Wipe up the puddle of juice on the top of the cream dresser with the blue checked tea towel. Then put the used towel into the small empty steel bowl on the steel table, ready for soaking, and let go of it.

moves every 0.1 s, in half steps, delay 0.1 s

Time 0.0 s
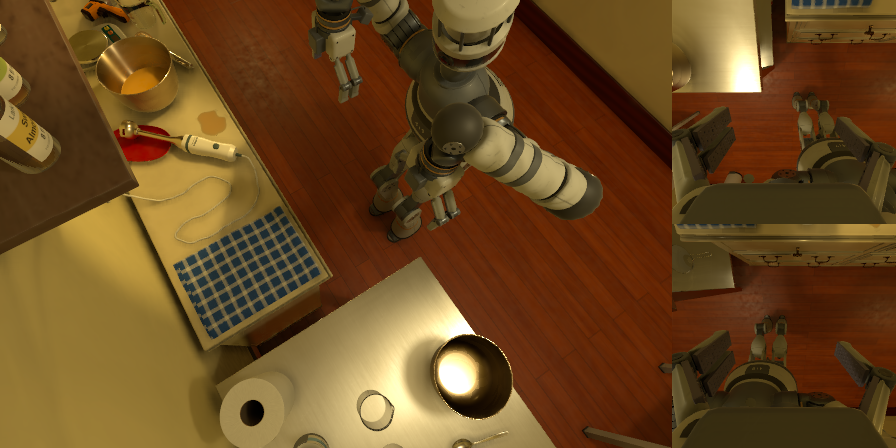C571 R507663392500600500447500585120e509632454 L549663320500600500447500585120e607638310

hold
R497504493499500502500
R491510483496498502500
R482522464494496506500
R474534442490494508500
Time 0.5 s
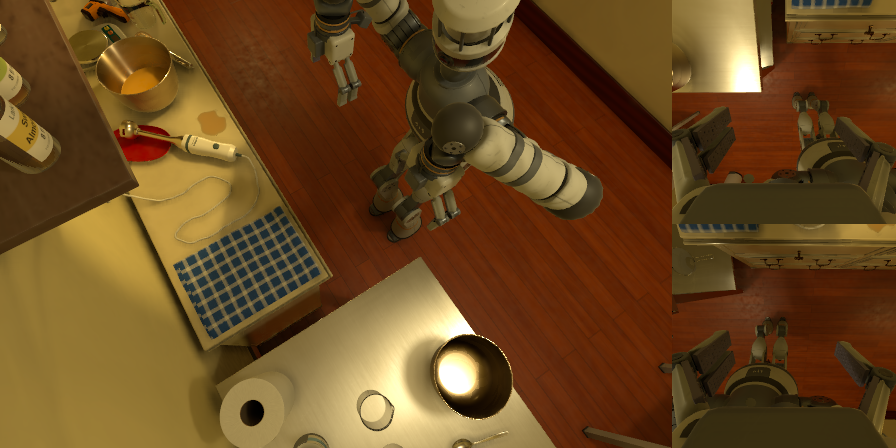C571 R505665389499600498446501584120e509633453 L549663320500600500447500585120e607638310

R465544426487494511500
R459550415485492514500
R457554412485492514500e482524457
R456554409482490515500e480528456
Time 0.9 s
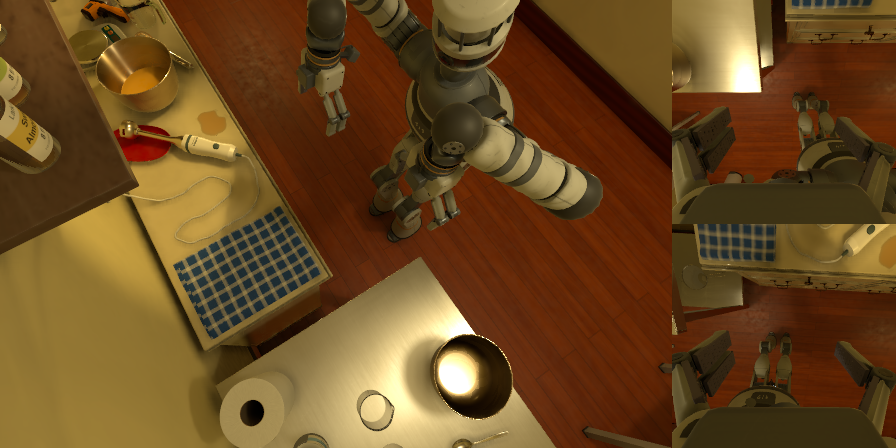C571 R498674373491599490442503582120e507635446 L549663320500600500447500585120e607638310

R456552409482490515500e484528456
R455552411482492515500
R456552409482492515500
R456554409482490515500
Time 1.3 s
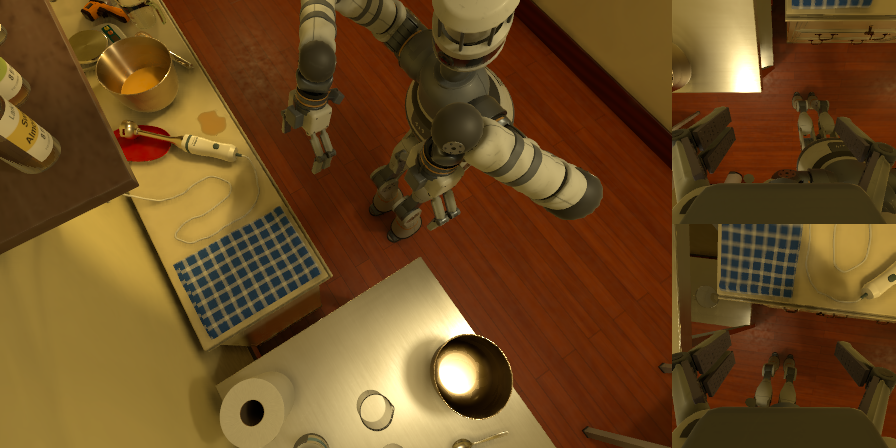C571 R489685355483596478437506577120e504641435 L549663320500600500447500585120e607638310

R457552412482490515500
R455554411481492517500e490544450
R456552409481492517500
R456552409482490515500
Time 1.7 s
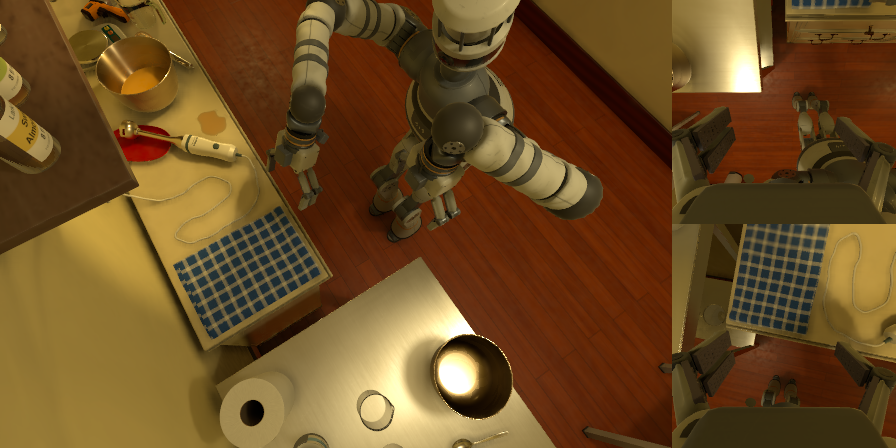C571 R480696336475591466431508572120e503649424 L549663320500600500447500585120e607638310

R459548413482492515500
R462548419482492515500
R469536435486494512500
R477524456490496508500
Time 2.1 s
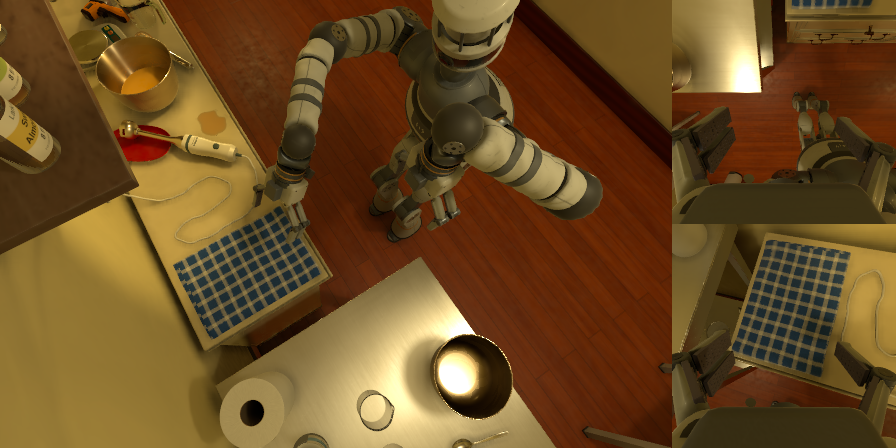C571 R472706319470584455426509567120e504659412 L549663320500600500447500585120e607638310

R487512476494498506500
hold
hold
hold
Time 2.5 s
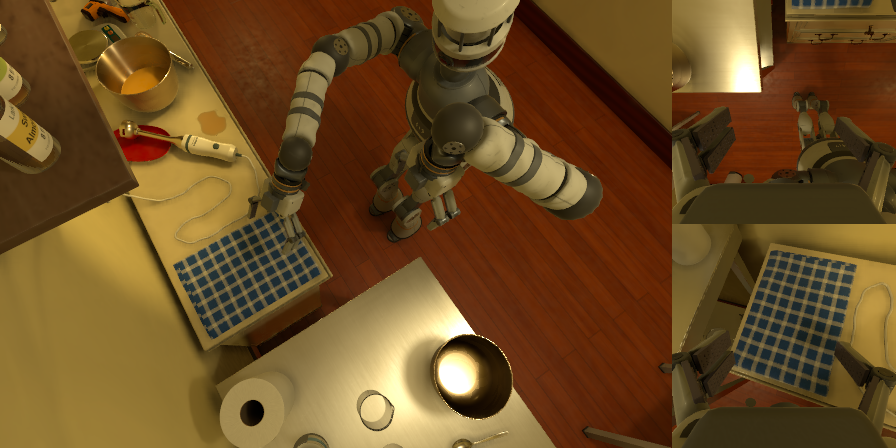C571 R470709315468582453425509566120e505664407 L549663320500600500447500585120e607638310

R500502500500500500470
R498510496
R495522492
R492540490
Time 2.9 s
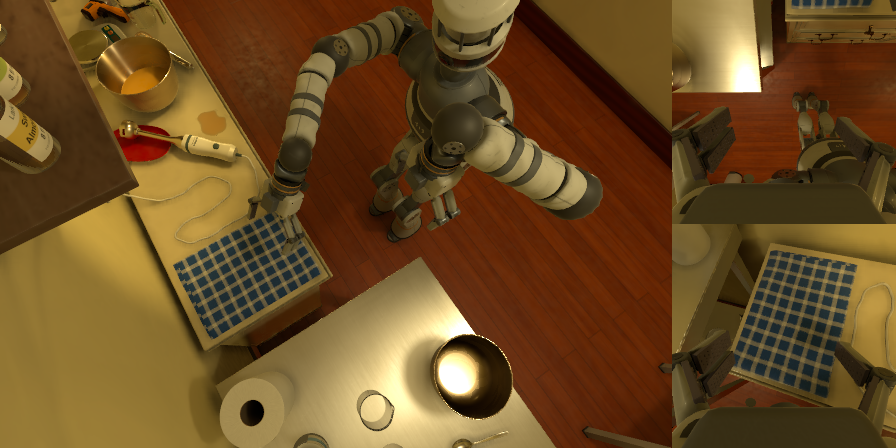C571 R469710314468582453425509566120e505665407 L549663320500600500447500585120e607638310

R488556486
R484566484
R485568482
R486564485497500501500
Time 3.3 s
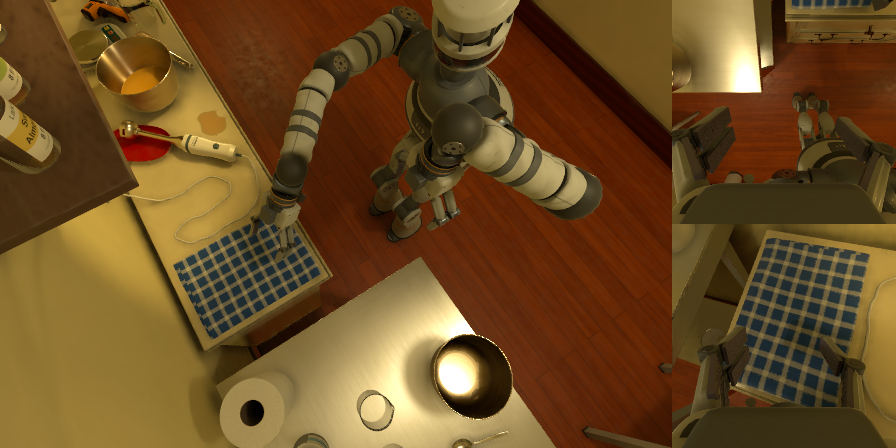C571 R467722311468582453425509566090e506672403 L549663320500600500447500585120e607638310

R491560488
R493552491
R496542495
R498532499
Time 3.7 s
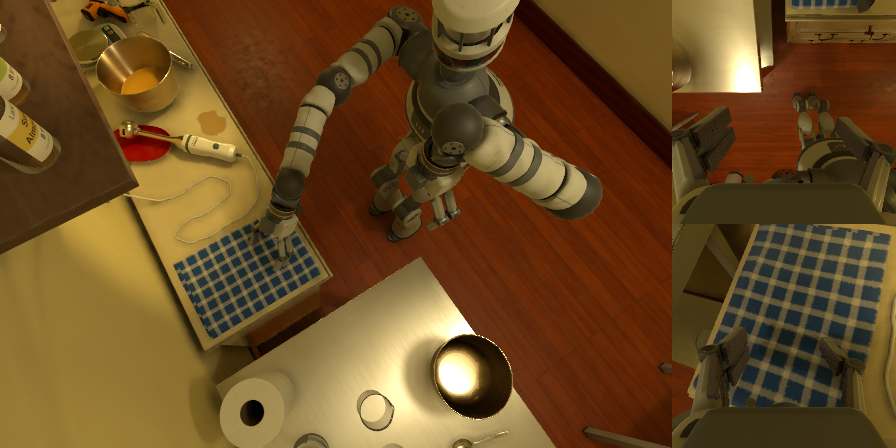C571 R465734309468582452425509566090e508681400 L549663320500600500447500585120e607638310

R500522500
R500514500
hold
hold
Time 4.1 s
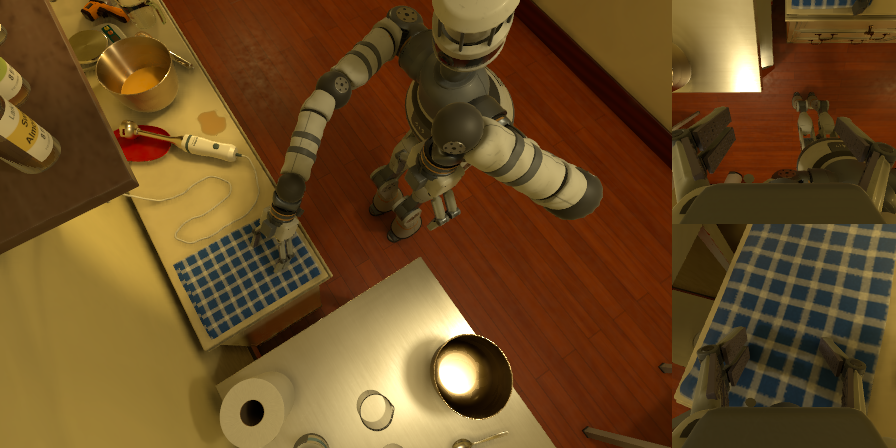C571 R465738309468581452425509566090e508683399 L549663320500600500447500585120e607638310

hold
R500510500
R500514500
R501516498
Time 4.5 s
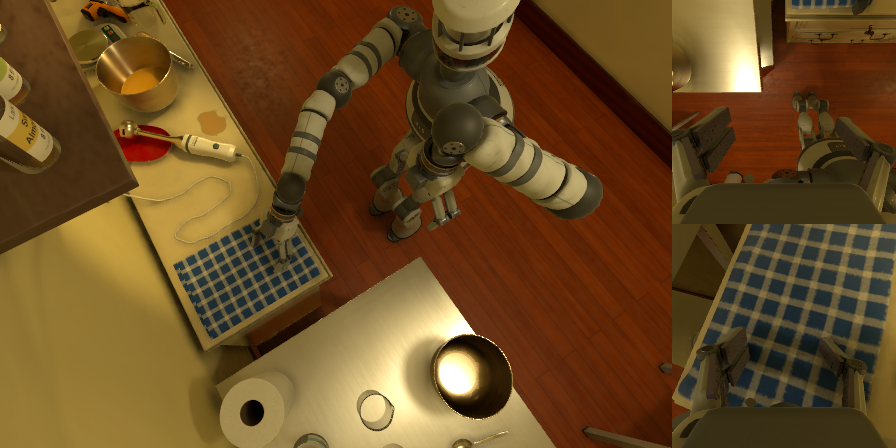C571 R464738309467581452425509566091e508684399 L549663320500600500447500585120e607638310

hold
R503514499501500498497
R503514499501500498506
hold
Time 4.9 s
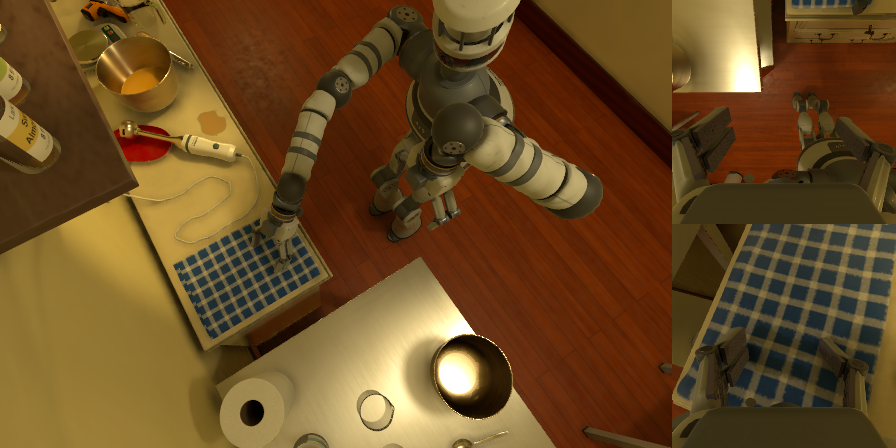C571 R465738309467581452425509566092e508684399 L549663320500600500447500585120e607638310

hold
hold
hold
R501510498501500498490
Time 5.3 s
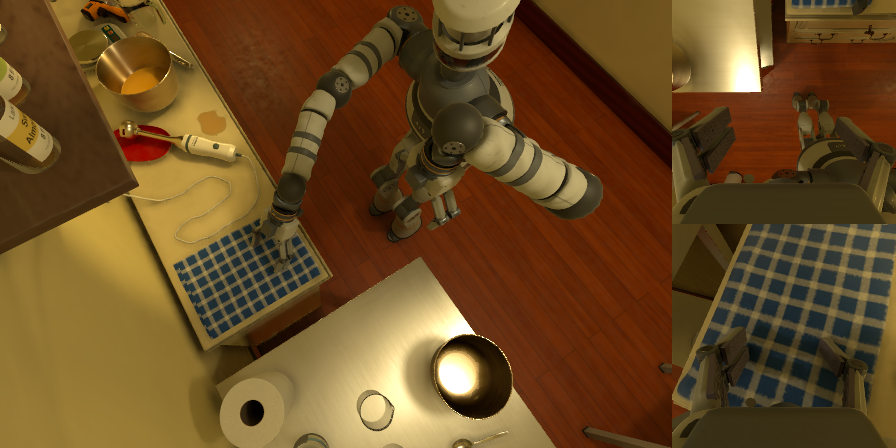C571 R465738309467581452425509566091e508684399 L549663320500600500447500585120e607638310

R501506498
R500508500501500498490
R500508500501500498490
R500508500501500498490
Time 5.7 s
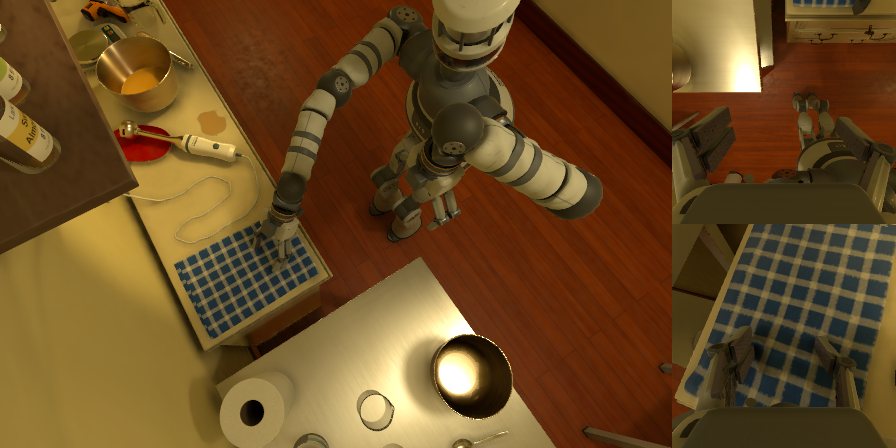C571 R465737309467581452425509566076e508683399 L549663320500600500447500585120e607638310

R500508500501500498490
R498508499502500501490
R497508501502500501490
R497510501502500501490
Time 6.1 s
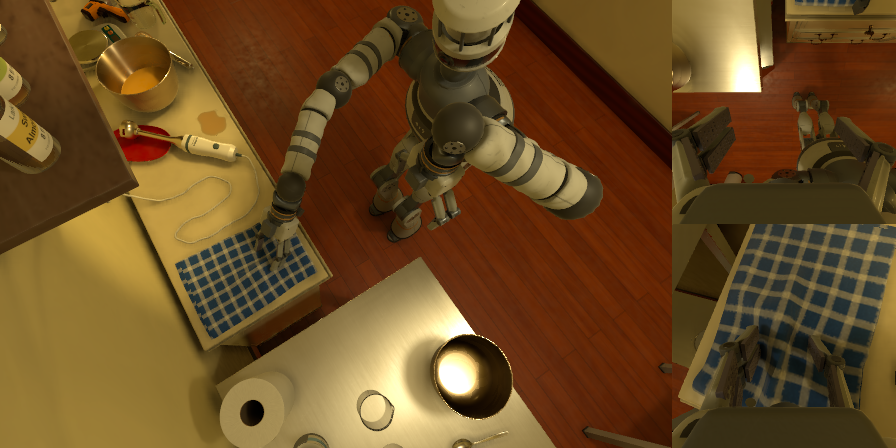C571 R465737308468581451425510566060e508683399 L549663320500600500447500585120e607638310

R496510502502500501490
R498512503503500502490
R496512502503500502490
R497512501504500500490
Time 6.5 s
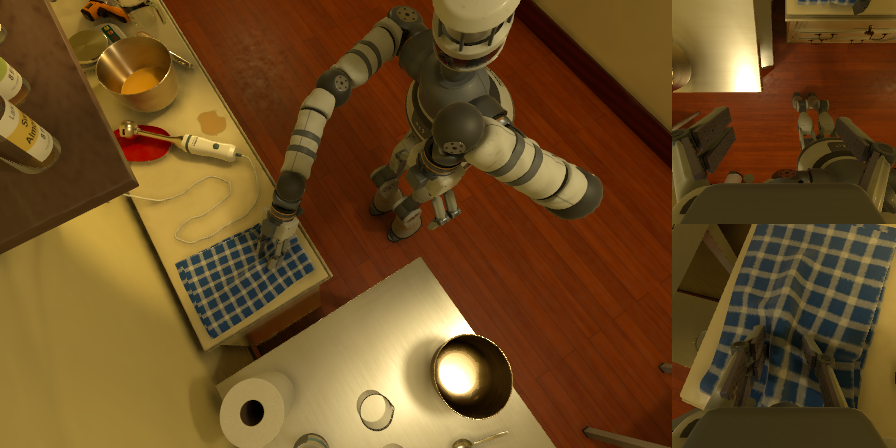C571 R465736308468581451425510565044e507683399 L549663320500600500447500585120e607638310

R496514502504500500490
R498514503503500502490
R497514505503500502490e496510502
R496514502503500502490
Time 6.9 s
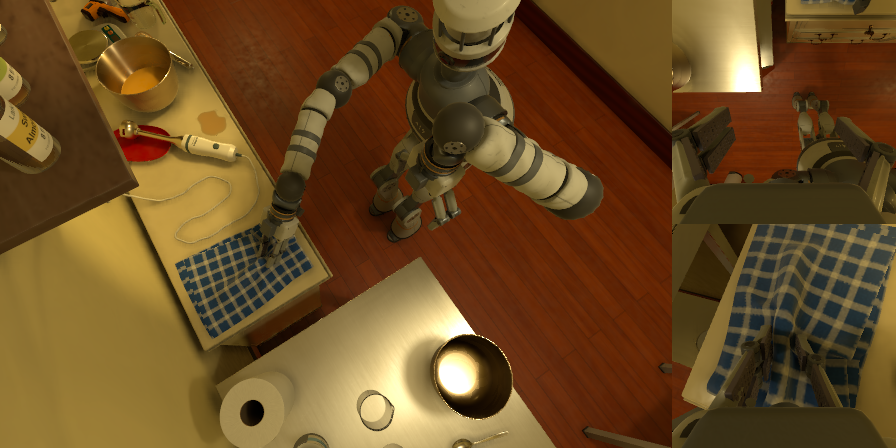C571 R465736308469581451425511565027e508683399 L549663320500600500447500585120e607638310

R496514502503500502490
R498514503503500502490
R496514502503500502491
R496514502503500502493
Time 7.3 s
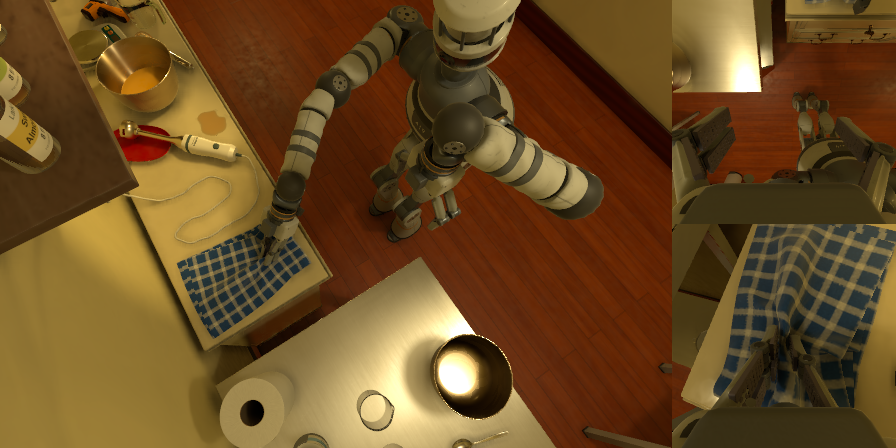C571 R465736309468581451425510565012e507684400 L549663320500600500447500585120e607638310

R499514502504500500494
hold
R499514502
R499514502502500501500
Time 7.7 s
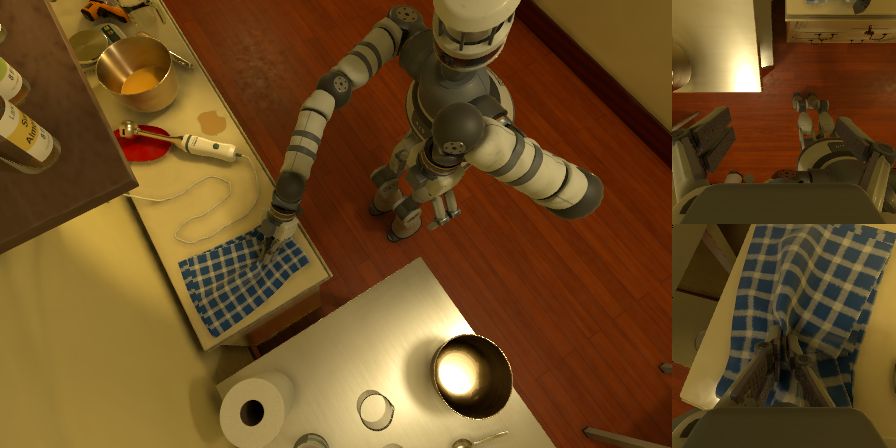C571 R465736309468581451425510566007e508684399 L549663320500600500447500585120e607638310

hold
R499512502
R501502503502500501500 L496504500500502504500
R501484505501500505500 L492506502498506508500
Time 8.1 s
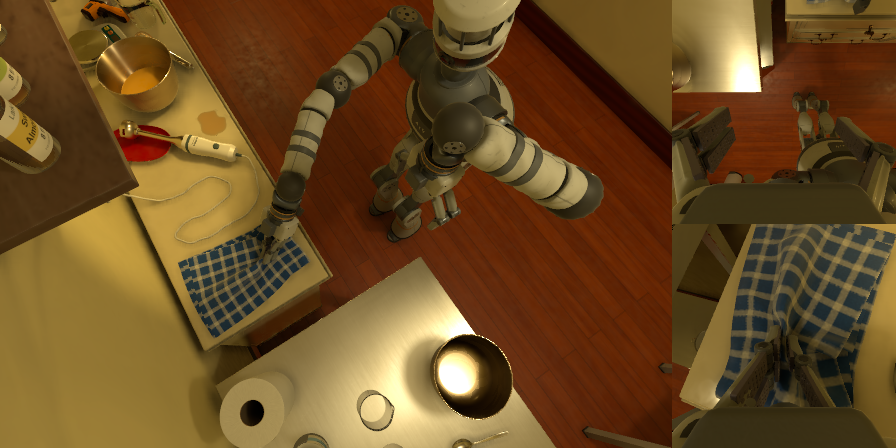C571 R465736309468581451425510566007e507684399 L549663320500600500447500585120e607638310

R505452508498500511500 L487508506496510514500
R507420511496500514500 L483510509495512520500e518516485
R509404517496500514500 L482514510495514527500e520526475
R507404520496502514500 L479518508494516529500e518534469
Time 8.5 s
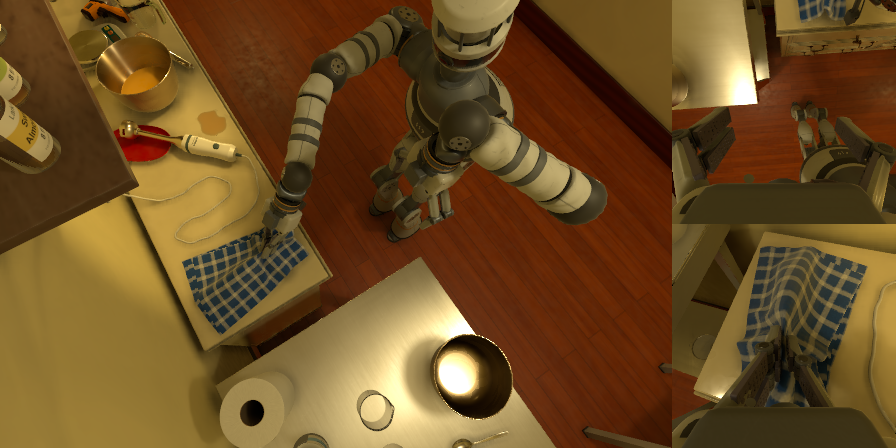C571 R466725311461577450425505566006e505674404 L546665321488599497454497589120e610640309

R503400527496504511500 L478518510494518529500e518536469
R501402538497504510500 L477518512494518529500e516540470
R496404546498506508500 L477516512494518529500e516542470
R493408554497508505500 L476518509494518529500e515544471
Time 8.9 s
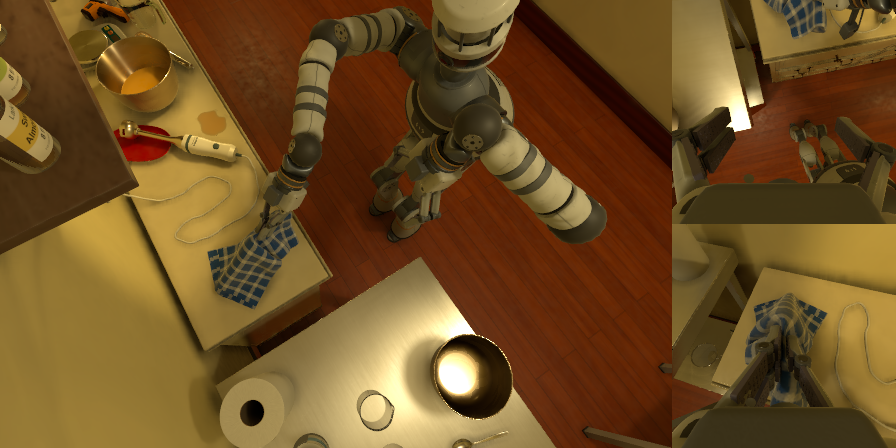C571 R467704317454572449426501567006e505658412 L541669324466594496467493594120e614647302

R490408559497508505500 L476518509494518529500e516544472
R489410566498508503500 L477518512493518531500e515548474
R489408566498510503500 L478514513493518531500
R488414567499510502500 L478520510494518529500
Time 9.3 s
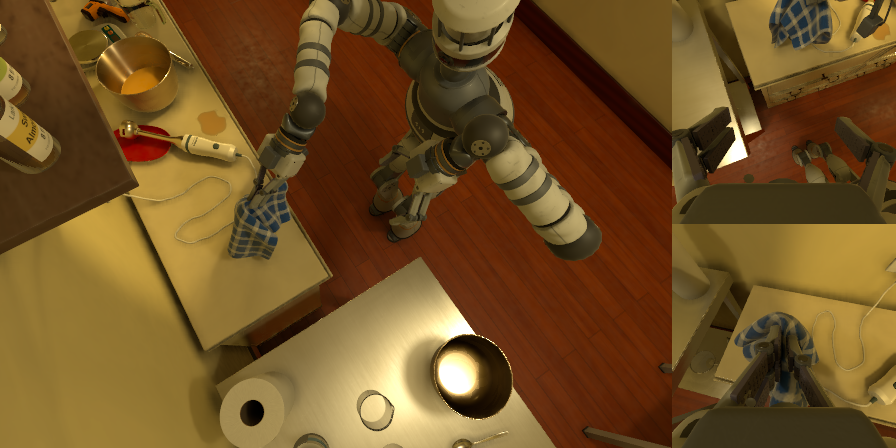C571 R465685330448569449430500572006e505646424 L536672326446584497482492598120e617656297

R488414563499510502500e505468550 L478516510496518530500
R490426557499508502500 L478516513496518530500
R492446542499506502500 L478516513494518529500
R495466527500504500500 L479518511494518529500
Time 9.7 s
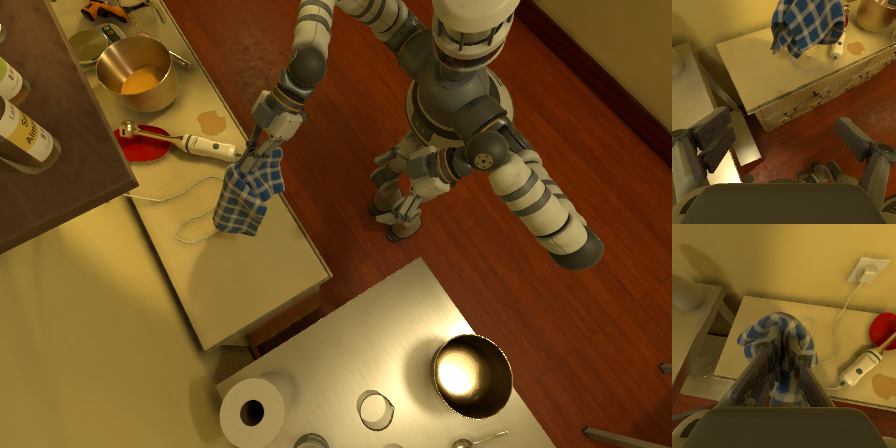C571 R463668342444567452435500576006e506639435 L531675328429570501496494600120e622663294

R497482512 L480516509494518526500
R498494503500502500500 L484512507496514523500
R498500499 L487510506497510517500
L492508505497508512500
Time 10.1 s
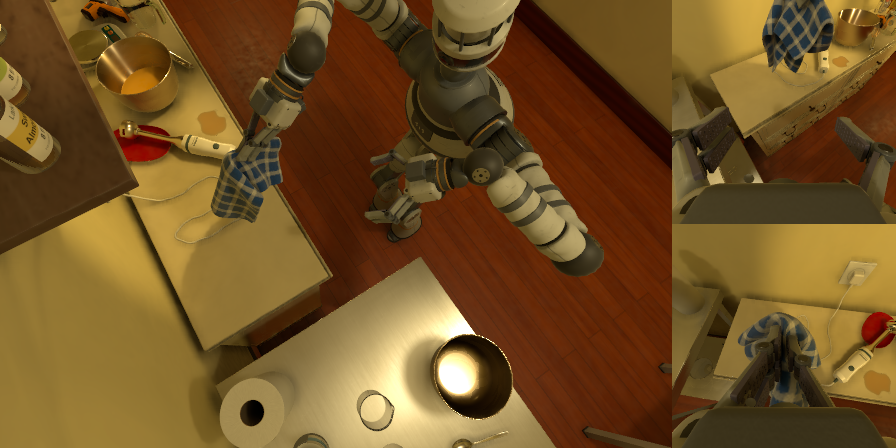C571 R462665345443567453436500577006e507637438 L528678330418557507508499600120e627671293

L496504502
L499502502501502503500
L500500500
hold
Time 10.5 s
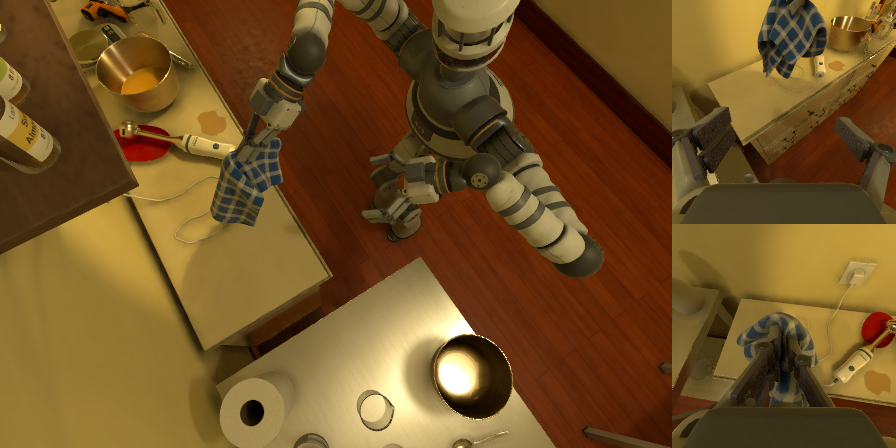C571 R462665345443567453436500577006e507637438 L527679331416553509511500599120e629673292

hold
hold
hold
hold
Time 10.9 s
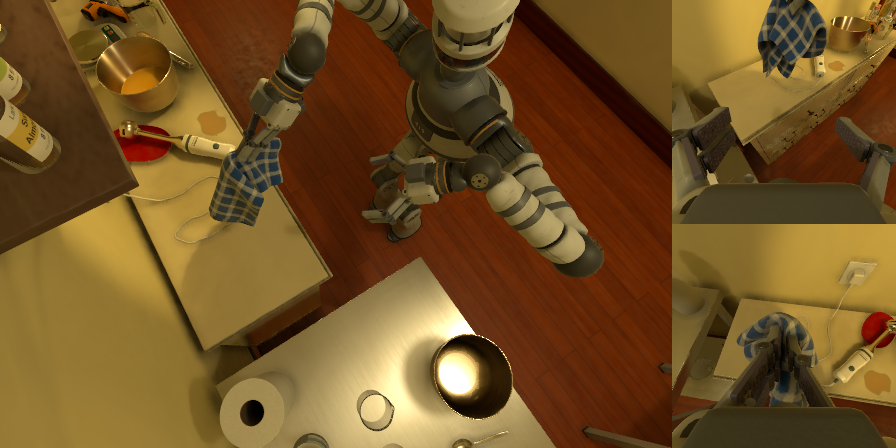C571 R462665345443567453436500577006e507637438 L527679331416553509511500599120e629673292

hold
hold
hold
hold
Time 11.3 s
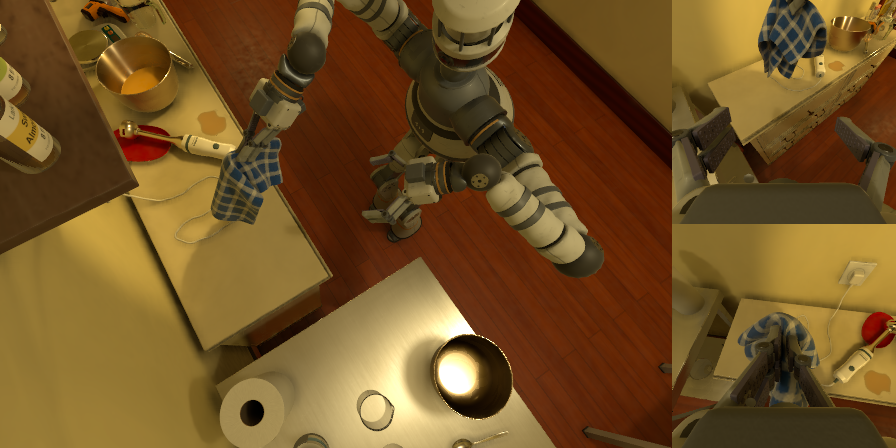C571 R462665345443567453436500577006e507637438 L527679331416553509511500599120e629673292

hold
hold
hold
hold
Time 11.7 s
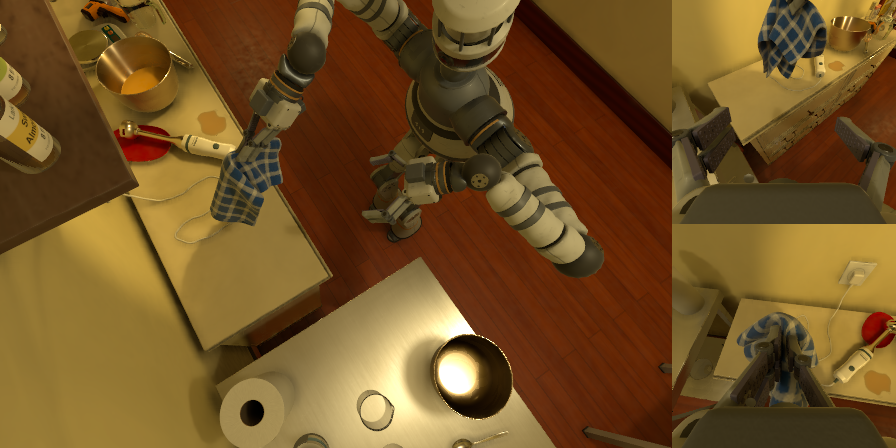C571 R462665345443567453436500577006e507637438 L527679331416553509511500599120e629673292

hold
hold
hold
hold
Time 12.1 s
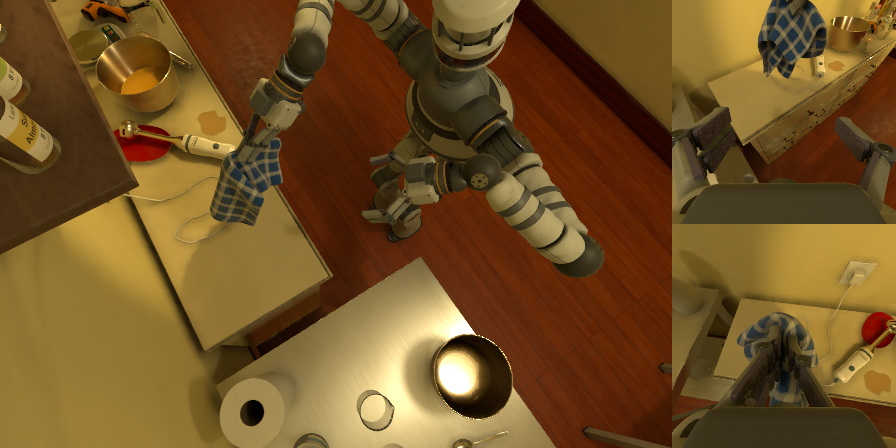C571 R462665345443567453436500577006e507637438 L527679331416553509511500599120e629673292

hold
hold
hold
hold
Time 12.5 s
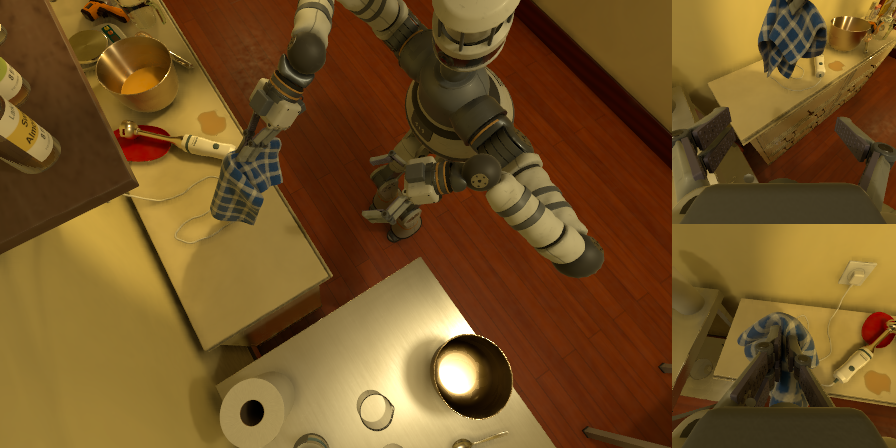C571 R462665345443567453436500577006e507637438 L527679331416553509511500599120e629673292

hold
hold
hold
hold
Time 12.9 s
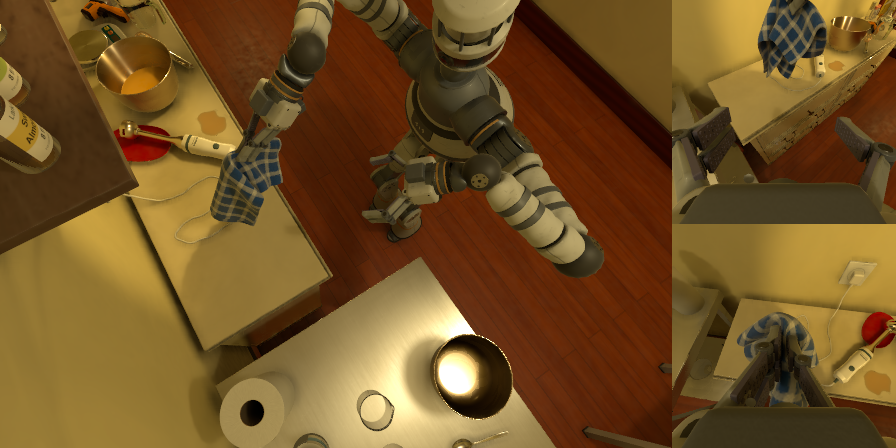C571 R462665345443567453436500577006e507637438 L527679331416553509511500599120e629673292

hold
R494502515500502500500
R484504535500506500500
R468508562501514498500
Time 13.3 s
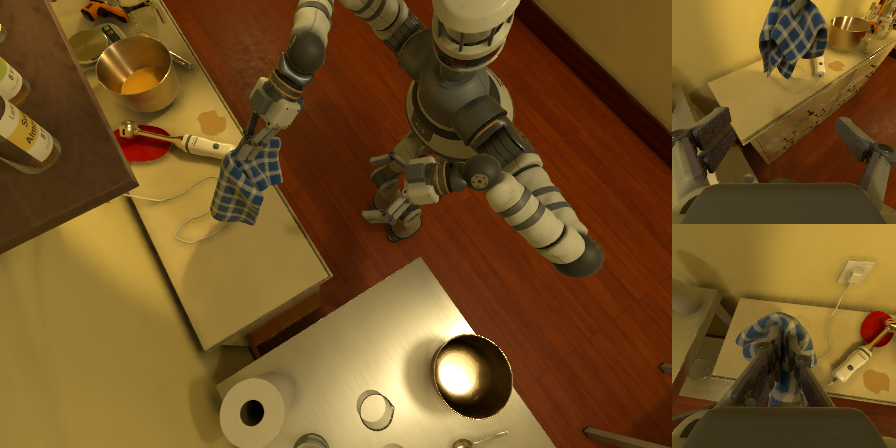C571 R461665347442567453437500578006e507637438 L527679331416553510511500599120e629673292

R457510584501518498500e487500557
R453514595502520497500e476512565
R450514600502522497500e472522567
R450514600502522497500e469530563
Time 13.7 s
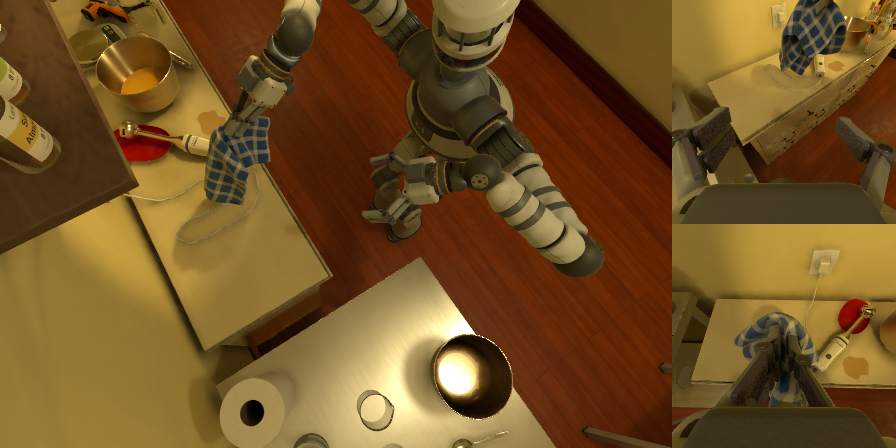C571 R452668364438568461447501585006e504637450 L527679331416553510511500599120e629673292

R450516600504522498500e475530562
R448512599504522498500e481530559
R447514601502522497500e483532555
R448520599502522497500e487530553
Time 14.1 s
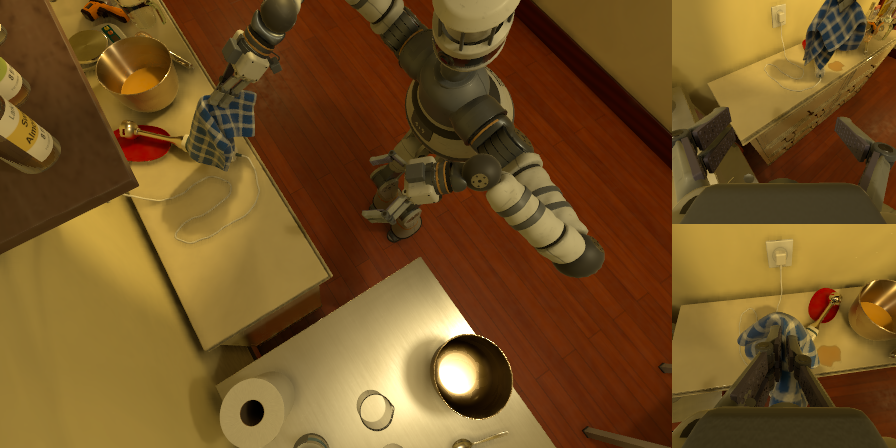C571 R442671385434570471461501592006e498643464 L527679331416553510511500599120e629673293

R449522598502522497500e494524550
R449536593503522495500e495524544
R448552588504520493500e492530537
R450566573504518493500e490532529
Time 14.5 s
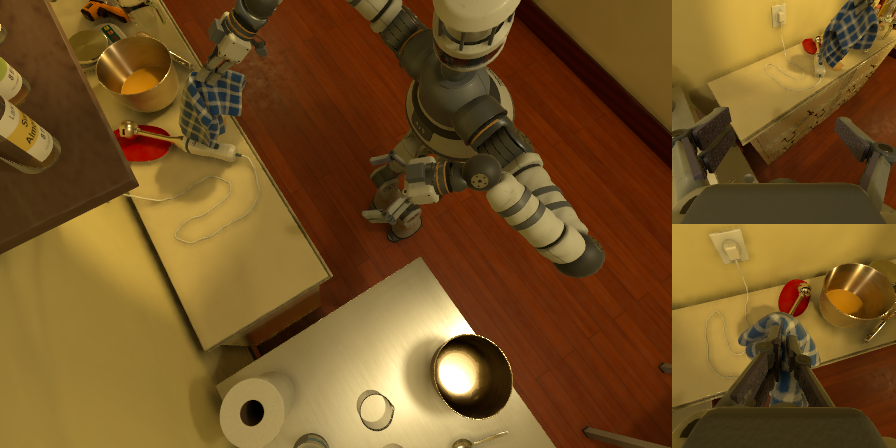C571 R431677405433572482475501597006e496650475 L527679331416553510511500599120e629673293

R455580557502516492500e486536520
R461594538503512490500
R469600521503508490500
R474604508502506489500
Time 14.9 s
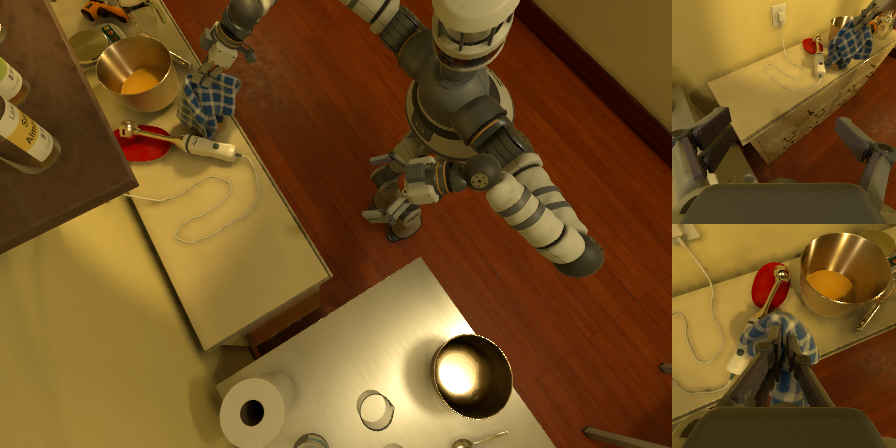C571 R421695416437577490484500599006e493657479 L527679331416553509511500599120e629673292

R476610502502504489500
R478606498501504491500
R479602497501502491500
R481592496501502494500
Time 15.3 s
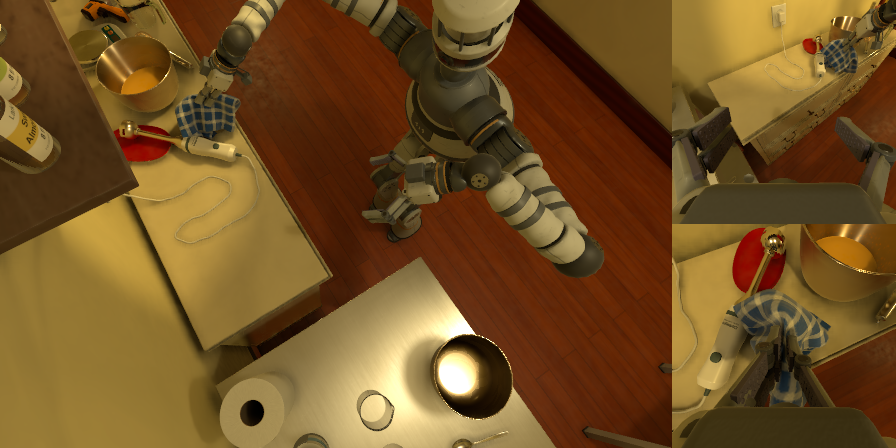C571 R416717417443582493488500599006e489663476 L527679331416553509511500599120e629673292

R483578497
R479568499
R476556505
R485534521
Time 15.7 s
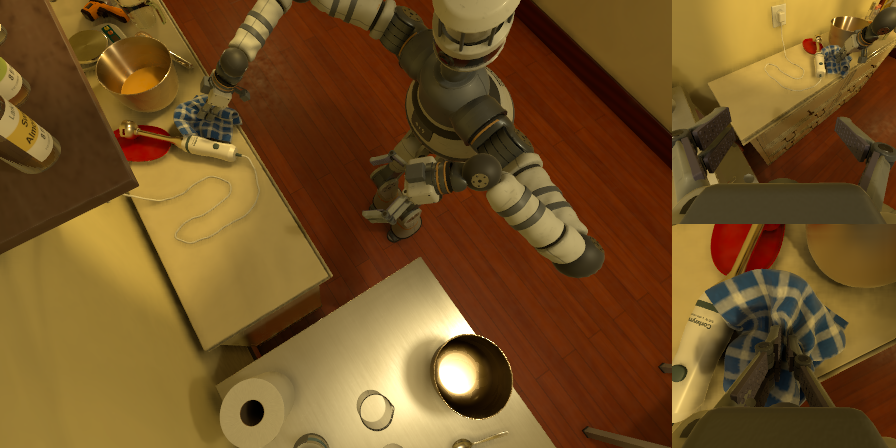C571 R412733416444583494489500599006e486669471 L527679331416553509511500599120e629673293

R503518539e505516535
R531518535501500498500
R556514512
R563514479
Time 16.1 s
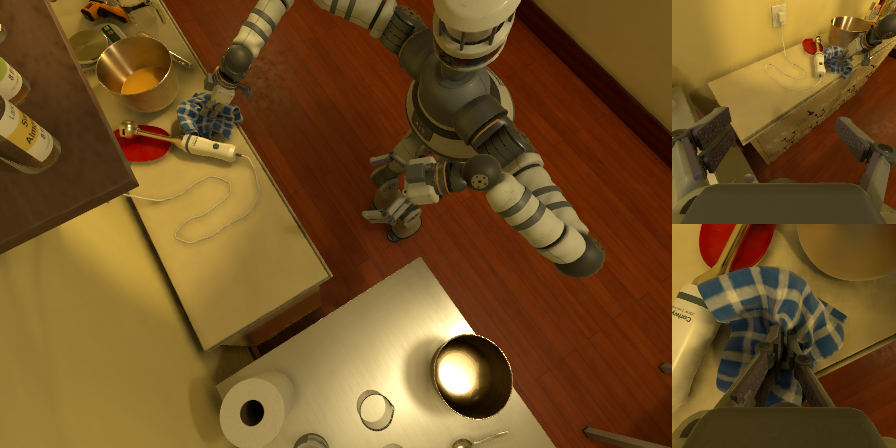C571 R415734421443582492488501599006e487671477 L527679331416553510511500599120e629673293

R549512452
R512510440
R475506441
R445502460
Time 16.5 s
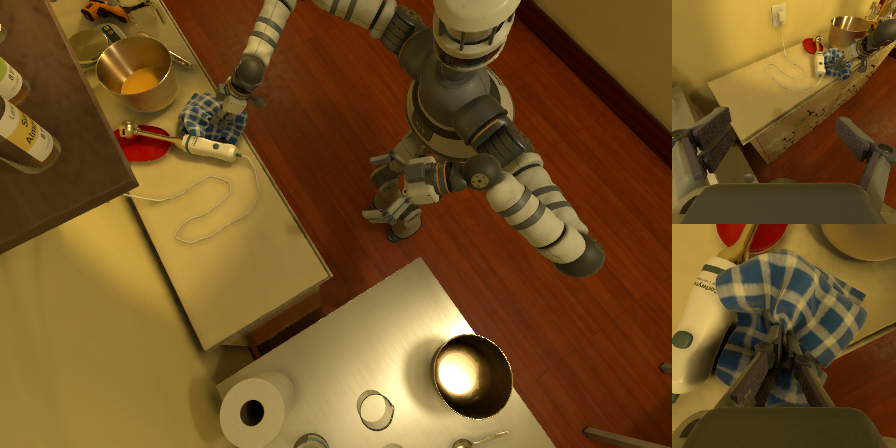C571 R421736412444582494489499599006e487669474 L527679331416553509511500599120e629673293

R430504481
R428502511
R436502534
R458502554e499516525
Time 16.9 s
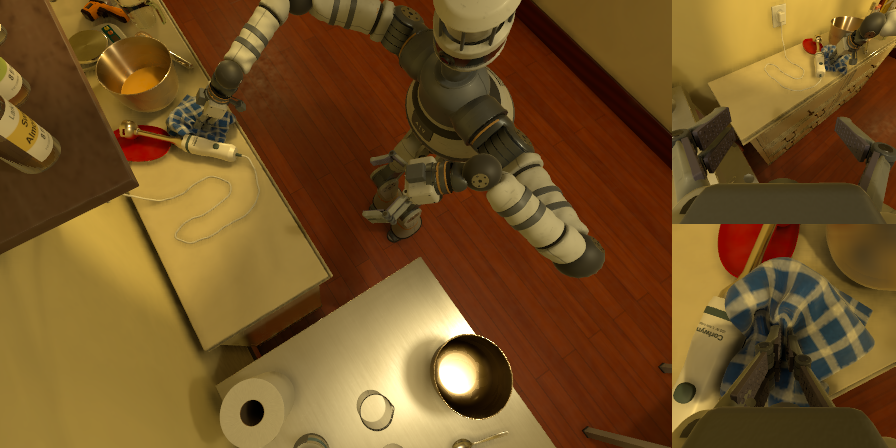C571 R408736411445583494488500599006e484672463 L527679331416553509511500599120e629673293

R491502567e507508555
R527502560e513498568
R553502543e519494570
R571502514e519488553
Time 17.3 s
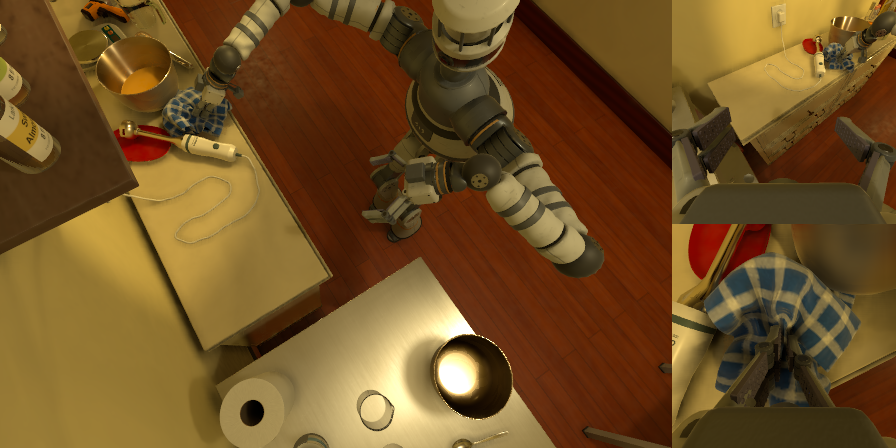C571 R408736423444582493488500599006e485673472 L527679331416553510511500599120e629673292

R573502487e511488525
R563502461e501486494
R544502442e493486468
R509502433e485490442
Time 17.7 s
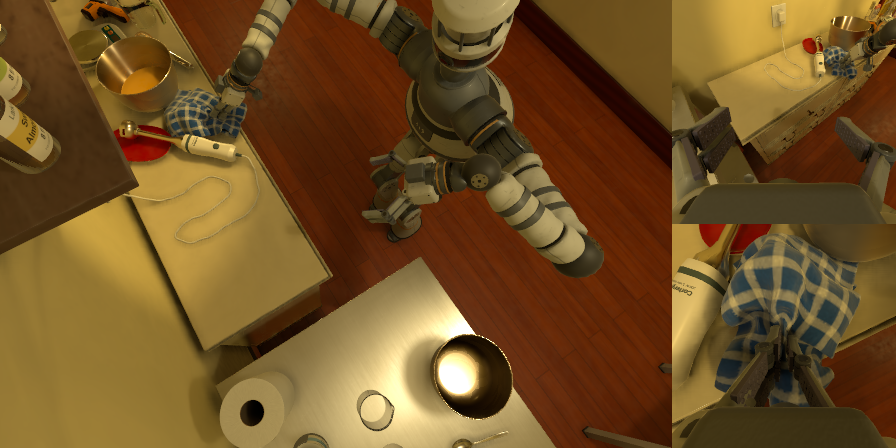C571 R422736419443582493488500599006e488671479 L527679331416553510511500599120e629673292

R474502438e481502430
R447502459e484512441
R431502482
R428502511
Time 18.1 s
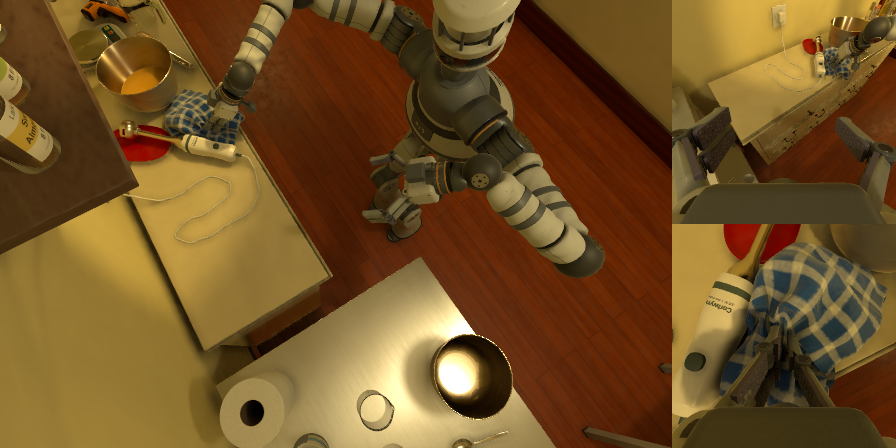C571 R415736409445583494488500599006e485670467 L527679331416553509511500599120e629673293

R432500532
R457502556
R487502569
R523500563
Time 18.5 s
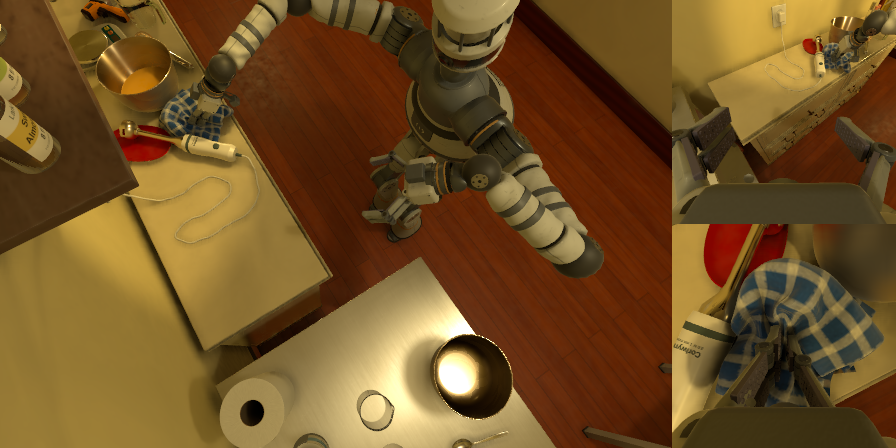C571 R405736416445583493488500599006e484674465 L527679331416553509511500599120e629673292

R551502547e518496571
R569502518
R574502493
R564500466
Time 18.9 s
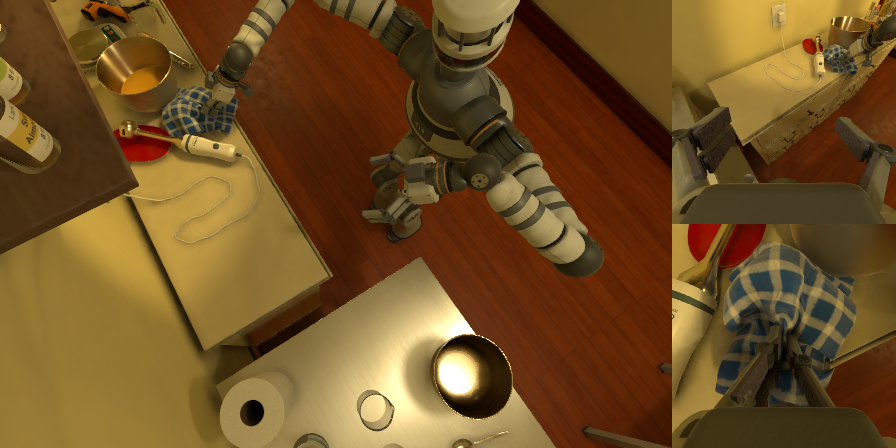C571 R415736423444582493488500599006e487672479 L527679331416553510511500599120e629673292

R551494449
R532462454500498500500
R516424472500496504500
R507398488499494506500e514470511
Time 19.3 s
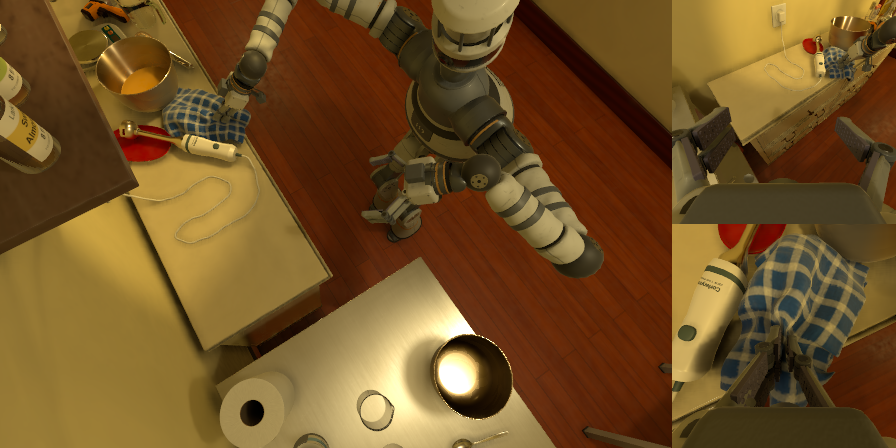C571 R424730415443582493487500599006e488669477 L527679331416553510511500599120e629673292

R505390496499492506500e515478518
R503388499498492508500e515480518
R504386498498492508500
R506388494498492508500
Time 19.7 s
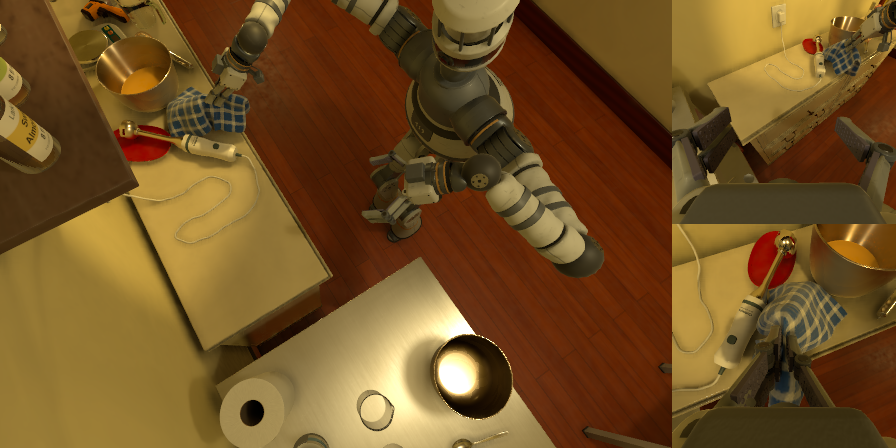C571 R425707414439578488482500598006e491663480 L527679331416553510511500599120e629673292

R509388489498492508500
R514392476498490508500
R522400462497488505500e511466478
R531412444495486504500e507470469
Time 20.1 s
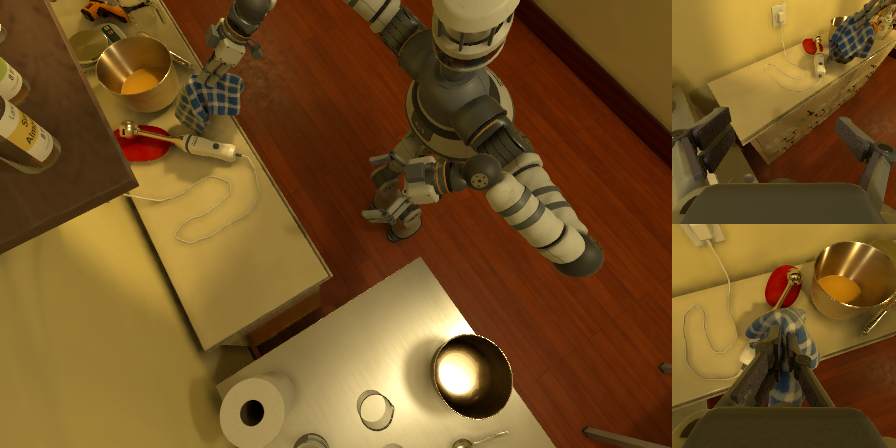C571 R428684410436575483475501597006e495655480 L527679331416553509511500599120e629673292

R540430428493484503500
R546456415493484500500
R550468404492482498500
R551488402493484496500
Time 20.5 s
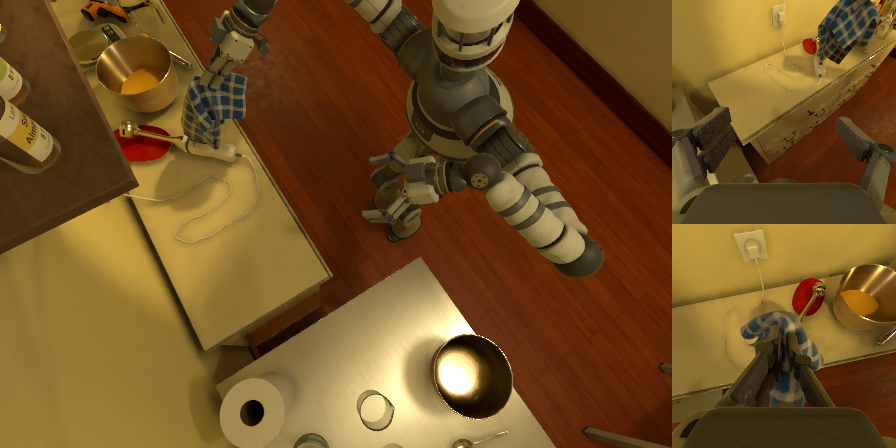C571 R437671395438574472464505593006e496649472 L527679331416553509511500599120e629673292

R552496401493482496500e496490444
R554500402493482496500e494496443
R550500409494484494500
R537500429493488496500
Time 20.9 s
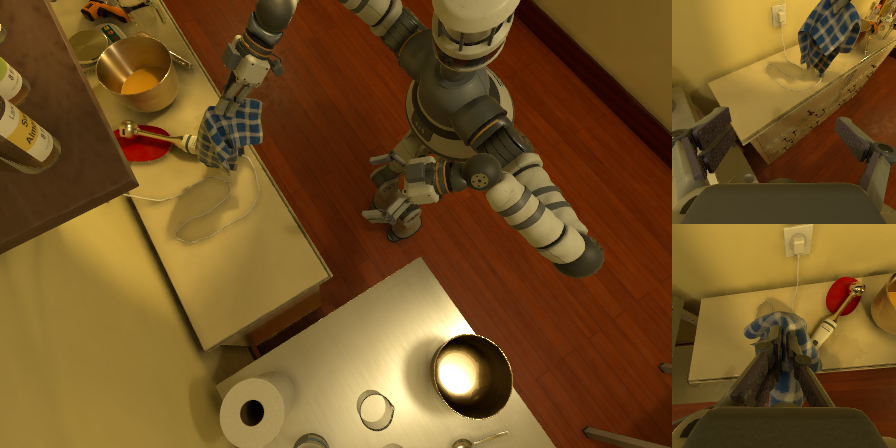C571 R448670374445574462454510588006e496646460 L527679331416553509511500599120e629673293

R525500454495492497500
R511500478
hold
R500500500
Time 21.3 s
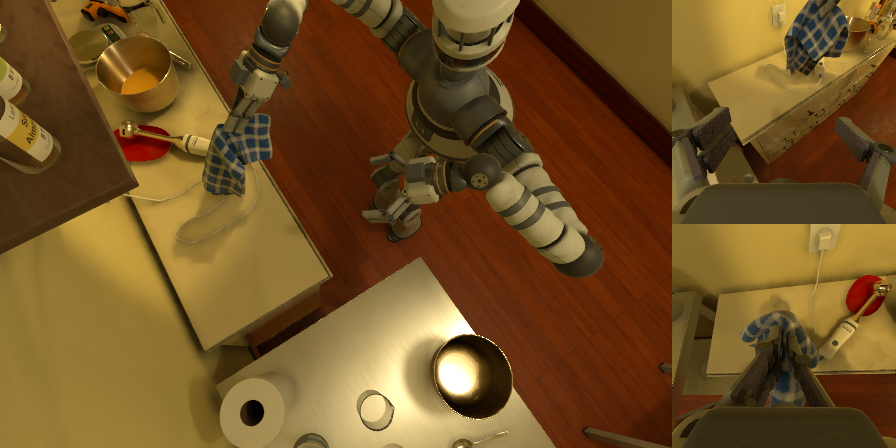C571 R452670365448575458450513586006e497645453 L527679331416553509511500599120e629673292

hold
hold
R500500500500498500500
hold
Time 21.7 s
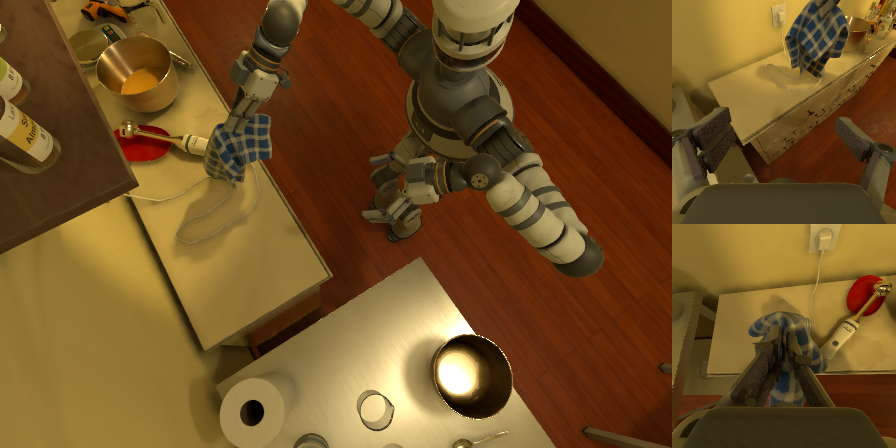C571 R452670365448575458450514585006e497645453 L527679331416553509511500599120e629673292

hold
hold
hold
hold
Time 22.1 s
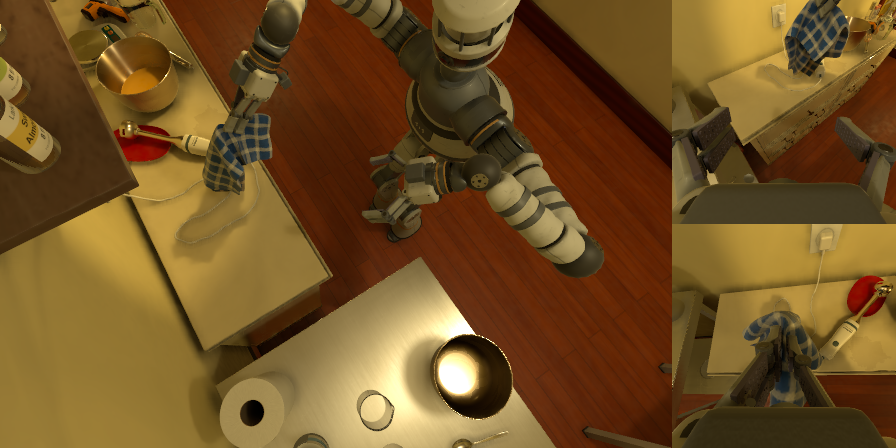C571 R452670365449575457449514585006e497645453 L527679331416553509511500599120e629673292

hold
hold
hold
hold
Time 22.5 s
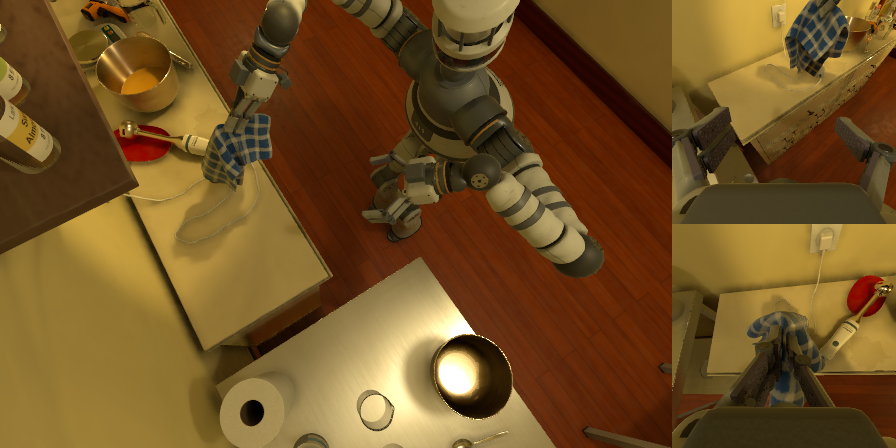C571 R452670365449575458449514585006e497645453 L527679331416553509511500599120e629673292

hold
hold
hold
hold
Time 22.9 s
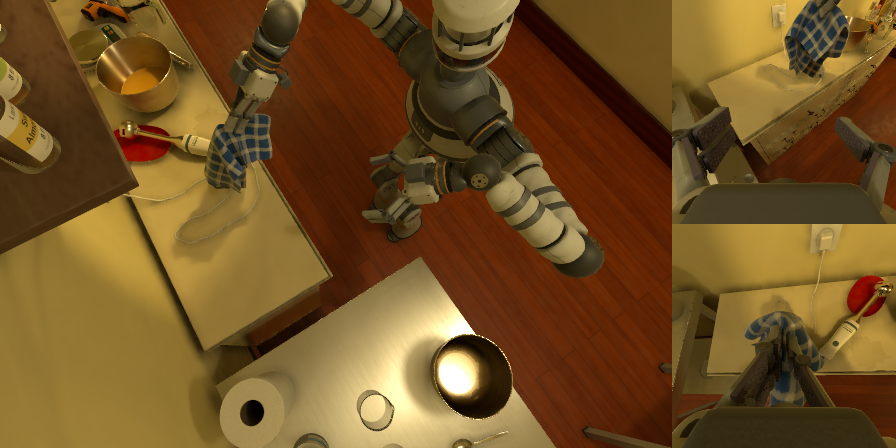C571 R452670365449575457449514585006e497645453 L527679331416553509511500599120e629673292

hold
hold
hold
hold
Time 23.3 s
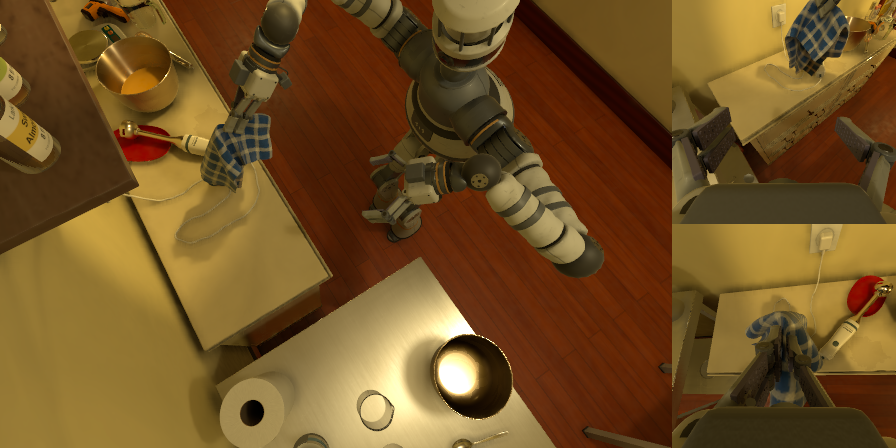C571 R452670365449575458449514585006e497645453 L527679331416553509511500599120e629673292

hold
hold
hold
hold
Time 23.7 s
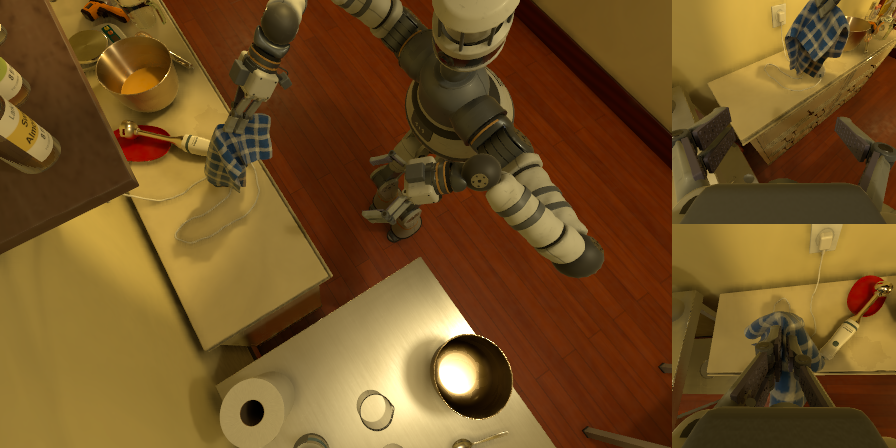C571 R452670365449575458449514585006e497645453 L527679331416553509511500599120e629673292

hold
hold
hold
hold
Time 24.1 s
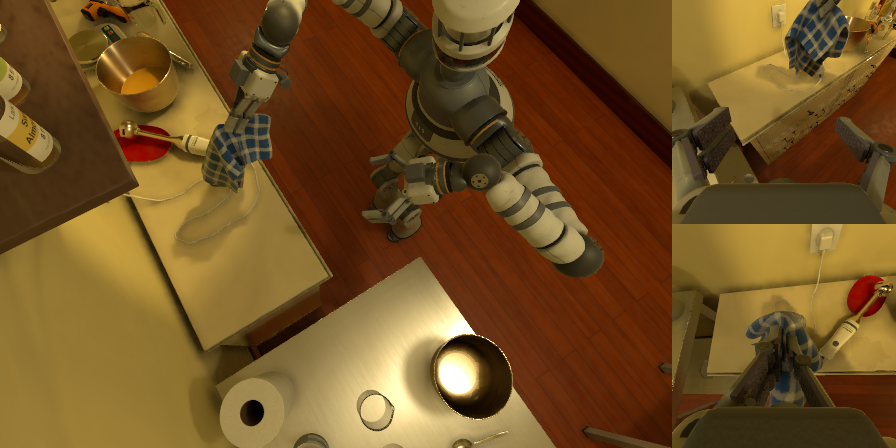C571 R452670365449575458449514585006e497645453 L527679331416553509511500599120e629673293

hold
hold
hold
hold
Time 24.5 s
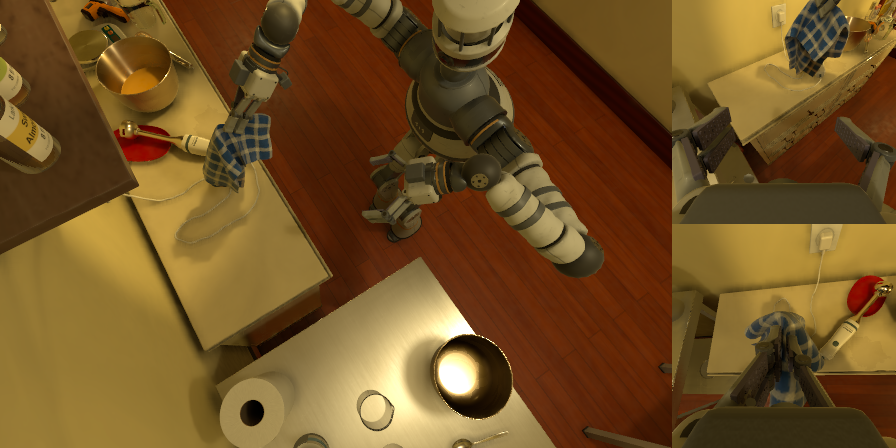C571 R452670365449575458449514585006e497645453 L527679331416553509511500599120e629673293

hold
hold
hold
hold
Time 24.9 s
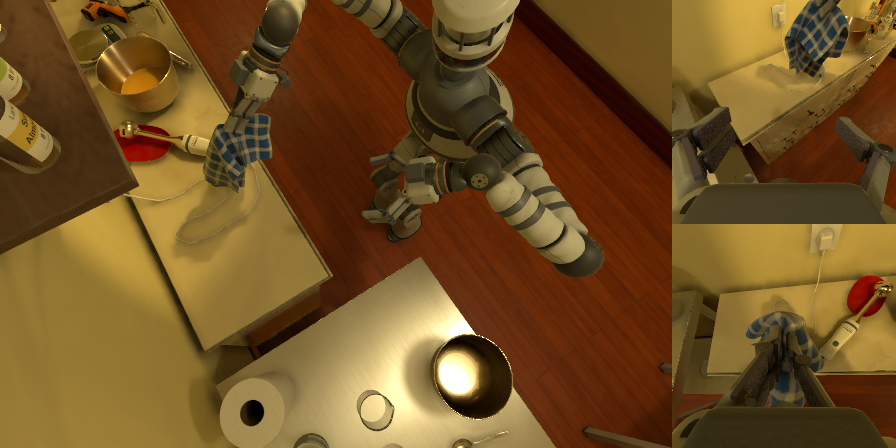C571 R452670365449575458449514585006e497645453 L527679331416553509511500599120e629673293

hold
hold
hold
hold
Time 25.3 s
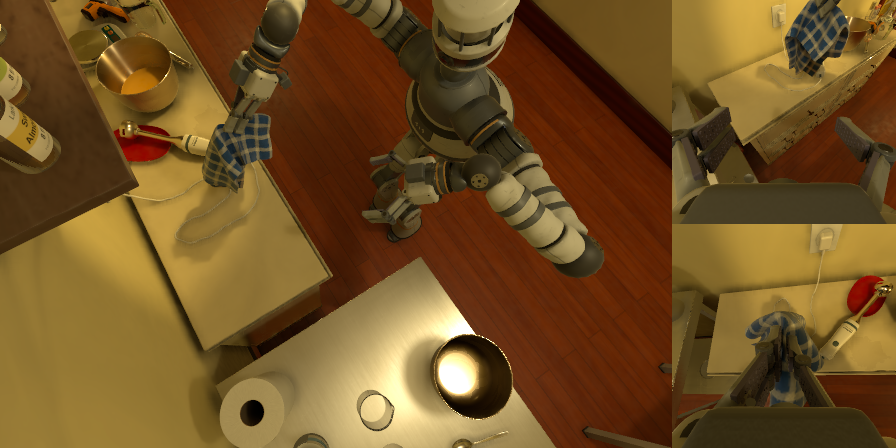C571 R452670365449575458449514585006e497645453 L527679331416553509511500599120e629673292

hold
hold
hold
hold
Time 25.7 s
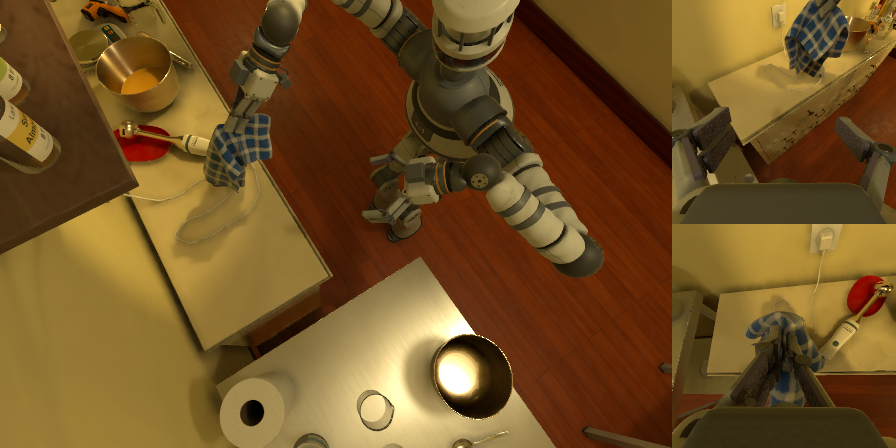C571 R452670365449575458449514585006e497645453 L527679331416553509511500599120e629673292

hold
hold
hold
hold
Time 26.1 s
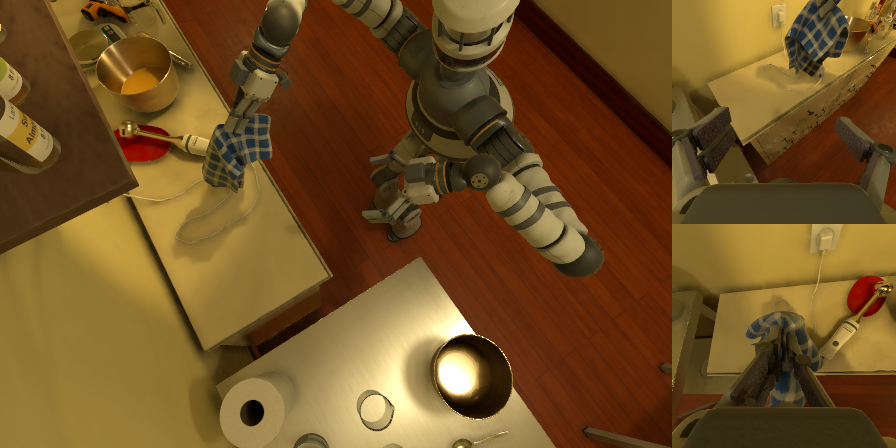C571 R452670365449575458449514585006e497645453 L527679331416553509511500599120e629673293

hold
hold
hold
hold
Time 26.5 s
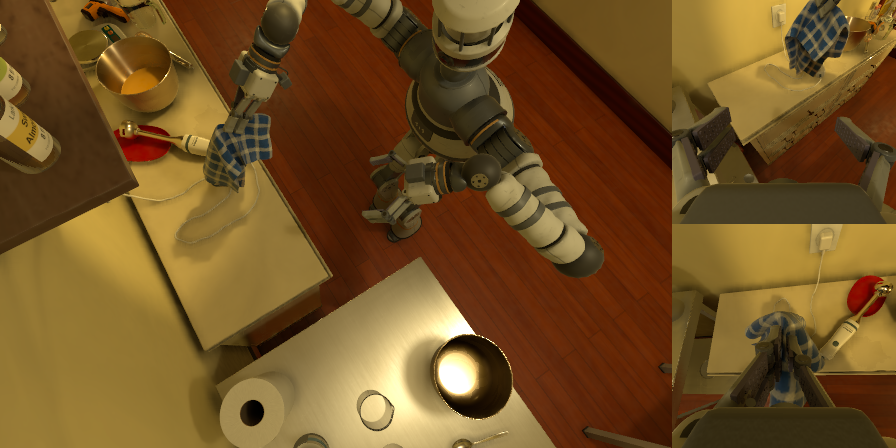C571 R452670365449575458449514585006e497645453 L527679331416553509511500599120e629673292

hold
hold
hold
hold
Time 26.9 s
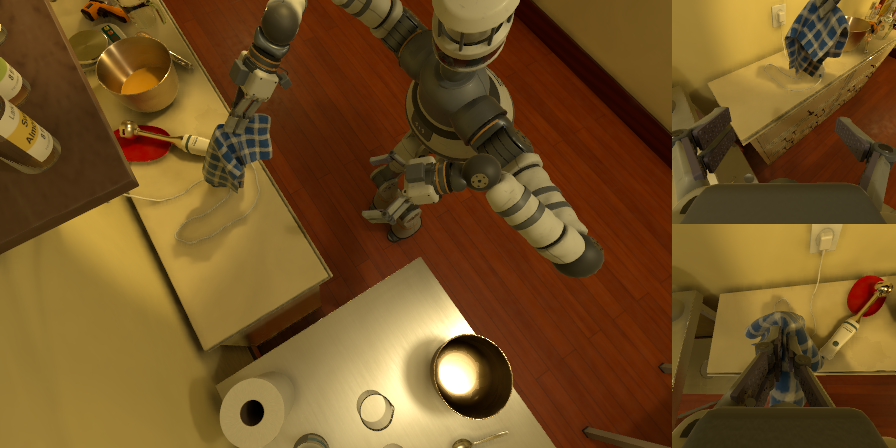C571 R452670365449575458449514585006e497645453 L527679331416553509511500599120e629673292

hold
hold
hold
R502498492 L491502504499496502500
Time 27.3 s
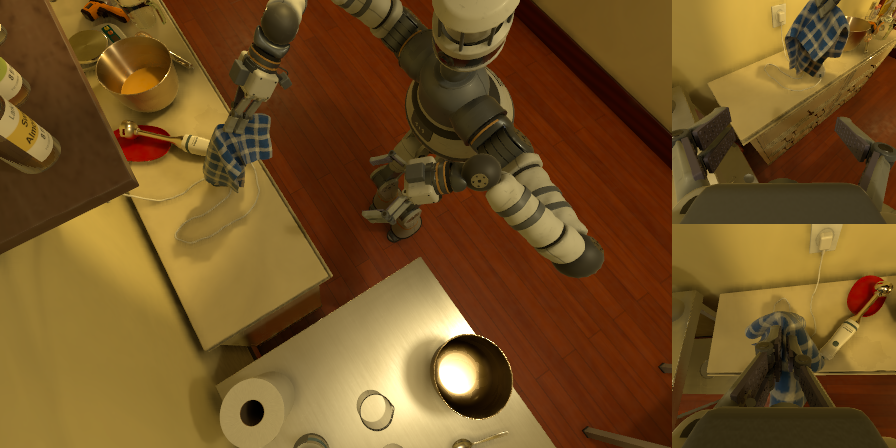C571 R452670365449575458449514585006e497645453 L527679331416553509511500599120e629673292

R506500482498498499500 L480506509500492504500
R513502466498494496500 L465512519499486509500
R520502451497490493500 L451516527497480512500e434474498
R525502434498488492500e500508444 L439518536496474514500
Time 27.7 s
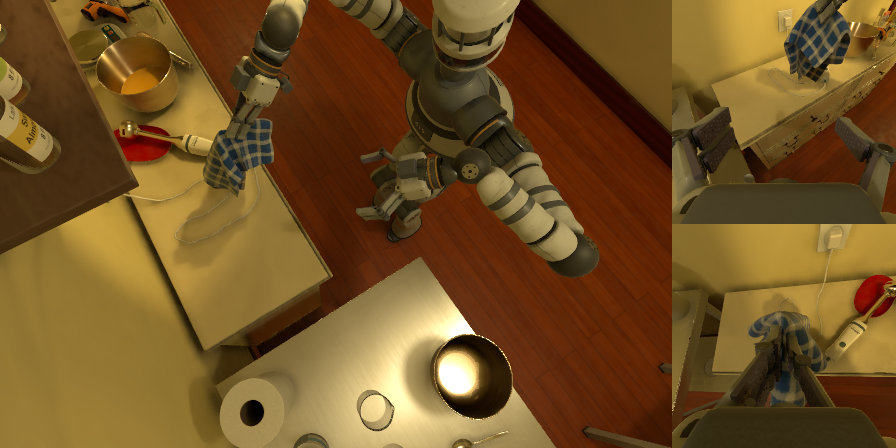C571 R455670360451575455447515583006e497645451 L522681334413550503504501600120e625670292

R528502426498488492500e504510435 L432520541497472517500
R527504430498488492500e506512439 L428520543498470520500
R522500443497490493500 L430520544498470520500
R516498461498494496500 L430518544497470521500
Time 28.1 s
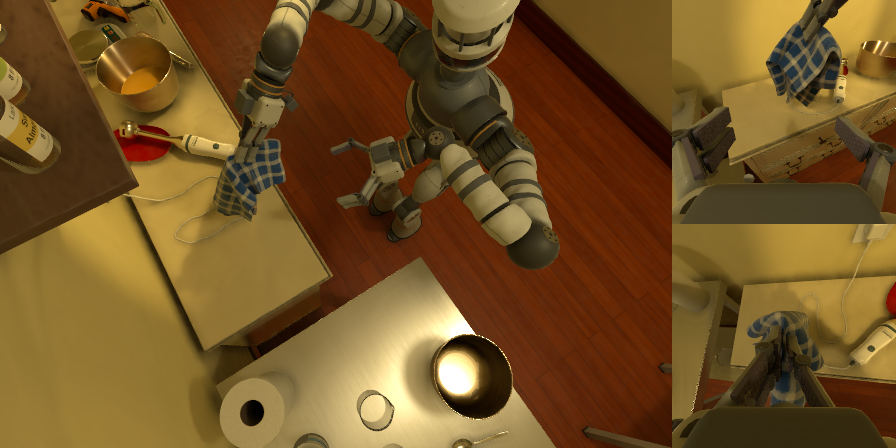C571 R460671346460578451441520579006e498647438 L507685342410539483483502598120e601663294

R510500476497496498500 L432518544497472521500
R504500489 L437518539496474519500
L445518535498476515500
R500498500 L461514526498482511500
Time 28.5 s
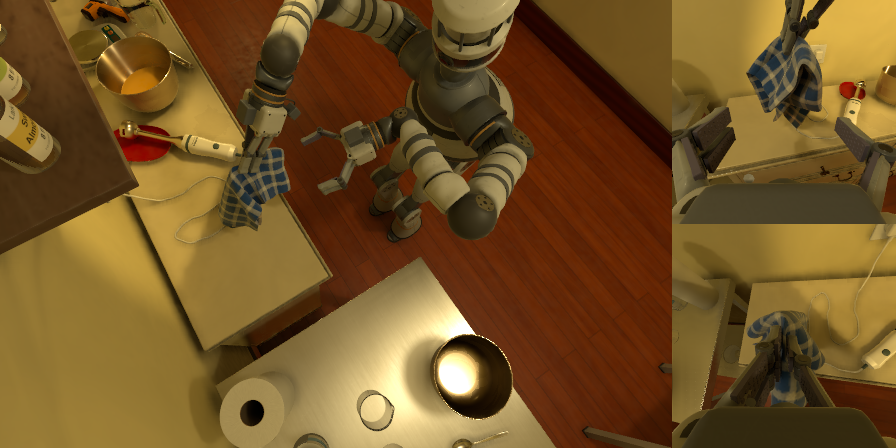C571 R462671341463578449440522577006e499647433 L493689350411527464463501593120e573659308

L476508516498488508500e459496541
L489504507
hold
hold
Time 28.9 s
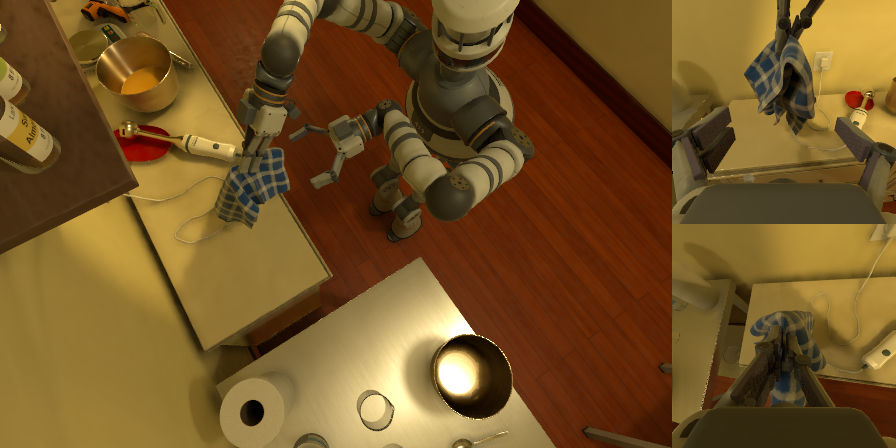C571 R462671341463578449440522577006e499647433 L489690353412522458456500590120e563659317

hold
hold
hold
hold
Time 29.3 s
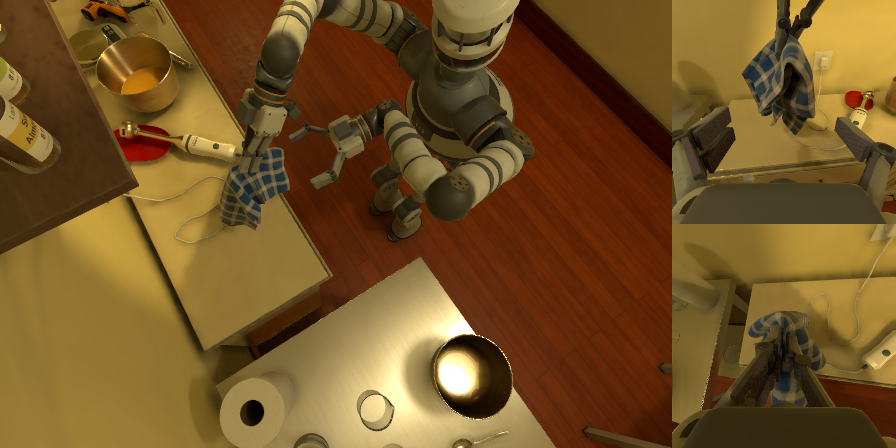C571 R462671341463578449440522577006e499647433 L489690353412522458457500590120e563659317

hold
hold
hold
hold
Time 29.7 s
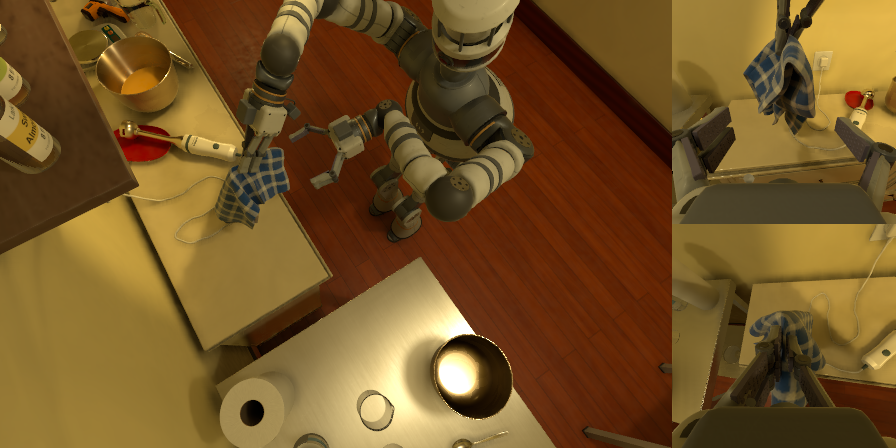C571 R462671341463578449440522577006e499647433 L489690353412522458457500590120e563659317

hold
hold
hold
hold
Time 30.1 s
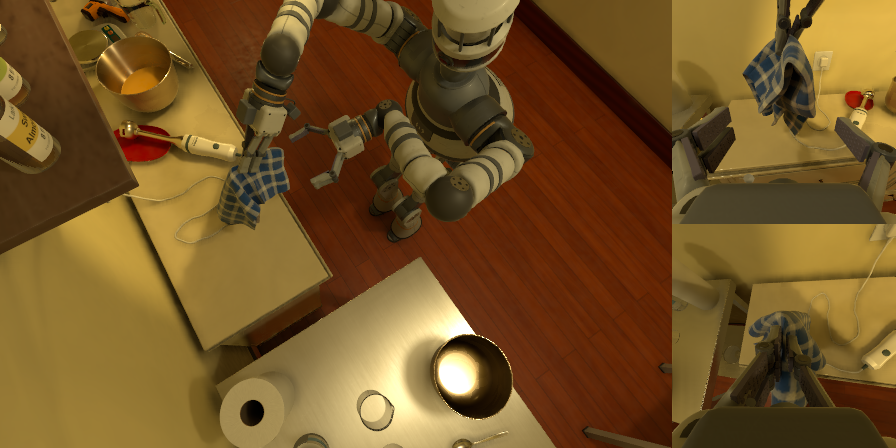C571 R462671341463578449440522577006e499647433 L489690353412522458457500590120e563659317

hold
hold
hold
hold
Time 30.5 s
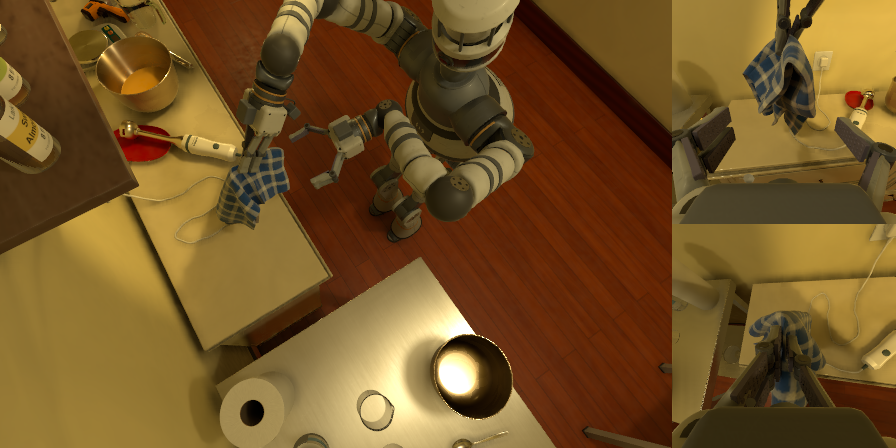C571 R462671341463578449440522577006e499647433 L489690353412522458457500590120e563659317

hold
hold
hold
hold
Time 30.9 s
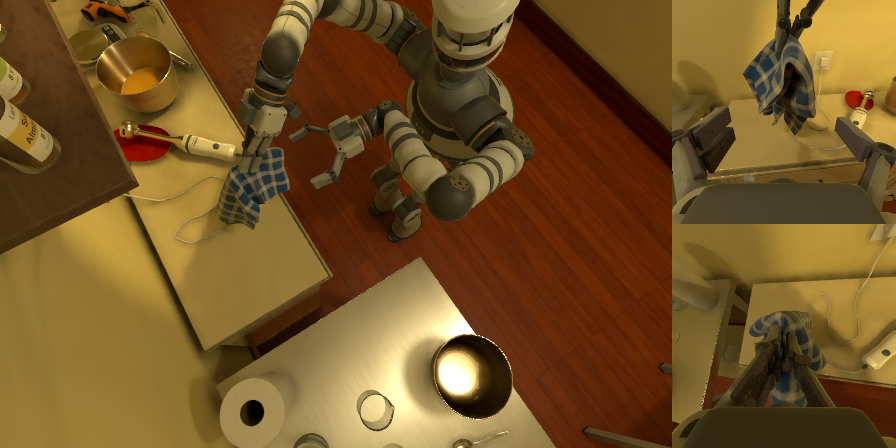C571 R462671341463578449440522577006e499647433 L489690353412522458457500590120e563659317

hold
L488500493
L474500485
L456502472
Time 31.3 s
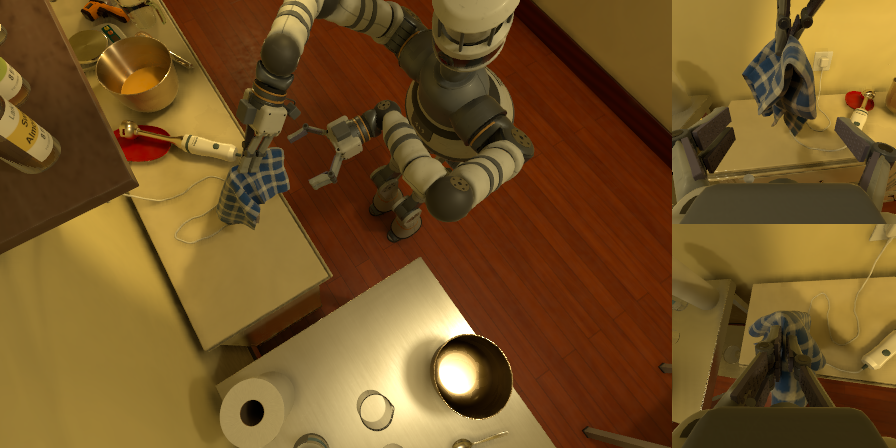C571 R462671341463578449440522577006e499647433 L487690352412522458457500590120e563659317

L440504464
L429504458
L428504457
L432502462
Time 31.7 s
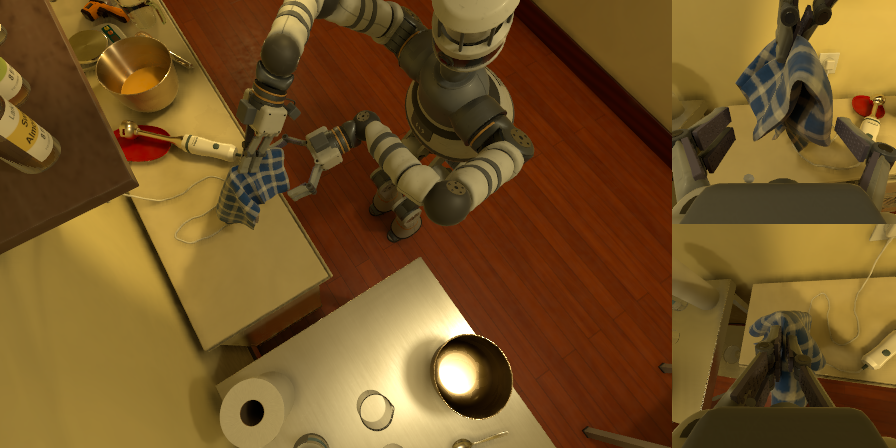C571 R462671341463578449440522577006e499647433 L474691344412523457456500590120e563662316

L436502467
L440502471
L443502475e483520509
L454502480e484522507
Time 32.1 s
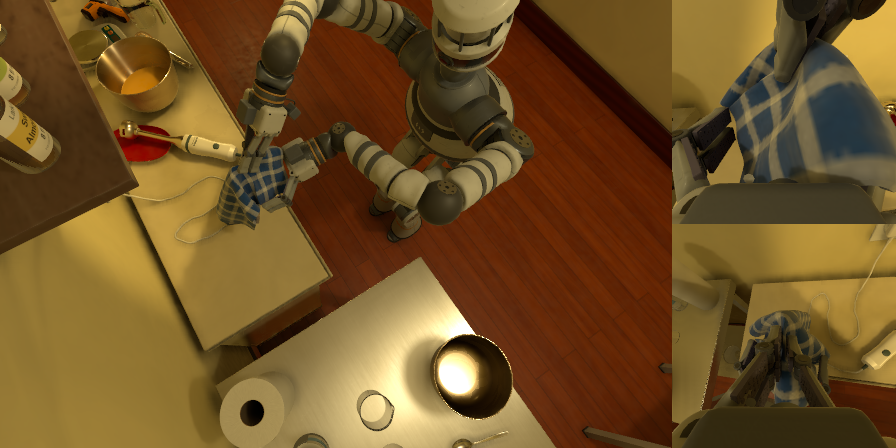C571 R462671341463578449440522577006e499647433 L461692338412523457456500590120e560665317

L469502486e489512507
L485502494
hold
hold
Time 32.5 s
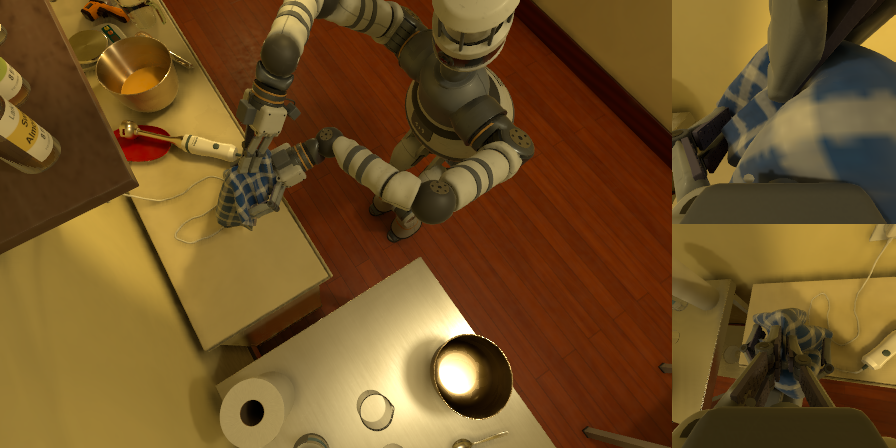C571 R462671341463578449440522577006e499647433 L455692335412522458457500590120e558667318

hold
hold
hold
L498500499500500500490
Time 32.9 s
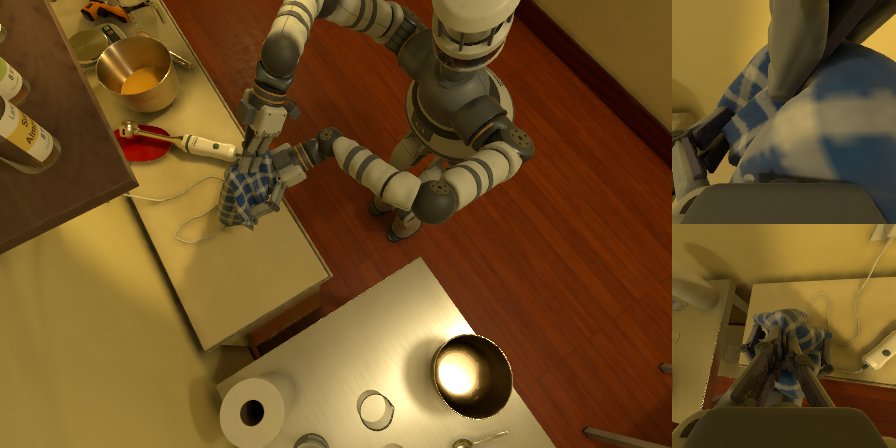C571 R462671341463578449440522577006e499647433 L455692335412522458457500590120e558667318

L498500499500500500490
L500500500500500500490
hold
L500498500500500500490
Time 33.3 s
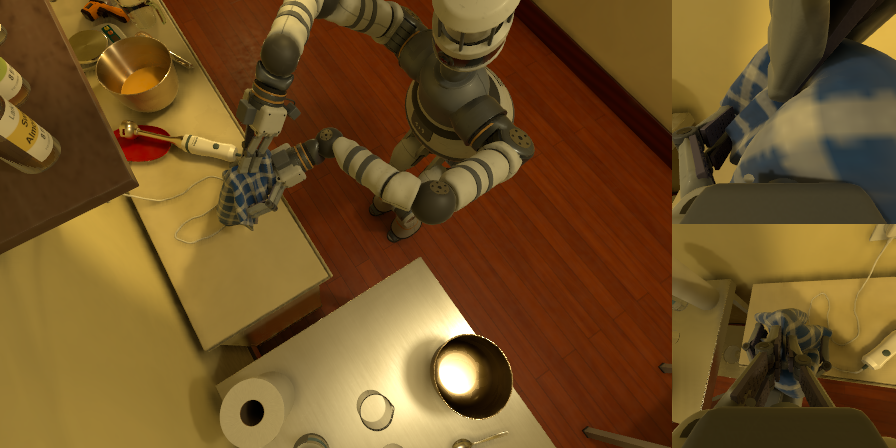C571 R462671341463578449440522577006e499647433 L455692335412522458457500590110e558667318

L500498500500500500490
L500500500501500498490
L500500500501500498490
L498500499500500500490
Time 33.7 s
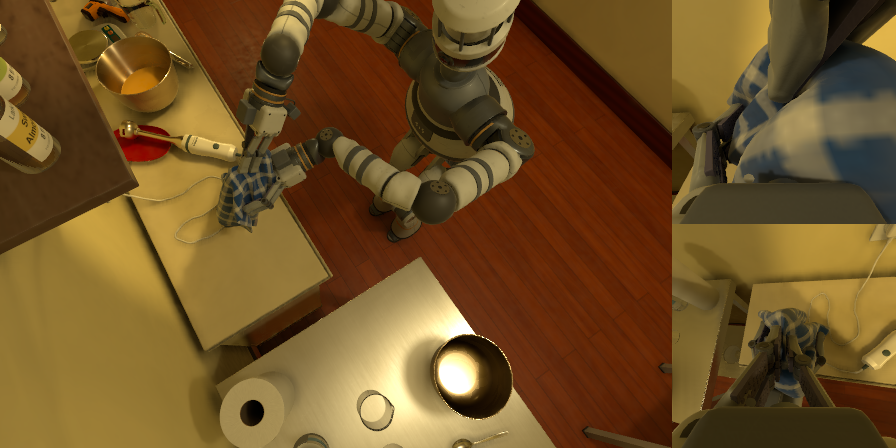C571 R462671341463578449440522577006e499647433 L455692335412523458457500590092e558667318

L500500500500500500490
L500502500500500500490
L500500500500500500490
L500500500500500500490
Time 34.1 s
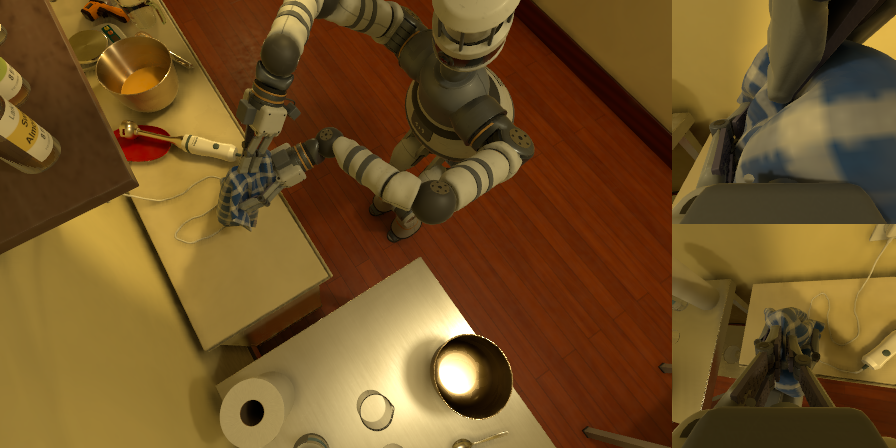C571 R462671341463578449440522577006e499647433 L455692335412522458457500590073e558667318

L500500500500500500490
L500500500500500500490
L500500500500500500490
L500500500500500500490
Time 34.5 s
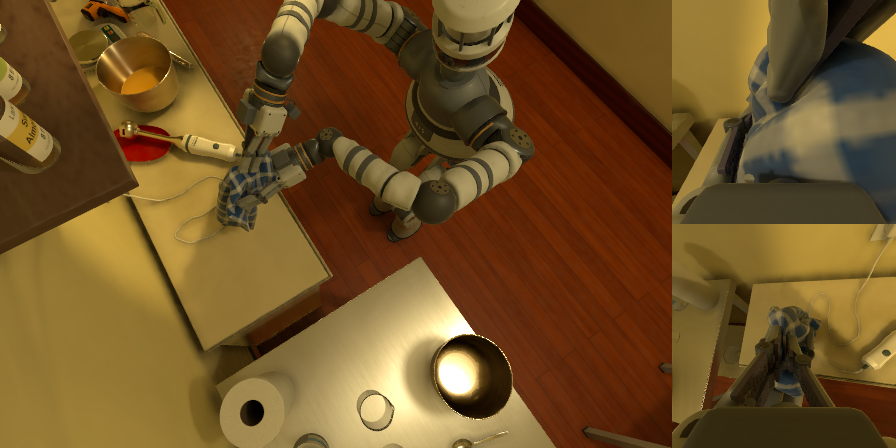C571 R462671341463578449440522577006e499647433 L455692335412522458457500590054e558667318

L500500500500500500490
L500500500500500500490
L500500500500500500490
L498500499501500498490
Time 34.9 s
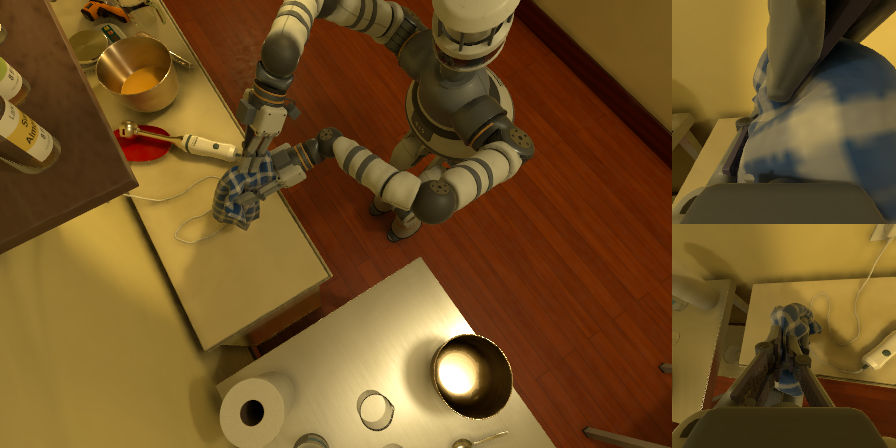C571 R462671341463578449440522577006e499647433 L455692335412522458457500590035e558667318

L498500499501500498490
L500498500500500500490
L501500498500500500490
L501500498502500501490
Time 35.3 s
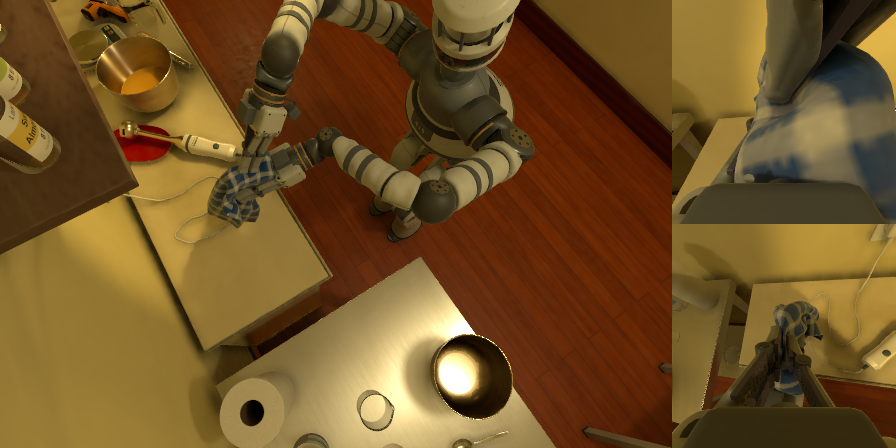C571 R462671341463577449440522577006e499647433 L455692335412522458457501590018e558667318

L500500500502500501491
L500500500500500500492
L500500500500500500492
L500500500500500500492
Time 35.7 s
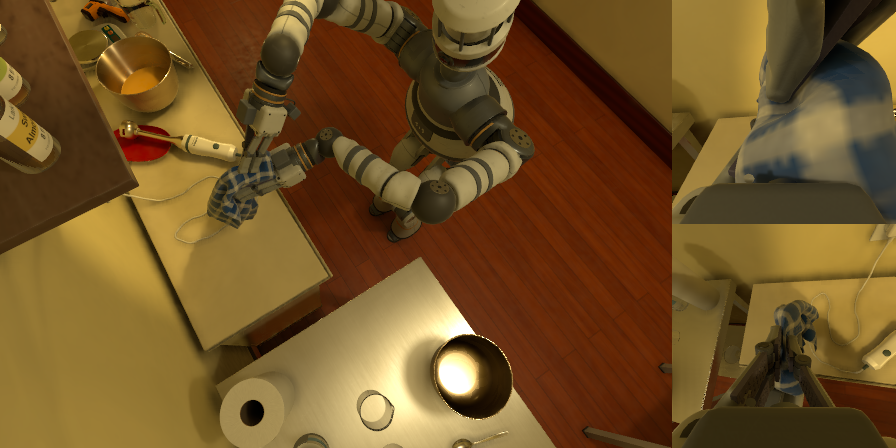C571 R462671341463577449440522577006e499647433 L455692335412522458457500590013e558667318

hold
hold
hold
hold
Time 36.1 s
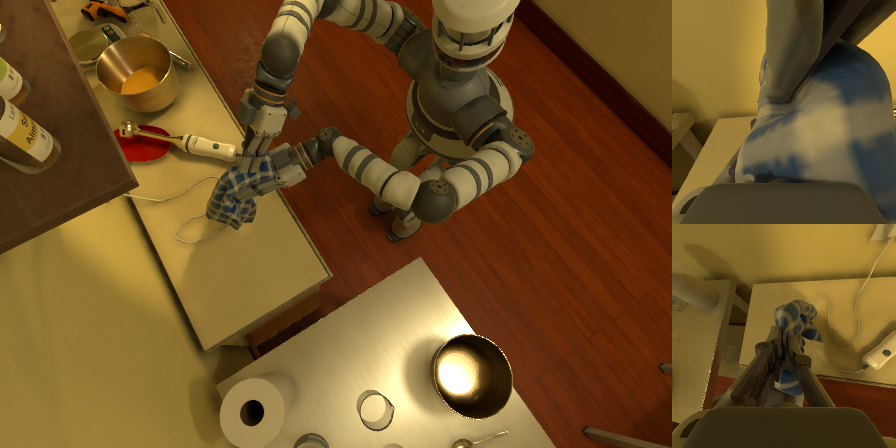C571 R462671341463577449440522577006e499647433 L455692335412522457456500590013e558667318

hold
hold
hold
hold
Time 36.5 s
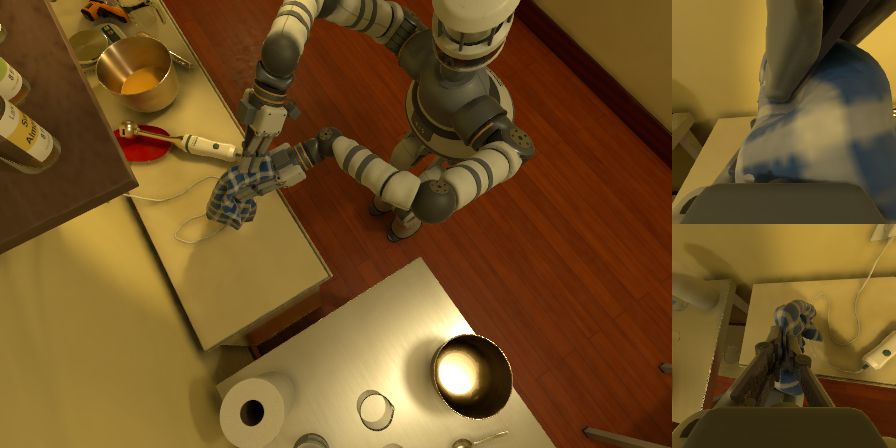C571 R462671341463577449440522577006e499647433 L455692335412522458456500590013e558667318

hold
hold
hold
hold
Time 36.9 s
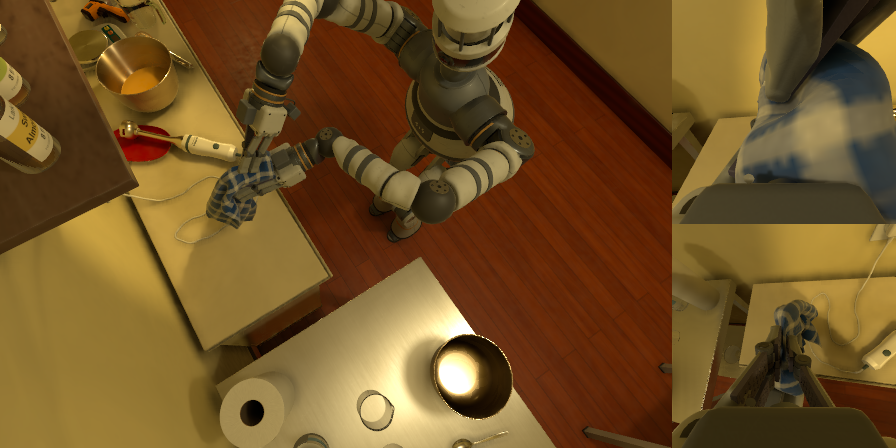C571 R462671341463577449440522577006e499647433 L455692335412522458456500590013e558667318

hold
hold
hold
hold
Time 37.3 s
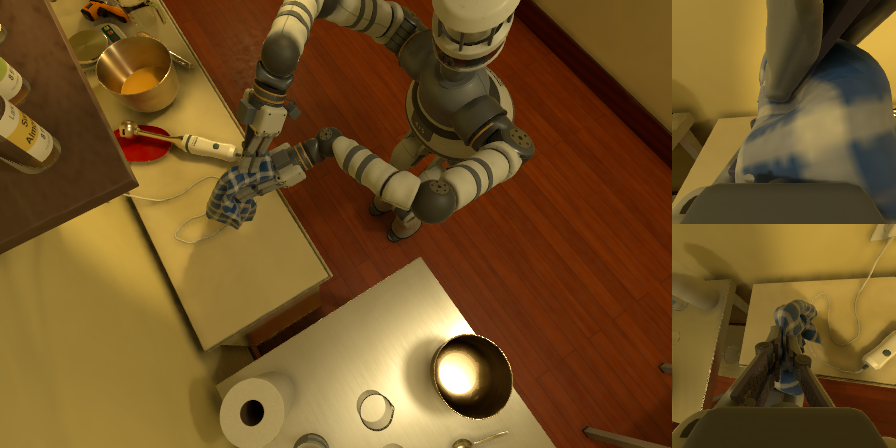C571 R462671341463577449440522577006e499647433 L455692335412522458456500590013e558667318

hold
hold
hold
hold
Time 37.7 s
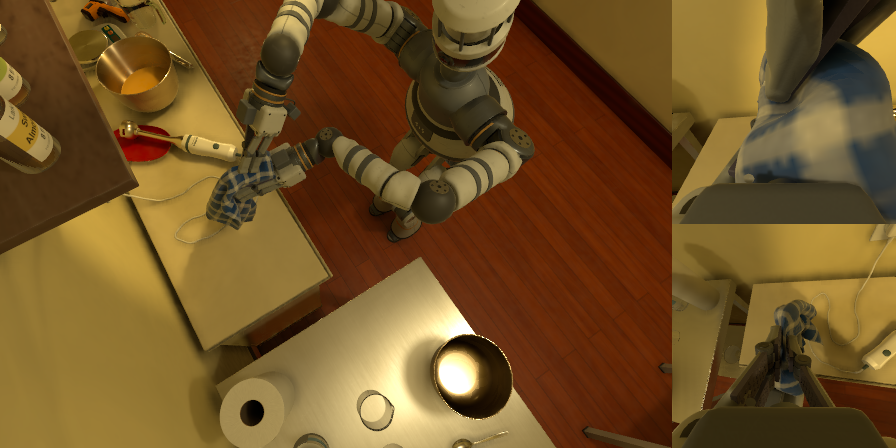C571 R462671341463577449440522577006e499647433 L455692335412522457456500590013e558667318

hold
hold
hold
hold
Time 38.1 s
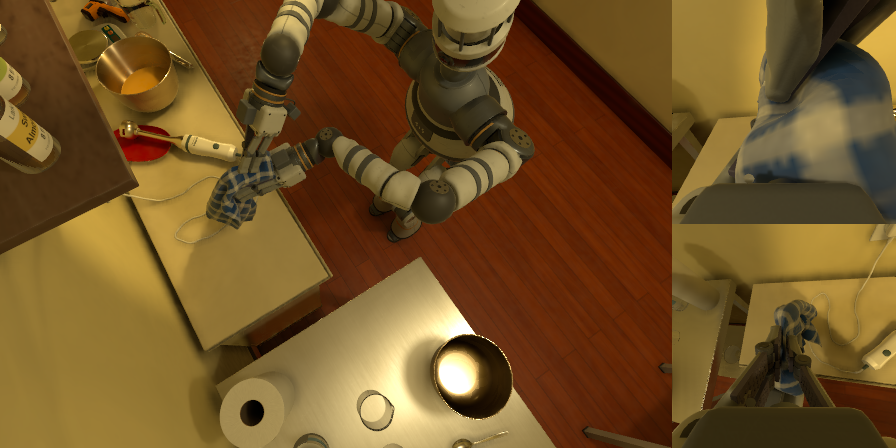C571 R462671341463577449440522577006e499647433 L455692335412522458456500590013e558667318

hold
hold
hold
hold
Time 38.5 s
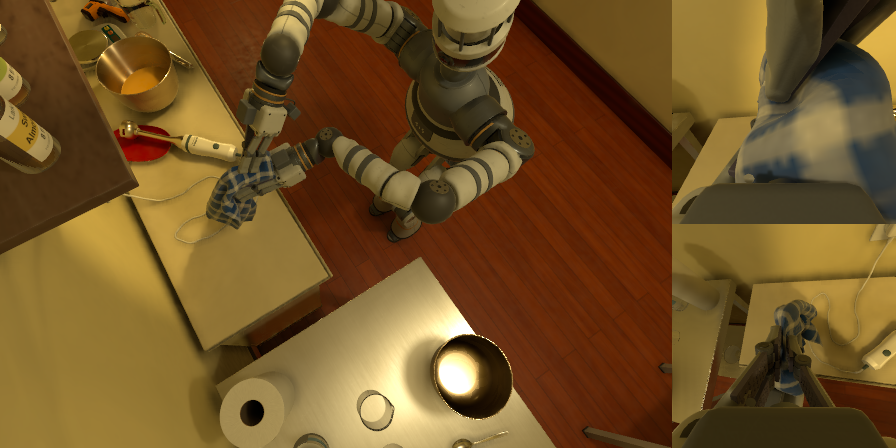C571 R462671341463577449440522577006e499647433 L455692335412522458456500590013e558667318

hold
hold
hold
R500500500502500501540
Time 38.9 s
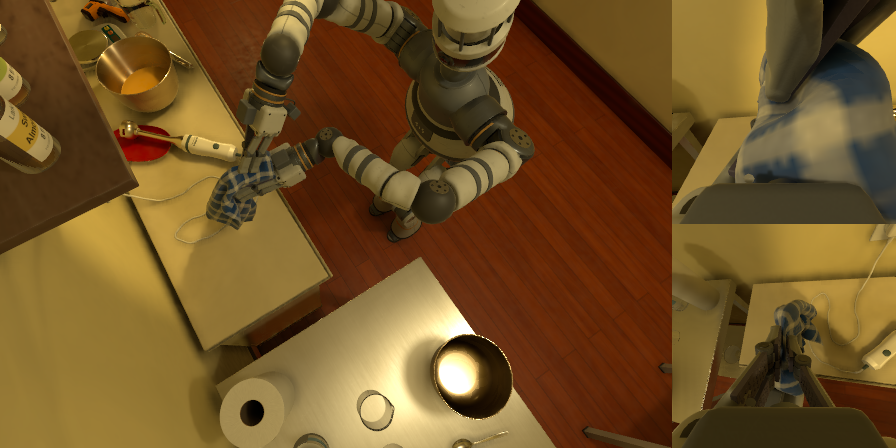C571 R462671341463577449440522577006e499647433 L455692335412522458456500590013e558667318

R500500500502500501540
R500500500500500500540
R500500500500500500540
R500500500500500500540
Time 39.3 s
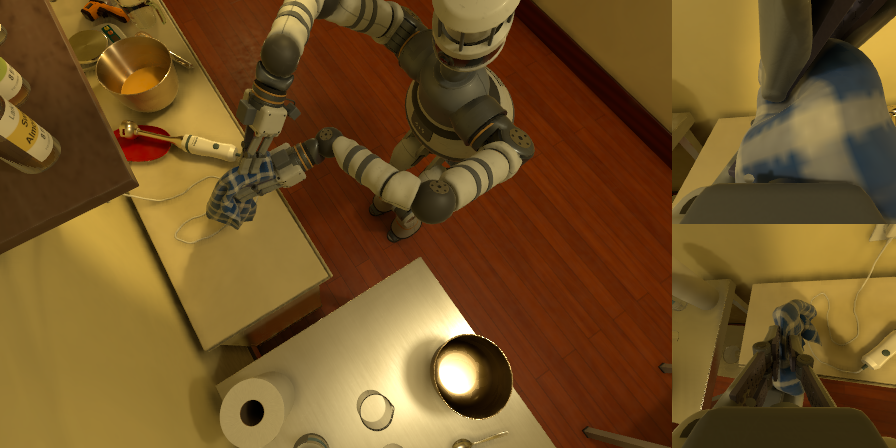C571 R462671341463578449440522577018e499647433 L455692335412522458456500590013e558667318

R500500500500500500526
L500498500
hold
hold
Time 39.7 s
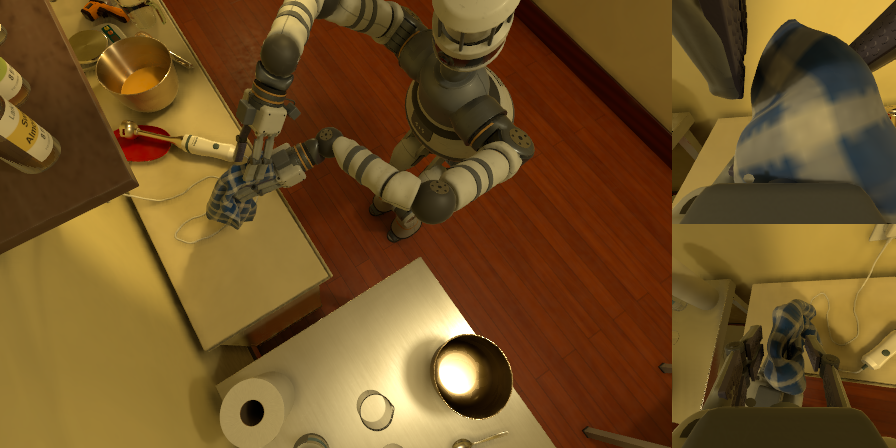C571 R462671341463578449440521577054e499647433 L455692335412522458457500590013e558667318

hold
hold
R503490507
R507476516 L501500498
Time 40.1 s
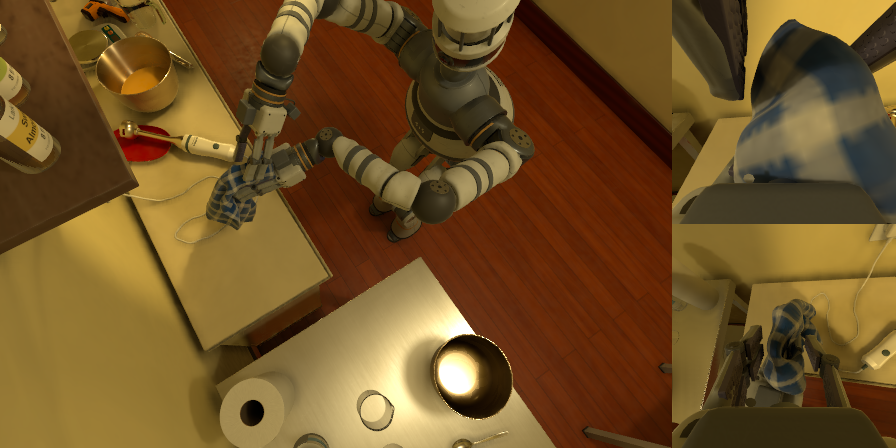C571 R462671341463578449440521577054e499647433 L455692335412522458457500590013e558667318

R514456531 L508498491501498498500
R521444547 L519498479501496498500
R524446570503498502500 L537496457502492497500
R522462588508496502500e498484571 L553494438503488495500
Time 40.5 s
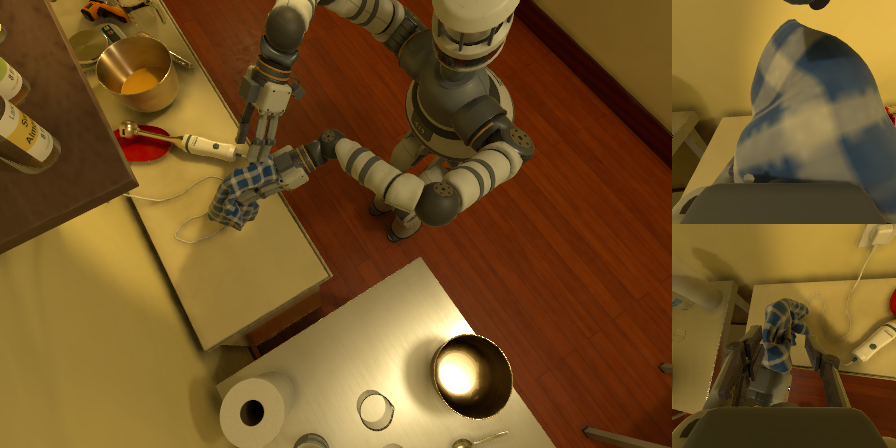C571 R465661349462577449440521577055e501643438 L458692332413523456455500589013e559667317

R520484600511496504500 L564490427503484495500
R518502604513494505500 L571488424504482493500
R518508604513494505500 L578480420504482493500e566486455
R516510591514496504500e493514570 L580476424504484493500e568490459
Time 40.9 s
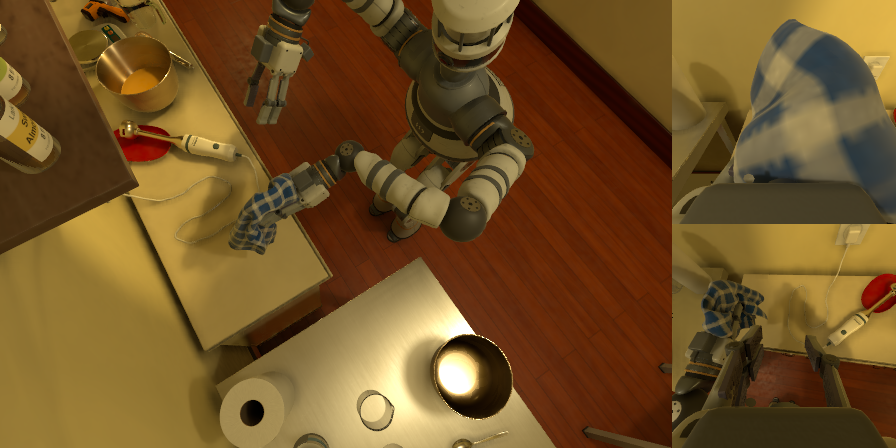C571 R469658370460579453436513576055e500641456 L472690317419528448446500584013e570663308

R513508568512498503500e490520545 L582470425503482495500
R508504542509498501500 L580464429503482495500
R502508520 L581468434504482493500
L583458435505482496500
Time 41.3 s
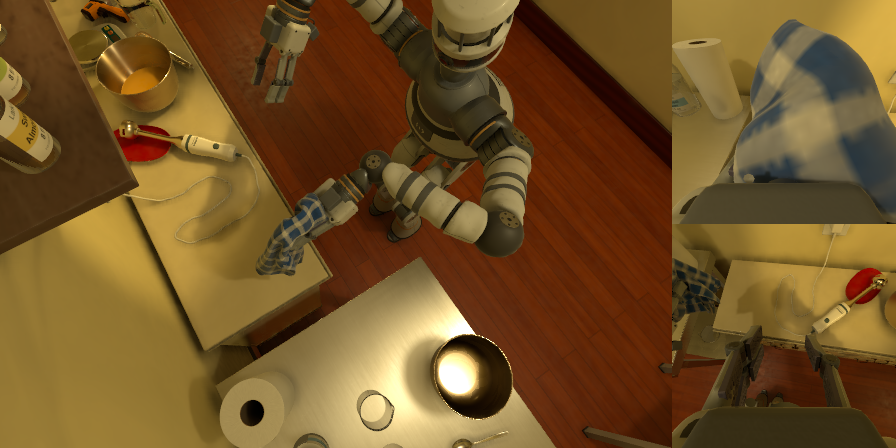C571 R471660382460581457434507575054e499644467 L489684302427532440437500578012e585661300

L583460435505482496500
R500500500500500500500 L583460435505484496500
L584462436503484495500
L586464437502482497500
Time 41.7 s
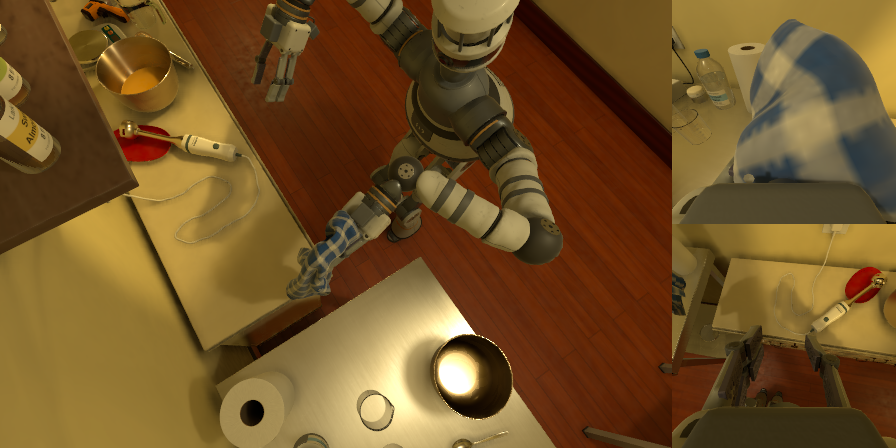C571 R471660383460581457434507575055e499644467 L506675289434536434429499570012e601659296

L587466435502480497500
L588468434505480496500e563520491
L588472434505480496500
L590476435504480498500
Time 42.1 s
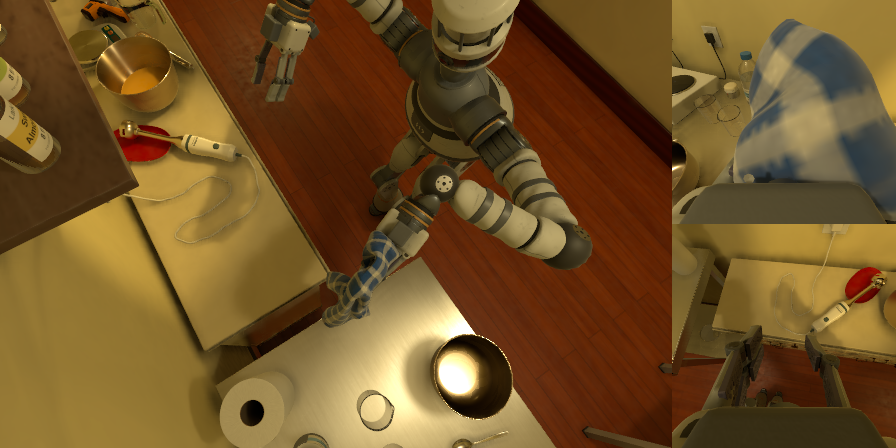C571 R471660383460581457434507575055e499644467 L524668276444540427421499561012e616662294

L590478435502480497500e547532495
L592482436502480497500
L592486436504480498500
R500500500 L593486437504480498500e541532501
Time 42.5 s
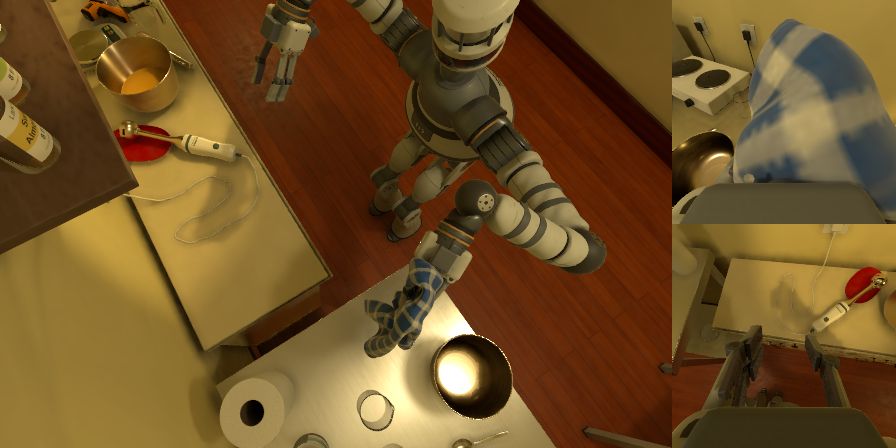C571 R471660383460581457434507575055e499644467 L543665262455542422413499550012e627668293

L592488439504478498500e532532501
L593492437502478497500
L593492437501478498500
L594492440501478498495
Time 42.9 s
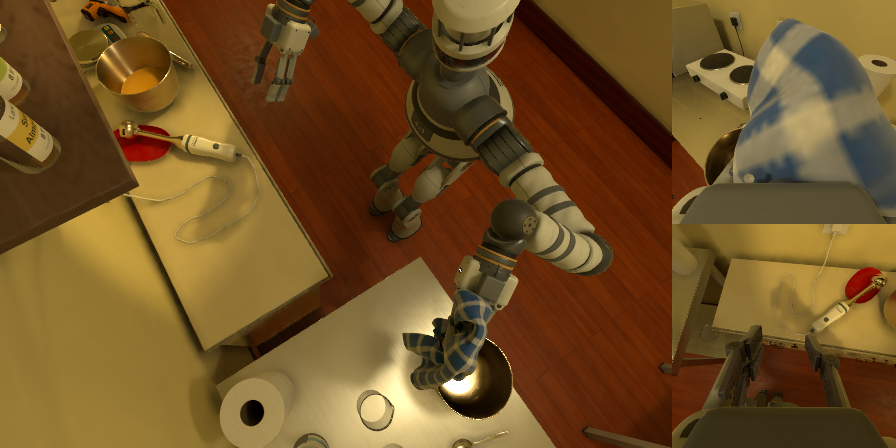C571 R471660383460581457434507575055e499644467 L562662249466545417407500538010e636675294

L588494443501480498495
L577494448501482498495
L557494462501486498500
L538496476500490500500
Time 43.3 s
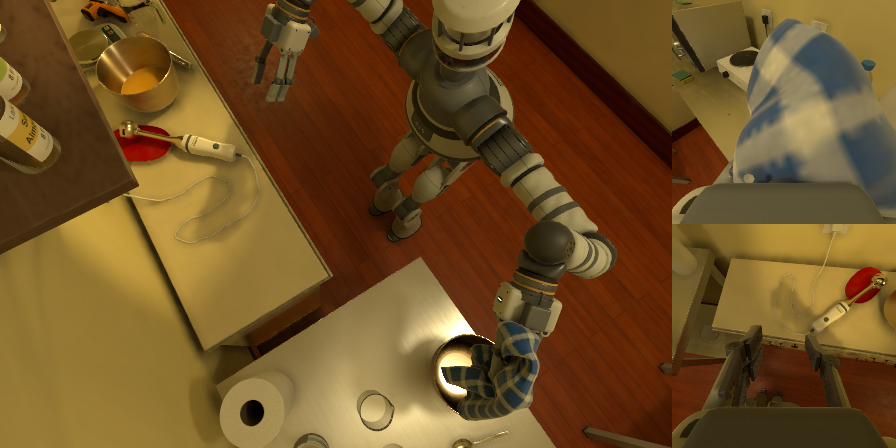C571 R471660383460581457434507575055e499644467 L580661238477547415403500526010e642680295

L516498489
L505498496500498500500
hold
hold
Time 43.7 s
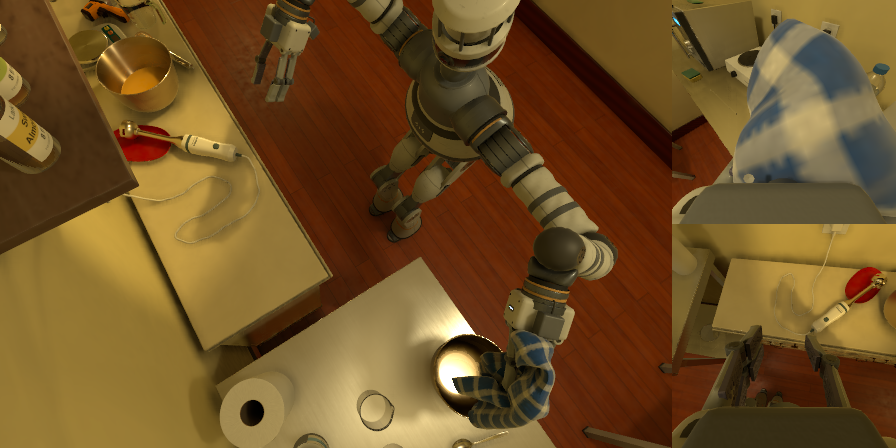C571 R471660383460581457434507575055e499644467 L583661236480547414403500523010e643681296

L499500502
hold
hold
hold
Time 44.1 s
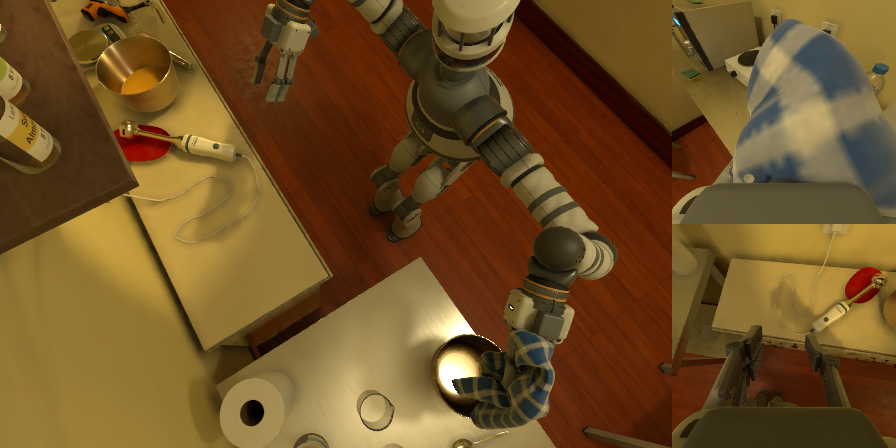C571 R471660383460581457434507575055e499644467 L583661236480547414403500523010e642680296

hold
hold
hold
hold
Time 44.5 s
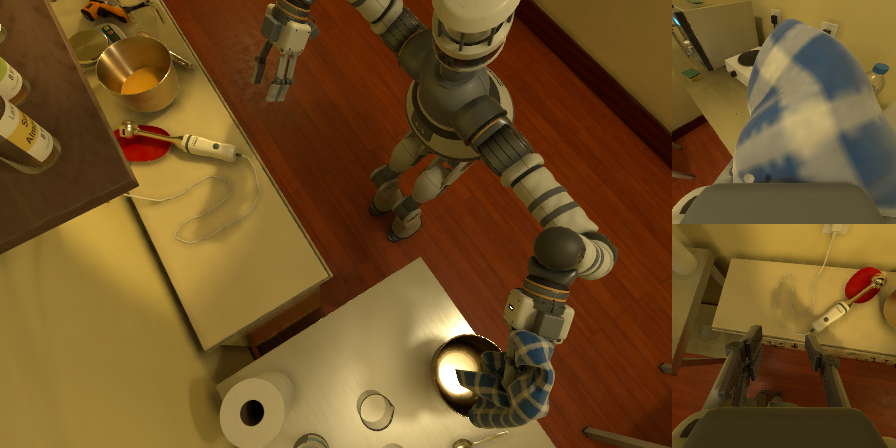C571 R471660383460581457434507575055e499644467 L583661236480547414403500523010e642680296

hold
hold
hold
hold
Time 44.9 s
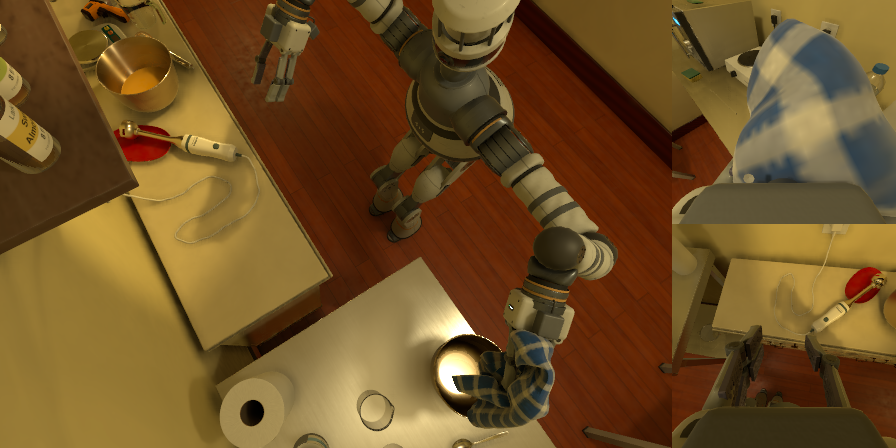C571 R471660383460581457434507575055e499644467 L583661236480547414403500523010e642680296

hold
hold
hold
hold
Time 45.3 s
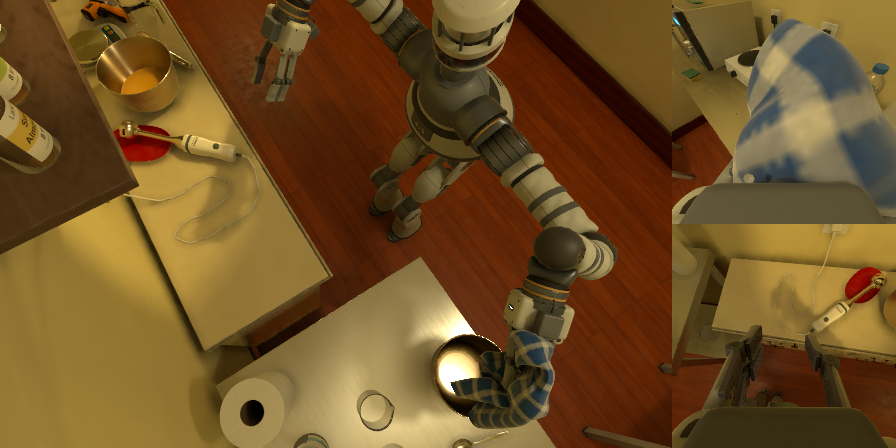C571 R471660383460581457434507575055e499644467 L583661236480547414403500523010e642680296

hold
hold
hold
hold
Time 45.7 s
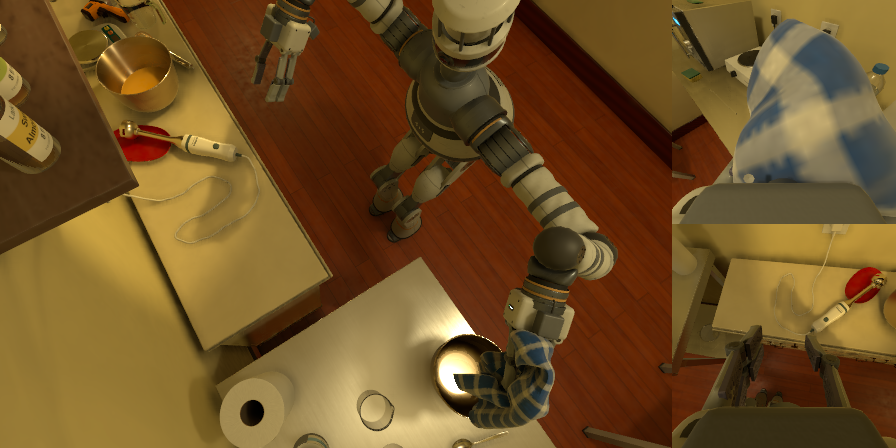C571 R471660383460581457434507575055e499644467 L583661236480547414403500523010e642680296

hold
hold
hold
hold
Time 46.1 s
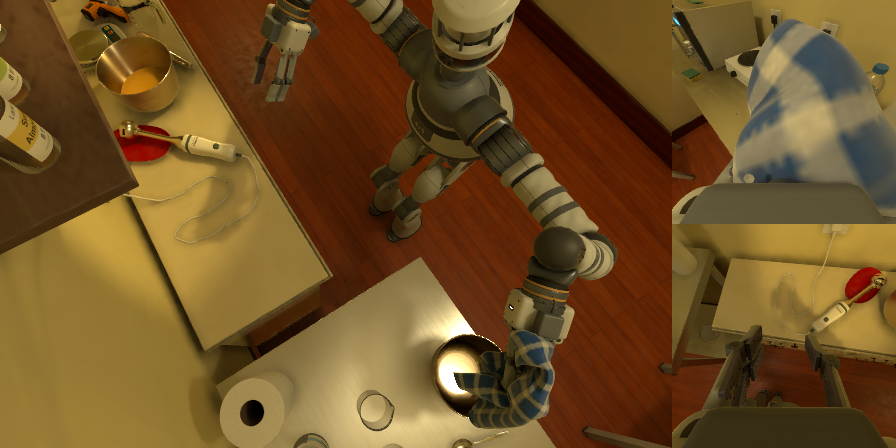C571 R471660383460581457434507575055e499644467 L583661236480547414403500523010e642680296

hold
hold
hold
hold
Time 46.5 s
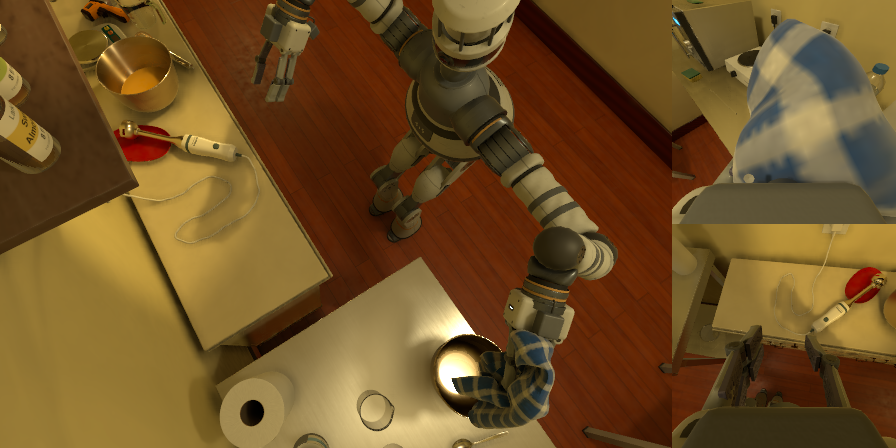C571 R471660383460581457434507575055e499644467 L583661236480547414403500523010e642680296

hold
hold
hold
hold
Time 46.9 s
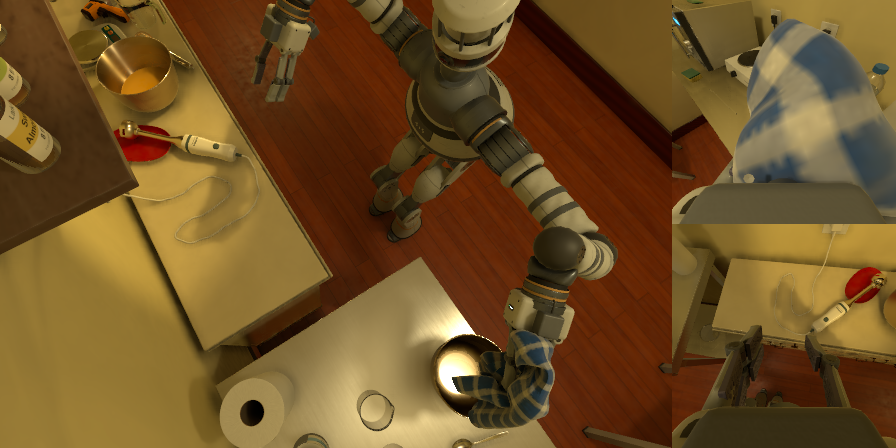C571 R471660383460581457434507575055e499644467 L583661236480547414403500523010e642680296

L502508508503498499500
L504520516508498498500
L508540530516500496500
L510556538522500494500
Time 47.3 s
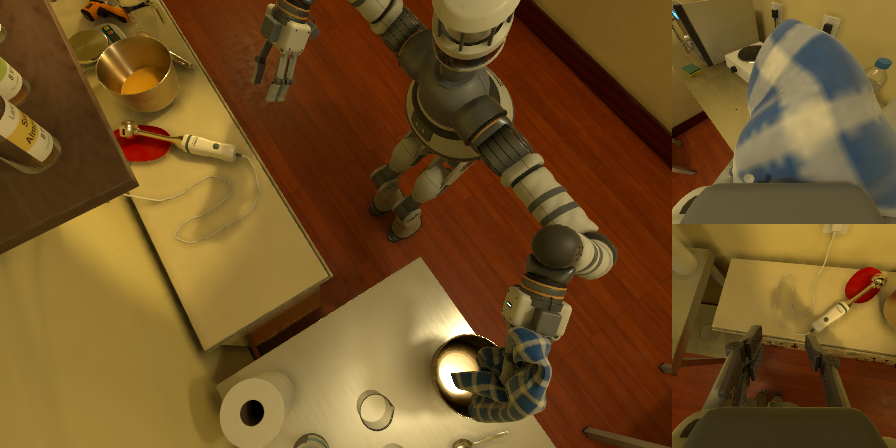C571 R471660383460581457434507575055e499644467 L583664238481550416403500522010e643681296

L508568530527500493500
L503576518532500493500
L501582505535500493500
L499580497533500492500
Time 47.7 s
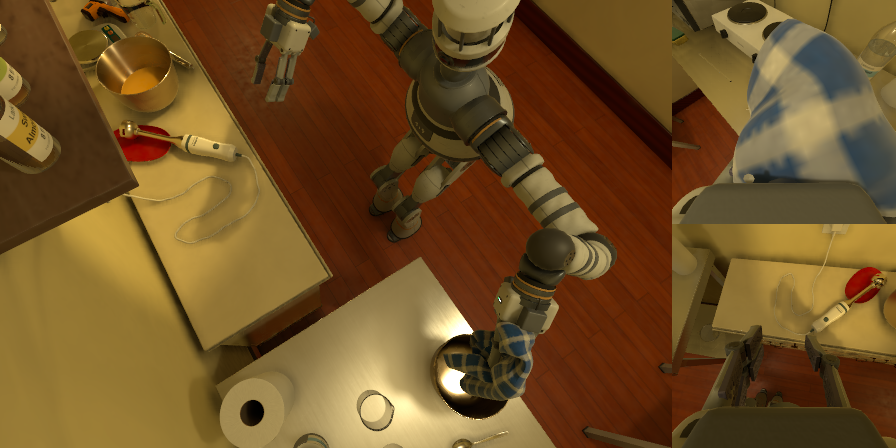C571 R471660383460581457434507575055e499644467 L585679244483566427403500523010e645684296

L498576492530500492500
L498570492527500493500
L499562490524500495500
L497556489521500496500
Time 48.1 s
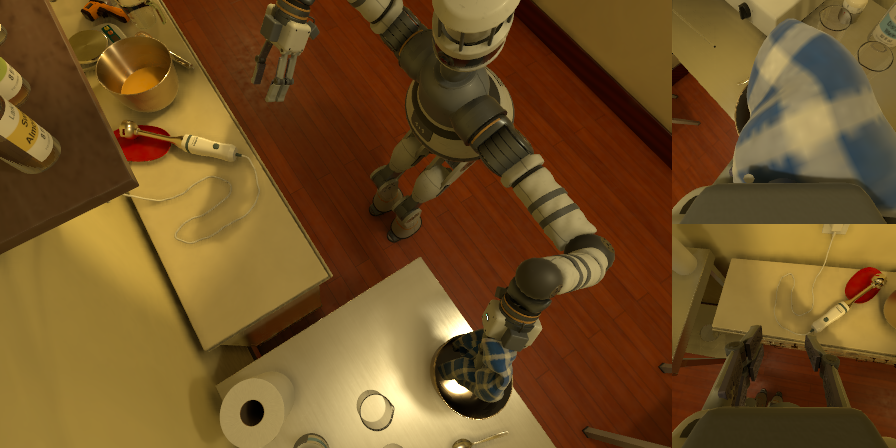C571 R471660383460581457434507575055e499644467 L584695242487582444403500523010e644685296

L497554489519498495500
L498552487516498496500
L498552487516500496500
L498550487516500496500
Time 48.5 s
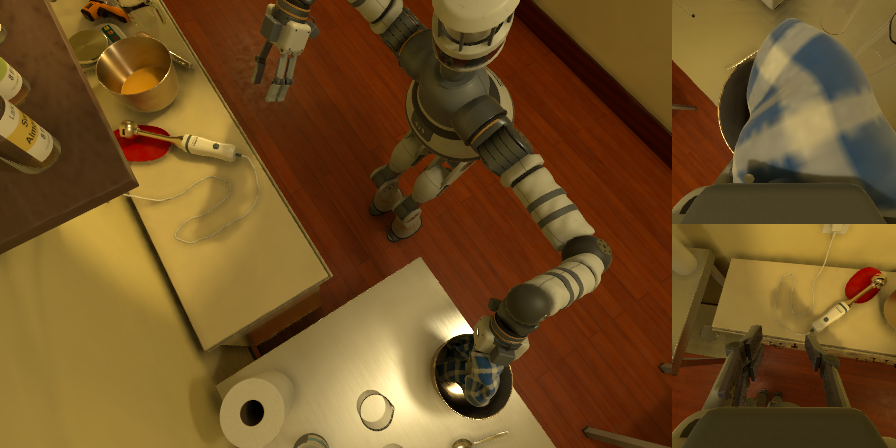C571 R471660383460581457434507575055e499644467 L584706239490589455402500522010e643684295

L497552489516500496500
L495550488515500498500
L499542490513500498500
L500530493511500497500
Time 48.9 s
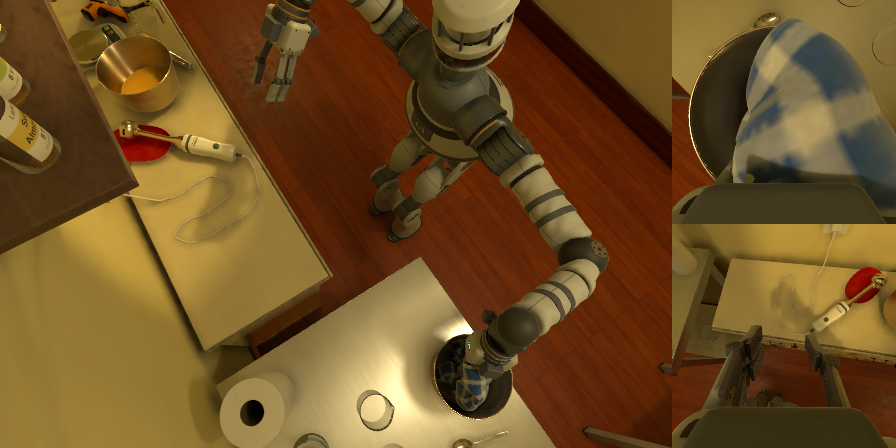C571 R471660383460581457434507575055e499644467 L583717237492594466403500523010e640684294

L499516497
hold
hold
R500500500
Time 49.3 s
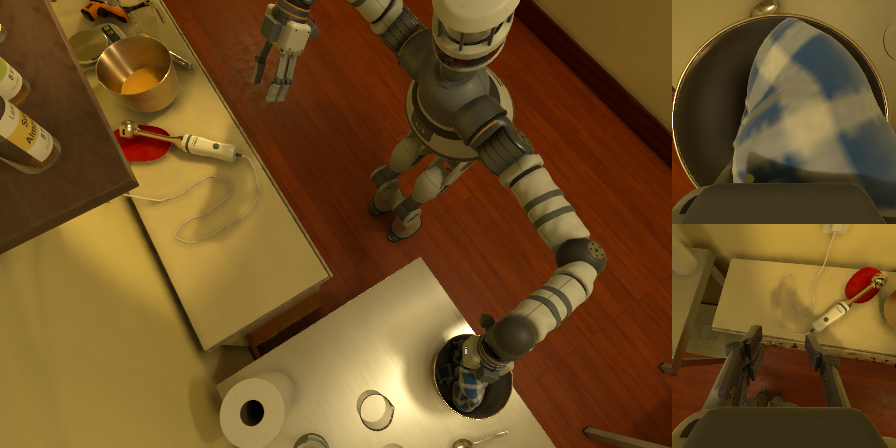C571 R471660383460581457434507575055e499644467 L583719236493595469403500523010e638683294

L500502500502500501540
L500502500502500501540
L500502500500500500540
L500502500500500500540
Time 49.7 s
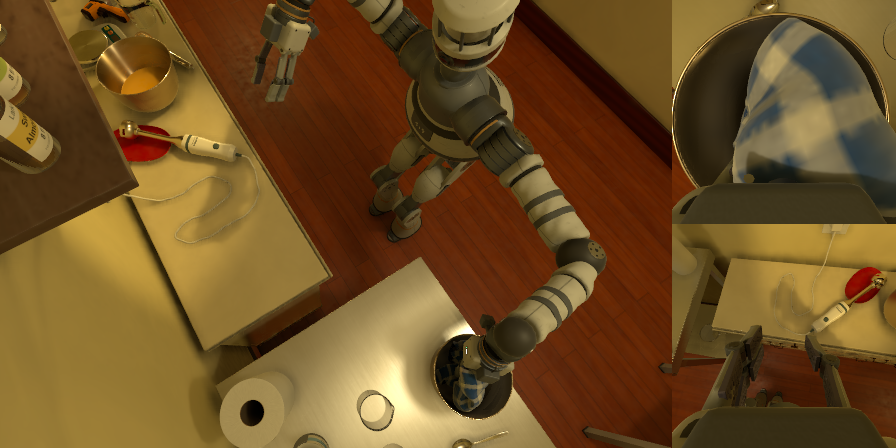C571 R471660383460581457434507575055e499644467 L583719236493595470403500523010e638683294

L500502500500498500540
L501500498500498500540
L500500500500500500519
hold
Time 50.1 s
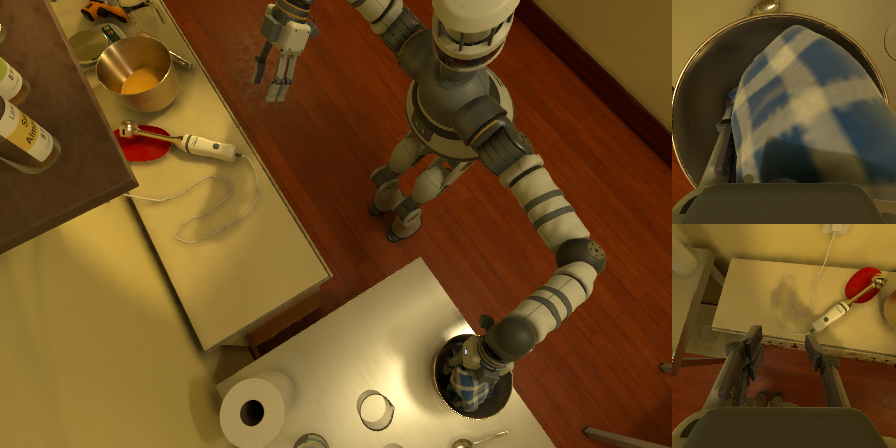C571 R471660383460581457434507575055e499644467 L583720236493595470402500522069e638683294

L500500500
hold
hold
hold
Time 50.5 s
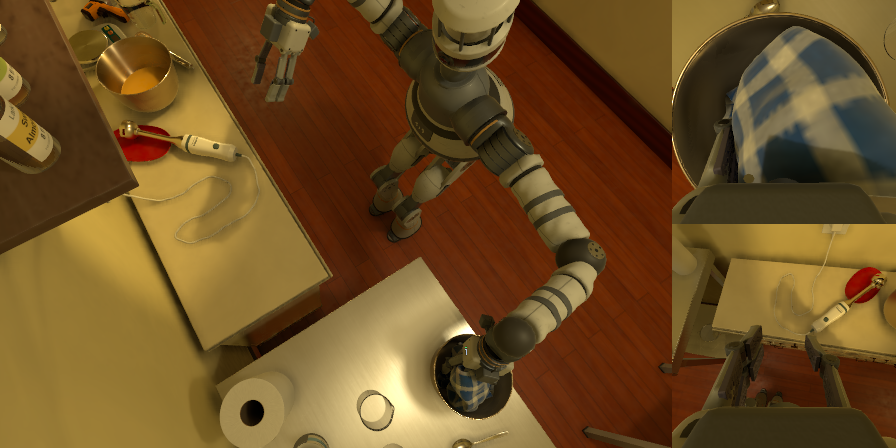C571 R471660383460581457434507575055e499644467 L583720236493595470403500523070e638683294

L501488503497500501500
L501476505493500500500
L502454508486500503500
L503438511484500504500
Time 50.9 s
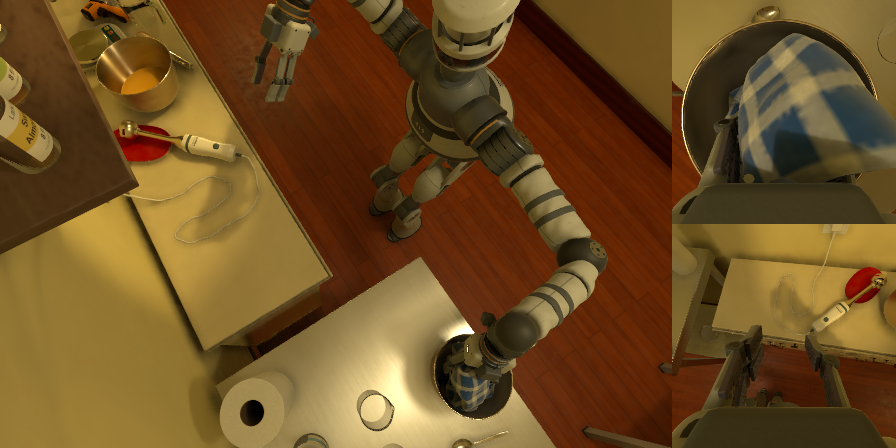C571 R471660383460581457434507575055e499644467 L583716237493594467403500523070e639683294

L503428514481500505500
L503426514479500504500
L503422514476500505500
L502418515474500505500
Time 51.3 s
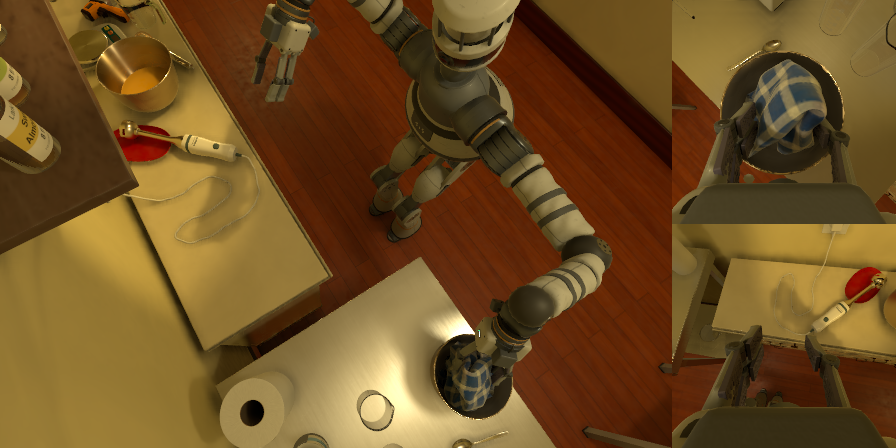C571 R471660383460581457434507575055e499644467 L584701240489588453403500523070e642683295

L503414518471500506500
L504414521470500508500
L505418519467500508500
L505420519468500507500
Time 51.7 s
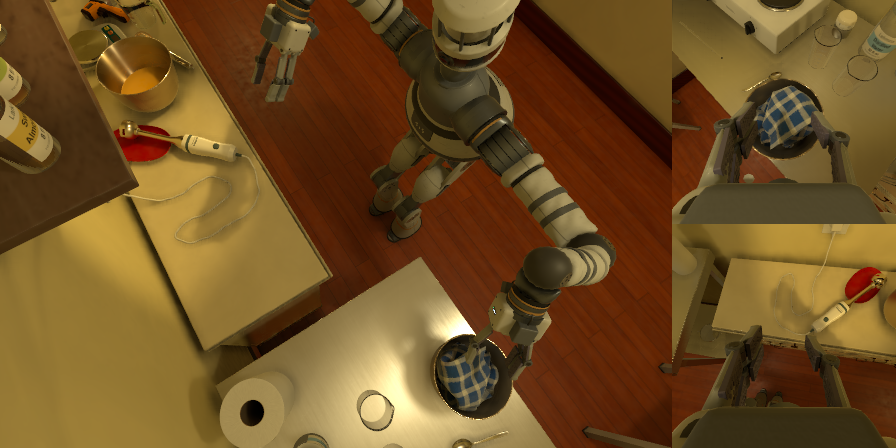C571 R471660383460581457434507575055e499644467 L585683244485575435403500523070e644683296

L503428518471500506500
L502436515474500505500
L503456511481500505500
L500472507488500505500
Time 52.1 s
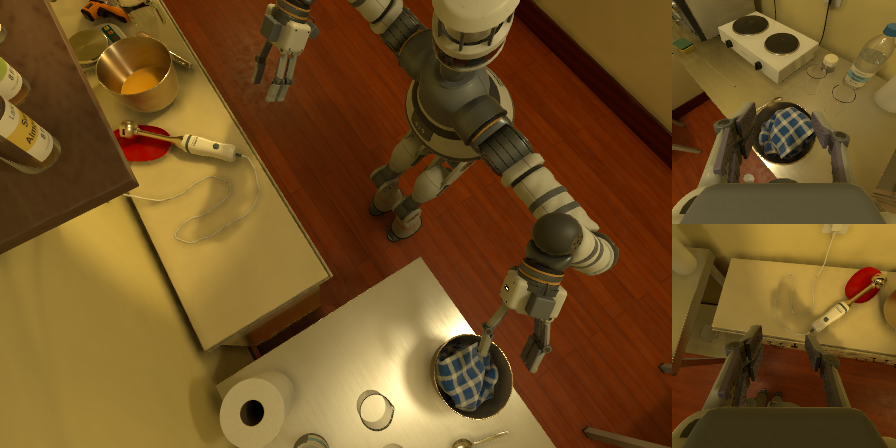C571 R471660383460581457434507575055e499644467 L586669247482559421403500523070e644682296

L501488503
hold
hold
L500500500
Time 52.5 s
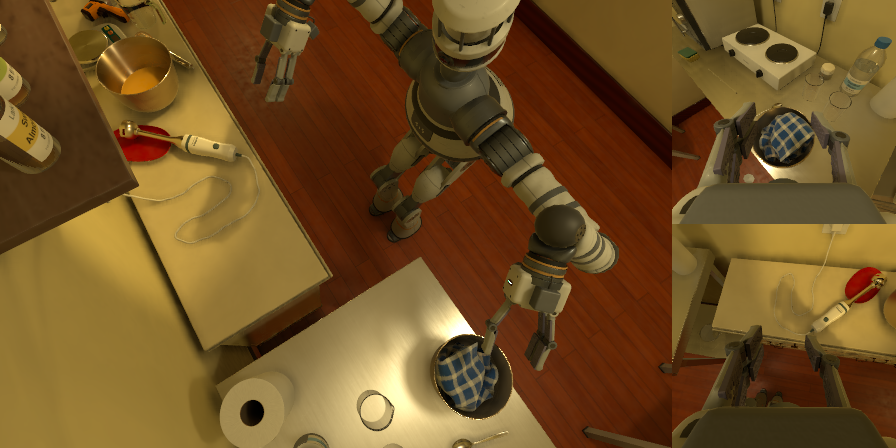C571 R471660383460581457434507575055e499644467 L586666248481556419403500523070e645682296

hold
hold
hold
hold
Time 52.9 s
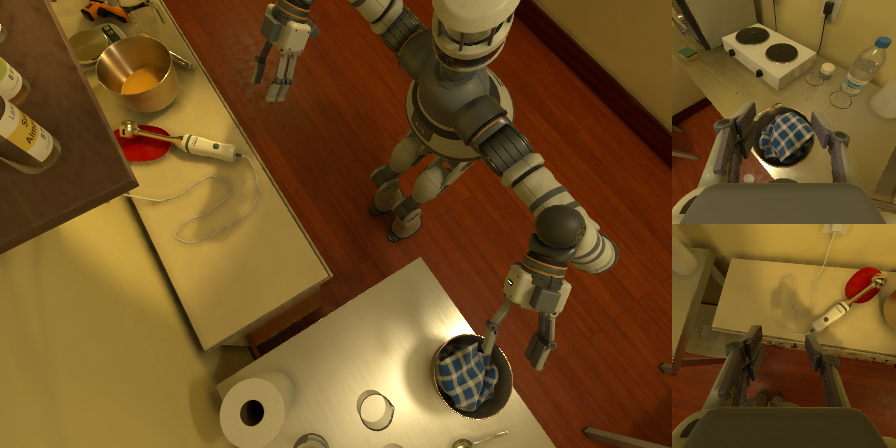C571 R471660383460581457434507575055e499644467 L586666248481556419403500523070e645682296

hold
hold
hold
hold
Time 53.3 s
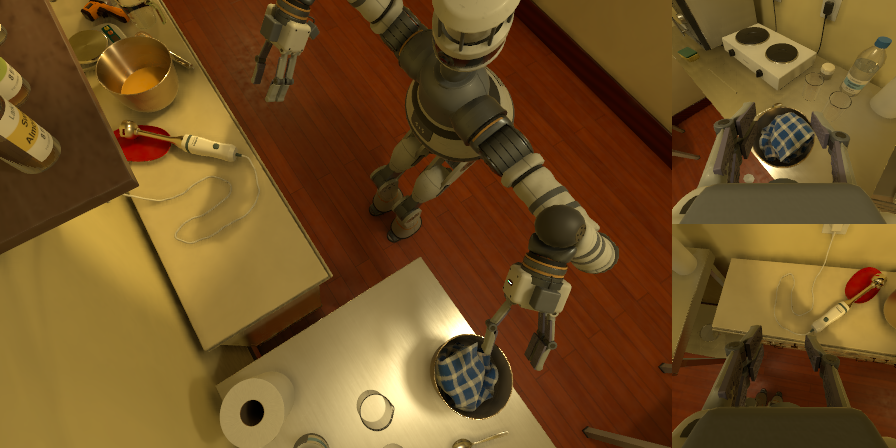C571 R471660383460581457434507575055e499644467 L586666248481556419403500523070e645682296

hold
hold
hold
hold
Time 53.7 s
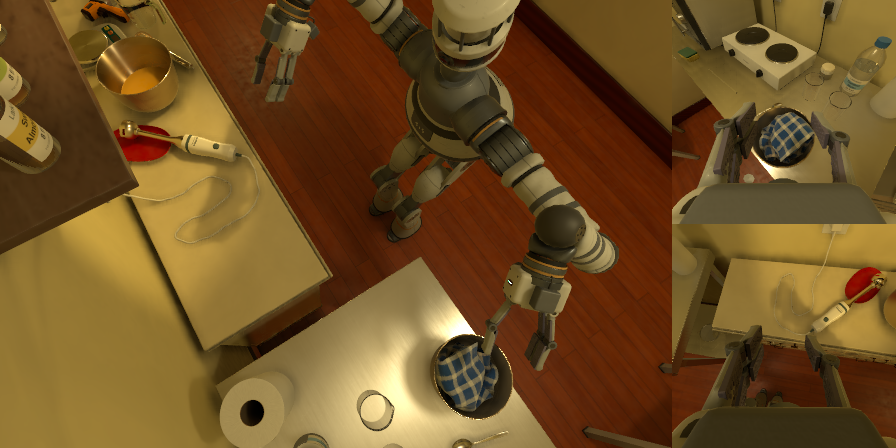C571 R471660383460581457434507575055e499644467 L586666248481556419403500523070e645682296

done
